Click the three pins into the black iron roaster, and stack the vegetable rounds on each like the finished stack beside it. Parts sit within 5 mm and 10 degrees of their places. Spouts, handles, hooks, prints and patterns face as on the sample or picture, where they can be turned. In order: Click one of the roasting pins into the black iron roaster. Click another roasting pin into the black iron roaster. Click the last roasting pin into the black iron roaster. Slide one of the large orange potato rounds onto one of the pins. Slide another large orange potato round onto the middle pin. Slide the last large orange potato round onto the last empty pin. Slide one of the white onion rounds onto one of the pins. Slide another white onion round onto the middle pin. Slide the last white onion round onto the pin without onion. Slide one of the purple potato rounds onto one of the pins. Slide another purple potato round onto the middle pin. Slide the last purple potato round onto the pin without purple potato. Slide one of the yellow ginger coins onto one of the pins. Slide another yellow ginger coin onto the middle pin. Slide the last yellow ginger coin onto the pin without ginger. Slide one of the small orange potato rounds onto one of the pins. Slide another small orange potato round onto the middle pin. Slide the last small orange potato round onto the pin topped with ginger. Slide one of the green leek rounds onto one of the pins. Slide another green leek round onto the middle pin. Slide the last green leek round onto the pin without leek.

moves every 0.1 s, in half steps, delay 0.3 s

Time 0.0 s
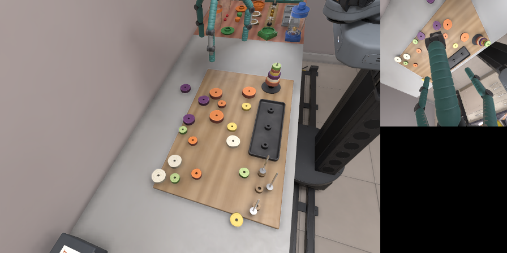C553 R511582381500600499533501594128e567504399

hold
B500503500
B500510500
B500521500
B500532500
B500542500
B500550500
B500556500
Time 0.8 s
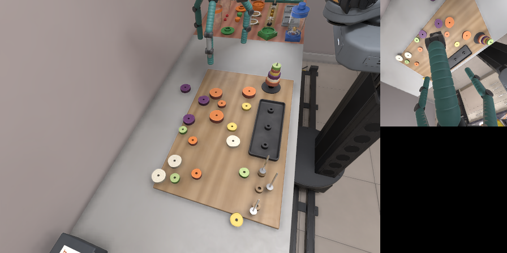C553 R509582374500600499533501594128e565504391

B500561500
B500566500
B500568500
B500568500
B500567500
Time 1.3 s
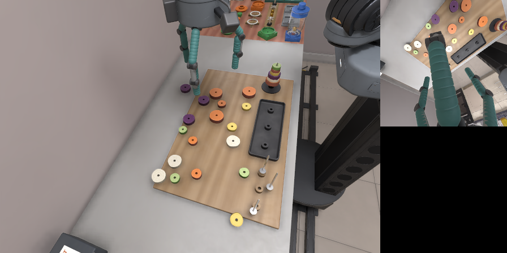C553 R498582345500600499533501594128e554504362

B500564500
B500559500
B501552499
B501545499
B499536500
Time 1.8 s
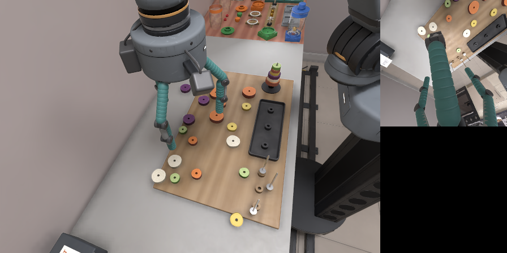C553 R486582311500600500533500594128e543505329

B499526500
B501516500
hold
hold
hold
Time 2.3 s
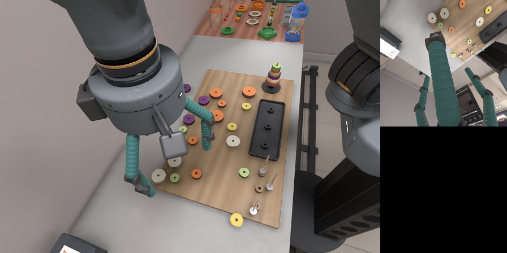C553 R480582294500600500534500594128e536505312

hold
hold
hold
hold
hold
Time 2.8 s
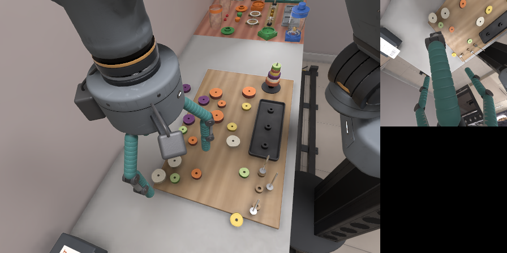C553 R480582295500600499534501594128e536504312

hold
hold
R519498507500502500460
R543498515500504500460
R570510524500508500460
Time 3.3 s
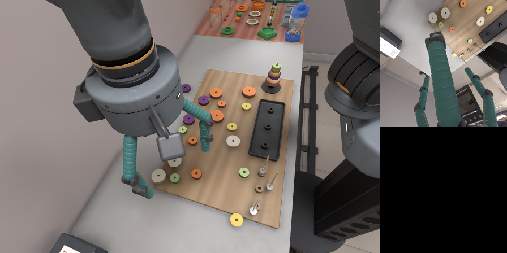C553 R480582295500600499534501594128e536504312

R587528532500510500460
R591540534500510500460
R591546534501510497460
R590550533501512497460
R589554531501512497460
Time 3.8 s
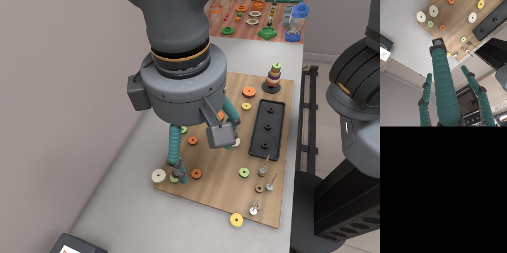C553 R498587301499600499540501592098e553497317

R587558532501510497461
R580558529501510497500
R559544522501508497500
R534528512
R521520508501502497500
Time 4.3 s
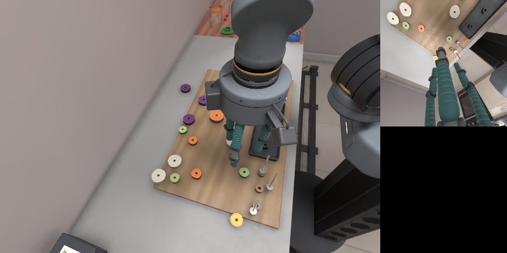C553 R521602310499600499549501587052e568494320

R519518507e504500491
R519518507500504500500e507500477
R520520506e504500462
R522520505502502499500e503502453
R527530509502504499500e498506456
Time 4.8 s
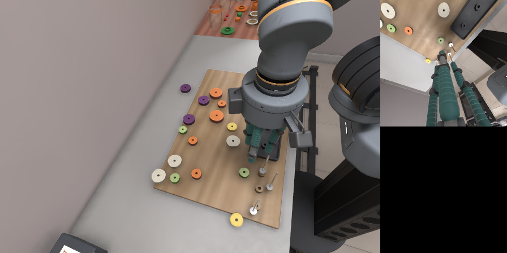C553 R528609312500600499552501585040e570494318

R532544513502506499500e488510467
R536552515502506499500e482514479
R529564512501508502500e468522494
R519582507501510502500e443540508
R509590504502510499500e434554511
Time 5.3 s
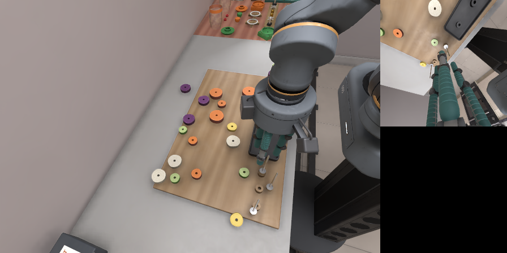C553 R535618315501600498556501583040e568496309

R503582501502510499500e444558509
R500564500501510502500e468550506
R500542500501508502500
R498524501
R498510501501502502500
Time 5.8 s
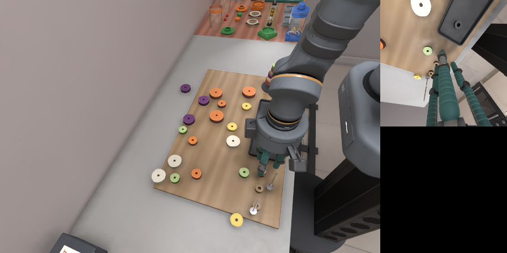C553 R538639316501600499563501578040e554509312

hold
hold
hold
R500510500
R501518502
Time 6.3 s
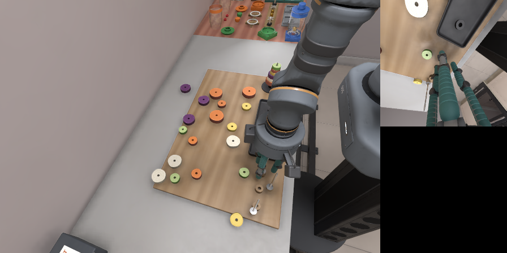C553 R538643316500600499565501576040e552512313

R499522503
R501520502502500499467
R500514500
Re517510496
R500502500
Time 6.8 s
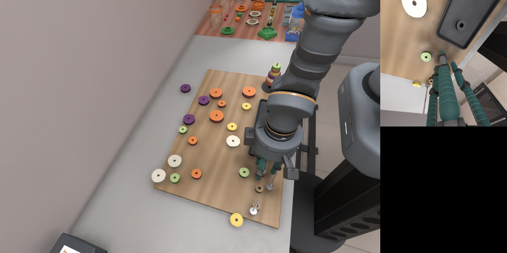C553 R538647316500600500565500576040e548515314

hold
hold
hold
hold
hold
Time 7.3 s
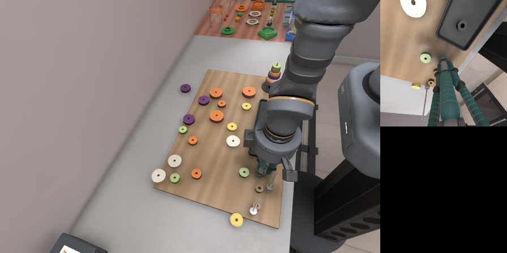C553 R538648316500600500565500576018e547516314

R502478503e523482495
R503456512e547466496
R515452545e553464520
R526462578e542470547
R532472598e534478561
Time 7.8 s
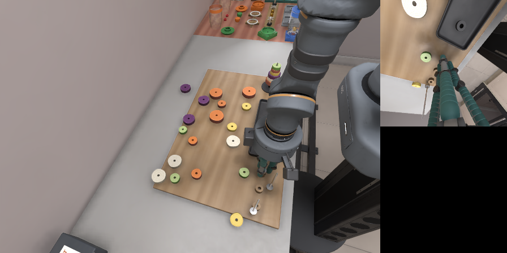C553 R538643317500600500565500576017e552512313

R531482604
R534488602
R534492602
R534496604
R535498606
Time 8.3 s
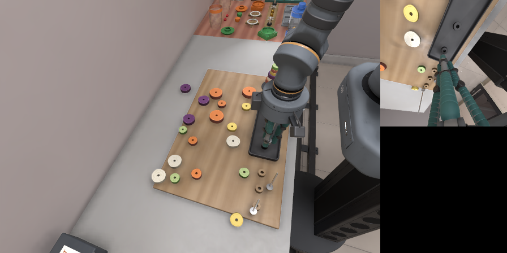C553 R546636341500600499565501576017e561507329

R534502604500500500500
R532508598e518518562
R528514584e512520556
R523520566e505520552
R510526538e499524539
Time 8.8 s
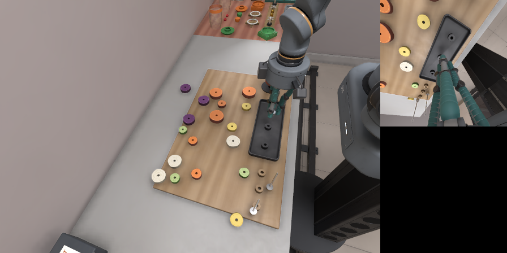C553 R555636369500600498565501576017e566509347

R504528514
R501518502
hold
hold
hold
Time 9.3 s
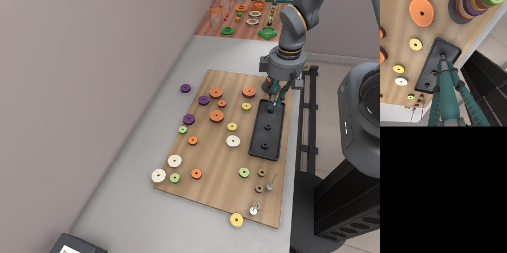C553 R559642378500600499565501576017e566514357

R500502500
R501506502
R499508503
R499508503
R500510500
R500510500
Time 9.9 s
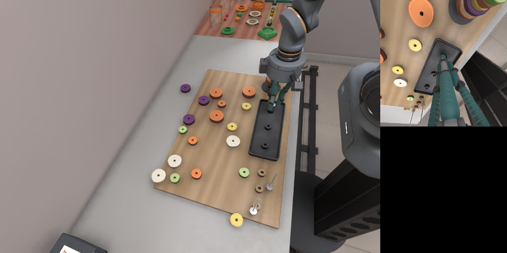C553 R559643378500600499565500576017e565515358

R500510500
R500512500
R499514498
R499514498
R499516498
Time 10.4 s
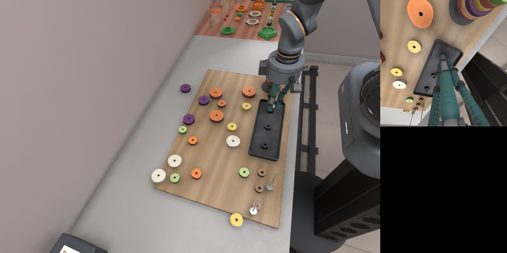C553 R559645379500600500565500576017e565516359

R499516498
R499516498
hold
hold
R499504498
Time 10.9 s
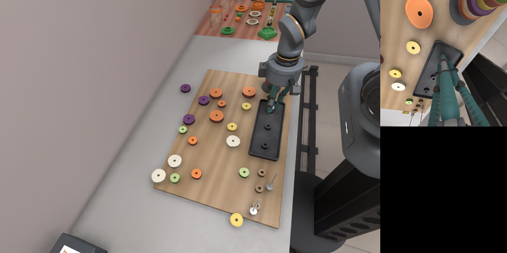C553 R559647378500600500565500576017e565517360

R499498498
hold
hold
R500498500500500500510
hold
R500498500500500500515
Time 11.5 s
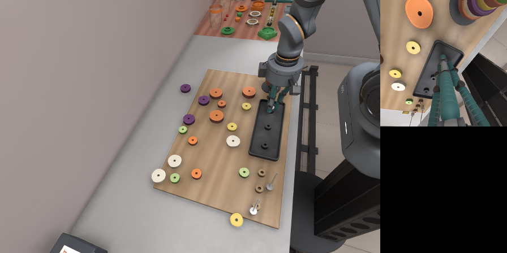C553 R559647378500600500565500576017e565517360

hold
R500502500
hold
R500496500
R500474500
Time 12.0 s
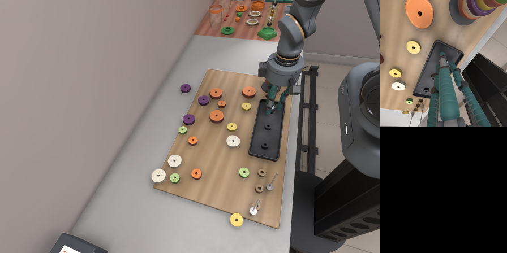C553 R559647378500600500565500576032e565517360

R500448500500498500508
R500420500500496500500
R501402497500496500500
R502392499499496498500
R498394494499496498500
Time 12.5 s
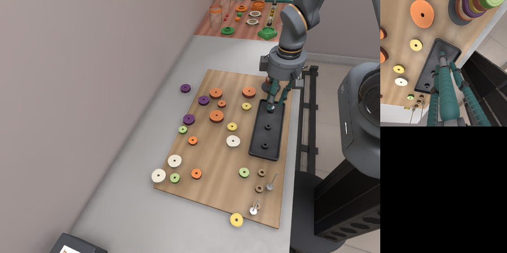C553 R558636379500600500564500577040e567510353

R491416463497496499500
R483446428497494499500
R478470402
R474484393500496500500
R474492393500494500500
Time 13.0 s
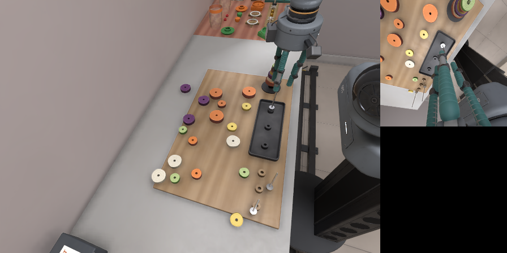C553 R556612371500600500560500580040e572498331

R474494393e537500436
R473498391497496499500e539504446
R475500390498494501500e533502455
R475504390498494501500
R472506392498496501500
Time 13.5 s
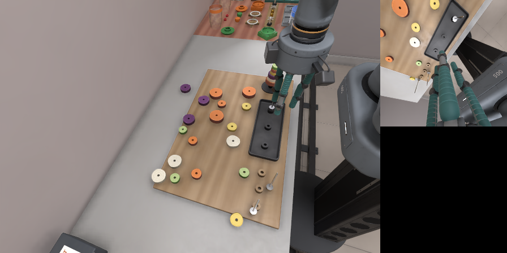C553 R549610342501600501557499582040e580496312

R470510391498496501500
R473516394497496502500
R478538410497494502500
R482562435
R489586464498496501500
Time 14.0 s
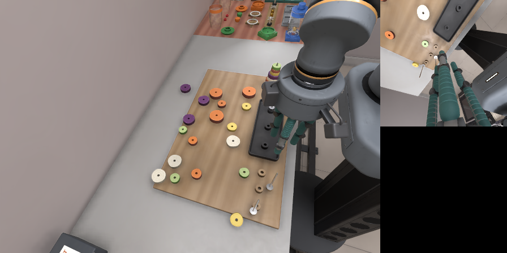C553 R543612313501600501553499585040e583496303

R494600487497496502500
R499594498497494502500
R499578503
R501558502498496501500
R500538500
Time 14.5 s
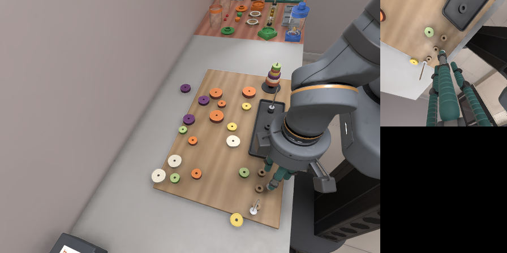C553 R540634304501600500549500587040e564506301

R500518500
hold
R501500502
hold
R500502500
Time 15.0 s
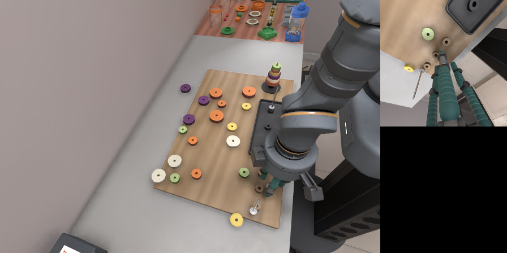C553 R540643304500600500548500588040e556512303

R500510500e501508497
R502518499501500502500
R503522501
R500522500500500500467
R498516501500500500500
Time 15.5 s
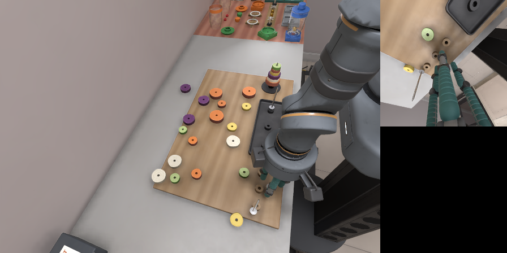C553 R541645304500600500548500588040e556514303

hold
hold
hold
hold
R500476504
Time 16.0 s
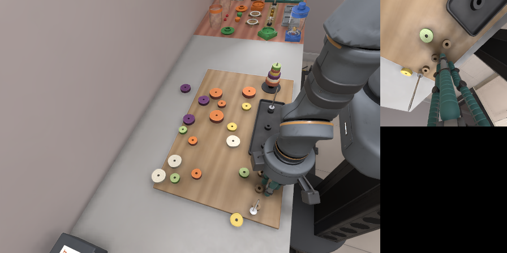C553 R541648304500600500548500588018e553516303

R502454515
R510450548
R518462584
R520474606e530480569
R521482610e529490567
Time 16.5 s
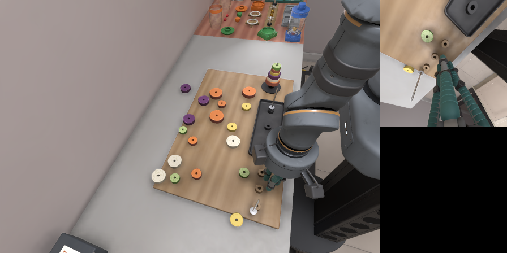C553 R542641309499600500548500588017e559510306

R523488611e517496567
R523494611e508498568
R522500612e505502571
R521504610e504508569
R518514595
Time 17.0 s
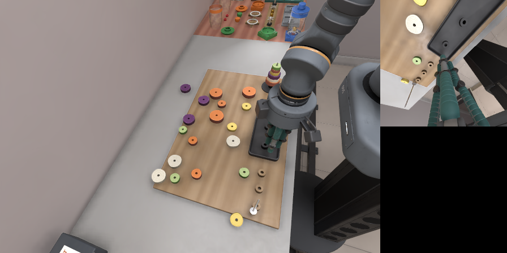C553 R547636337499600499548501588017e565507325

R516522573
R509528544
R502528518
R499518503
hold
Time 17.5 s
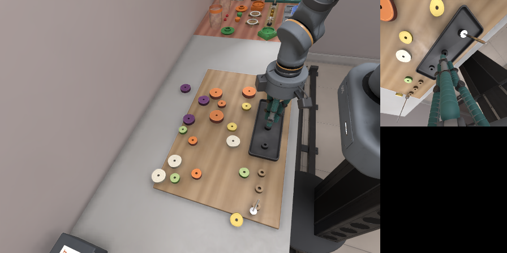C553 R552640359499600499548501588017e564511341

hold
hold
hold
R503504501
R503506501
R503508501
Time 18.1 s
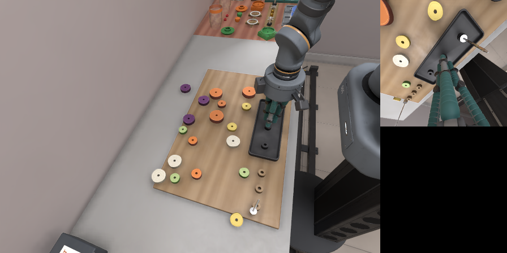C553 R551642359500600500548500588017e563513342

R500510500
R500510500
R500510500
R500512500
R500514500
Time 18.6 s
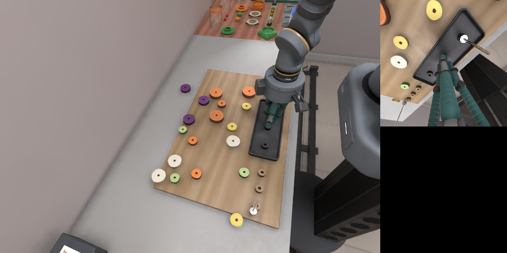C553 R552644360500600500548500588017e563515344

R500512500
R500514500
R500518500
R500518500
R500512500
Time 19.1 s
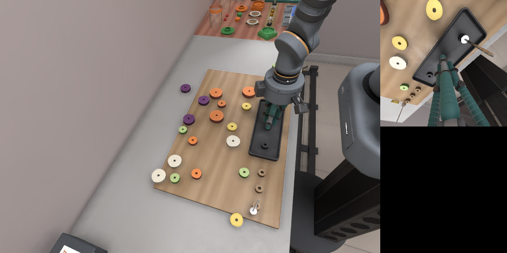C553 R552646359499600500548500588017e562516345

hold
hold
R500504500
R500500500
R500498500
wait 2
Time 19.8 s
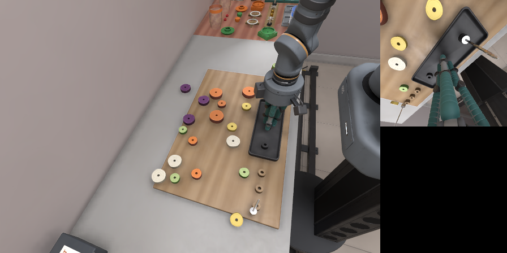C553 R552647359499600500548500588017e562516345

R500498500499500498510
R500500500
R500500500500500500514
hold
hold
hold
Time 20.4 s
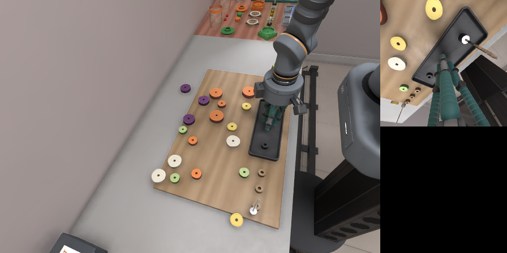C553 R552647359500600500548500588028e561516346

R500488500
R500464500
R500434500500502500508
R500410500500504500500
R500396500500506500500
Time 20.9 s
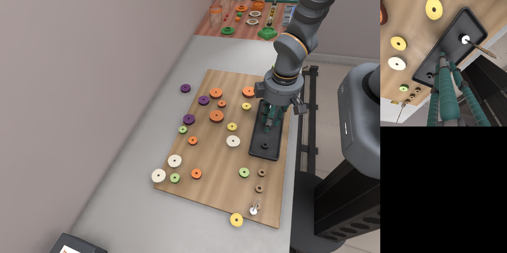C553 R552645360500600500548500588032e563514343

R500390500499506498500
R495404482499504498500
R481430448499504498500
R471458417499504498500
R465478401499504498500
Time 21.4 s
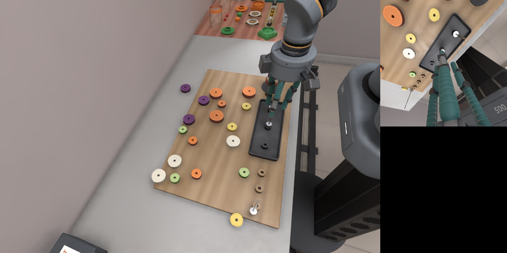C553 R552619359499600501551500586040e573499325

R462488396500506500500
R461494394498506501500
R463498393498504501500
R463500393498504501500
R462502392498504501500
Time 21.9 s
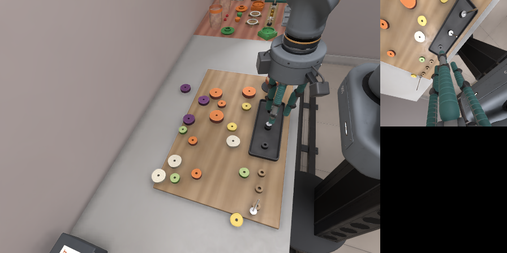C553 R543610336500600501555499584040e579496309

R460506393497504502500
R460510393497506502500
R461512394497506502500
R465528404498504501500
R472552423498504501500
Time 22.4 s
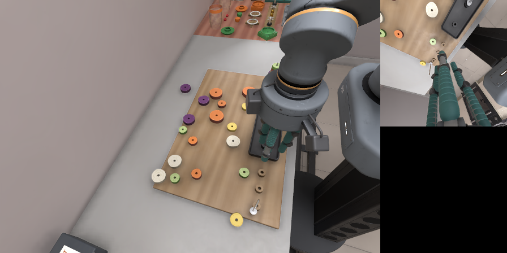C553 R533611308500600501558499581040e576498301

R482576450497504502500
R492596477497504502500
R498598494497506502500
R500588500497506502500
R500568500498504501500e450536496
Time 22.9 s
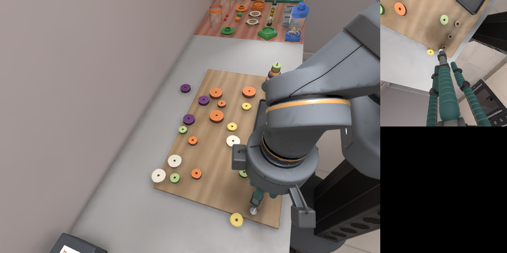C553 R526624288501600501562499579040e562506293

R500548500e460524497
R500528500499502503500e473514498
R502512499
hold
R500500500
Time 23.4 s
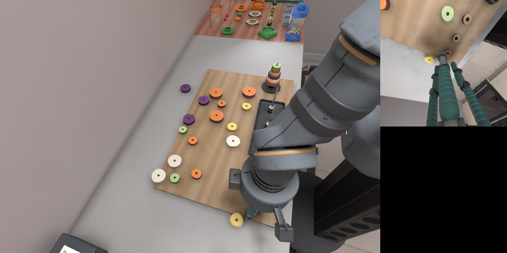C553 R526642288500600500564499577040e549515292

hold
R500506500
R502514499499500498500
R502520499
R500522500
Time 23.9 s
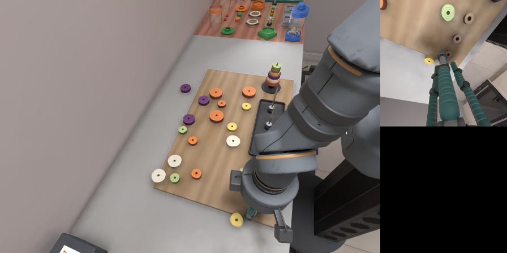C553 R526643288499600500565500576040e549515292

R500518500500500500467
R500510500
hold
hold
R500500500
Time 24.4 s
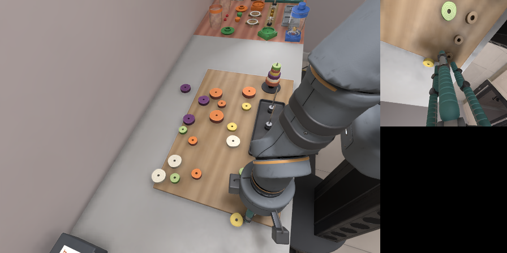C553 R526648288501600500565500576037e546519291

hold
hold
hold
hold
R500478500
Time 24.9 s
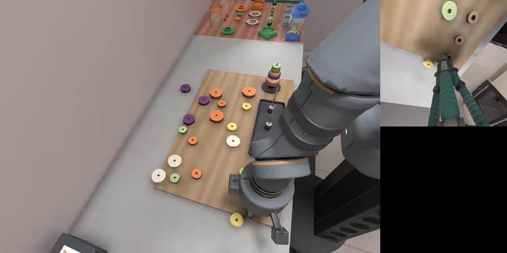C553 R526648288500600500565500576017e546519291

R503456505
R512444530
R522444560
R527454580
R531470589e533472555
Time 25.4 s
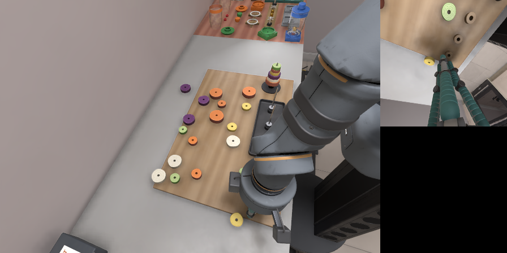C553 R527642289500600500565500576017e551513294

R533482593e530482554
R535488596e529490553
R535494599e526498555
R535502599e521502555
R533512593e516510554
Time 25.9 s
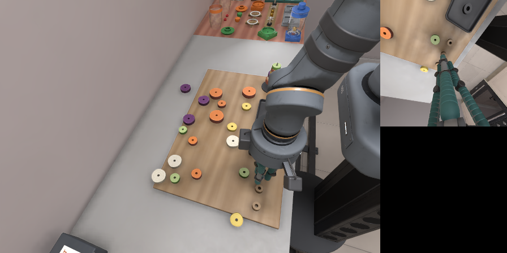C553 R535633311500600499565501576017e560505309

R532520587e505516556
R525530569
R515538550
R507538526
R504530510
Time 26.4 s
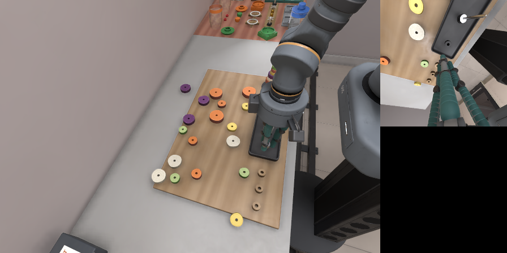C553 R543635335500600499565501576017e563508324

R501516502
hold
hold
hold
hold
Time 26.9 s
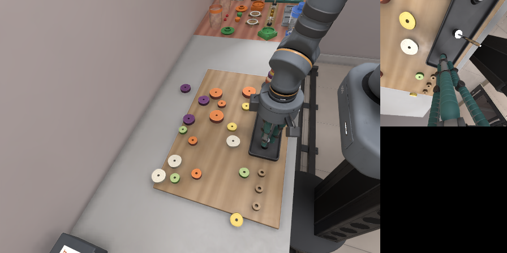C553 R545642340500600500565500576017e559513329

R500504500
R500508500
R500508500
R500508500
R500510500
R500510500
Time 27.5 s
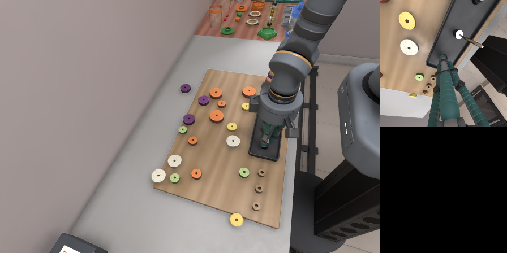C553 R545644340500600500565500576017e558513330

R500512500
R500514500
R499514498
R499514498
R499516498
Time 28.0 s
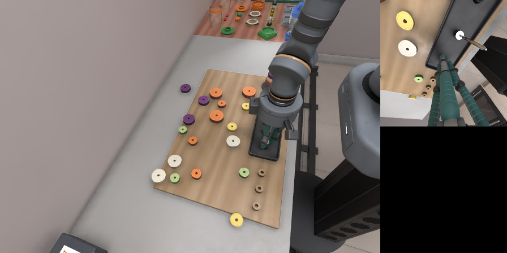C553 R545646340500600500565500576017e557515331

R499516498
R499514498
hold
hold
R499502498500500500500
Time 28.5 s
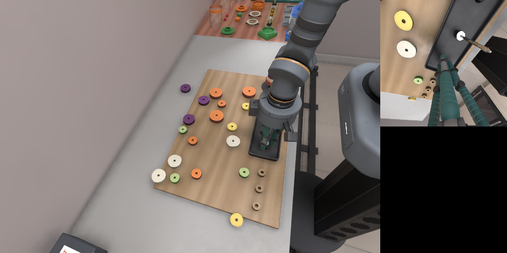C553 R545647340500600500565500576017e556516331

R499498498
hold
hold
R500500500
hold
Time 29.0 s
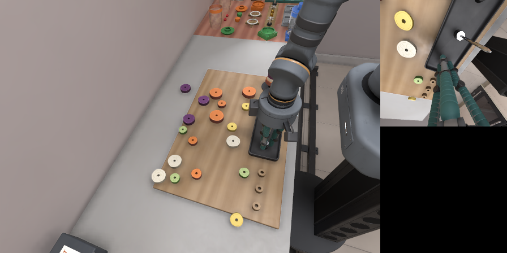C553 R545647340500600500565500576017e557516331

hold
hold
R500500500500500500510
hold
R500498500500500500515
hold
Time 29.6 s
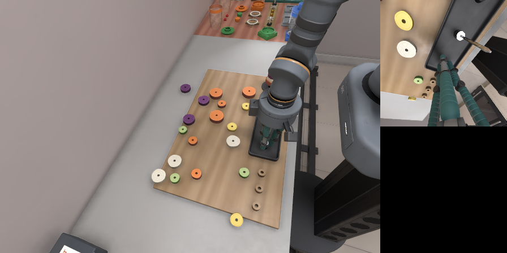C553 R545647340500600500565500576017e557516331

hold
hold
hold
R500480500
R500454500500500500535
R500426500
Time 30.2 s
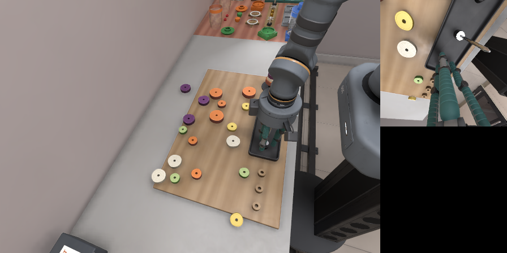C553 R545647340500600500565500576032e557516331

R498408501
R476424522
R446460549
R425494569
R420516575
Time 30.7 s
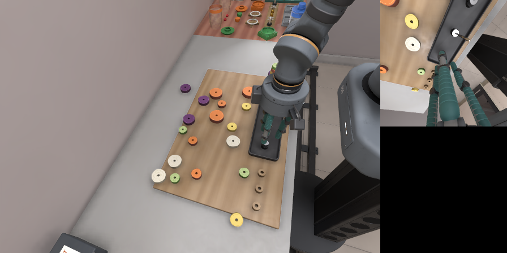C553 R545630341500600500565500576047e566504323

R421528574
R422532571e438548556
R422536571
R425540569
R436544560
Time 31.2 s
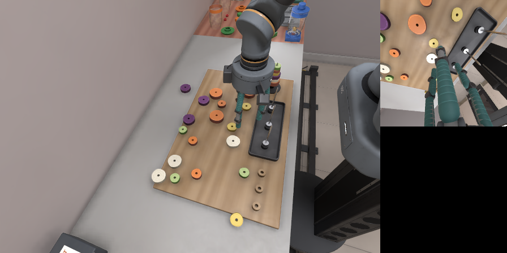C553 R525631359501600499565500576067e550512337

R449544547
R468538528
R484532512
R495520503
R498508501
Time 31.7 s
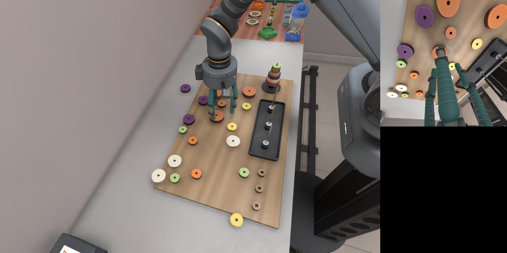C553 R509642374501600499565500576067e537525349

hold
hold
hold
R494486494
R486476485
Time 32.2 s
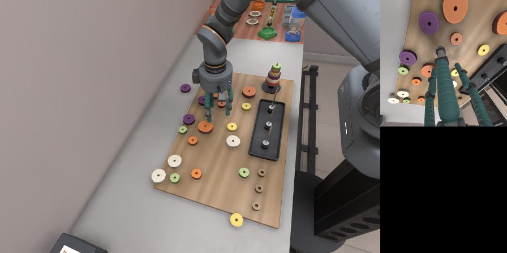C553 R507645375500600500565500576067e536527350

R471480466
R459492455
R458506456
R466518465
R479522478
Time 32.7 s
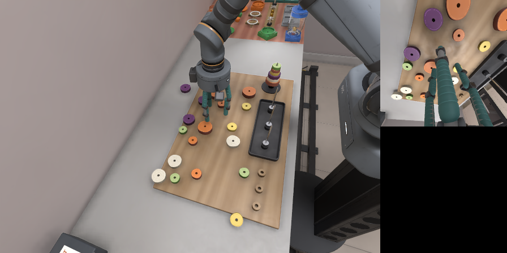C553 R503642370500600500565500576067e534525345

R488518489
R495510496
hold
hold
hold
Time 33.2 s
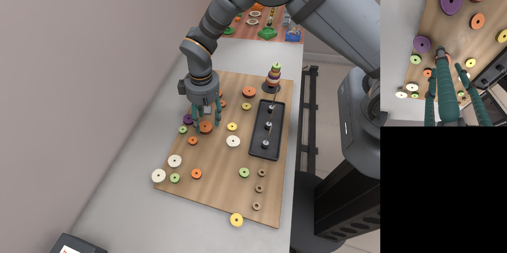C553 R497646364500600500565500576067e530529342

R501508497
R500518496
R500522496
R499520498501500502482
R500514500
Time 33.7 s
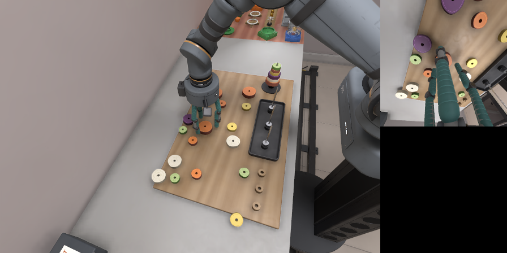C553 R497648363500600500565500576067e529530343

hold
hold
hold
hold
R500500500500500500495
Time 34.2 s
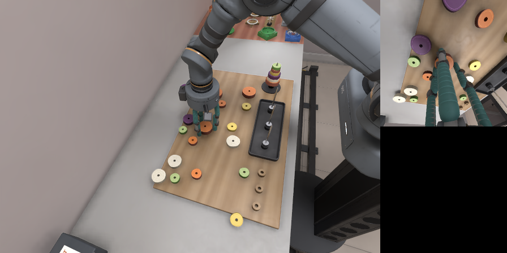C553 R496651363499600500565500576052e529532343

hold
hold
R500478500
R504454500
R521430492e535452480
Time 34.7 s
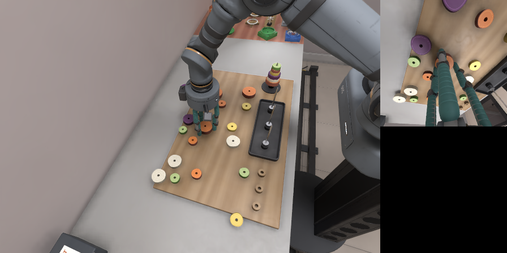C553 R496651363500600500565500576051e529532343

R539420482499500498507e552442469
R557422473
R568430469
R577442465
R582448462
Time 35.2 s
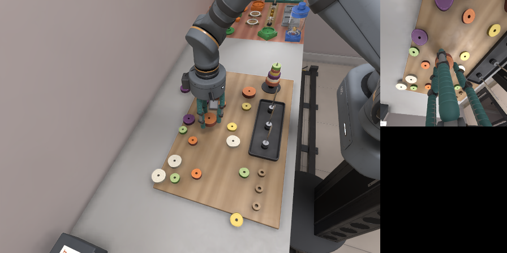C553 R504633360499600500565501576050e540518336

R586454459
R586460459
R586466459
R586474459
R577484465
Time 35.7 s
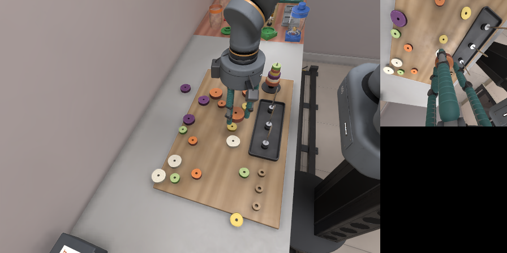C553 R525620350498600500565501576050e560504325

R563496472
R540508481
R521516489
R510512496
hold
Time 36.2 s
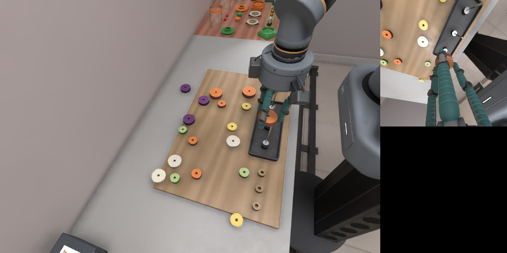C553 R543616341499600500565501576050e574499316

R500500500
hold
hold
hold
R503502498
R505504497
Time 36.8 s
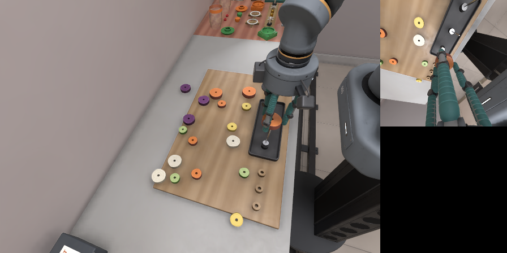C553 R544618341500600500565500576050e573499317

R505506497
R502508499
R500512500
R500514500
R500514500
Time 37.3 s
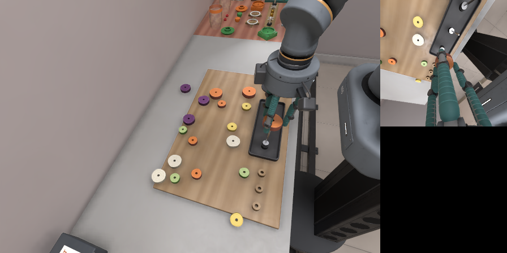C553 R545619340500600500565500576050e573499317

R500510500500500500510
R500508500500500500509
hold
R500500500
R502496499
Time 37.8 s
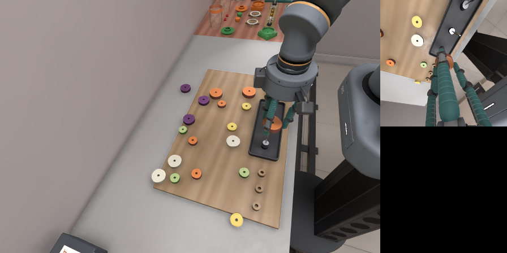C553 R545622340500600500565500576058e571500319

R500478500
R500460500
R500468500
R500488500
hold
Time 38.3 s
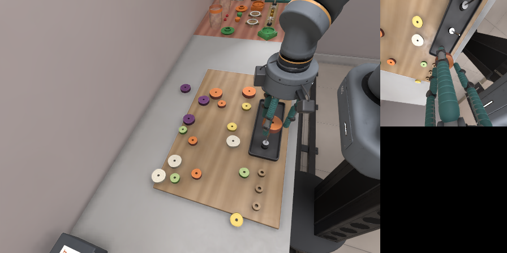C553 R545618340500600500565500576060e574498316

hold
R500500500500500500473
hold
hold
hold
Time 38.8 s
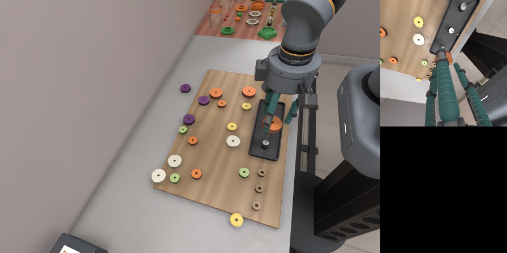C553 R545616340500600500565500576060e575498316

hold
hold
R500502500
R500508500
R500518500
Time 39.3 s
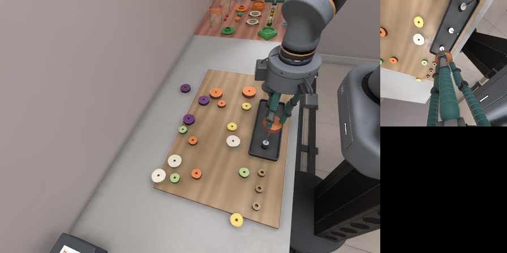C553 R545616340500600500565500576033e575498316

R500536500
R500554500e472524527
R497566499
R500568500
R500568500
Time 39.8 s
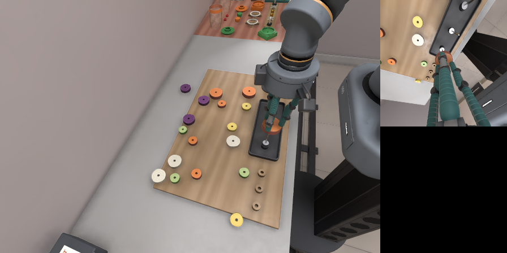C553 R545623340500600500565500576033e571500319

R497566499
R499554498
R500538500
R498526501
R497518499
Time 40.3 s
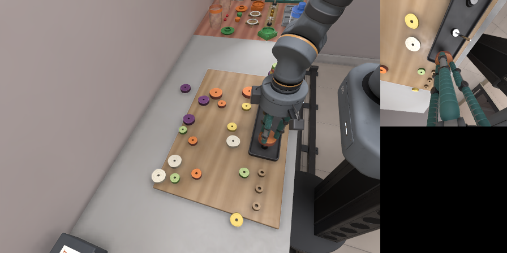C553 R545637340500600500565500576033e561509327

hold
hold
hold
R498510501
hold
R498510501
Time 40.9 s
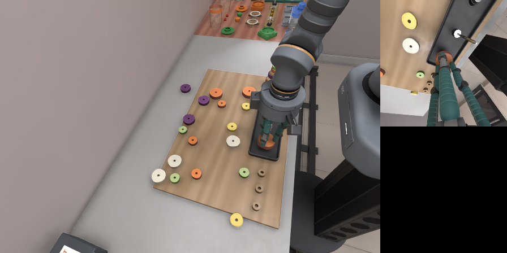C553 R545640340500600500565500576033e560510328

hold
hold
R497484499500498500500
R498456501500496500535
R500424500500494500500
R501404502500490500500
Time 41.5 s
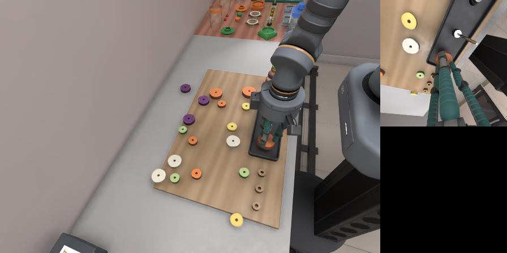C553 R545640340500600500565500576033e560510328

R496400509500490500500
R488414522500490500500
R471456552499490498500
R456498580499490498500
R447526596499490498500
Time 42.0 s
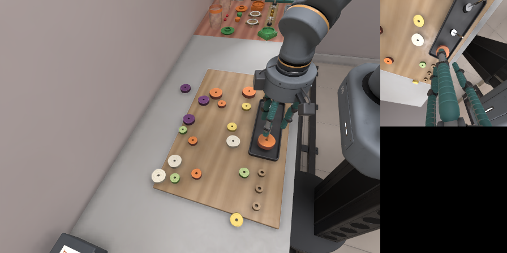C553 R544618342499600500559500581060e574498316

R447532596500490500500e440538577
R451534593501490502500
R453536590501490502500
R449538592501490502500
R448540593501490502500
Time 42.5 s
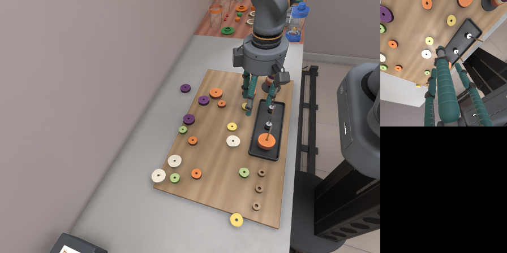C553 R532620363500600499551501586068e559506335

R451542591502490503500
R452544588502490503500
R452546585502490503500
R453548582501490502500
R460546571501490502500
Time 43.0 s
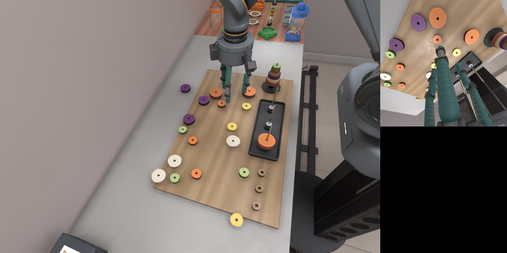C553 R520630387500600499543501590068e545518356

R471542554502490503500
R483536532502492503500
R491530515
R496516505503498501500
hold
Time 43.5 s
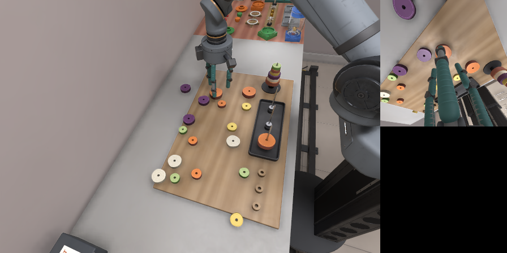C553 R510643405500600499535501594068e536531371

R499500498
R500500500501500502500
hold
R500500500
R502502499
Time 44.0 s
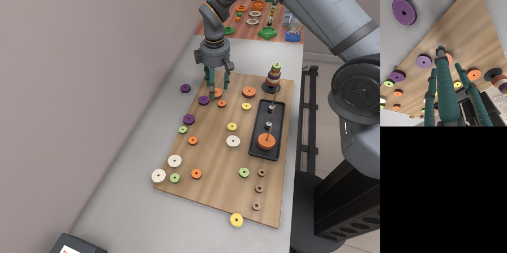C553 R509645406500600500533500594068e536533371

R502510499
R502518499
R502522499
R500522500500500500481e498520501
R500516500
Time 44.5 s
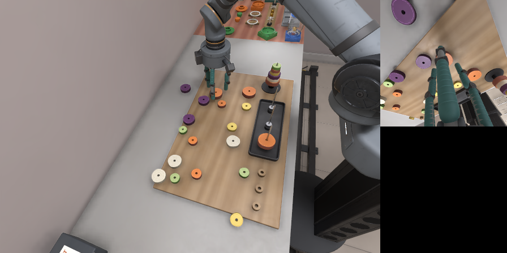C553 R509647406500600500533500594068e536534372

hold
hold
hold
hold
hold
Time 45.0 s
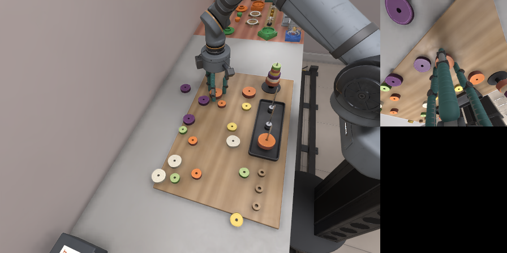C553 R509651406500600500533500594052e535536372

R500474500
R503448498500500500497
R520428480
R540424458
R554430439
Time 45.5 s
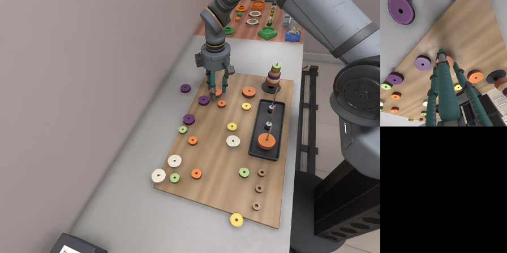C553 R509645406499600500533500594050e536533370

R565442427
R569450423
R571454421
R571458419
R571460419
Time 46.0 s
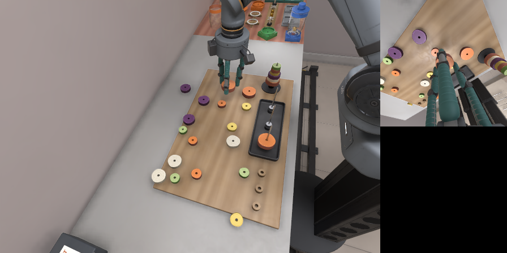C553 R524628390498600501533500594050e550515354

R574464419
R573470420
R565478427
R552488441
R536502460
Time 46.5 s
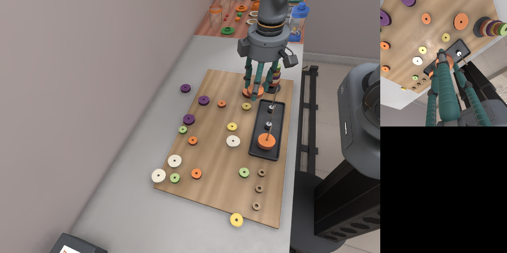C553 R543618369498600501533500594050e566502334

R521512477
R508512490
hold
hold
hold
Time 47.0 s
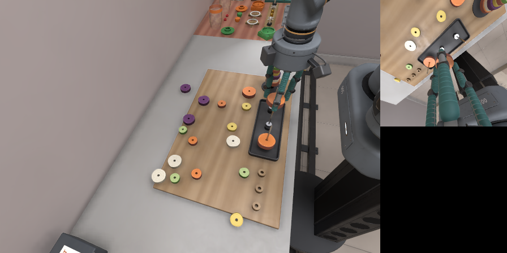C553 R552618360499600500533500594050e572499327

R500504500
R500510500e502508506
R502514499
R502516499
R500514500
R498510501500500500509
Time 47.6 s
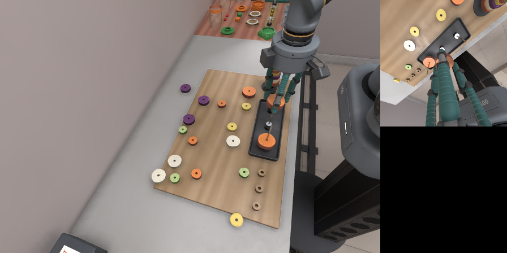C553 R551619359500600500533500594050e572500328

hold
hold
hold
R500496500
R500478500
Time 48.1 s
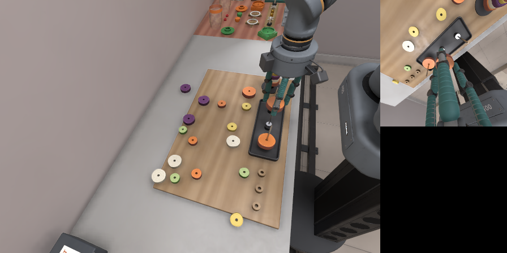C553 R552622359500600500533500594059e571501330

R500462500
R500470500
R500488500
R500498500
hold
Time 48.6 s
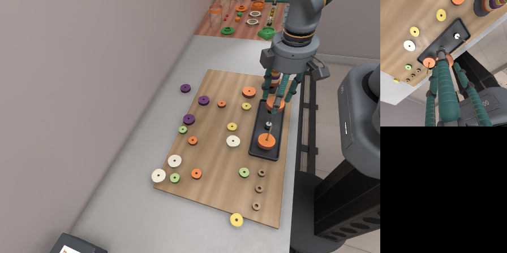C553 R551617359499600500533500594059e573499326

R500500500500500500473
hold
R500500500
hold
hold
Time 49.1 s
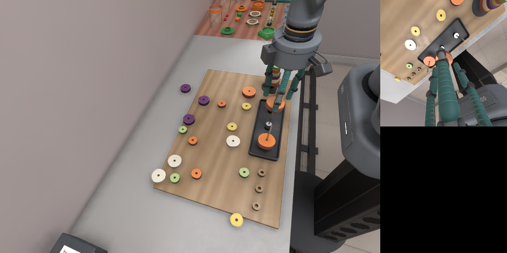C553 R552616359499600500533500594057e573499326

hold
R500502500
R500508500
R500520500
R500538500
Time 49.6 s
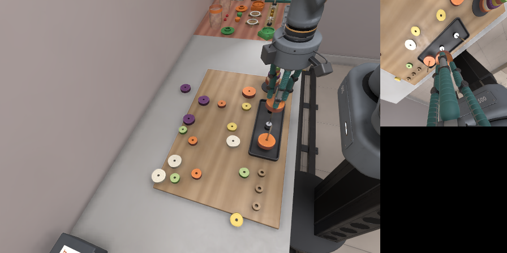C553 R552616359499600500533500594032e573499326

R500554500
R499570498
R497574499
R499572498
R499570498
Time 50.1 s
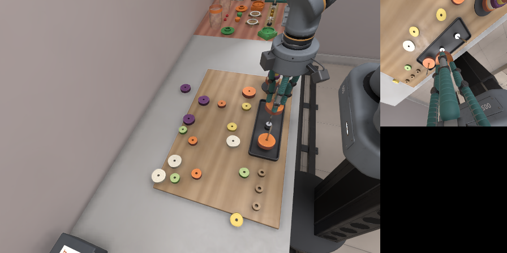C553 R552624359499600500533500594032e569502332

R499556498
R499542498
R499528498
R499520498
R497516499
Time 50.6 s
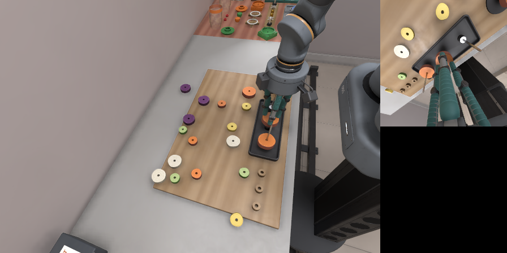C553 R552638359500600500533500594032e563510341

hold
hold
hold
R499484498
R500456500498500501535
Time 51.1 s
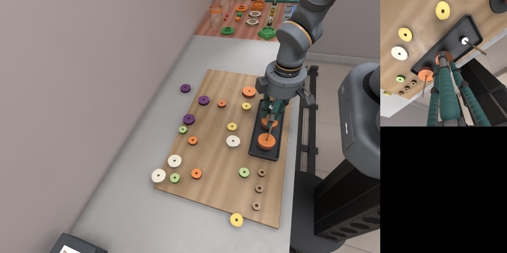C553 R552640359500600500533500594032e563511342

R500420500e538454445
R501398502e546452430
R499392510
R495404525
R487448561
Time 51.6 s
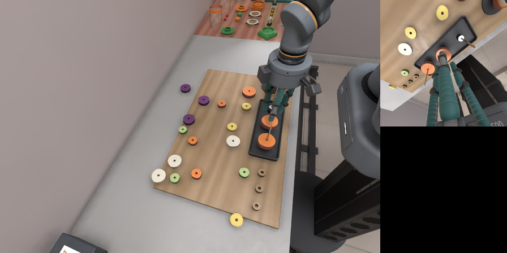C553 R552625359499600500533501594045e570502331

R481496593
R478530607499500498500
R479546604
R481556597
R483562592
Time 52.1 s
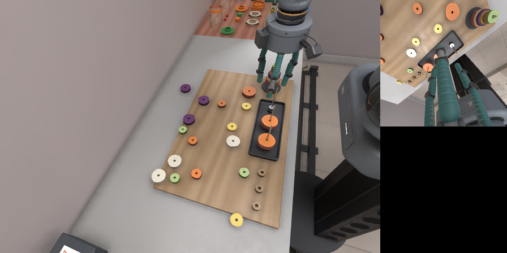C553 R548615377499600499533501594067e568502338

R483572585
R485580574
R488578552
R493570533e488554544
R496554517
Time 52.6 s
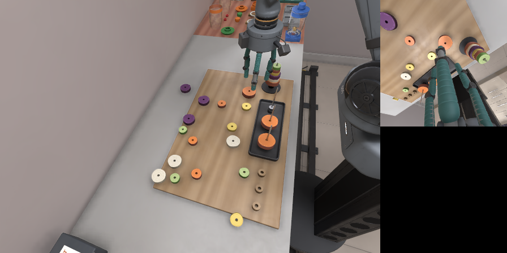C553 R544633400500600498533501594067e558516363

R497538507
R499520503
hold
hold
hold
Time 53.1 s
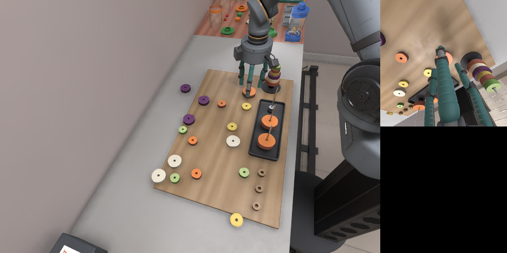C553 R542646405500600499533501594067e556525371

R502510499
R502518499
R501522497
R500520500500500500481
R500514500
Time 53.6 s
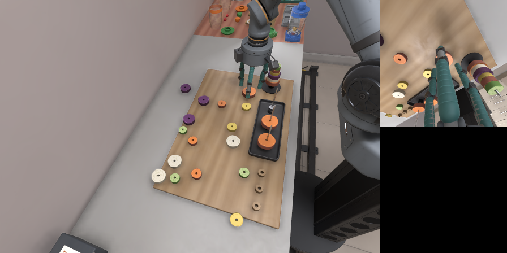C553 R543648404499600500533501594067e556527372

R498506501
hold
R500502500
hold
hold
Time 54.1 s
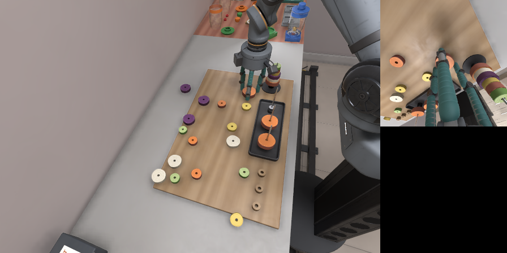C553 R543651404500600500534501594052e555529373

hold
R500502500500500500497
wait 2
R501478497
R505450492
R515426476
R526414459
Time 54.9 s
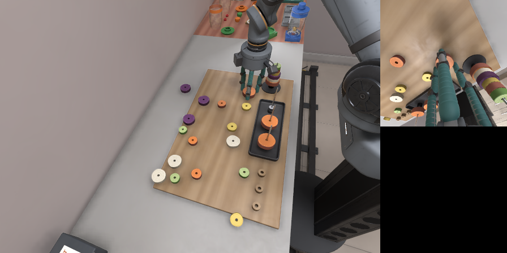C553 R543650404500600500533501594050e555527372

R532410446
R536414441
R538422437
R537430436
R537446439
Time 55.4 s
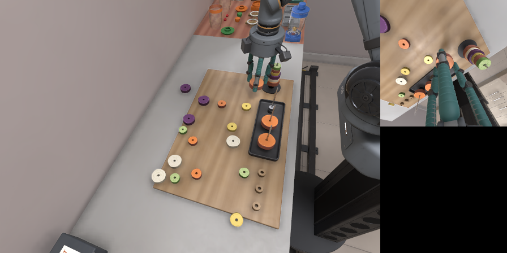C553 R548629395499600500533500594050e563510355

R534468445
R522496464
R509518485
R502518496
hold
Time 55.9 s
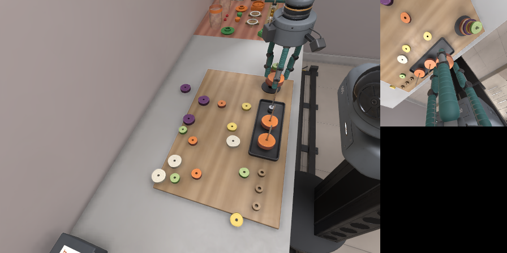C553 R558615379499600501533500594050e571501338

R500500500499500498500
hold
hold
R500504500
R499510498
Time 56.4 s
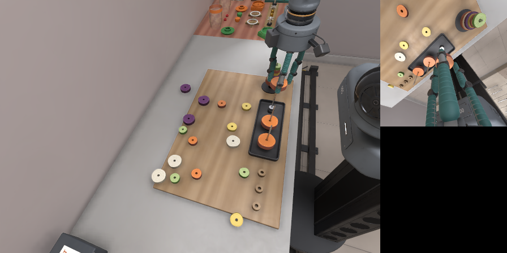C553 R558618378500600499533501594050e571501340

R499514498
R500516500
R500514500
R500510500501500502509
Re506506498
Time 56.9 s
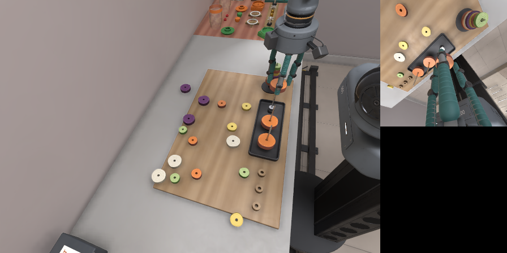C553 R558620378500600499533501594050e570503342

hold
hold
R500496500
R500478500
R500462500
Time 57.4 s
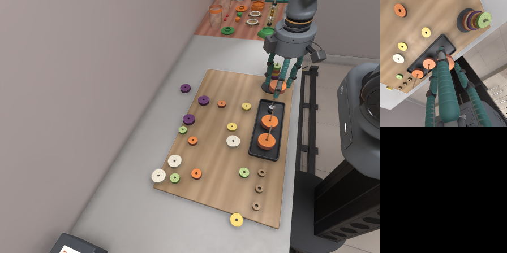C553 R558622378499600500533501594059e571503342

R501470502
hold
R498498501
hold
R500500500500500500473
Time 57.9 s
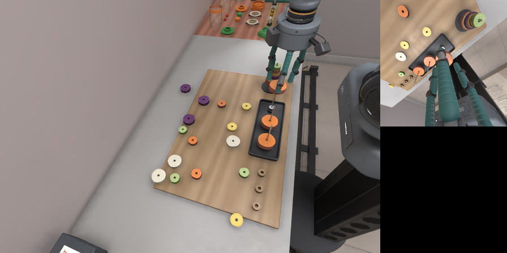C553 R558616378499600500534500594059e572501338

hold
hold
hold
hold
hold
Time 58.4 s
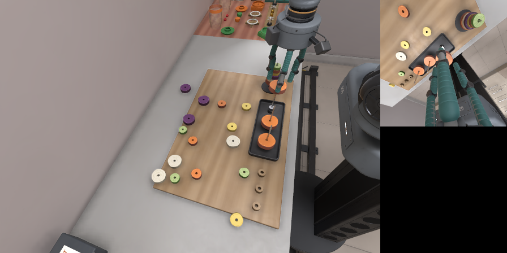C553 R558616378499600500534501594050e572501339

hold
hold
R500504500
R500512500
R499528498
R499546498
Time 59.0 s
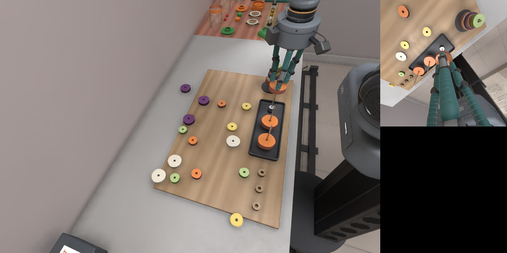C553 R558616379499600500533501594032e571501339

R499562498
R499572498
R499572498
R499570498
R499562498
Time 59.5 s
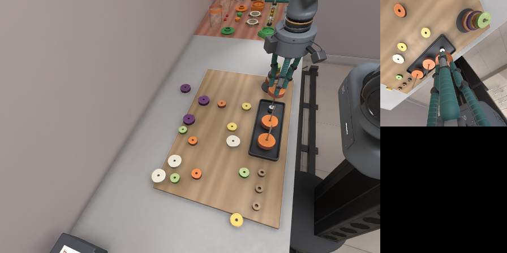C553 R558625379499600500533500594032e569506346

R499548498
R499534498
R499522498
R499516498
hold
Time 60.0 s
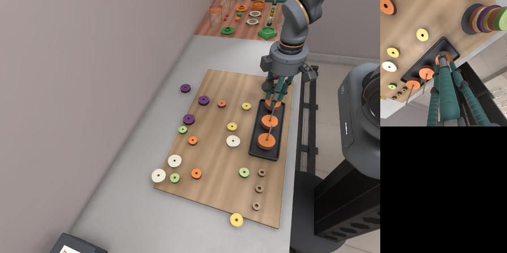C553 R558639379500600500534500594032e567513354

hold
hold
R497484499
R497454499499500498528
R500420500
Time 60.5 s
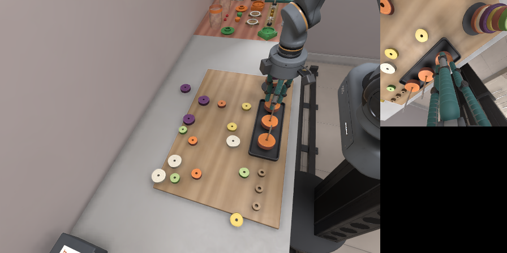C553 R558640379499600500534500594032e567513355

R501402497500500500500
R492402491
R478418481
R451464460
R427508442e482508471
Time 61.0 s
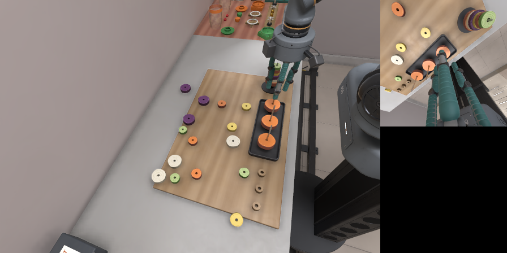C553 R557620378499600500533500594054e570502341

R419536433
R422546434
R424552437
R425556439
R428562439
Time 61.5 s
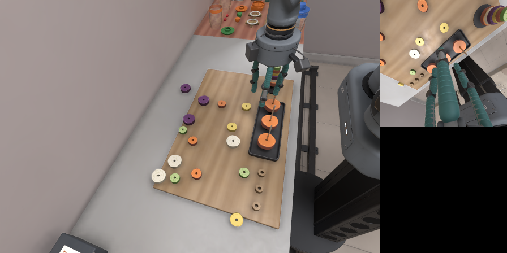C553 R540621363501600500533500594060e564503333

R434566445
R446564456
R461558468
R478548483
R491536494
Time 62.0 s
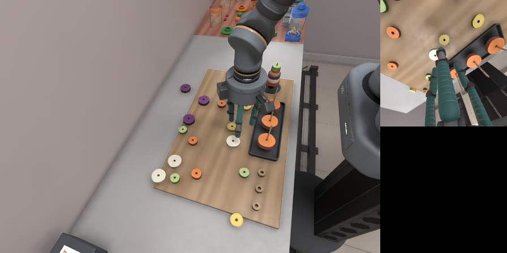C553 R522638349501600500533500594060e548514331

R499520498
hold
hold
hold
R501508502
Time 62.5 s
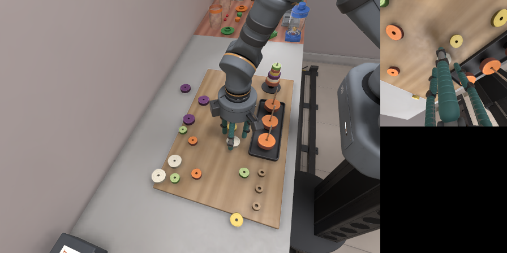C553 R520646346500600500533500594060e543520332

R501518502
R501522502
R500520500500500500482
R500514500
hold
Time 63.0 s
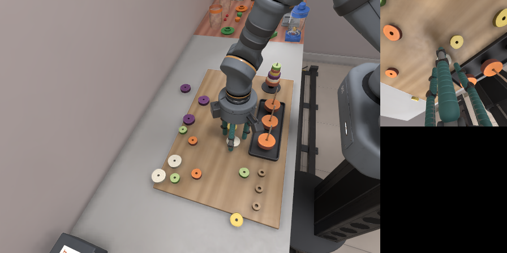C553 R520649346500600500533500594060e541522333

R498502501
hold
R500500500500500500495
hold
hold
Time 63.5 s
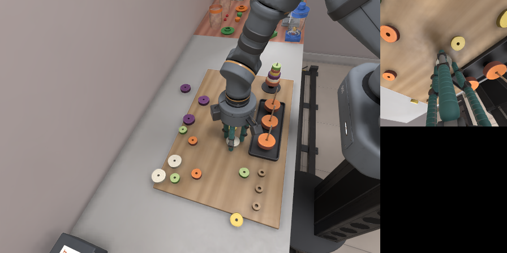C553 R520651346500600499534500594045e540523334

hold
R500480500
R504456502500500500508
R516434514
R530422524500500500500e559448488
R544422536e565450494
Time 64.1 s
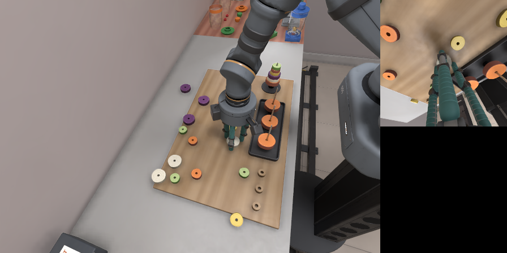C553 R520648347500600500533500594043e543519333

R557430544
R563440550
R566448555
R570454557
R574460560
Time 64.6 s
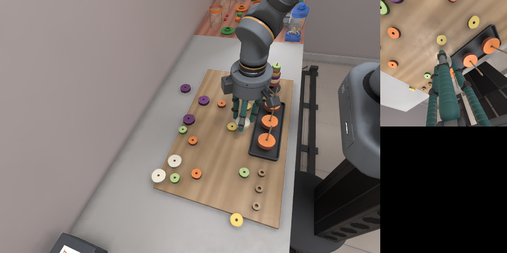C553 R530628355499600500533501594043e559506332

R574466560
R570474557
R561484551
R550496541
R533508526
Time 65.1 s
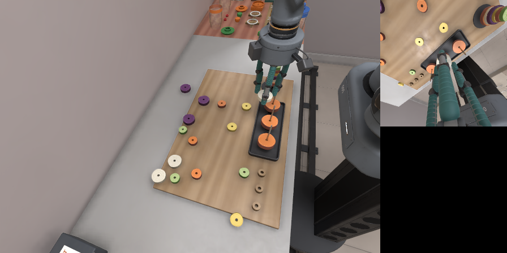C553 R549617370499600500533501594044e570500335

R519516514
R506512506
hold
hold
R498504501
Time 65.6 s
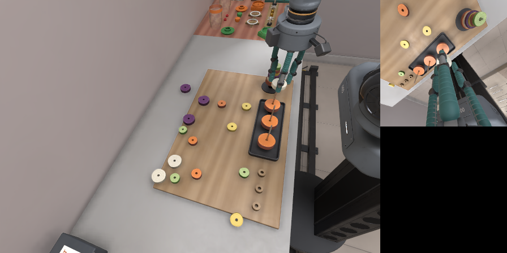C553 R559618378500600500533501594043e571501340

R497510502
R498514504
R498516501
R500514500
R500508500500500500510
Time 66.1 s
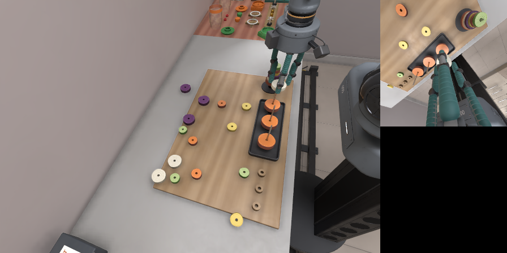C553 R558619378500600500533500594044e571502341

R500508500500500500509
hold
hold
R500496500
R500482500
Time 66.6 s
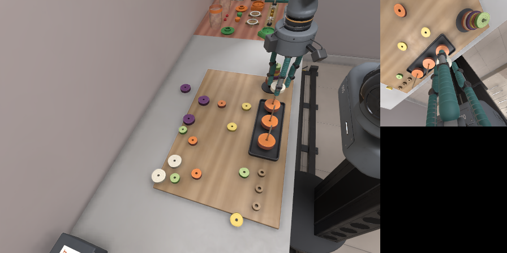C553 R558622379500600500534500594051e570503343

R500468500
R500474500
hold
R500500500
R500500500500500500473
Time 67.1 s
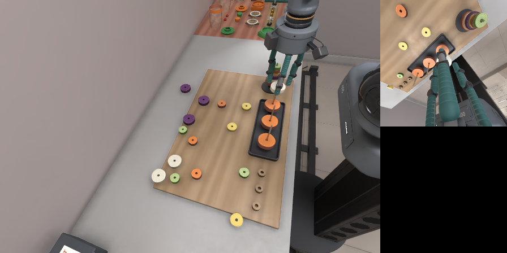C553 R558618379500600500533500594053e571501340

hold
hold
hold
hold
hold
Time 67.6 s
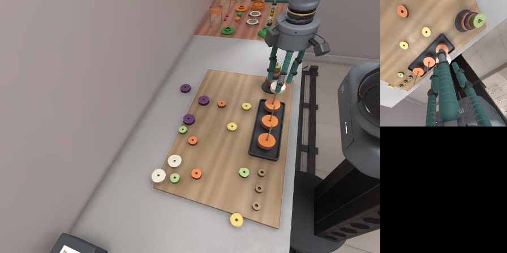C553 R558617378500600500533500594044e571501339

R500502500
R500508500
R500520500
R500542500
R500562500
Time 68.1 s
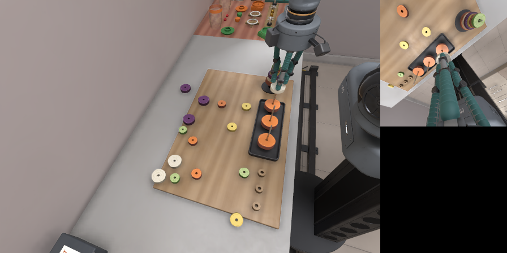C553 R558617379500600500533500594026e571501340

R499576498e487542546
R497576499e488544544
R499558498
R497538499
R497524499
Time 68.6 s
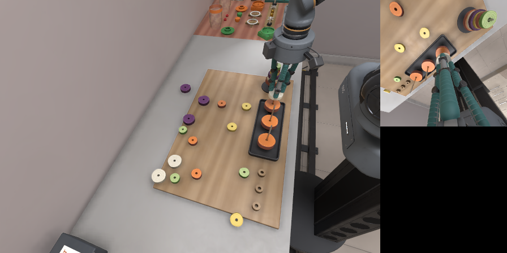C553 R558630379500600500533500594026e568508349

R497516499
hold
hold
R499484498
R499458498498500501535
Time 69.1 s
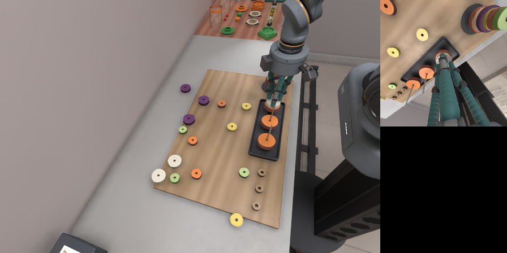C553 R558637379500600500534500594026e567511352

R500426500
R497408499500500500500
R479416490
R457440478500502500500
R432474465
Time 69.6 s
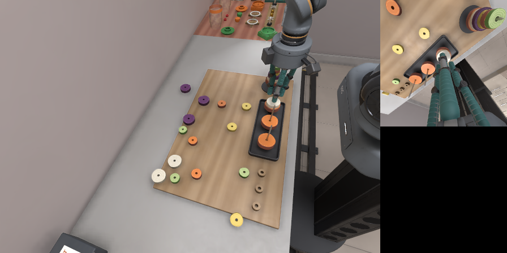C553 R558626378499600500534500594035e570503343

R416502454
R408518449
R407522451500502500500
R407524451
R406524449
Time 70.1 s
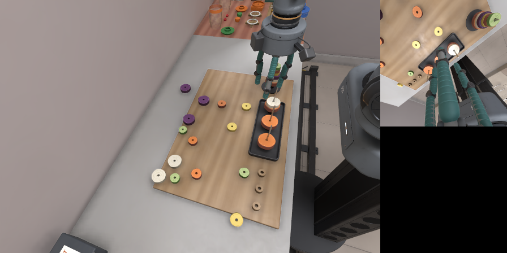C553 R543616370500600500535500594061e564502334

R407526448
R408528449e447532484
R408530449499502503500e448538481
R408530449
R408532449
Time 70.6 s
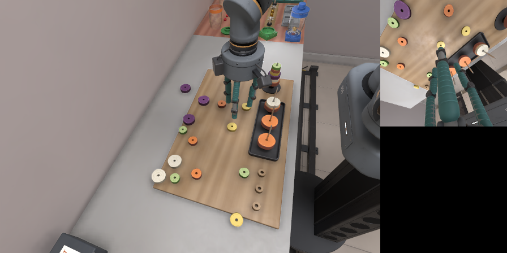C553 R518623356501600500536500593061e550508331

R408532452
R408534452500502504500
R408536452
R412538452
R417538456
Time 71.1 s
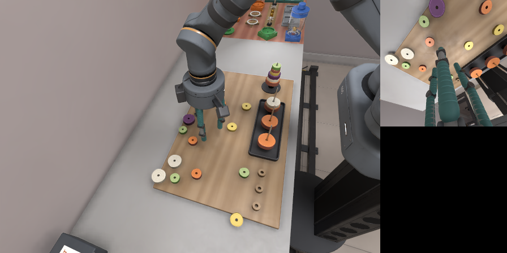C553 R494631343501600500537500593061e533520326

R429538463499502503500
R443536470
R463534483
R482528495
R494516499
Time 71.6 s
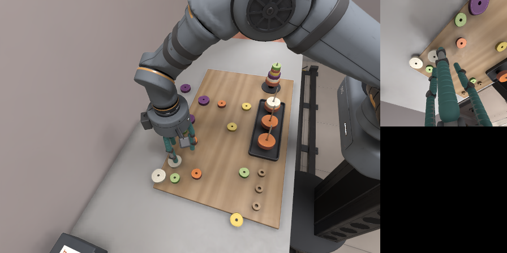C553 R473641331501600500538499592061e518533322

hold
hold
R500510500
R502520499
R500524500
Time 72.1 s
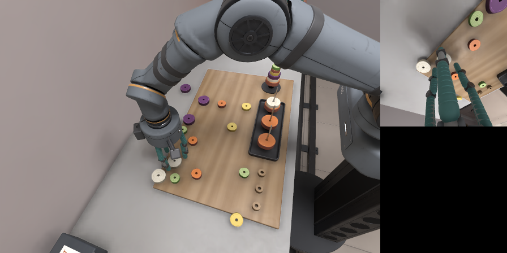C553 R470645330500600500538500592061e516536322

R500522500500500500481
R500514500
R500506500
hold
hold
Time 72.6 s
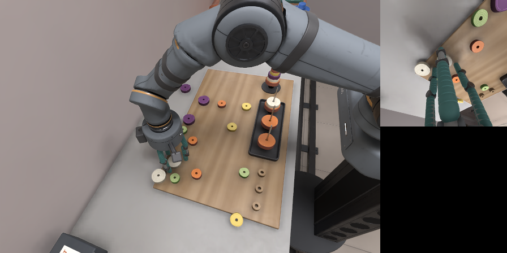C553 R470650330500600500538500592057e515540322

hold
R500500500500500500497
R500496500
R506478501
R515458505
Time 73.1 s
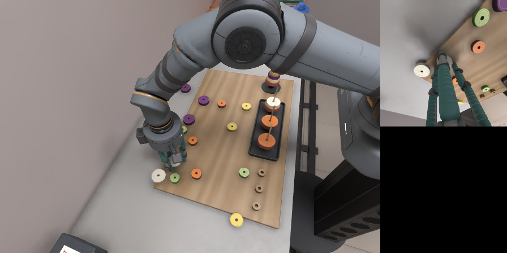C553 R470651330500600500538500592044e515540322

R543448515
R572446527e560442504
R590448533
R595454534
R595460534
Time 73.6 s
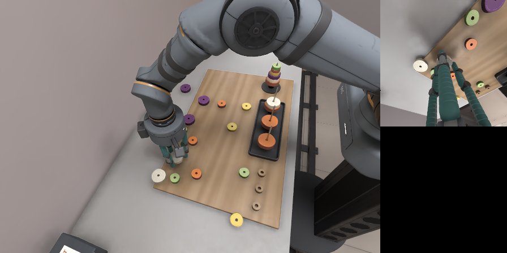C553 R476642332499600500538500592043e523529322

R596462536
R598462535
R599462536
R598466535
R599468536
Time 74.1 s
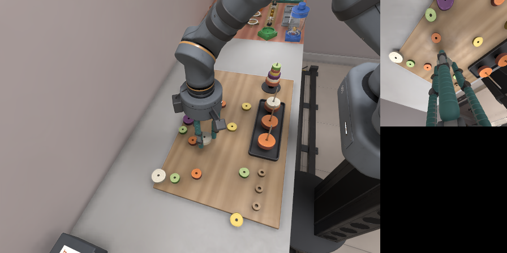C553 R501630341498600500538501592044e543514325

R599468536
R599470536
R597474537
R595476537
R584484532
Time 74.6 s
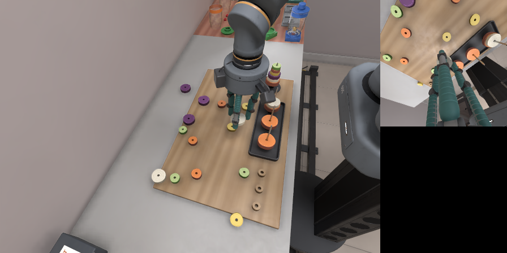C553 R527621350498600500538501593044e562503326

R570492524
R549504516
R528512511e506508510
R510510505
R504504502499500498500
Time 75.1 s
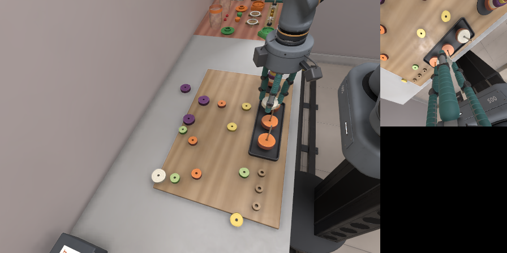C553 R549616358498600500538500592044e572499326

hold
hold
R500504500
R500508500
R500514500
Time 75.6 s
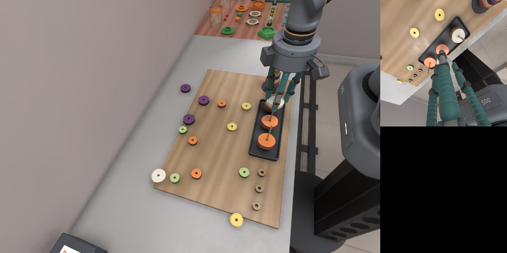C553 R552618359499600500538501592044e572500327

R498516501
R500514500
R500510500500500500509
hold
hold
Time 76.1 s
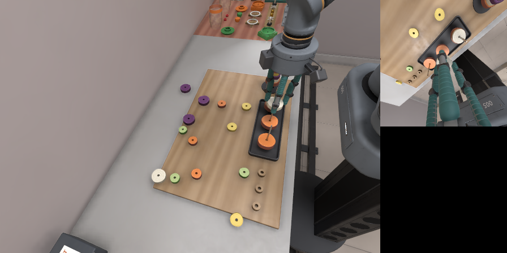C553 R551621359500600499538501592044e571501329

hold
R500496500
R500482500
R500468500
R500474500
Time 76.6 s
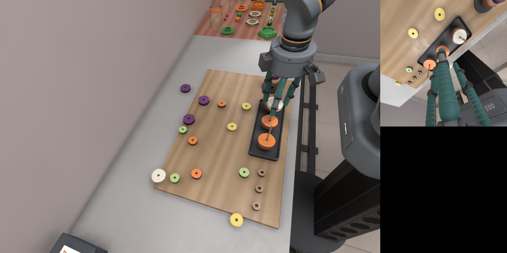C553 R552622359500600499538501592053e571501330

R500490500
hold
hold
R500500500500500500473
hold
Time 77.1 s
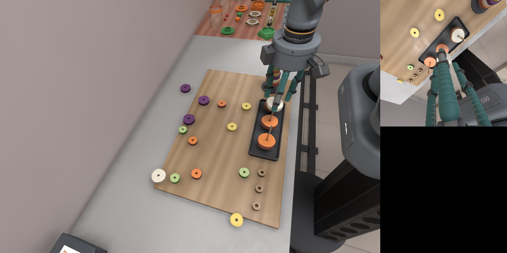C553 R551617359499600500538501592053e573499327

hold
hold
hold
hold
R500504500
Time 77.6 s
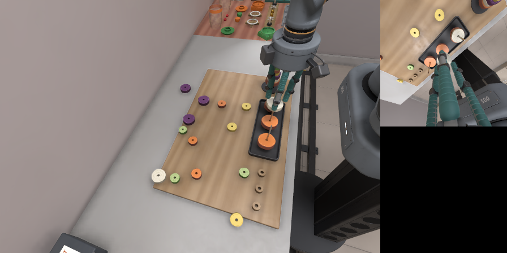C553 R551617359500600499538501592033e572499327

R500512500
R500530500
R500552500
R499570498
R499578498
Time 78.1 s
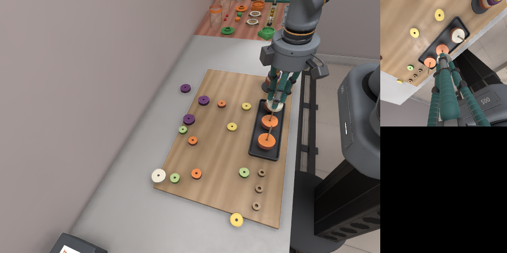C553 R551619360500600500538501592026e571500329

R499568498
R499548498
R499530498
R499518498
R499512498
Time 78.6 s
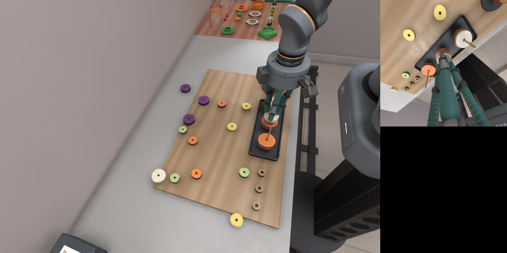C553 R551635360500600499538501592026e564508340

hold
hold
R499484498500498500500
R500456500500498500535
R500424500500496500500
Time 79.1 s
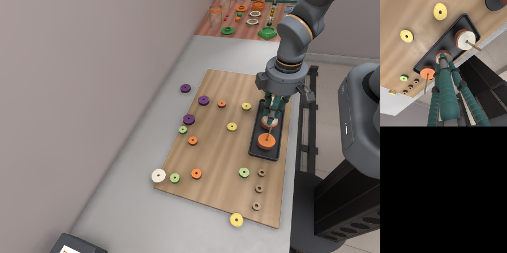C553 R552637359500600500538500592026e564509341

R497408499500494500500
R477416491500492500500
R454442480500492500500
R426476466499492498500
R409502458497494499500
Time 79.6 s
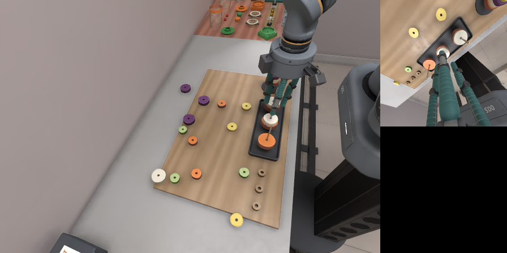C553 R550619359499600500534500594049e571499327

R401516456498494501500
R401522456499492503500e446528494
R403524455499492503500e442534492
R403524455499494503500
R401526456499494503500
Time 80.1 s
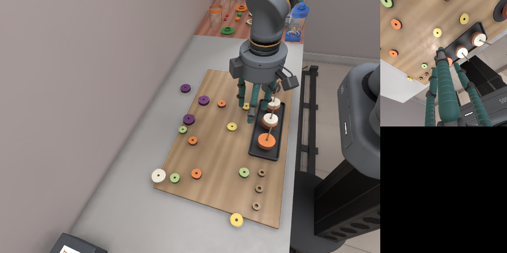C553 R527618348500600500528500596061e560503324

R402530458499492503500
R402530458499492503500
R403528455499494503500
R403530455499494503500
R404532457499492503500
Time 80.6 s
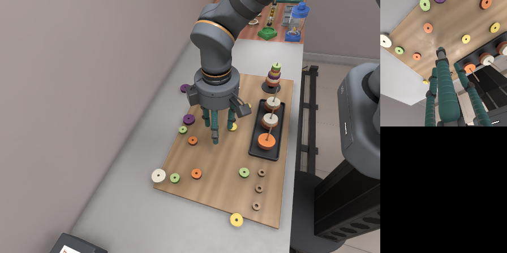C553 R501625337501600500521500598061e542513321

R404534457499492503500
R405534459498494504500
R405538459498494504500
R409538461499492503500
R424538466499492503500
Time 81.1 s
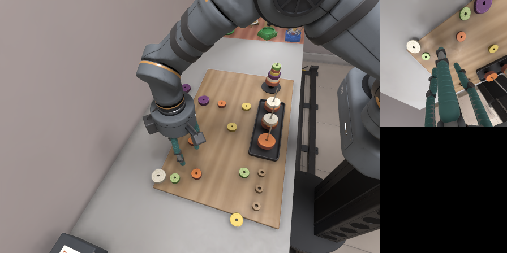C553 R476634325501600500515500599061e523527318

R439536475499494506500
R463532486499494506500
R481526493499496503500
R492516498
hold
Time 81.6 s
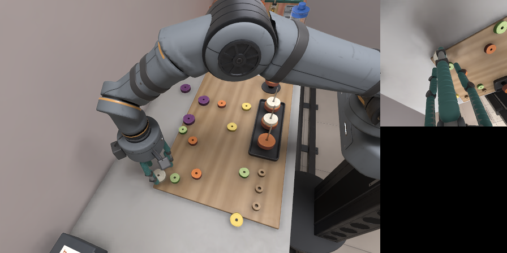C553 R458643317500600500509500600061e510542316

R500500500
hold
R500502500
R500510500
R502518499
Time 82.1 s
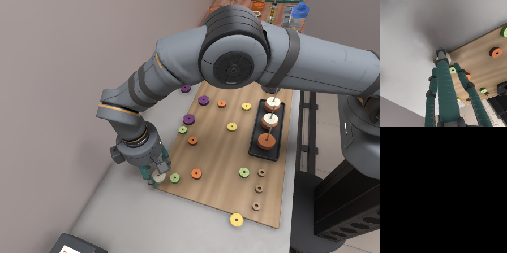C553 R457645317500600500508500600061e509544316

R502522499
R502522499500500500481
R500514500
R500506500
Re503504498
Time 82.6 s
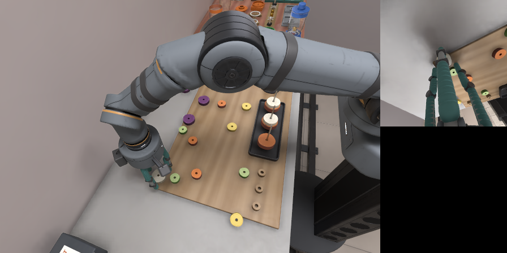C553 R458650317500600500508500600060e509546316

hold
hold
hold
R500500500500500500497
hold
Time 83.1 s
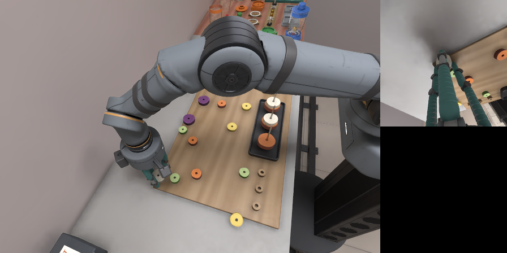C553 R458651317499600500508500600044e509547315

hold
R500476500
R503450501
R515426505
R534416509
R557422516
R581438522
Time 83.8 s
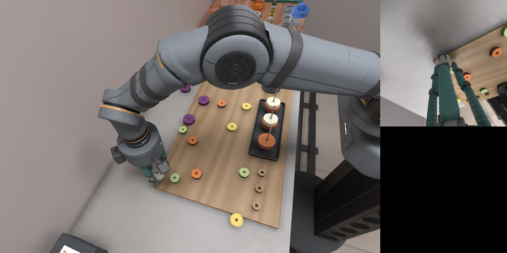C553 R459641317499600500508501600043e512540315

R593452526e574434500
R597460526
R600466526
R601470528
R602474530
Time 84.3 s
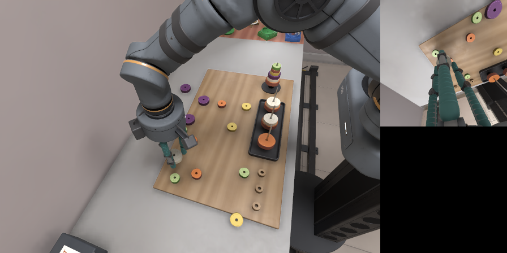C553 R479625323498600499508501600044e530520316

R604478529
R603480527
R603482527
R604486529
R604488529500498496500
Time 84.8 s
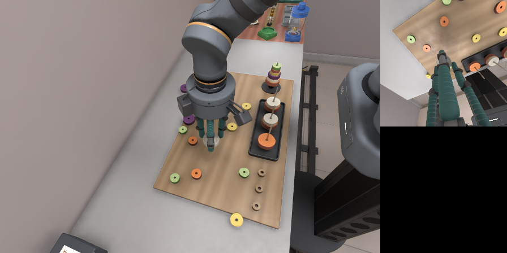C553 R506618330498600499508501600044e551506316

R604490529
R598496527
R586502523
R571506519
R548512512
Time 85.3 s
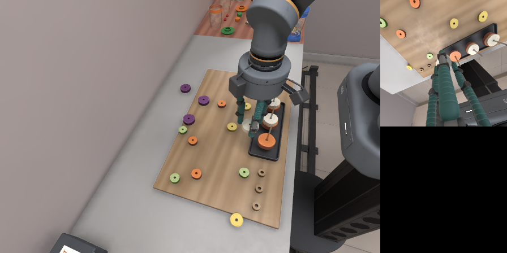C553 R533615338498600499507501600044e569499316

R527518509e507508507
R510514505
hold
hold
hold
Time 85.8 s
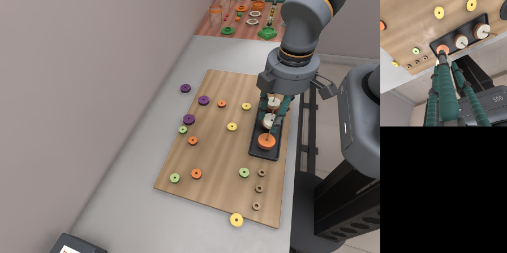C553 R545618340499600499508501600044e574499317

hold
R502504499
R503510501
R503514501
R500516500
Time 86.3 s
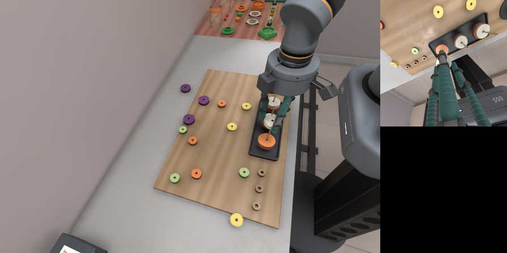C553 R545618341500600500507500600043e573499317

R500514500e499510506
R500510500501500502509
hold
R500506500500500500500
hold
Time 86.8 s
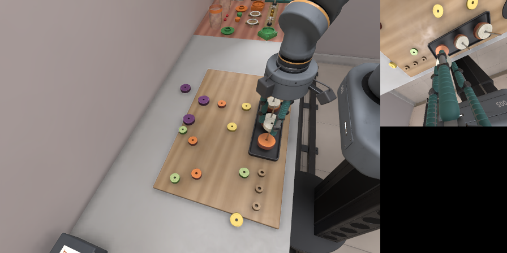C553 R545622341499600500508500600043e572500319

hold
hold
R500496500
R500480500
R500468500
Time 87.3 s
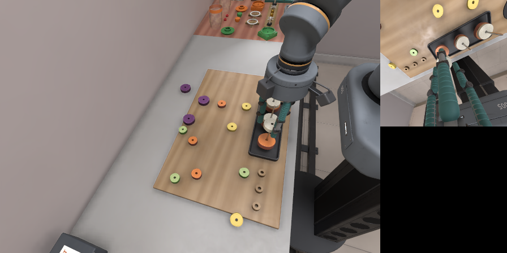C553 R545622341499600500508500600053e572501319

R500474500
hold
R498498501
R498500501500500500473
hold
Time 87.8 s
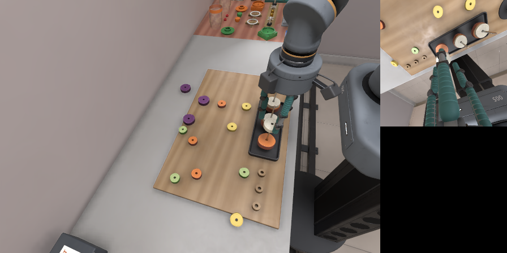C553 R545617340499600500508500600053e575499316

hold
hold
hold
hold
R500502500
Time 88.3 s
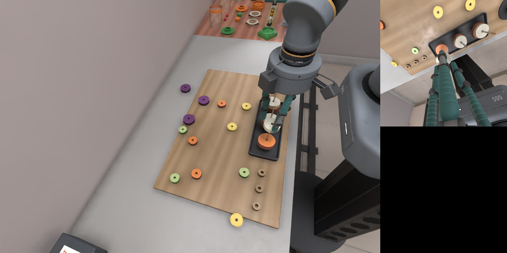C553 R545617341499600500508500600034e575499316

R500508500
R500520500
R500542500
R500560500
R500572500
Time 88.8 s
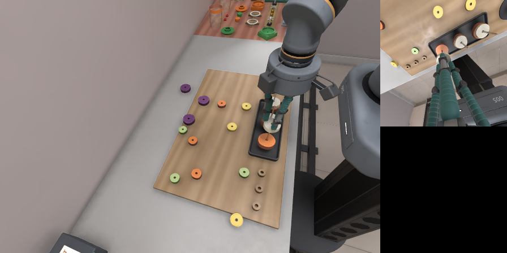C553 R545619341499600500508500600026e574500317

R499572498
R501556497
R502536499
R500520500
R500514500
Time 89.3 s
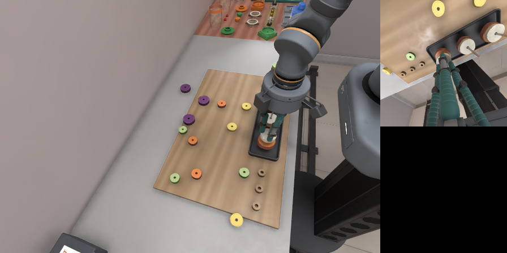C553 R545635341499600500508500600026e564507326

hold
hold
R500480500499498498500
R500452500499496498535
R500418500500494500500
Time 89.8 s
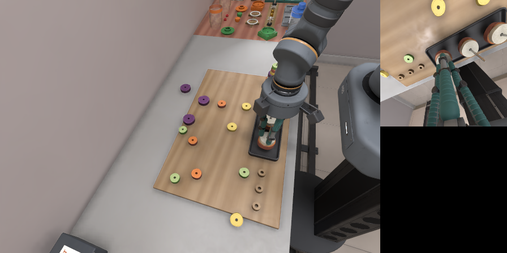C553 R545637341499600500508500600026e562508327

R497402502500492500500
R472418516500490500500
R443452529500490500500
R418492543499490498500
R405518549499490498500e425532546
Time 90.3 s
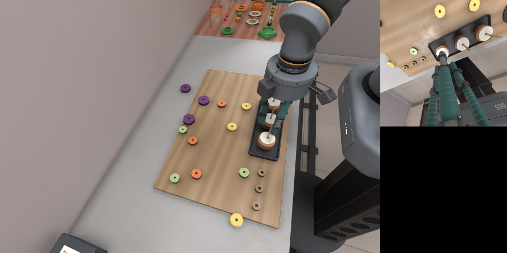C553 R543618342499600500502500600046e572499318

R402532551500490500500e419546552
R402536551501490502500
R405540549500490504500
R404542550500492504500
R402544551501492502500
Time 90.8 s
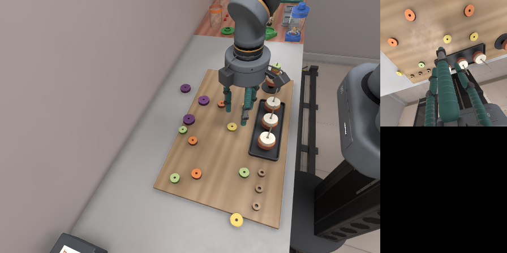C553 R519621354501600499492501600061e553508329

R405546549501490502500
R407548548500490504500
R411548547500490504500
R423548540500490504500
R439546532502490503500
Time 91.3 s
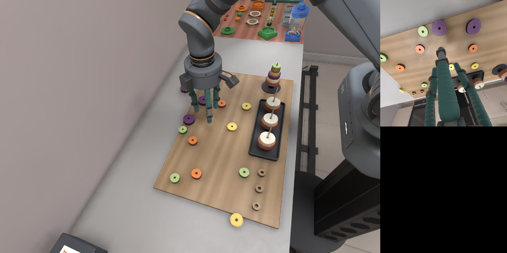C553 R494634367501600499484501599061e532523342

R462540519502492503500
R482532509
R494518502500498504500
hold
hold
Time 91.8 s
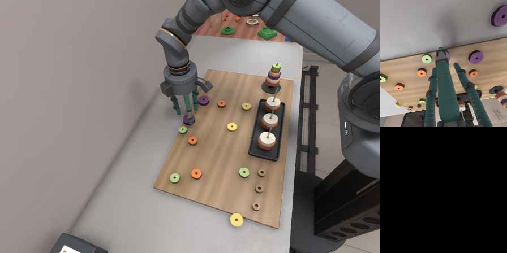C553 R481645374500600500477501597061e521535350

hold
R500508500
R500518500
R500524500
R500522500500500500482
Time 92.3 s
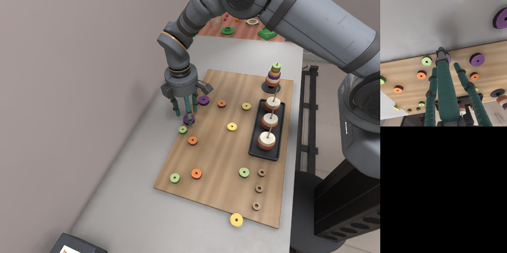C553 R481646374499600500477500597061e521536350

R500514500
R500506500
R500502500
hold
hold
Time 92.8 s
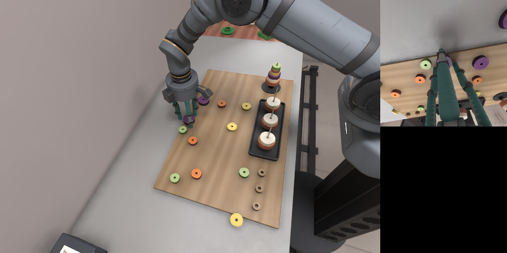C553 R481651374499600500477500597046e520539351

R503478498500500500497
R512456492e521472484
R538442481
R566442465
R578444459
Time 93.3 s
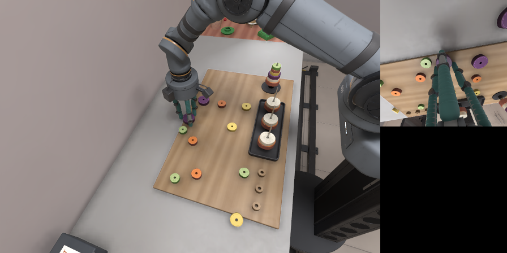C553 R482646373499600500477500597045e522535349

R585450458
R586454457
R587456454
R589458453
R590460455
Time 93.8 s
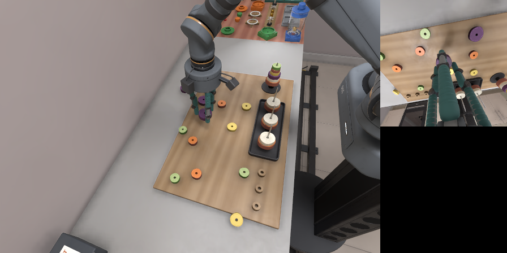C553 R502632363498600500477499597045e539518338

R590462455
R590462455
R589466453
R587472454
R577480460
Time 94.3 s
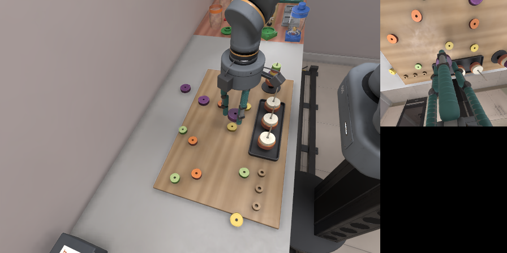C553 R525621351498600500477499597045e559504326

R563488469
R543502478e528498484
R525512487e510506496
R511510495e498506504
Re497502502
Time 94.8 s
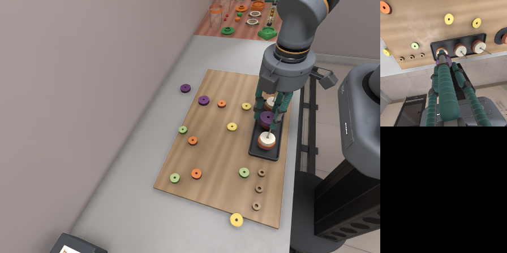C553 R544617341498600500477500597045e575498316

R498500501501500497500
hold
hold
R500506500
R502510499
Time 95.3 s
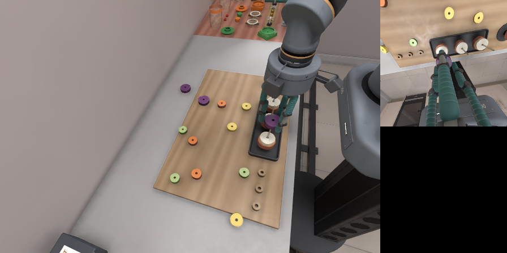C553 R545618341500600500477500597045e574499316

R502514499
R502516499
R500514500
R500510500498500501508
hold
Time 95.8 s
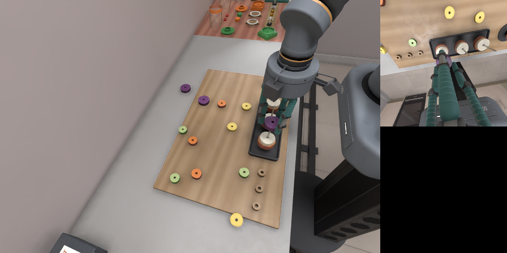C553 R545621340500600500477500597045e572500318

hold
hold
R500496500
R500480500
R500468500
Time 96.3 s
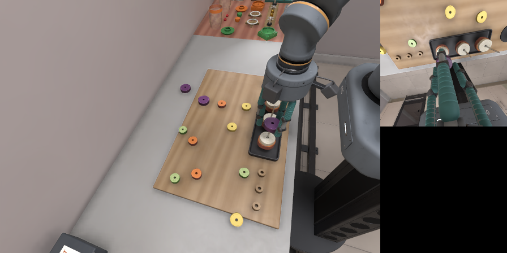C553 R545622341500600499477501597053e572500319

R500474500
hold
R498498501
hold
R500500500500500500473
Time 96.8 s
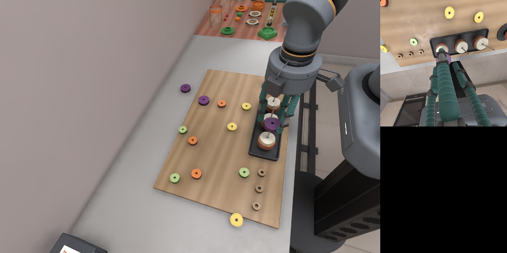C553 R545617340499600499477500597053e575498316

hold
hold
hold
hold
hold
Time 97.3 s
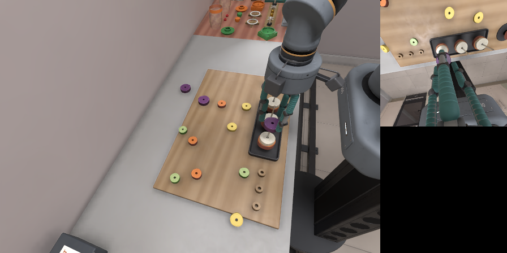C553 R545617340499600499477501597038e575498316

R500504500
R500512500
R500528500
R500542500
R500556500
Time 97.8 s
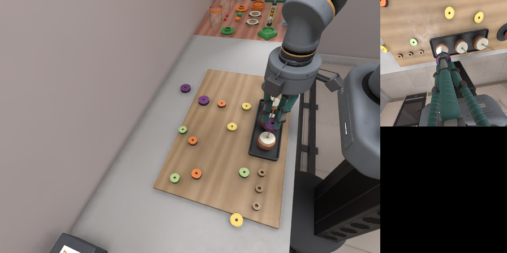C553 R545618340500600499477501597026e574499317

R499564498
R499558498
R499544498
R500530500
R500520500
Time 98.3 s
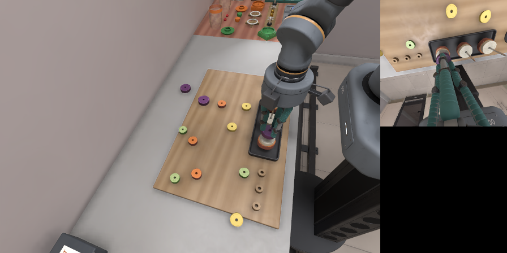C553 R545630341500600499477501597026e566504324

R499514498
hold
hold
R500482500
R500452500500498500535
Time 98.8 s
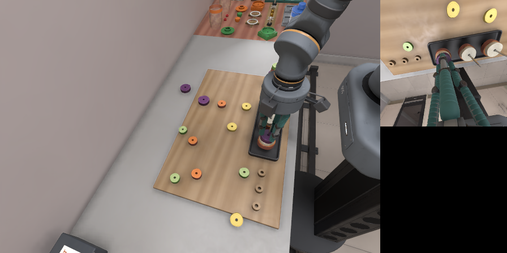C553 R545633340500600500477500597026e564506325

R500418500
R497406507500500500500
R472436534
R444480564e465514534
R427512582
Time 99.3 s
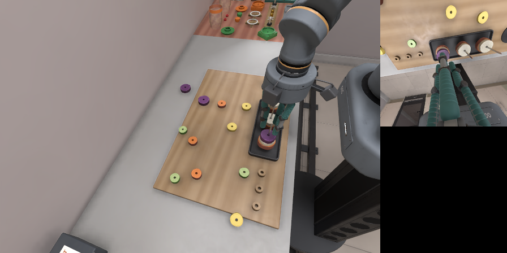C553 R545618341499600500476500597037e573499317

R428526584
R430534583
R429536581
R429538581
R430540583
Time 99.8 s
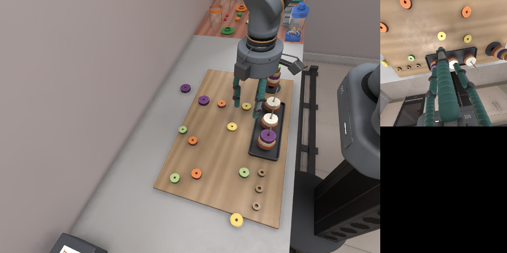C553 R528620361500600499476501597061e558505332

R431544582
R430546580
R429546579e444566564
R434548575
R444548564
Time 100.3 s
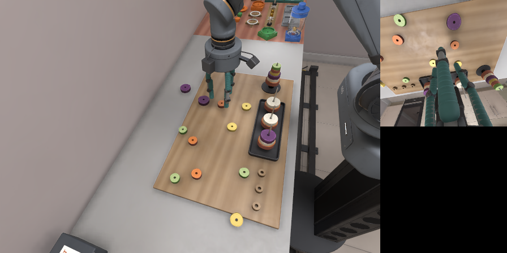C553 R509631382501600499476501597061e540519351

R455544552
R473538532
R488530515
R495518503
hold
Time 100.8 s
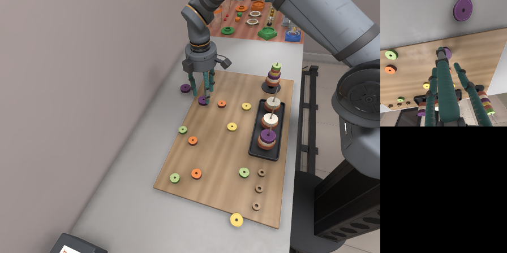C553 R496643397501600499476502597061e529534365

hold
hold
R503508501
R503516501
R501522502
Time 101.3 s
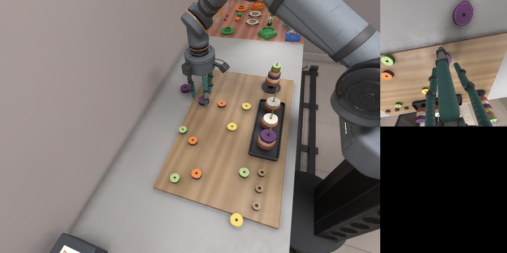C553 R496646398499600499476500597061e529535365

R500520500500500500482
R500514500
R500506500
hold
hold
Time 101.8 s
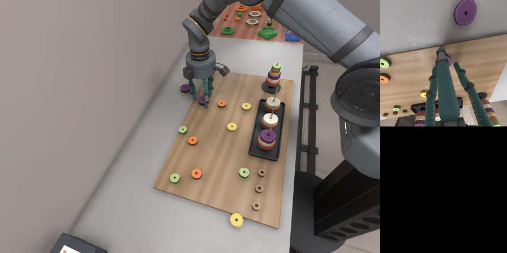C553 R496650398500600499476501597053e528538367

hold
R503480498500500500497
R510458494
R529444479
R555442463
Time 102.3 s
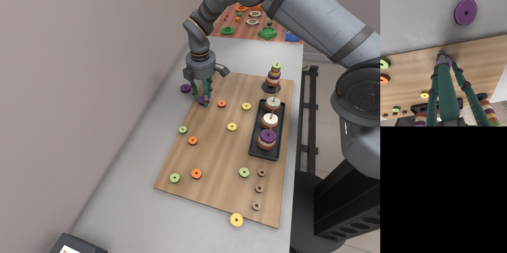C553 R496649398499600499476501597045e528537366

R567444452
R574448448
R575452447e560446445
R576454449
R577456446
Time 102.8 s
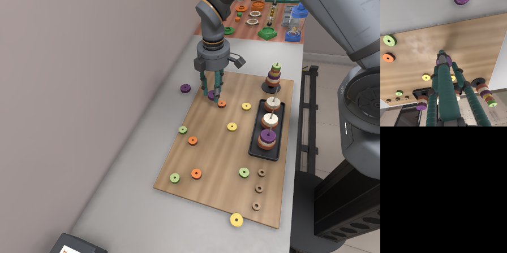C553 R510634388498600500476500597045e540521356

R577460446
R577462446
R579462445
R580466447
R576472449
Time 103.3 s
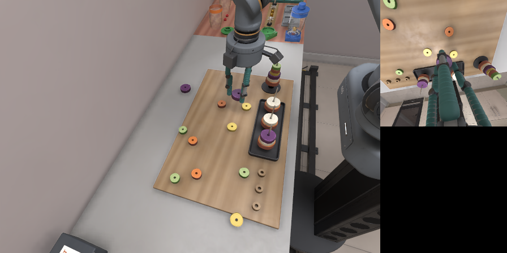C553 R530623374498600500476500597045e557508341

R566480455
R553490464
R536502475
R519512485
R508510495
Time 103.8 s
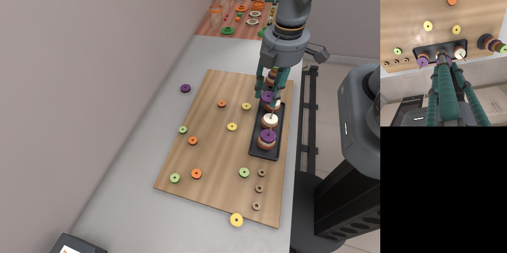C553 R549616361498600500476500597045e572499327

hold
R500500500
hold
hold
R500504500
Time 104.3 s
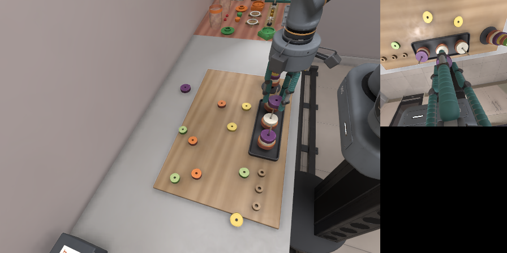C553 R552618359499600500476500597045e572499327

R500510500
R502514499
R500516500
R500514500
R500510500500500500508
hold
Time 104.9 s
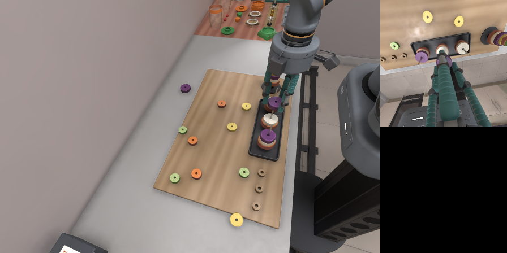C553 R552620359499600499476500597045e571500329

hold
hold
R500496500
R500482500
R500468500
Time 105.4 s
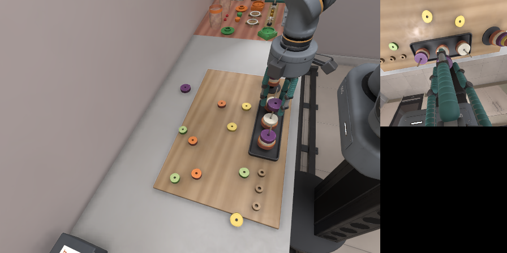C553 R552622359500600499477501597053e571501330

R500474500
R500488500
hold
hold
R500502500500500500473
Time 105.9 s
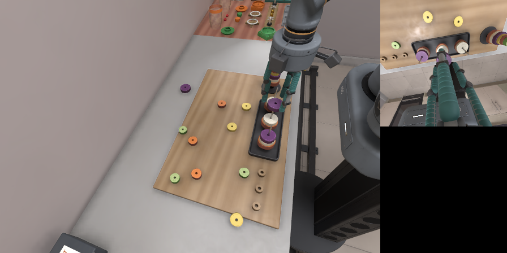C553 R552617359499600499476500597053e573499326

hold
R500500500
hold
hold
hold
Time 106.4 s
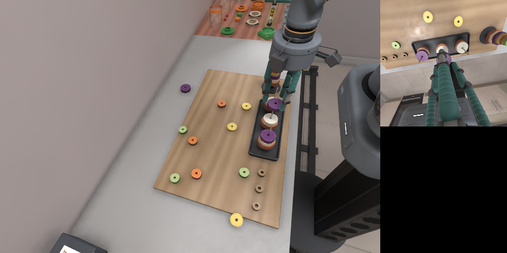C553 R552617359499600499476500597041e573499326

R500502500
R500508500
R500518500
R500536500
R500550500e486522530
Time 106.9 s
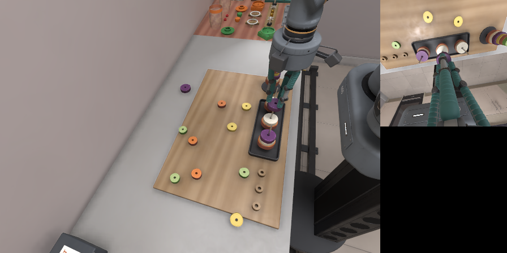C553 R552617359499600499476500597026e572499327

R499560498
R499560498
R499550498
R499536498
R499524498
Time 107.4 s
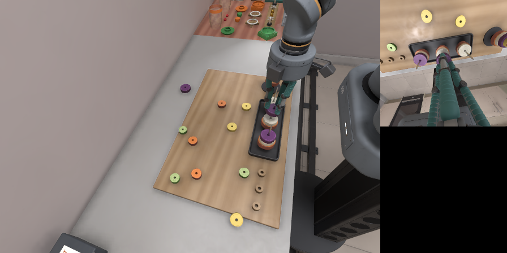C553 R552627359499600500476500597026e568504334

R499516498
R499512498
hold
hold
R500484500
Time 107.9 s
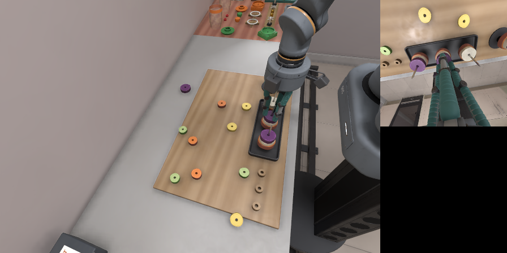C553 R552633359500600500477500597026e566507337

R500456500500500500535
R500422500
R497406502
R470432527
R436474553
R417506567
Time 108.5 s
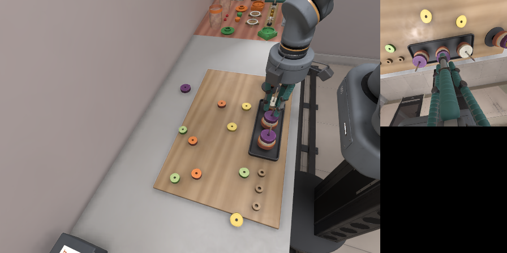C553 R552621359499600500477500597033e572500327

R412520570
R415526568
R417528567e438544563
R417530570e440550562
R417532570e441550559
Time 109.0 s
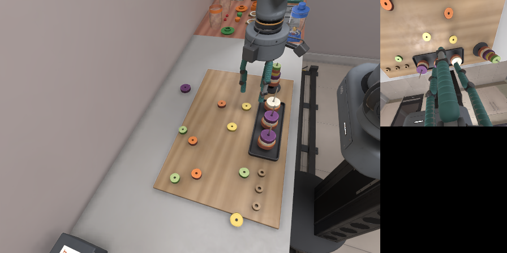C553 R534618374500600499476501597061e558506341

R417534570
R415536568
R415536568
R417536567
R417538567
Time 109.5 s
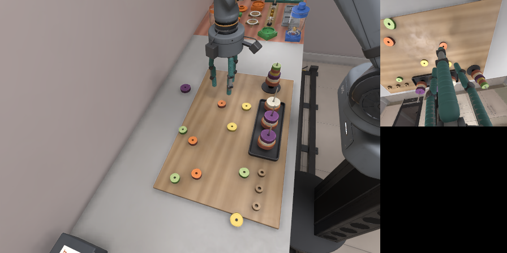C553 R512626392501600499476501597061e540520358

R417540567
R420542568
R425544565
R433542555
R447540543
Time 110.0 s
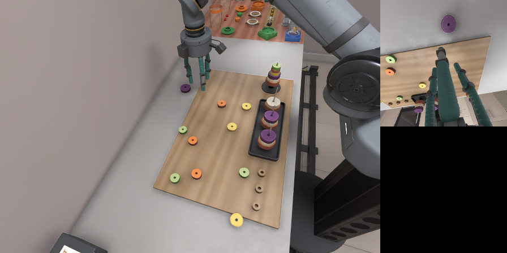C553 R490637410501600499476501597061e525537375

R466534529
R483528514
R493516504
hold
hold
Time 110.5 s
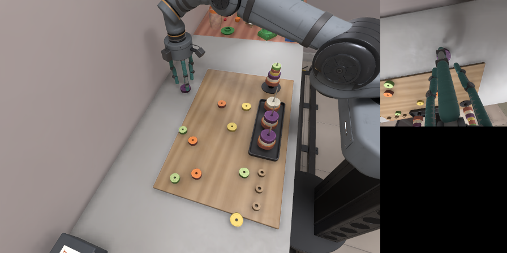C553 R477647421501600499476501597061e517552386

hold
R500510500
R500518500e499520498
R500524500
R500522500500500500482
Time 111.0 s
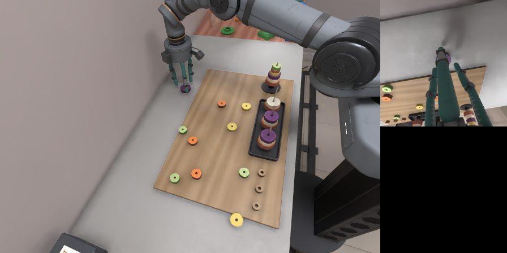C553 R476648421499600499476500597061e518553386

R500514500
hold
R500502500
hold
hold
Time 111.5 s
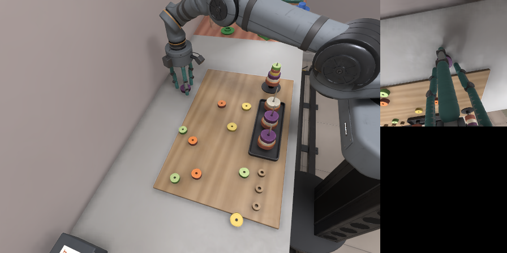C553 R476653421499600499476501597054e517557386

hold
R500500500500500500497
hold
hold
R505478497
R516454492
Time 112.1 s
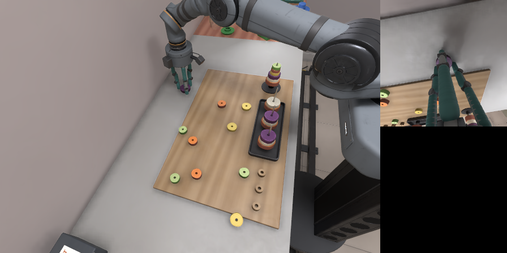C553 R476653421499600499476501597045e517557385

R546442475
R574442460
R590446452
R594452450
R595456451
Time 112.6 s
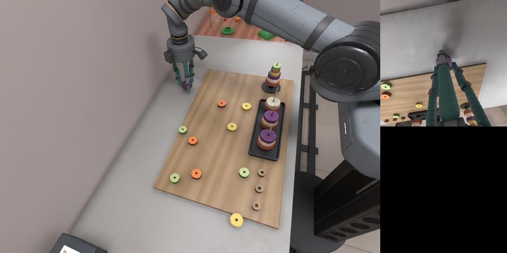C553 R483644418499600500476500597045e523543379

R595458451
R595460449e562446448
R597460447
R597462447
R596464450
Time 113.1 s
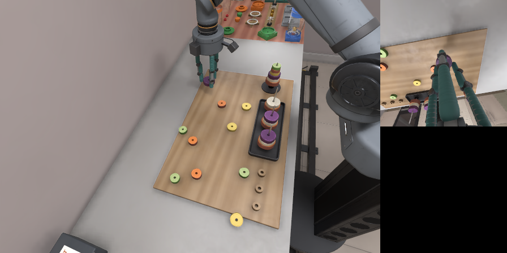C553 R508632405498600500476499597045e541523365

R596466450
R598466449
R598470449
R595474449
R585480455
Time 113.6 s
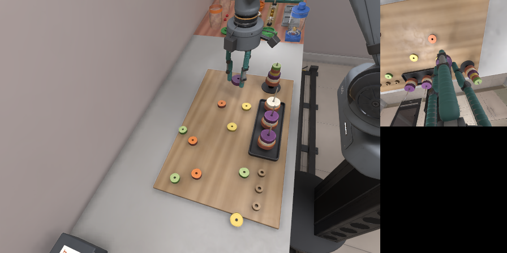C553 R534622391498600500476499597045e559509350

R571488462
R548502474
R529512486
R513510494
hold
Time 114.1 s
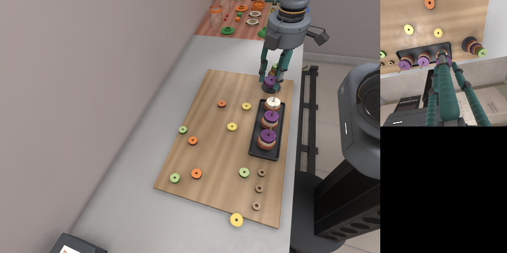C553 R556616379498600500476499597045e571502339

hold
hold
R501504502
R502510503
R503514501
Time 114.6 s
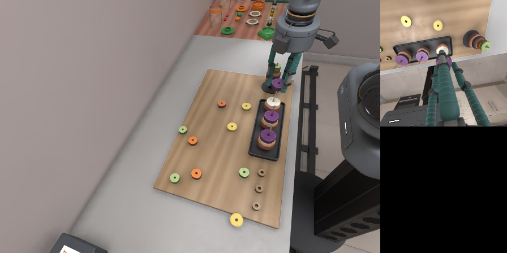C553 R558618378499600500476500597045e571502340

R500516500
R500514500
R500510500502500499508
hold
R500506500500500500500
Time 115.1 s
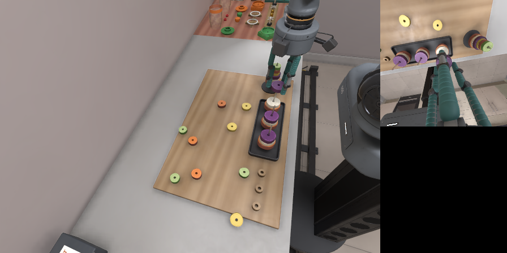C553 R558621378499600500477500597045e571503342

hold
R500496500
R500480500
R500466500
R500474500
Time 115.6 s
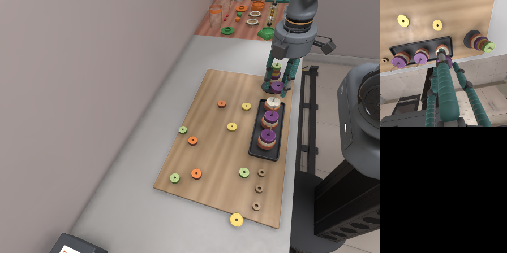C553 R559622378500600500477500597053e570503342

R500490500
hold
hold
R500500500500500500473
hold
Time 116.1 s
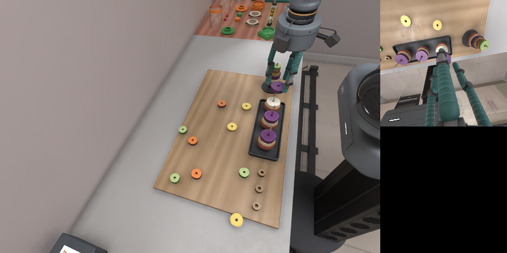C553 R558617378500600500477500597053e571501339

hold
hold
hold
hold
R500502500
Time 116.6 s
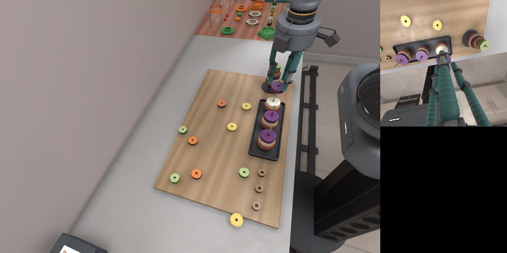C553 R558617378500600500477500597033e571501339

R500510500
R500520500
R500534500e499518520
R500550500
R500560500
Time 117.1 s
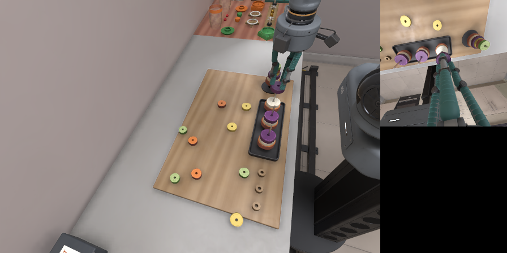C553 R558618378500600500477500597026e571502340

R499560498
R499550498
R500536500
R500524500
R500516500
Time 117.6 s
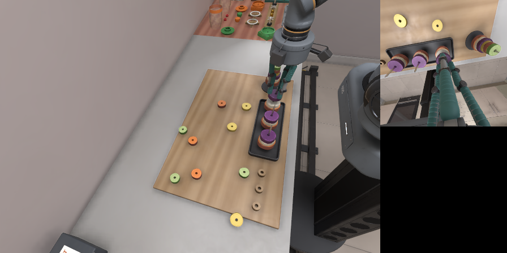C553 R558630378500600500477500597026e569508348

hold
hold
R500486500
R500460500500500500524
R500428500
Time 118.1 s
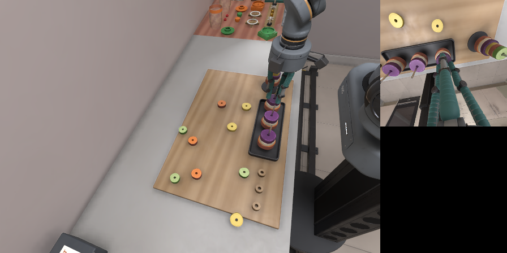C553 R559633378500600500477500597026e569509349

R496414500
R475446509
R452492519
R439540523
R436568522
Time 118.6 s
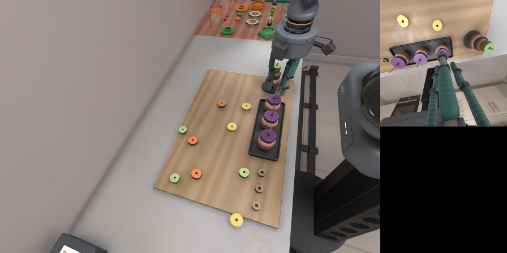C553 R558618379499600501477499597047e570502340

R441580519
R447580517e455562548
R459574514
R471562511
R483546506
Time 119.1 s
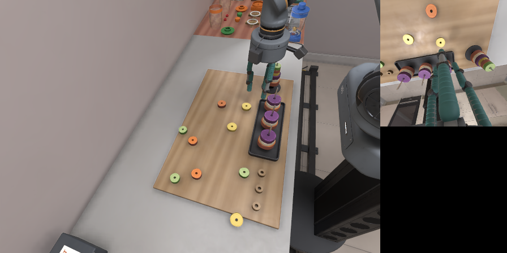C553 R542632384501600500477501597050e558514353

R492532503
R500518500
R502506499
hold
hold
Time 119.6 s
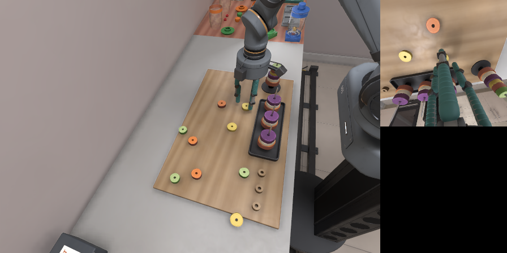C553 R537645386500600500477500597050e553522359

R500508500
R503518501
R503522501
R500522500500500500481
R500514500
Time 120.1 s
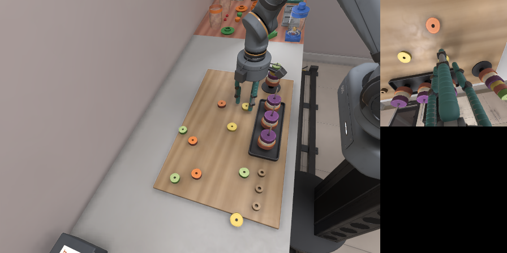C553 R537647386500600500477500597050e553523359

R500506500
hold
R500500500
hold
hold
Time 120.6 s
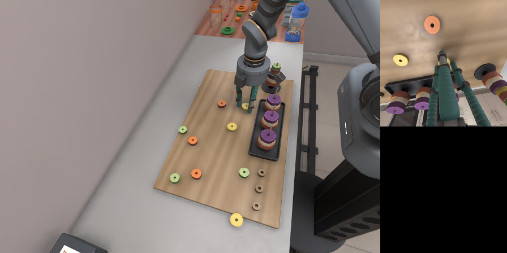C553 R537651386500600500477500597034e552525361

R500500500500500500496
hold
hold
R500478500
R502454499
R510430496
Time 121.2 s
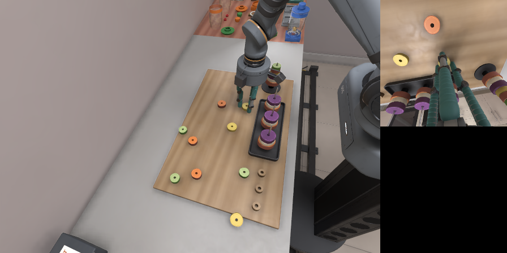C553 R537651386500600500477500597034e552525361

R519416493
R533410488
R544412484
R555422482
R561434480
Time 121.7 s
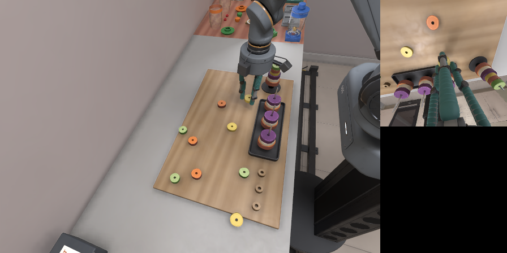C553 R540634385499600501477499597034e559512352

R561452480
R552470481
R535496487
R519514493
hold
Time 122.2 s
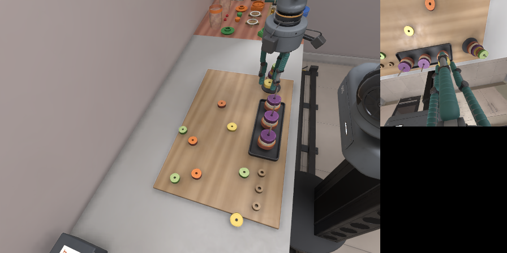C553 R554617380499600501477499597034e570501339

R502504499
hold
hold
R502506499
R502512499
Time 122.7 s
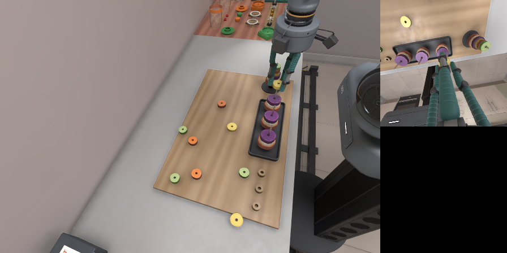C553 R558618378500600500477500597034e571501340

R502516499
R500516500
R500514500e502510506
R499510498500500500510e502510503
R499510498500500500508
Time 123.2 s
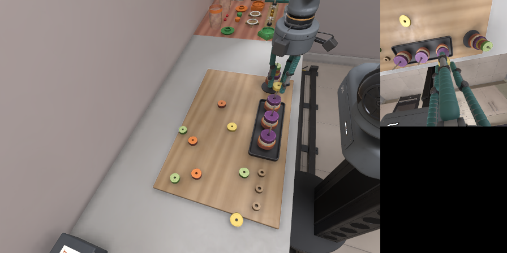C553 R558621378500600500477500597034e570502342

R500504500
hold
R500496500
R500484500
R500472500
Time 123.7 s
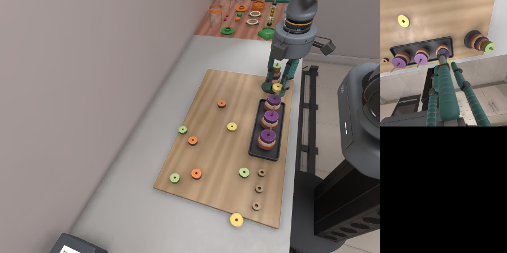C553 R558622378500600500477500597042e571504342

R500476500
R500490500
hold
hold
R500500500500500500473
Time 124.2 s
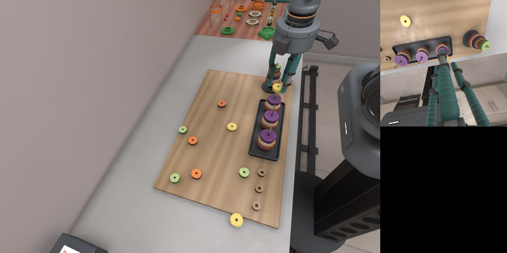C553 R558618378500600500477499597042e572502339

hold
hold
hold
hold
hold
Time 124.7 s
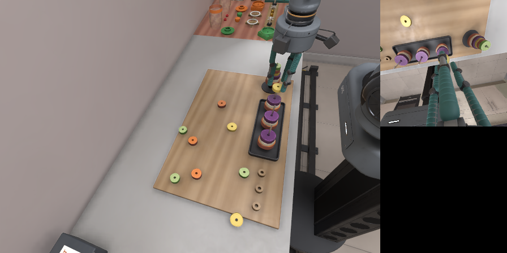C553 R558618378500600500477500597032e572502339

R500504500
R500512500
R500524500
R500534500
R500542500
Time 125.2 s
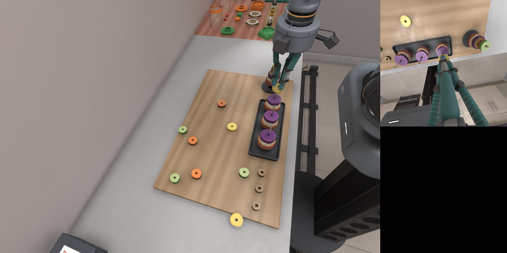C553 R558619378500600500477500597015e571502340

R499546498
R499542498
R500536500
R500528500
R499520498
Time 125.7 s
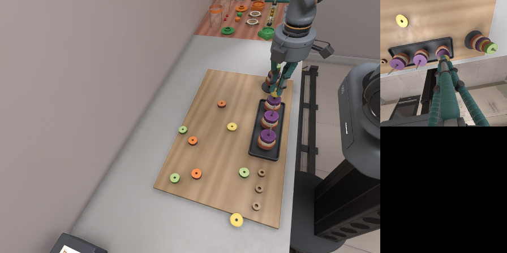C553 R558627378500600500477500597015e569506346

R499514498
hold
hold
R500488500
R500462500497500499535
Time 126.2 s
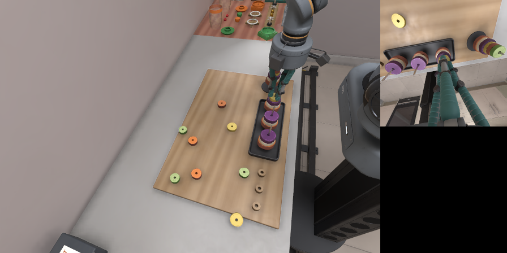C553 R558631378500600501477499597015e569507348

R499430498
R493418497
R464454485
R431502470500500500500
R414536465
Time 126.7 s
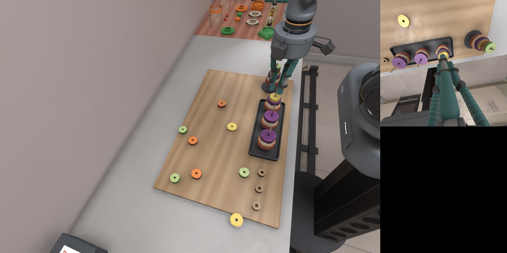C553 R558618378500600500477500597029e571502340

R416550466
R419556466
R422558467e448540505
R426562469
R431562470
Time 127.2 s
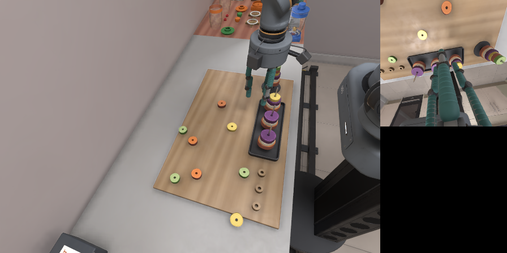C553 R538626370501600500477501597050e559506340

R444558476
R459552484
R477540491
R491530496
R498516501
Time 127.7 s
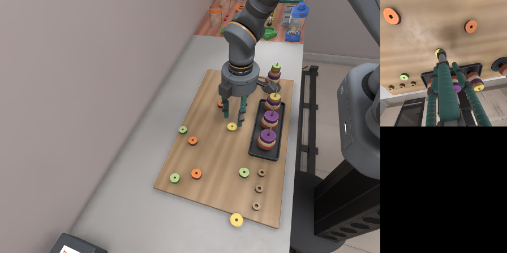C553 R522642363501600500477501597050e545518342

hold
R502500499
hold
R500502500
R500510500
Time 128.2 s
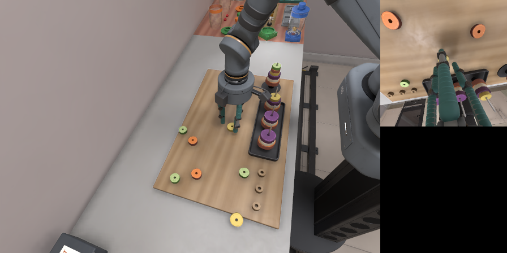C553 R521646362500600500477500597050e543521343

R500518500
R501522497
R500520500500500500481
R500514500
R500506500
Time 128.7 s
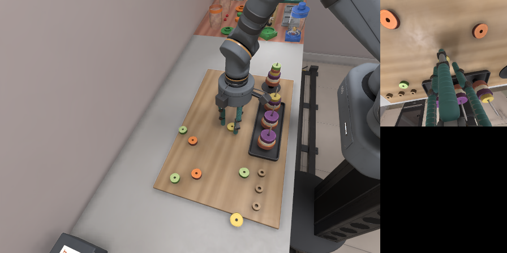C553 R521649362500600500477500597050e542523344

hold
hold
hold
hold
R500500500500500500496
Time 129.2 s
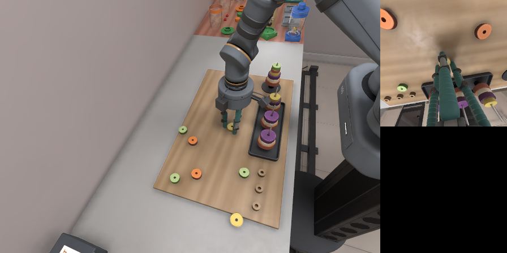C553 R521651362500600500477500597034e541525344

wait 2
R503476501
R509450499
R528426499
R550416497
R563412495
R569416494
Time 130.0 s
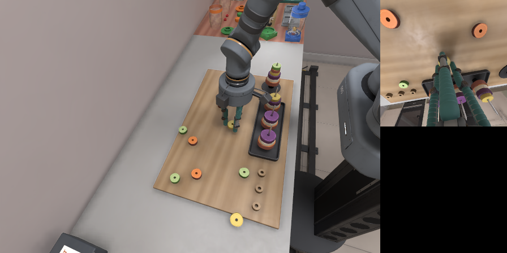C553 R522644362499600500477500597034e547517341

R574422493
R578430493
R575448495
R566470496
R543498496
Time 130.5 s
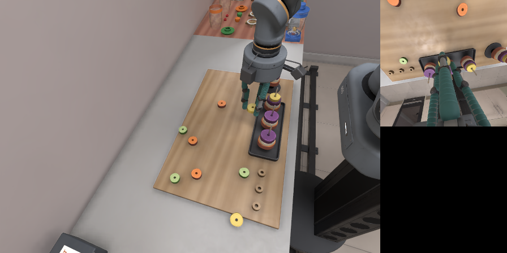C553 R540621360498600500477500597034e567501329

R521516499e507508507
R504516500
hold
R500502500
hold
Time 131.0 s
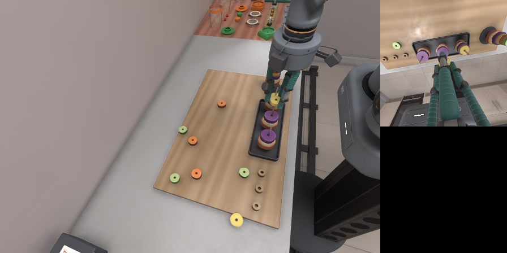C553 R551618359500600499477501597034e572500327

hold
R503504501
R503508501
R500514500
R500516500
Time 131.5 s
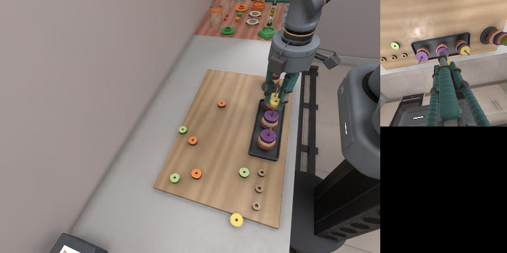C553 R552618359500600500477500597034e572500327

R500514500
R500510500500500500510
R500508500500500500508
hold
hold
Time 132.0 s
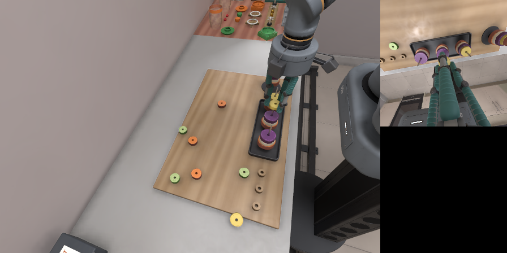C553 R552621359500600500477500597034e571501329

R500496500
R500482500
R500470500
R500478500
R500492500
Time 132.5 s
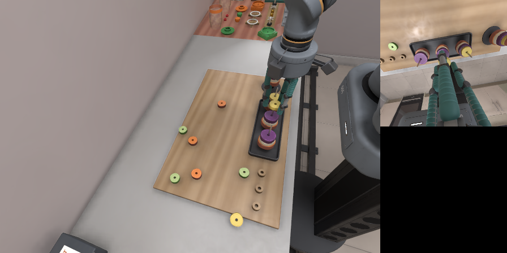C553 R552622359500600500477500597042e571501329

hold
hold
R500500500500500500473
hold
hold
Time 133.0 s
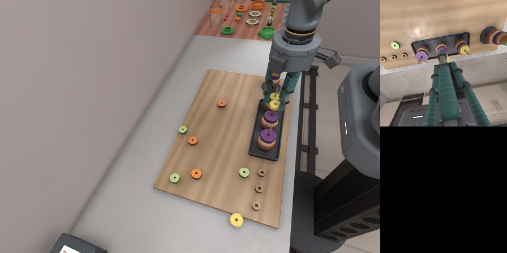C553 R552618359500600500477500597042e573499327

hold
hold
hold
hold
R500508500
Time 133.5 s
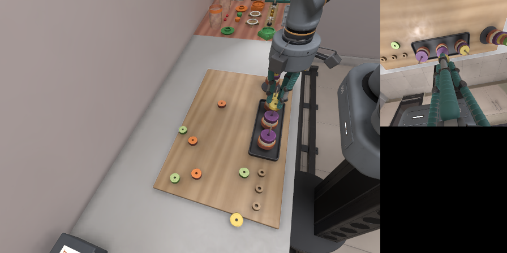C553 R552618359500600500477500597017e573499327

R500518500
R500528500
R500536500
R499544498
R499544498
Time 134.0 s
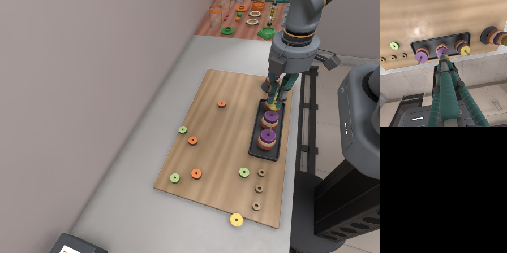C553 R552620359500600500477500597015e571501329

R500538500
R500530500
R499522498
R499514498
hold
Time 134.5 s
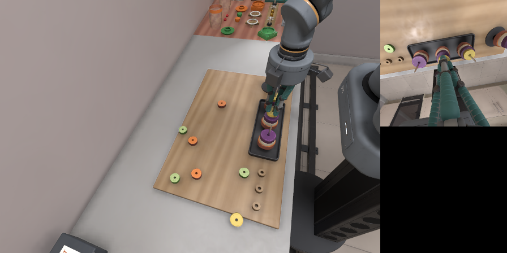C553 R552629359500600500477500597015e567505335

hold
R500484500500502500500
R500456500500506500500
R500422500500510500500
R498406494500512500503
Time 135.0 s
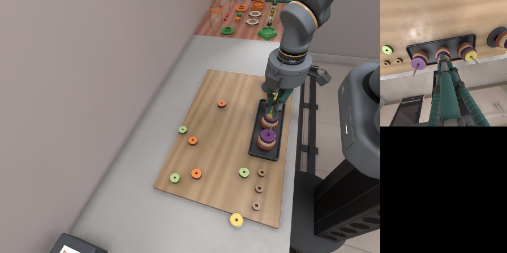C553 R552630359500600500477500597015e568504335

R487426468500514500500
R472462442499514498500
R460496419499514498500
R455518408500514500500
R455528403498514501500
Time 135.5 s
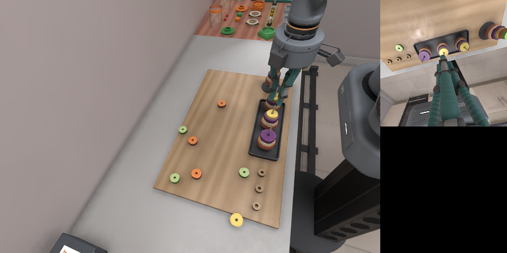C553 R550612355499600500487500599018e575497319

R455532403498514501500
R455534403498514501500
R453536404499514503500
R454538406498514504500e468526466
R456538405498514504500
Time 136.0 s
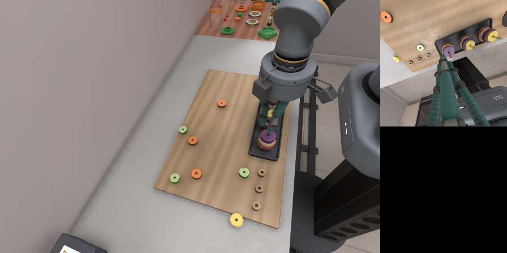C553 R538618330501600501500499600018e570499312

R456538405497514502500
R452540407498512501500
R452544407498512501500
R455544408498514504500
R458546408498514504500
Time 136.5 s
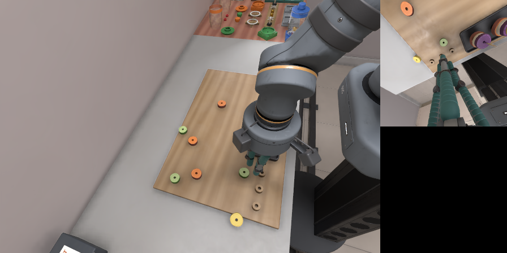C553 R526628305501600500513500599018e559507301

R459546414498514504500
R463546427498514501500
R469542441498514501500
R480536465497512502500
R490530485498508504500
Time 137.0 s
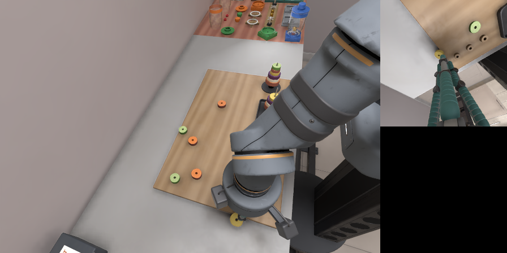C553 R515640281500600501526499597018e547519287

R495516496
hold
R500500500
hold
R500504500
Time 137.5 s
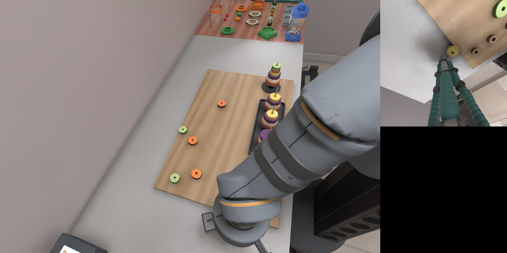C553 R512647275500600500533500594018e544525283

R500514500
R500526500
R500528500
R500524500
R502516503
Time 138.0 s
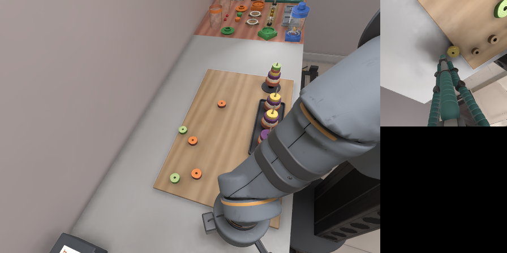C553 R512649275499600500533500595018e543527283

R502508506
R506500513
R510494522
R508490528
R508490528
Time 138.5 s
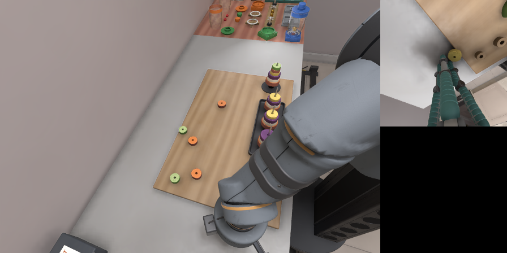C553 R512654276499600500533500595018e541529284

R508492528
R512492526
R511484524
R509478518
R498484501
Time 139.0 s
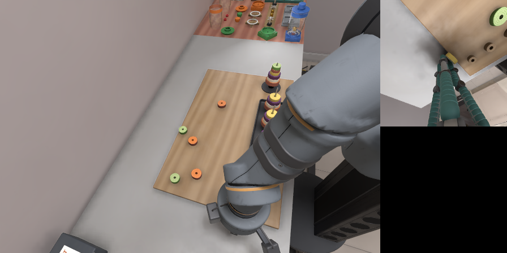C553 R514652280498600499532502595018e543525287

hold
hold
hold
hold
hold
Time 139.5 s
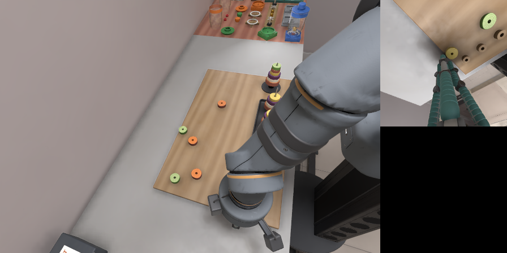C553 R515648283499600500533500595018e544523288

R499492498500494500532
R499482503500486500500
R503478512500478500500
R508482521499472498500
R509490525499470498500
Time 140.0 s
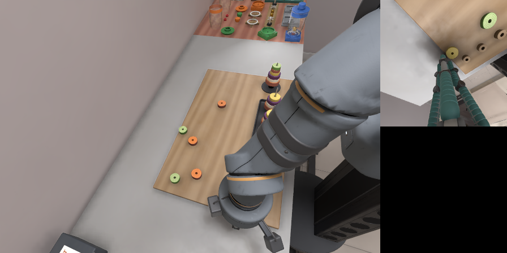C553 R515647283499600500530500596020e545522289

R508496528500470500500
R506502525500470500500
R506506520500470500500
R505510511502476499500
R502510506502482499500
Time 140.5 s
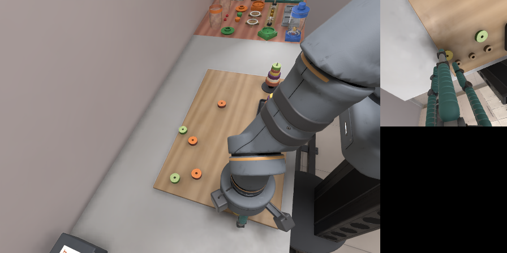C553 R517644289499600499504501600050e545518293

hold
hold
R500500500500500500500
hold
hold
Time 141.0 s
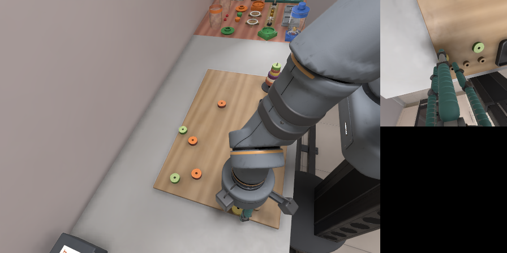C553 R517646291500600500487500599050e544519294

R500510500
R499518498
R497522499
R497522499500500500481
R500516500
hold
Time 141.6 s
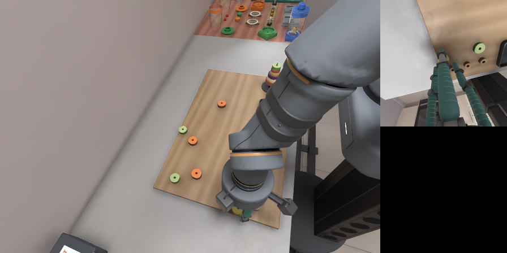C553 R517648291500600500487500599050e542521294

hold
hold
hold
R501478502500500500496
R504454507
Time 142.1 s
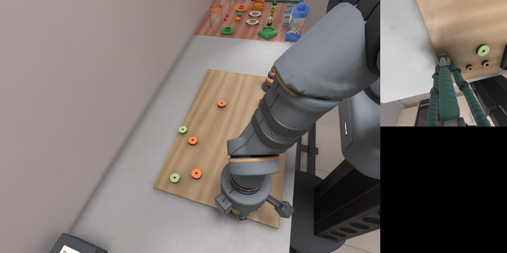C553 R517651291500600500487500599034e540523294

R516436528
R530430550
R538432566
R540440574
R545446578
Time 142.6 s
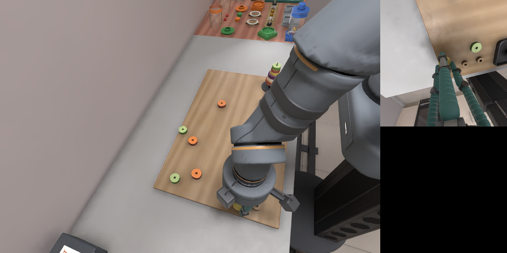C553 R519640295499600500487500599034e549513298

R546450580e557466537
R546454582e558474532
R548458583e558480524
R549464585e553486523
R546468582e542488521
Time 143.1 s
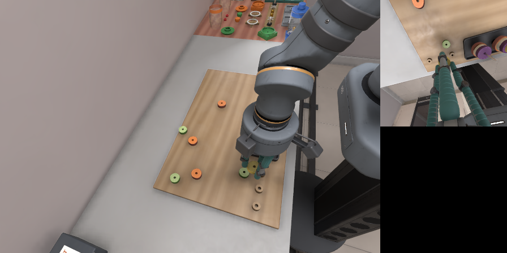C553 R530625315499600499487501599034e565501309

R540476574
R534488561
R523504540
R512514523
hold
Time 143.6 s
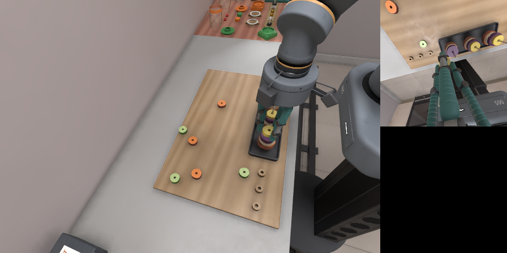C553 R542616335499600499487501599034e575498314

R502504503500500500500
hold
hold
R501504502
R500510504
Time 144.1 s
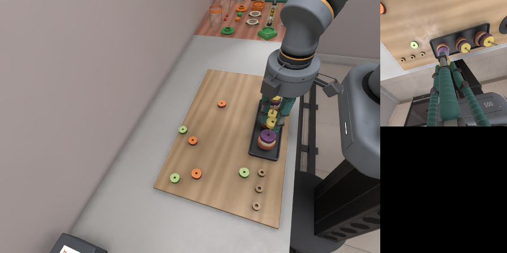C553 R545618340500600500487500599034e574498317

R500514504
R501516502
R500514500
R499510498500500500510
R499506498500500500508
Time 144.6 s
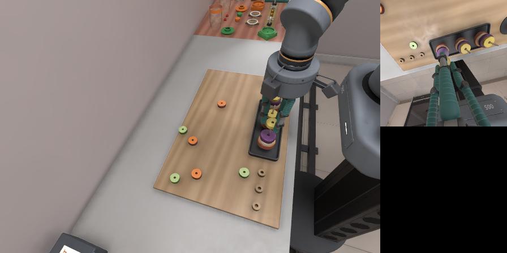C553 R545620340500600499487501599034e572499318

hold
R500500500
R501498502
R500484500
R500470500
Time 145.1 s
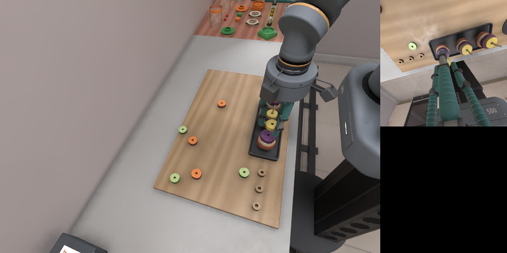C553 R545622340500600499487501599042e571500319

R500476500
R500490500
hold
hold
R502500499500500500473
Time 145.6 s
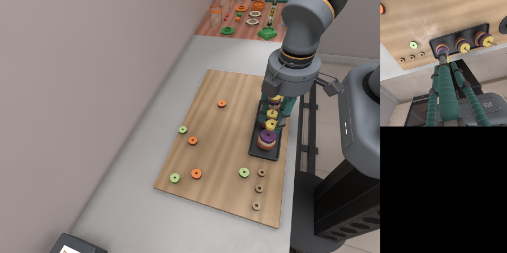C553 R545618340500600500487500599042e574498317

hold
R500500500
hold
hold
hold
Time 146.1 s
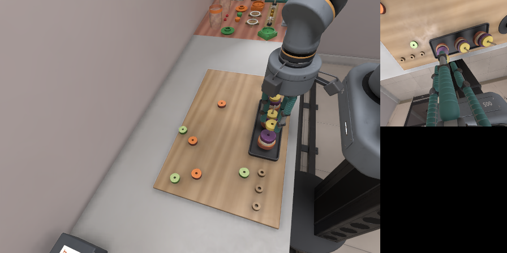C553 R545618340500600500487500599033e574498316

R500502500
R500510500
R500518500
R500528500e489514512
R500536500e486520516
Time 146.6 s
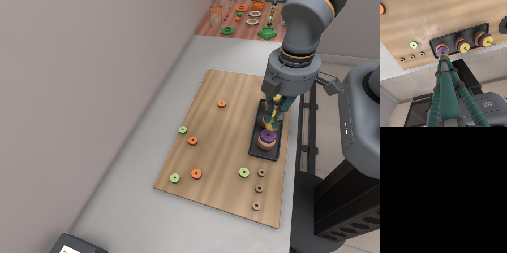C553 R545618340500600500487500599015e573499317

R502542499e486526519
R500542500e480522520
R500536500
R500530500
R502520499
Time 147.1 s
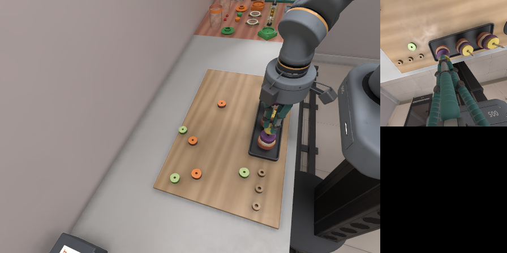C553 R545626340500600500487500599015e569503321

R502512499
hold
hold
R500484500
R499456498500500500533
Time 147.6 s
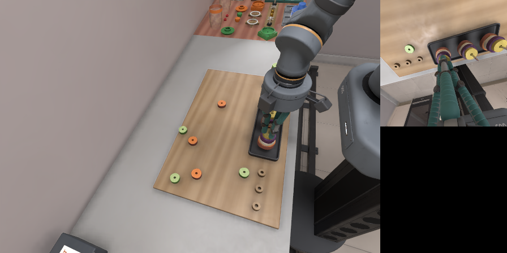C553 R545631340499600500487500599015e567505323

R493426497
R484418494
R450452482
R417498470
R401528464
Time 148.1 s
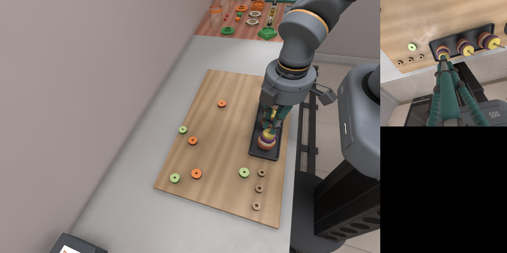C553 R544620340499600500487500599022e575499316

R401538461
R406542460
R407544462
R405546463e428552491
R405550463
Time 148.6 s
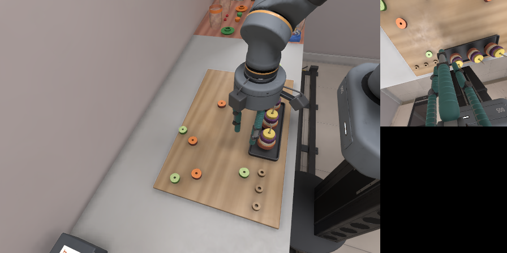C553 R522622331501600500487500599048e557506315

R410552463
R414552465
R425550472
R444548479
R466540488
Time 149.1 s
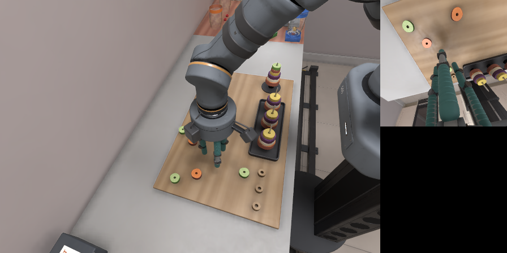C553 R498635322501600500487500599048e536521313

R484530494
R494518499
hold
R500500500
hold
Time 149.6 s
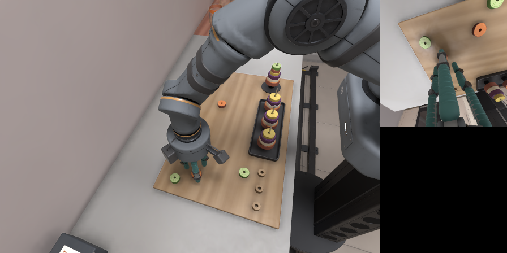C553 R488645318500600500487500599048e528529312

hold
R499510498
R501518497
R499522498
R500522500500500500481
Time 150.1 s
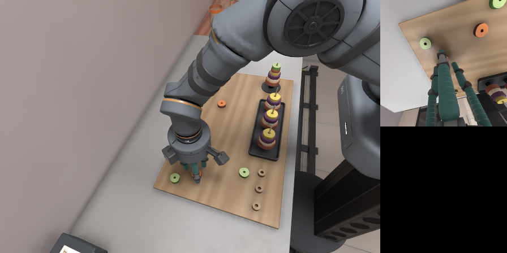C553 R488646318499600500487500599048e528530312

R500514500
R500506500
hold
hold
hold
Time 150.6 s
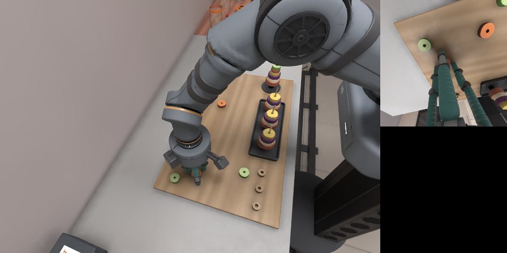C553 R488650317500600500487500599036e527533312

R500500500500500500497
R501498502
R504478502
R512456504
R539440516
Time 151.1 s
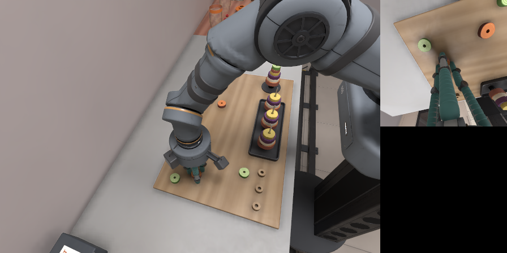C553 R488650318500600500487500599031e527532312

R567436526
R581438534e571440511
R586444535e576444511
R589448536e577446510
R590450537
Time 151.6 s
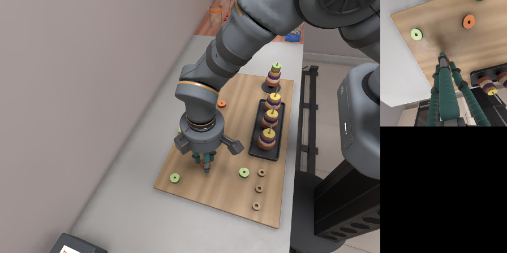C553 R500636322499600499487500599031e540519314

R592452536
R593456538
R593460538
R590464537
R580474532
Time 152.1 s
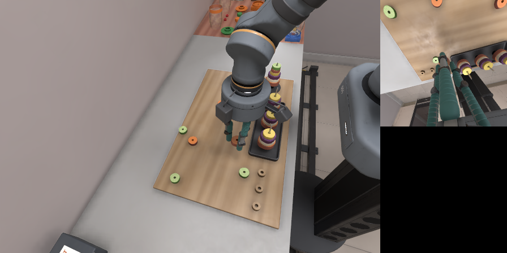C553 R524622332498600499487500599031e561505316

R569484527
R548500519
R526510512
R510510505
hold
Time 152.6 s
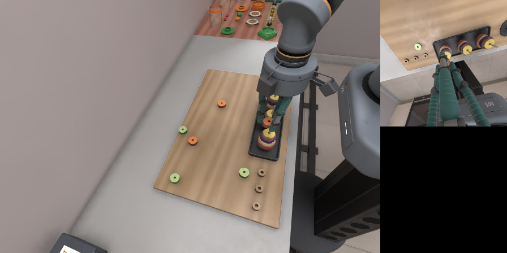C553 R544617340498600499487500599031e575499316

hold
hold
R500504500
R500510500
R499514498
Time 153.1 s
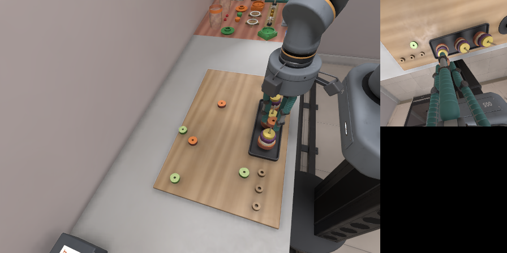C553 R545618340499600500487500599031e575499316

R499516498
R500514500
R500510500500500500509
R500508500
hold
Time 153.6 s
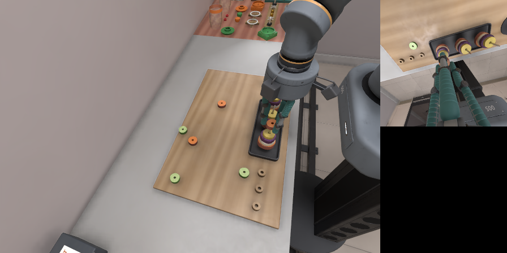C553 R545621340500600500487500599031e573500318

hold
R501496502
R500482500
R500468500
R500474500
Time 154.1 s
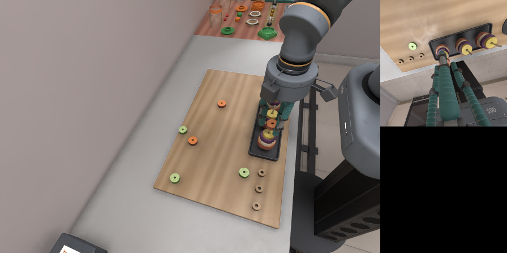C553 R545622340500600500487500599040e572500318

R500490500
hold
hold
R500500500500500500473
hold
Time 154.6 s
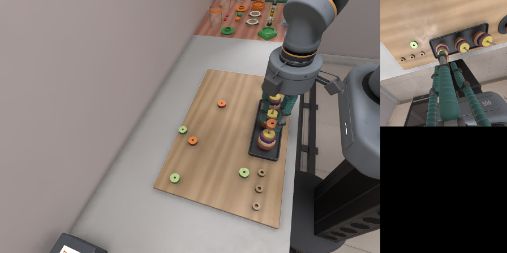C553 R545617340499600500487500599040e575499316

hold
hold
hold
hold
R500502500
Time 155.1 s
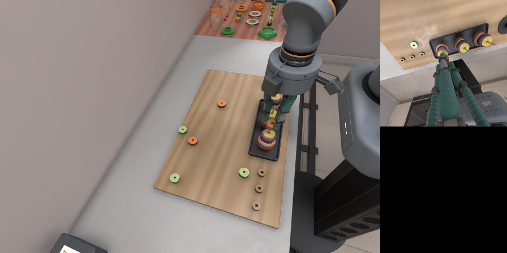C553 R545617340499600500487500599018e575499316

R500510500
R500520500
R500534500
R499544498
R499546498
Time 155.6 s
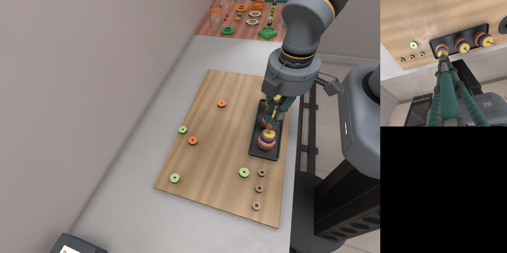C553 R545619340499600500487500599013e574499317

R499536498
R499524498e490518511
R500516500
R502512499
hold
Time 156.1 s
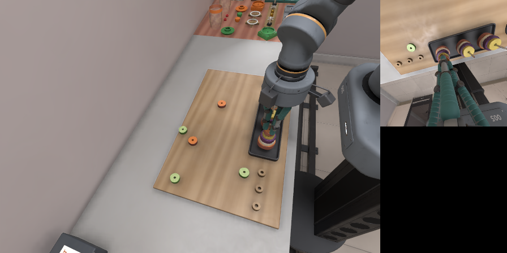C553 R545627340500600500487500599013e569503321

hold
R499484498
R497458499500500500535
R486438504
R468436506
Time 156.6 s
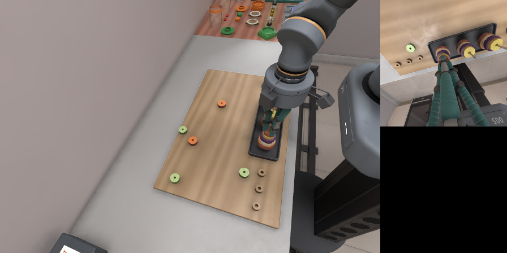C553 R545626340500600500487500599013e570503321

R437470509
R412510514
R401532516
R398538515498500501500
R402542513
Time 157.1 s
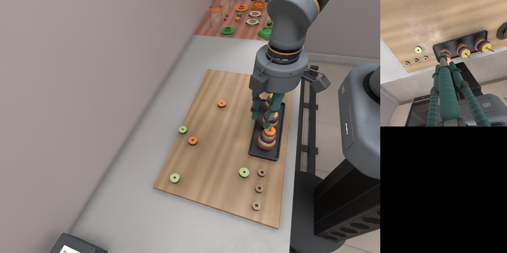C553 R533617342500600500487500599042e567501319

R403546515
R403548515e425554524
R403550515e424562522
R409550513
R413552513
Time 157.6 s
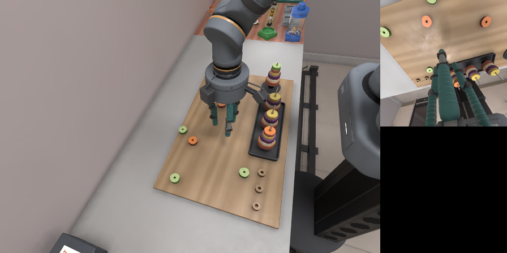C553 R507628346501600499487501599048e544514327

R427554511
R443548508
R467538504
R485530502
R496518500
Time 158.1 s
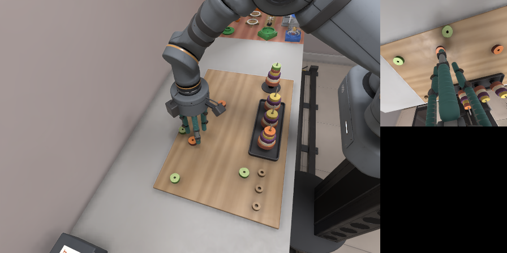C553 R487642349501600499487501599048e527529332

hold
hold
hold
R500508500
R500518500
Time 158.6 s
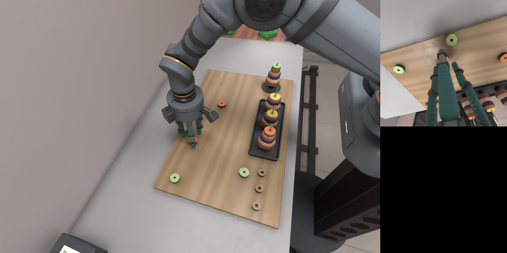C553 R485646349499600499487501599048e525532333

R500522500
R500520500500500500481
R502514499
R500506500
hold
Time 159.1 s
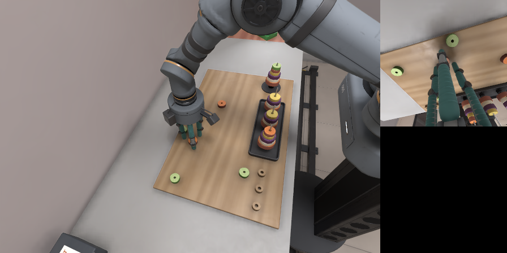C553 R485650349500600499487501599047e524534333

hold
hold
hold
R500500500500500500497
hold
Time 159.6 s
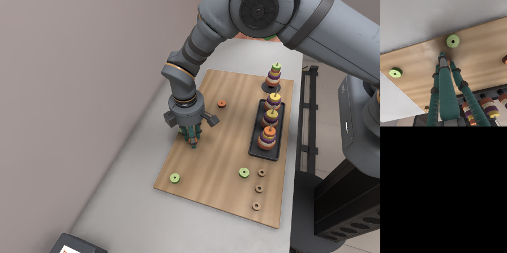C553 R485651349500600499487501599031e523535333

hold
R503480501
R510458501
R537444505
R566442510
R582444514
R589448512e571444495
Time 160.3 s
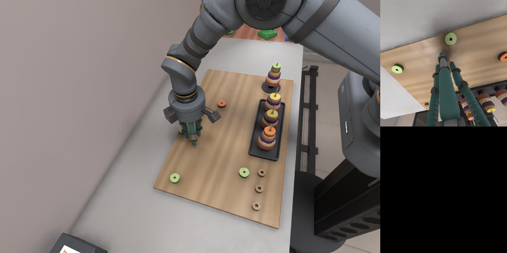C553 R488643350499600499487501599031e528529333

R590452514e573454491
R592456515e570454491
R594456513
R595460515
R593462516
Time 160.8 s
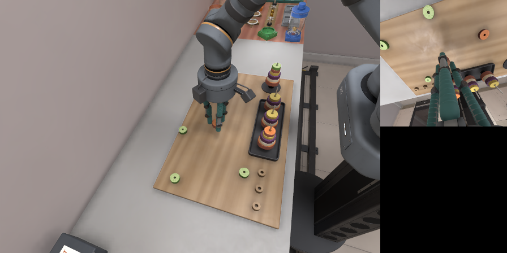C553 R511629353498600499487500599031e547513331

R594464513
R594466513
R590472514
R580480513
R566490510
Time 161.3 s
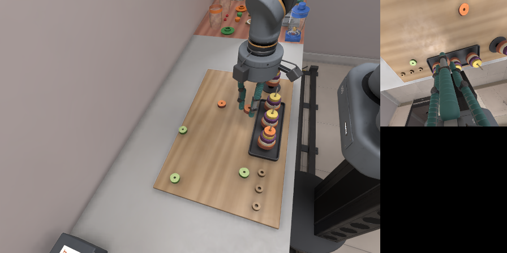C553 R536619357498600499487500599031e565503328

R545502507
R525512505
R511510502
R503504501
hold
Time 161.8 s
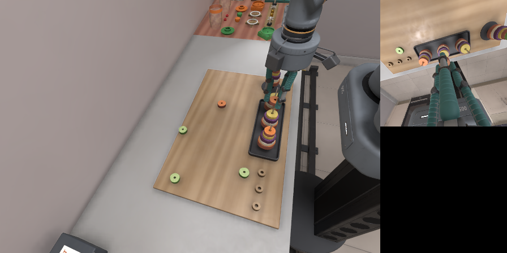C553 R551617359499600499487500599031e573500327

hold
R500506500
R500510500
R499514498
R499516498
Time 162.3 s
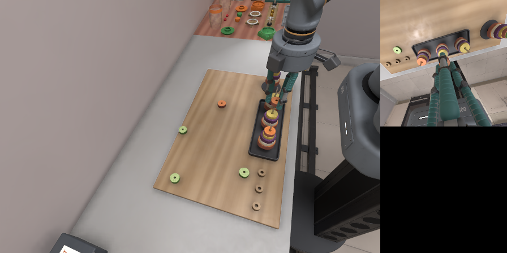C553 R552618359499600499487500599031e573500327

R500514500
R500510500500500500509
hold
hold
hold
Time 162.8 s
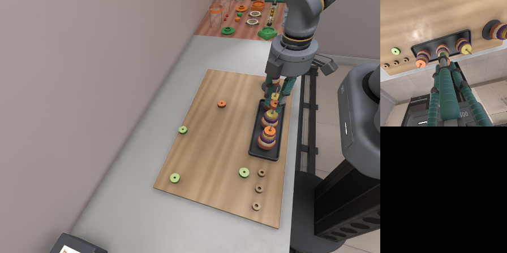C553 R552621359500600499487500599031e571501329

R502496499
R502482499
R500468500
R501474502
R501490502
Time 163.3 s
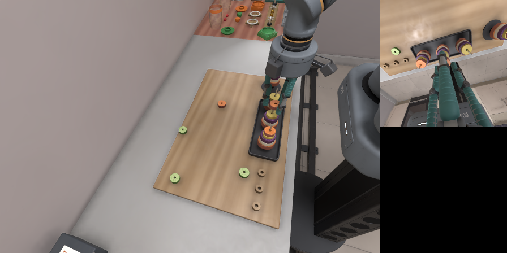C553 R552620359500600499487501599040e572501328

hold
R498500501
R500500500500500500473
R500500500
hold
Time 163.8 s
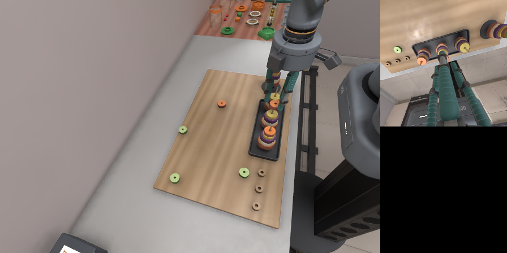C553 R552617359500600499487501599040e573499326

hold
hold
hold
R500502500
R500508500
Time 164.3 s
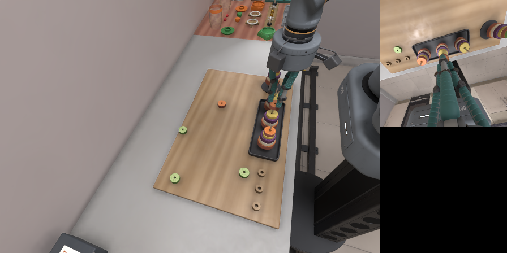C553 R552617359500600499487501599013e573499326

R500518500
R500534500e493516519
R499546498
R499544498
R499534498
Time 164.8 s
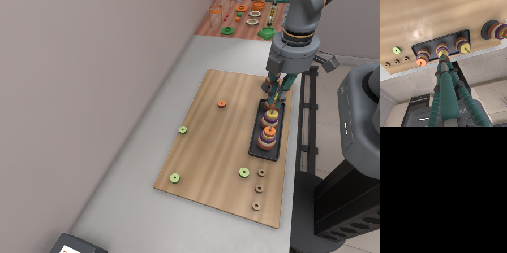C553 R552621359500600499487501599013e572501329

R499522498
R499514498
hold
R499508498
hold
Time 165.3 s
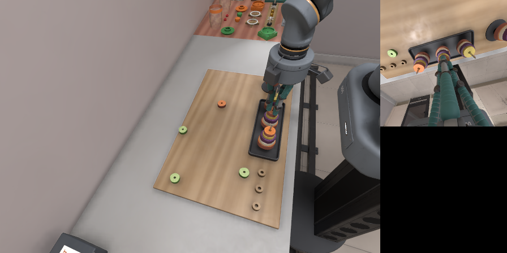C553 R552627359500600500487500599013e569504333

hold
R499484498
R498458501500500500535
R488438510
R475438523
R451476543
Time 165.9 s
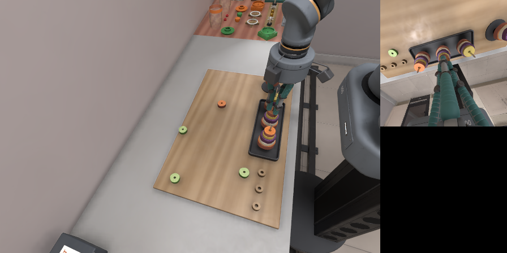C553 R551623359500600500487500599013e571502330

R432518558
R424544563
R424550563
R427554561
R427556561
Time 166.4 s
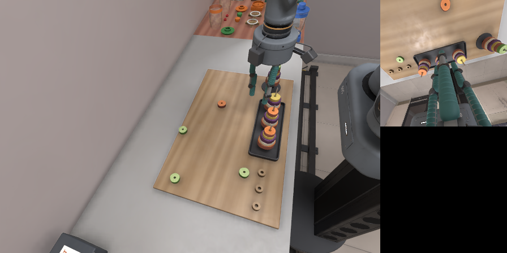C553 R538620371500600499487501599048e562505337

R429560560e444562557
R436560555
R448558545
R459552536
R475544521
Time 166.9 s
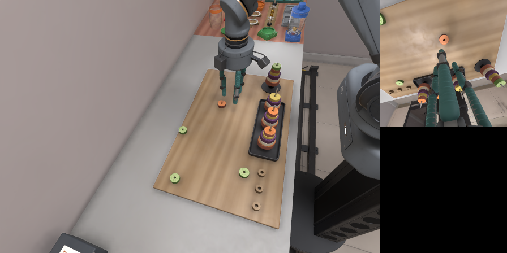C553 R520636386501600499487501599048e545520354

R489532509
R497516502
hold
hold
R500502500
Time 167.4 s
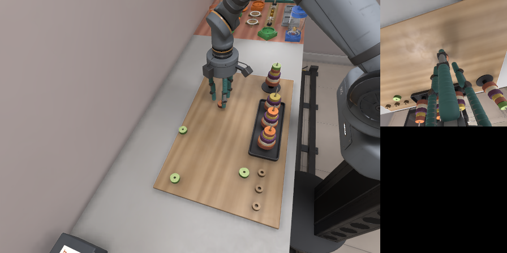C553 R514646391500600499487501599048e540529361

hold
R500510500
R500518500
R500522500
R500522500500500500481
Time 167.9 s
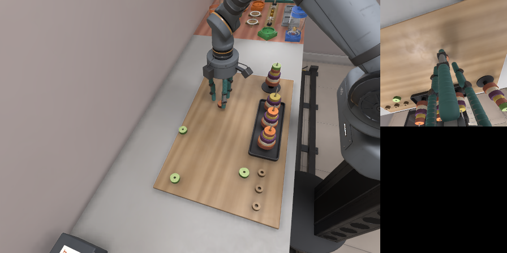C553 R514646391500600500487500599048e539529361

R500514500
R500508500
hold
hold
R504478500
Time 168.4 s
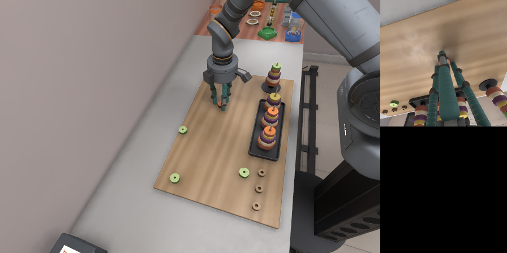C553 R514651391500600500487500599033e538532362

R511454498500500500497
R534436490
R559430481
R576430478
R582434476
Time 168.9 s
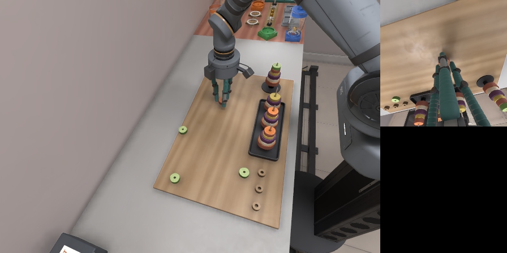C553 R517643390499600500487500599031e542525359

R585440477
R586442476
R588446474
R587452473
R578464477
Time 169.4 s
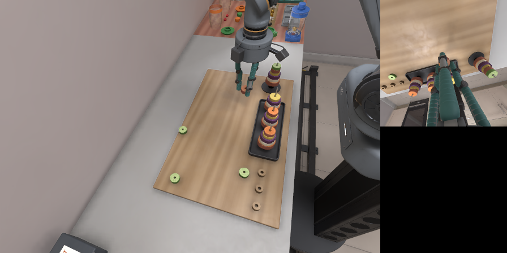C553 R538625384498600500487499599031e559509348

R565478480
R544496486
R526510493
hold
hold
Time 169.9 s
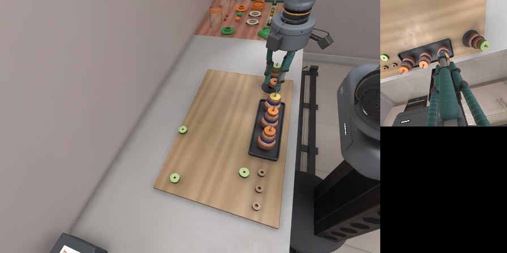C553 R557617379498600500487500599031e571502339

R500500500
hold
R500502500
R500504500
R500508500
R500514500
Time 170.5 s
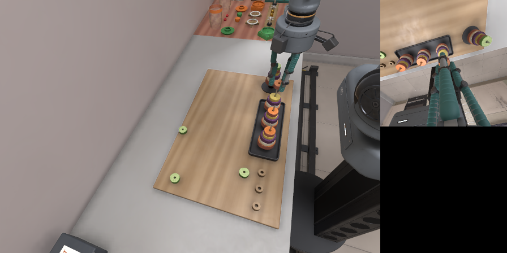C553 R558618378500600500487500599031e571502340

R500516500
R500514500
R500510500500500500509
hold
hold
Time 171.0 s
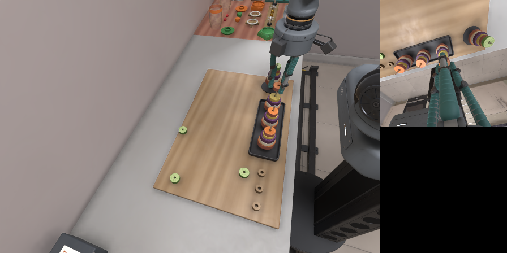C553 R558621378500600500487500599031e570503342

hold
R500496500
R500480500
R500468500
R501474502
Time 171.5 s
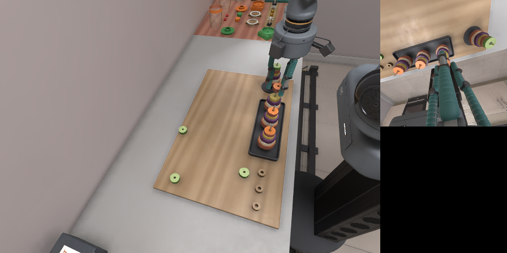C553 R558622378500600500487500599040e570503342

R501488502
hold
hold
R499502498500500500473
hold
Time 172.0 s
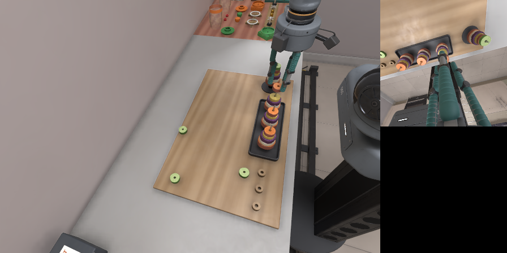C553 R558617378500600500487500599040e571502339

R500500500
hold
hold
hold
R500502500
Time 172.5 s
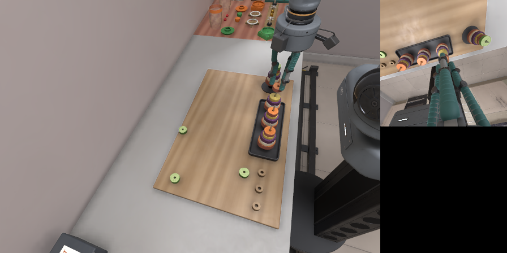C553 R558617378500600500487500599019e571502339

R500508500
R500518500
R500534500
R500546500
R499544498
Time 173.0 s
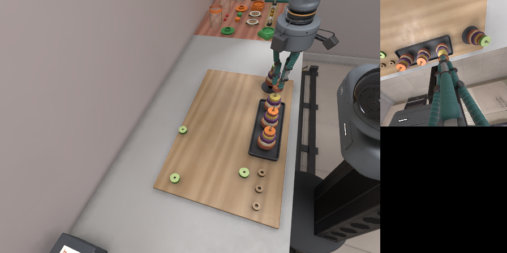C553 R558618378500600500487500599013e571502340

R499534498
R499522498
R500514500
hold
R500508500
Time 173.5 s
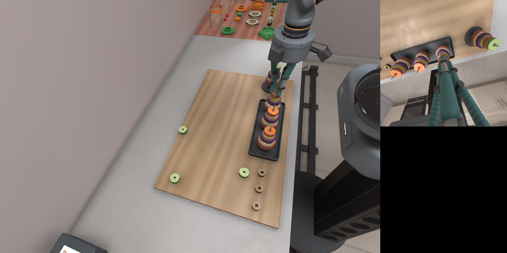C553 R558627378500600500487500599013e569506346

hold
hold
R499484498
R499460498500500500533
R487436499
R471434495
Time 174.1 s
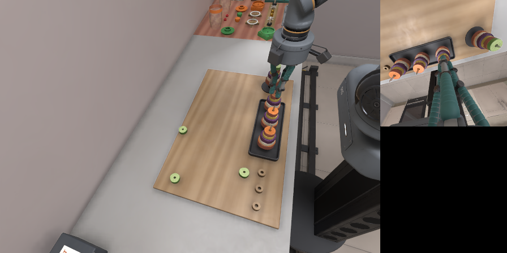C553 R558627378500600500487500599013e569505345

R440464488
R411500483
R399520479
R399526479
R399528479
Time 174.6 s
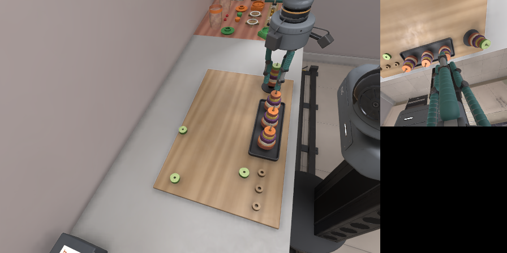C553 R549615376500600500487500599043e566502338

R399530479
R399532479e439538506
R399534479e438544504
R402536480
R402536480
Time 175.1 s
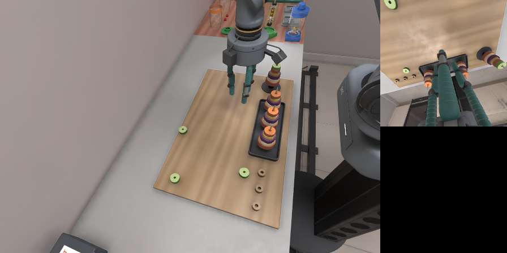C553 R522622371501600500487501599046e550510340

R401538483
R403540481
R407542481
R410542482
R425542486
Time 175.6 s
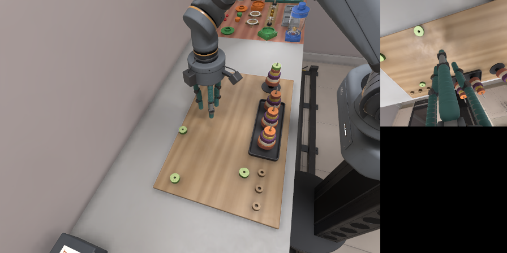C553 R496632366501600499487501599046e532522342

R441540490
R465534494
R483528496
R496516500
R498506501
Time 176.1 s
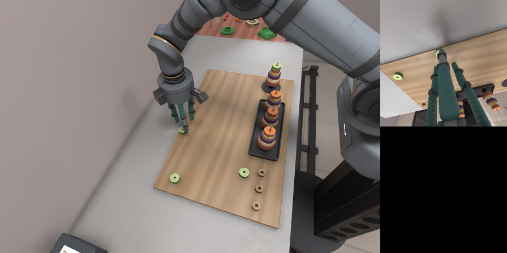C553 R477643362501600500487501599046e519534342

hold
hold
R500510500
R502518499
R500522500
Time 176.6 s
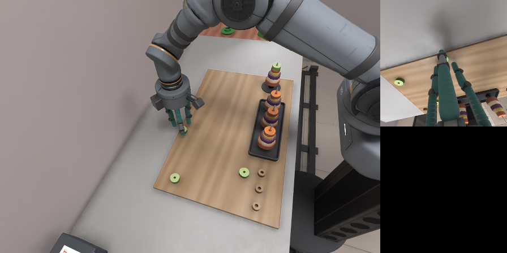C553 R476646362500600499487500599046e518536343

R500522500500500500481
R500516500
hold
hold
hold
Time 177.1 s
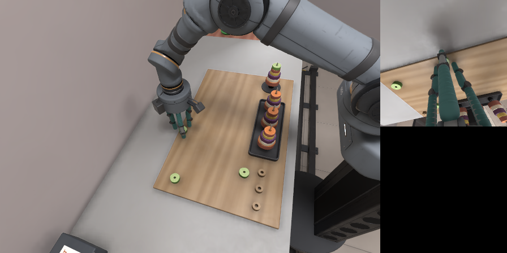C553 R476651362500600500487500599042e517539343

hold
hold
R500500500500500500497
hold
hold
R504478500
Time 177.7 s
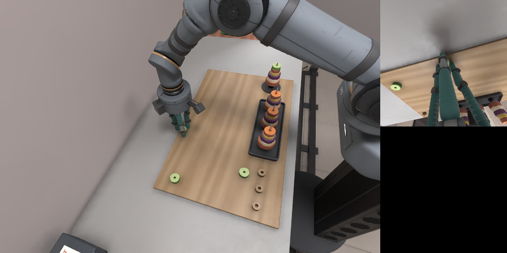C553 R476651362500600500487500599029e517539343

R514456503
R543446508
R574448515
R590450518
R596454520
R597458519
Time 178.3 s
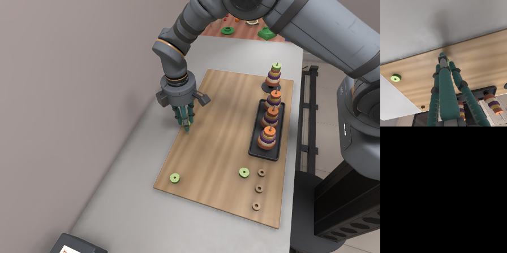C553 R484641363499600500487500599029e525529342

R597460519
R598462520
R598464520
R599466522
R601466521
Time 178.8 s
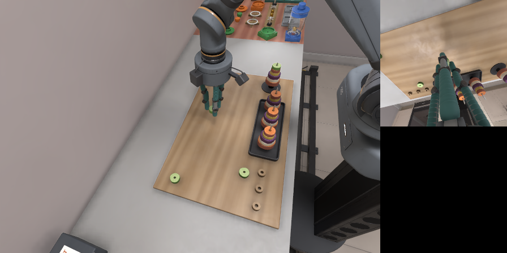C553 R510629369498600500487500599029e543514342

R601468521
R601470521
R601474521
R597478521
R585484517
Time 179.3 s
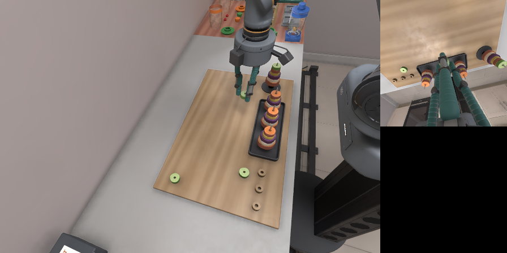C553 R537620374498600500487500599029e560504340

R571492514
R549504509
R528512506
R512510504
R504504502
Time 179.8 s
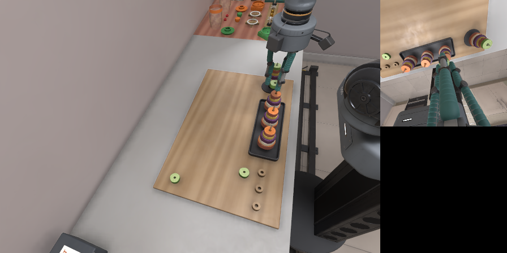C553 R557617378498600500487500599029e569500339

hold
hold
R500504500
R503510501
R503514501
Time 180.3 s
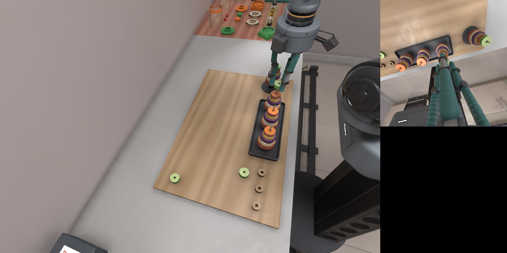C553 R558618378499600500487500599029e569501340

R500516500
R498514501
R500510500500500500509
hold
hold
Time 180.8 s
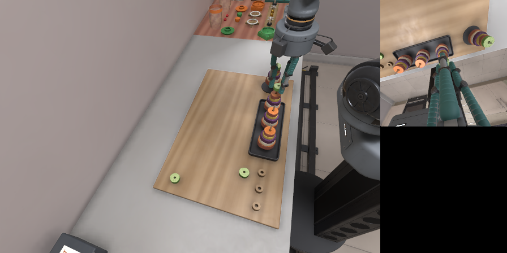C553 R559621378500600500487500599029e569502343

hold
R500496500
R500482500
R500470500
R500476500
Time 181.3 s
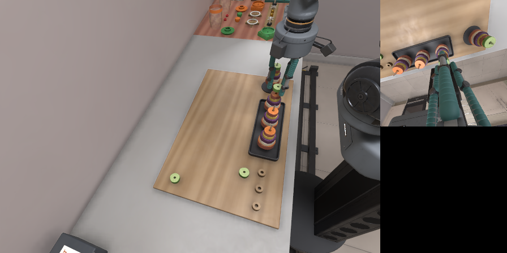C553 R559622378500600500487500599038e569502343

R500490500
hold
hold
R500500500500500500474
hold
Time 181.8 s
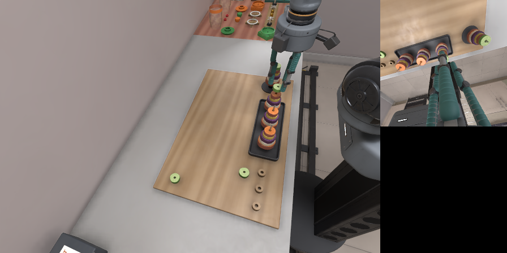C553 R559617378500600500487500599038e570500340

hold
hold
hold
hold
hold
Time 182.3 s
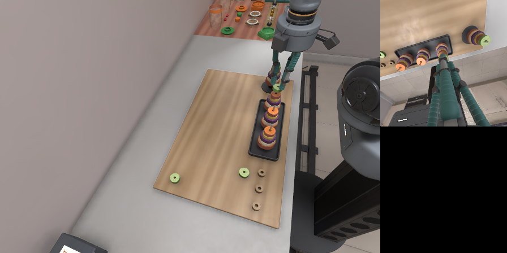C553 R559617378500600500487500599015e570500340

R500508500
R500518500
R500522500
R499522498
R499524498
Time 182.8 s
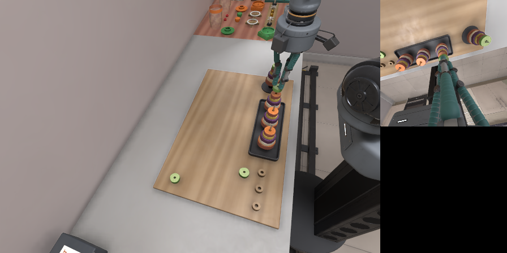C553 R559619378500600500487500599012e569501341

R500524500
R500518500
R500512500
hold
hold
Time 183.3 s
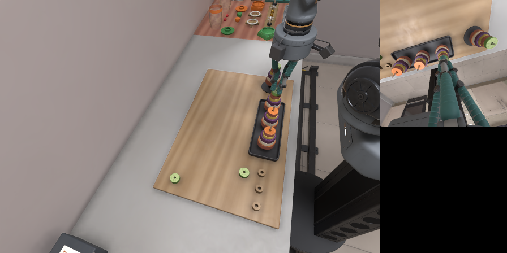C553 R559624378500600500487500599012e568503345

R500484500
R499458498500500500534
R494430490500500500500
R486420474
R471438447
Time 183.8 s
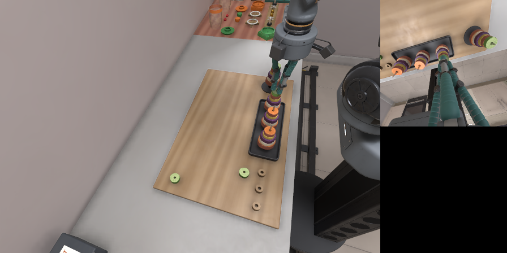C553 R559621378499600500487500599014e569501342

R456464424
R450488411
R451502408
R451514408
R450520411
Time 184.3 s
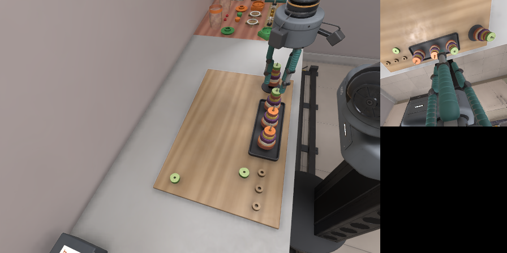C553 R550607363500600500487500599046e573497323

R450528411
R450534411
R451540413
R452544417
R455552422
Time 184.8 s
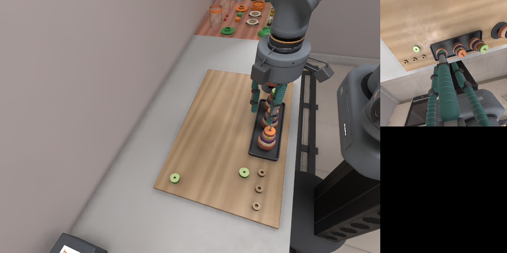C553 R537613339501600500487500599046e571497316

R461562428e446532482
R469576444e439544487
R478584462e433552495
R488580481e443546503
R494568494
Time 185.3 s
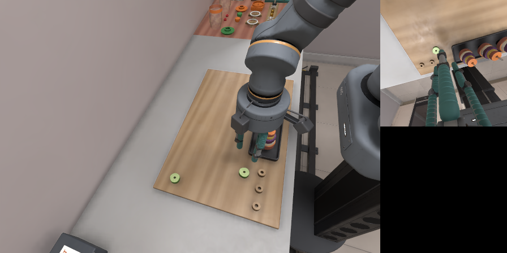C553 R526629320501600500487500599046e556505311

R500550500
R500534500
R500518500
hold
hold
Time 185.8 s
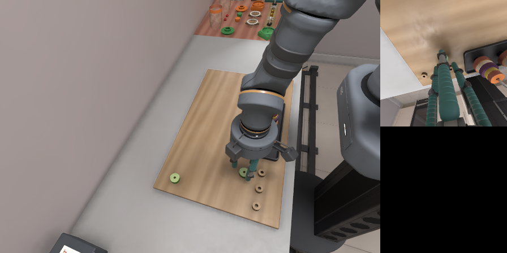C553 R525645317500600500487500599046e544516313

hold
R502508499e483504504
R502518499e483510504
R500524500e483518504
R500522500500500500481
R500512500
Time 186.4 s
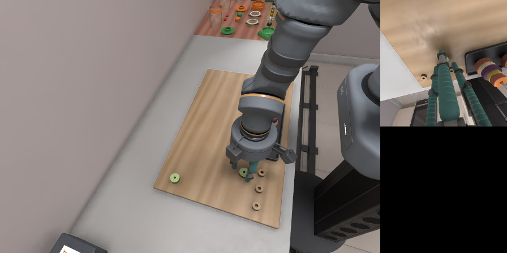C553 R525647317500600500487500599046e542517314

R500506500
R500502500
hold
hold
R500500500500500500497
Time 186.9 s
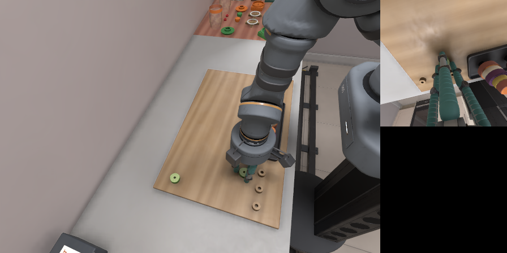C553 R525651317500600500487500599031e540520314

R500496500
R500476500
R500452500
R503424505
R509406513
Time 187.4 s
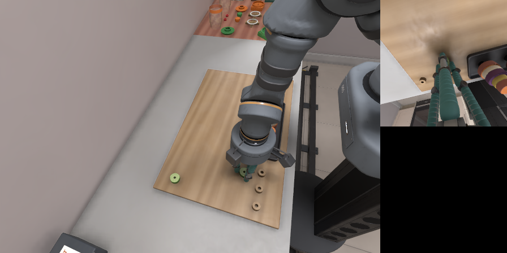C553 R525649317500600500487500599029e541518314

R518404531
R530412547
R541426564e575460514
R548440576e566474515
R553456583e554484518
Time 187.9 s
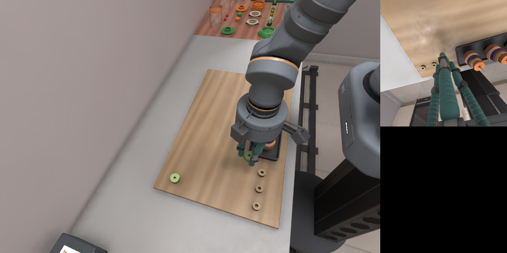C553 R529626323499600500487500599029e559502313

R554468589e539492520
R557480589
R556490588
R550502578
R539512565
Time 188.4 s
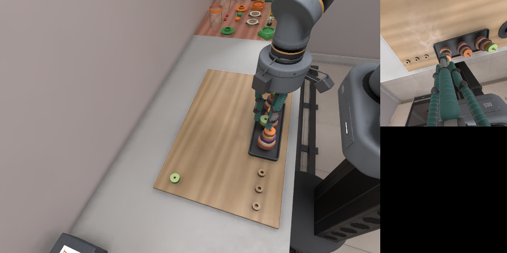C553 R542614345498600499487501599029e573497318

R527520542
R514522522
R505516508
hold
hold
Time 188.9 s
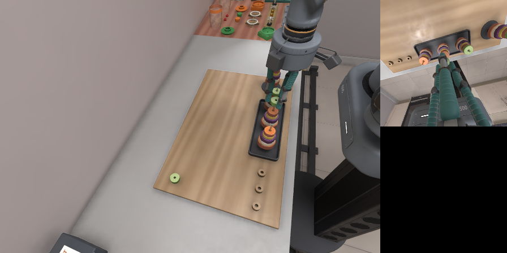C553 R551617359499600499487501599029e571498327

hold
R502504499
R502508499
R502514499
R502516499
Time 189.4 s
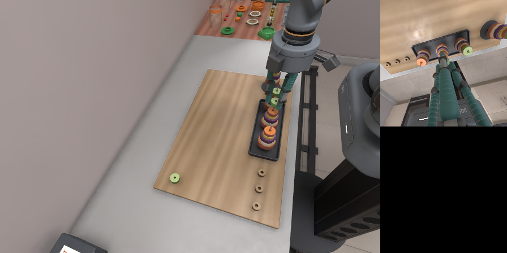C553 R552618359500600500487500599029e571498328

R500514500
R500508500500500500509
R499506498
hold
R500500500
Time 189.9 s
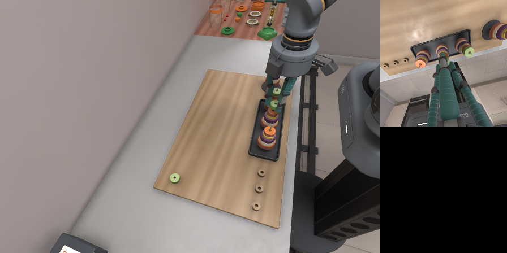C553 R552621359500600500487500599030e570500330

R500496500
R500482500
R500470500
R500476500
hold
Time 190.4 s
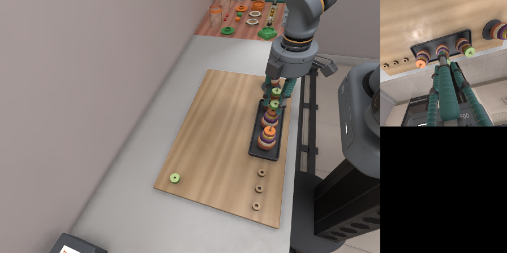C553 R552620359499600500487500599038e570499329

hold
R500500500
R500500500500500500474
hold
R500500500
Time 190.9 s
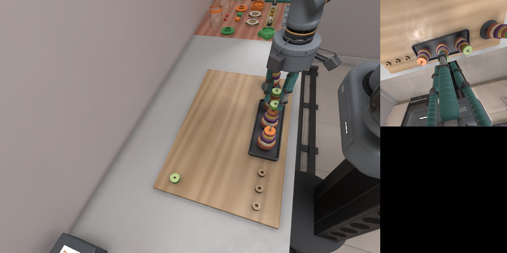C553 R552617359500600500487500599038e571498327

hold
hold
hold
hold
hold
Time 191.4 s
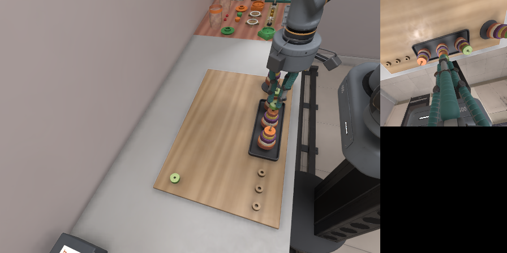C553 R552617359500600500487500599012e572498327

R500504500
R500512500
R500520500
R500524500
R500524500
R500524500
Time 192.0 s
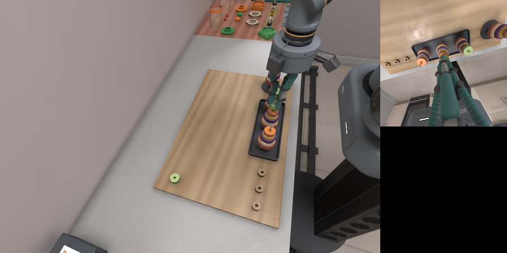C553 R552620359500600500487500599012e570499329

R500522500
R500516500
R500510500
hold
hold
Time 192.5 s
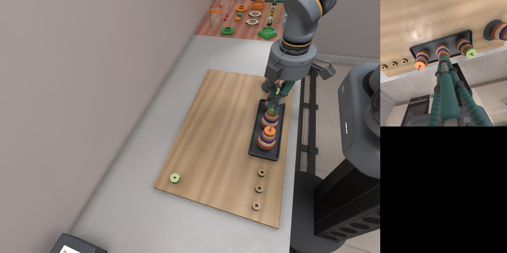C553 R552624359500600500487500599012e568501332

R500480500
R499452498500500500534
R488430493500500500500
R470428483
R440462469
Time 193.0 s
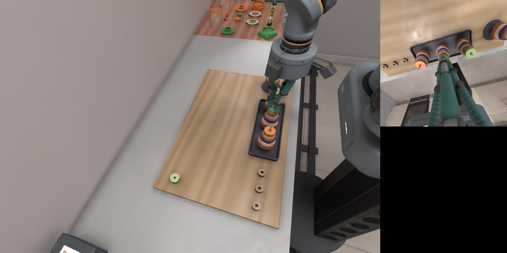C553 R551620359499600500487500599013e570499329

R414502455
R402524447
R399530446
R401534445
R403536445
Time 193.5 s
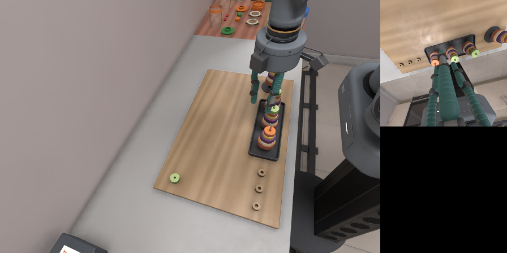C553 R535613350501600500487500599046e566498322

R403536445e433542488
R402538447
R403540445
R404542447
R403544448
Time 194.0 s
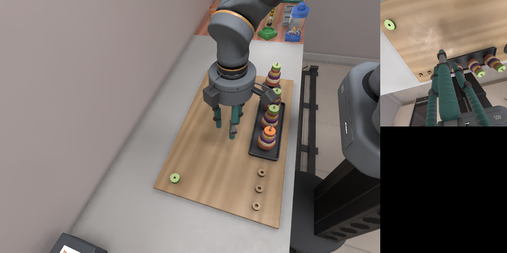C553 R509622336501600500487500599046e548508320

R404544447
R407546448
R409548451
R422546460
R438544466
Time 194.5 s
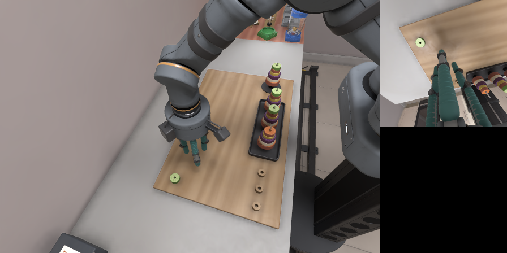C553 R484634322501600500487500599046e528522315

R460538478
R481532489
R493518497
hold
hold
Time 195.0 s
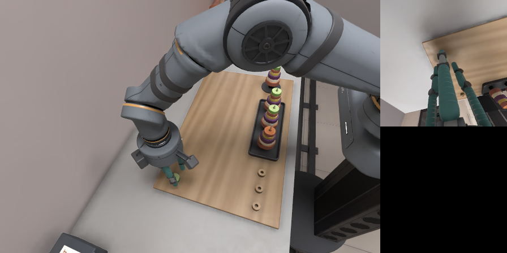C553 R471645315501600500487500599046e517535313

hold
R500510500
R500518500
R500524500
R500522500500500500481
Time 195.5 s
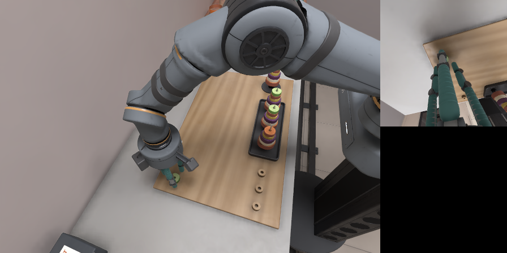C553 R471646315500600499487500599046e517536313

R500514500
R500506500
hold
hold
hold
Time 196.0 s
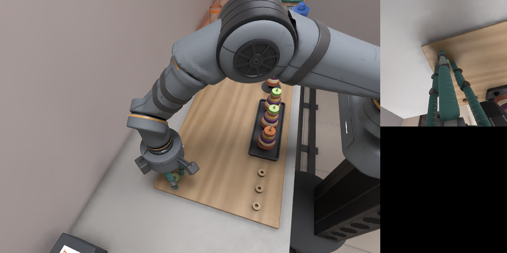C553 R471651315500600499487501599033e515539313

hold
R500500500500500500497
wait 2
R507476503e513486499
R516454506
R547442515
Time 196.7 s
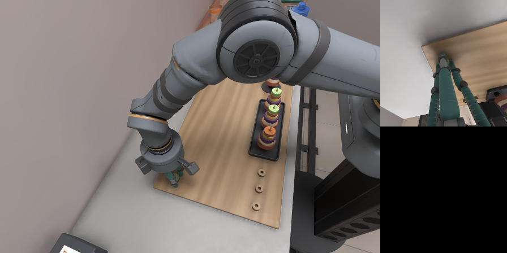C553 R471651315500600499487501599029e515539313

R576442525
R591444532
R597450533
R599456532
R599458532
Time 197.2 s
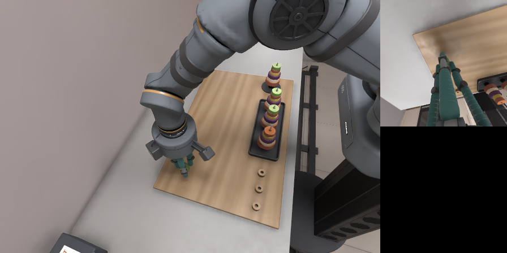C553 R485637320499600499487501599029e529523314

R600458534
R601460535
R604462536
R603464534
R601468535e577468498
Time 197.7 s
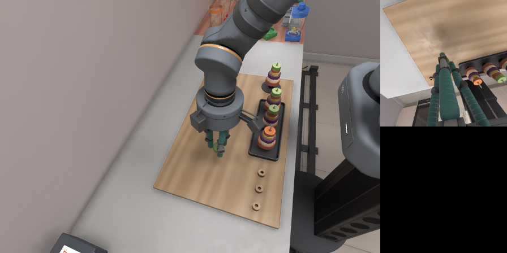C553 R511625329498600499487500599029e550507317

R598472535
R590480530
R576488525
R550502518
R528512511e509506506
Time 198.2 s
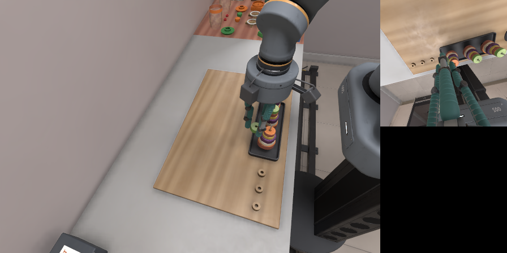C553 R537617337498600499487500599029e570498316

R513512506
hold
hold
hold
hold
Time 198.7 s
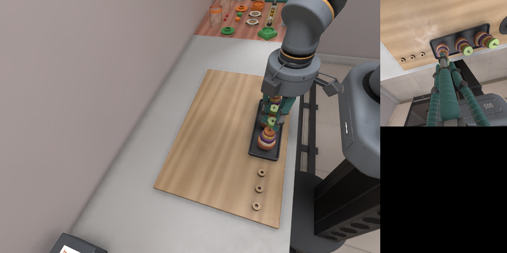C553 R545618340499600500487500599029e573498317

R502504499
R502508499
R500514500
R500516500
R500514500
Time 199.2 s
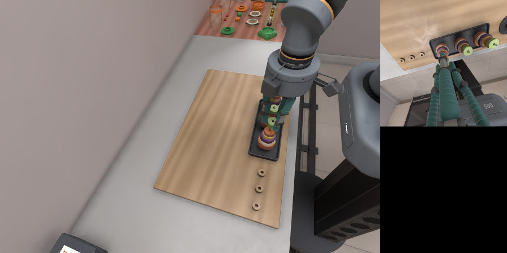C553 R545619340500600500487500599029e573499317

R502508499500500500509
R500506500
hold
hold
R500496500
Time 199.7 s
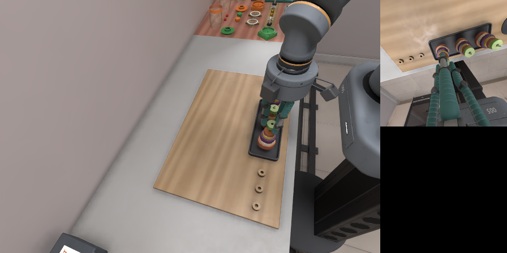C553 R545622340500600500487500599034e571500319

R500480500
R500468500
R500476500
R500490500
hold
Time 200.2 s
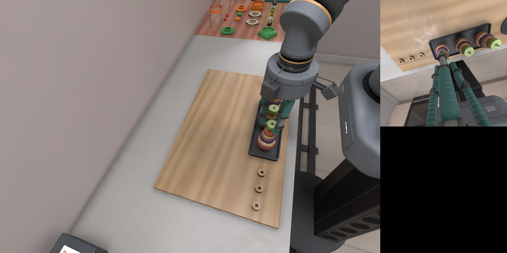C553 R545618340500600500487500599038e573498317

hold
hold
R500500500500500500474
hold
hold
hold
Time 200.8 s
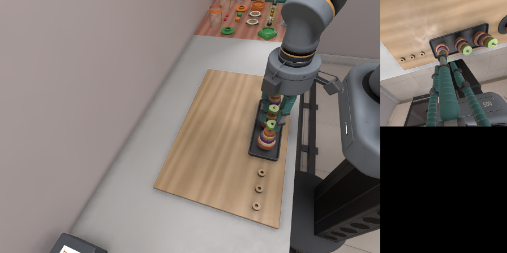C553 R545617340500600500487500599038e574498316

hold
hold
R500506500
R500514500
R502520499
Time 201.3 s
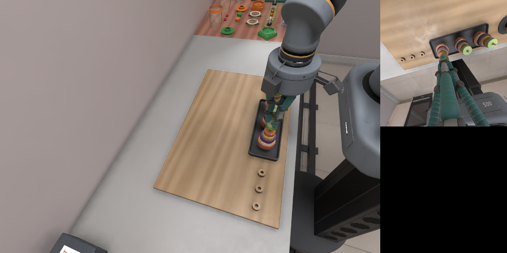C553 R545617340500600500487500599012e574498316

R502522499
R500522500
R500524500
R500522500e494514509
R500516500e500512504
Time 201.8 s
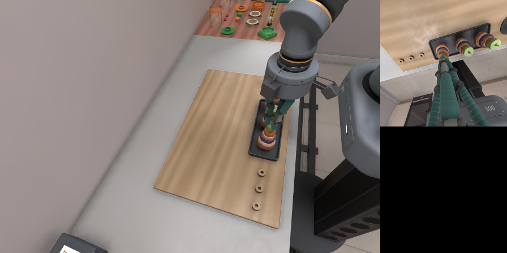C553 R545621340500600500487500599012e571500319

R502508499e501506502
Re501506502
hold
hold
hold
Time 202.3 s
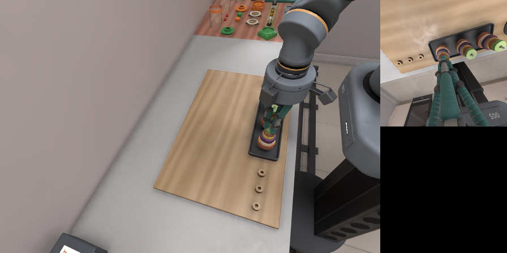C553 R545625340500600500487500599012e571502320

R500486500
R500464500
R500438500
R500422500500500500540
R500418500500500500540
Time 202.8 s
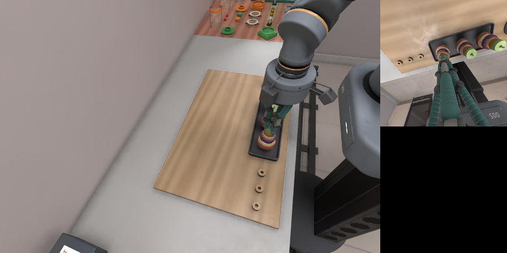C553 R545622340500600500487500599012e573500318

R500422500499500498540
R501432502499500498540
R498444501499500498540
R500460500500500500540
R500472500500500500535
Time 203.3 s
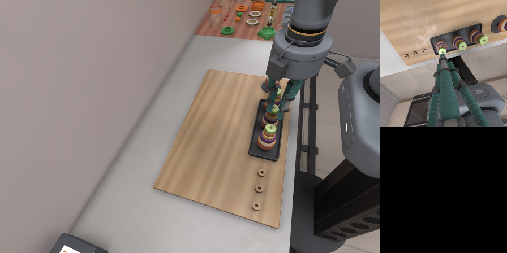C553 R545602340499600500487500599031e584495309

R500486500
hold
hold
hold
hold
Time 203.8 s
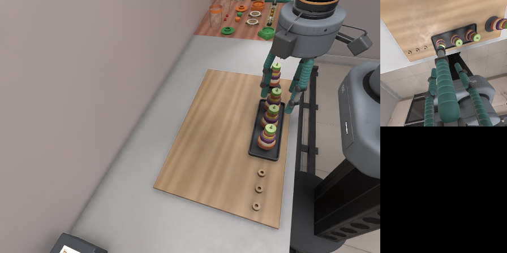C553 R545594340499600500487500599076e586494306

hold
hold
hold
hold
hold
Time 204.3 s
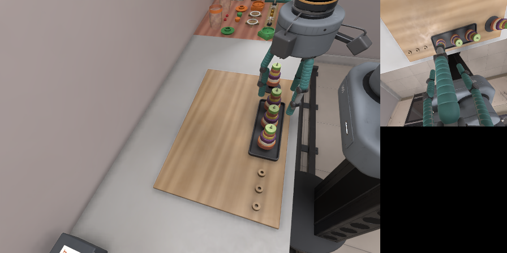C553 R545594340499600500487500599079e586494307

hold
hold
hold
hold
hold
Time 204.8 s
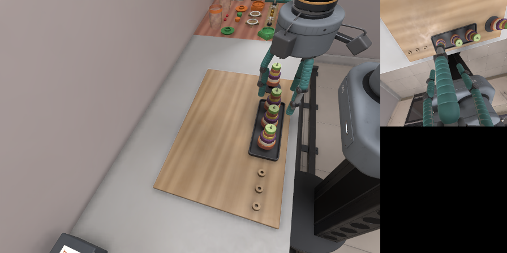C553 R545594340499600500487500599079e586494307

done
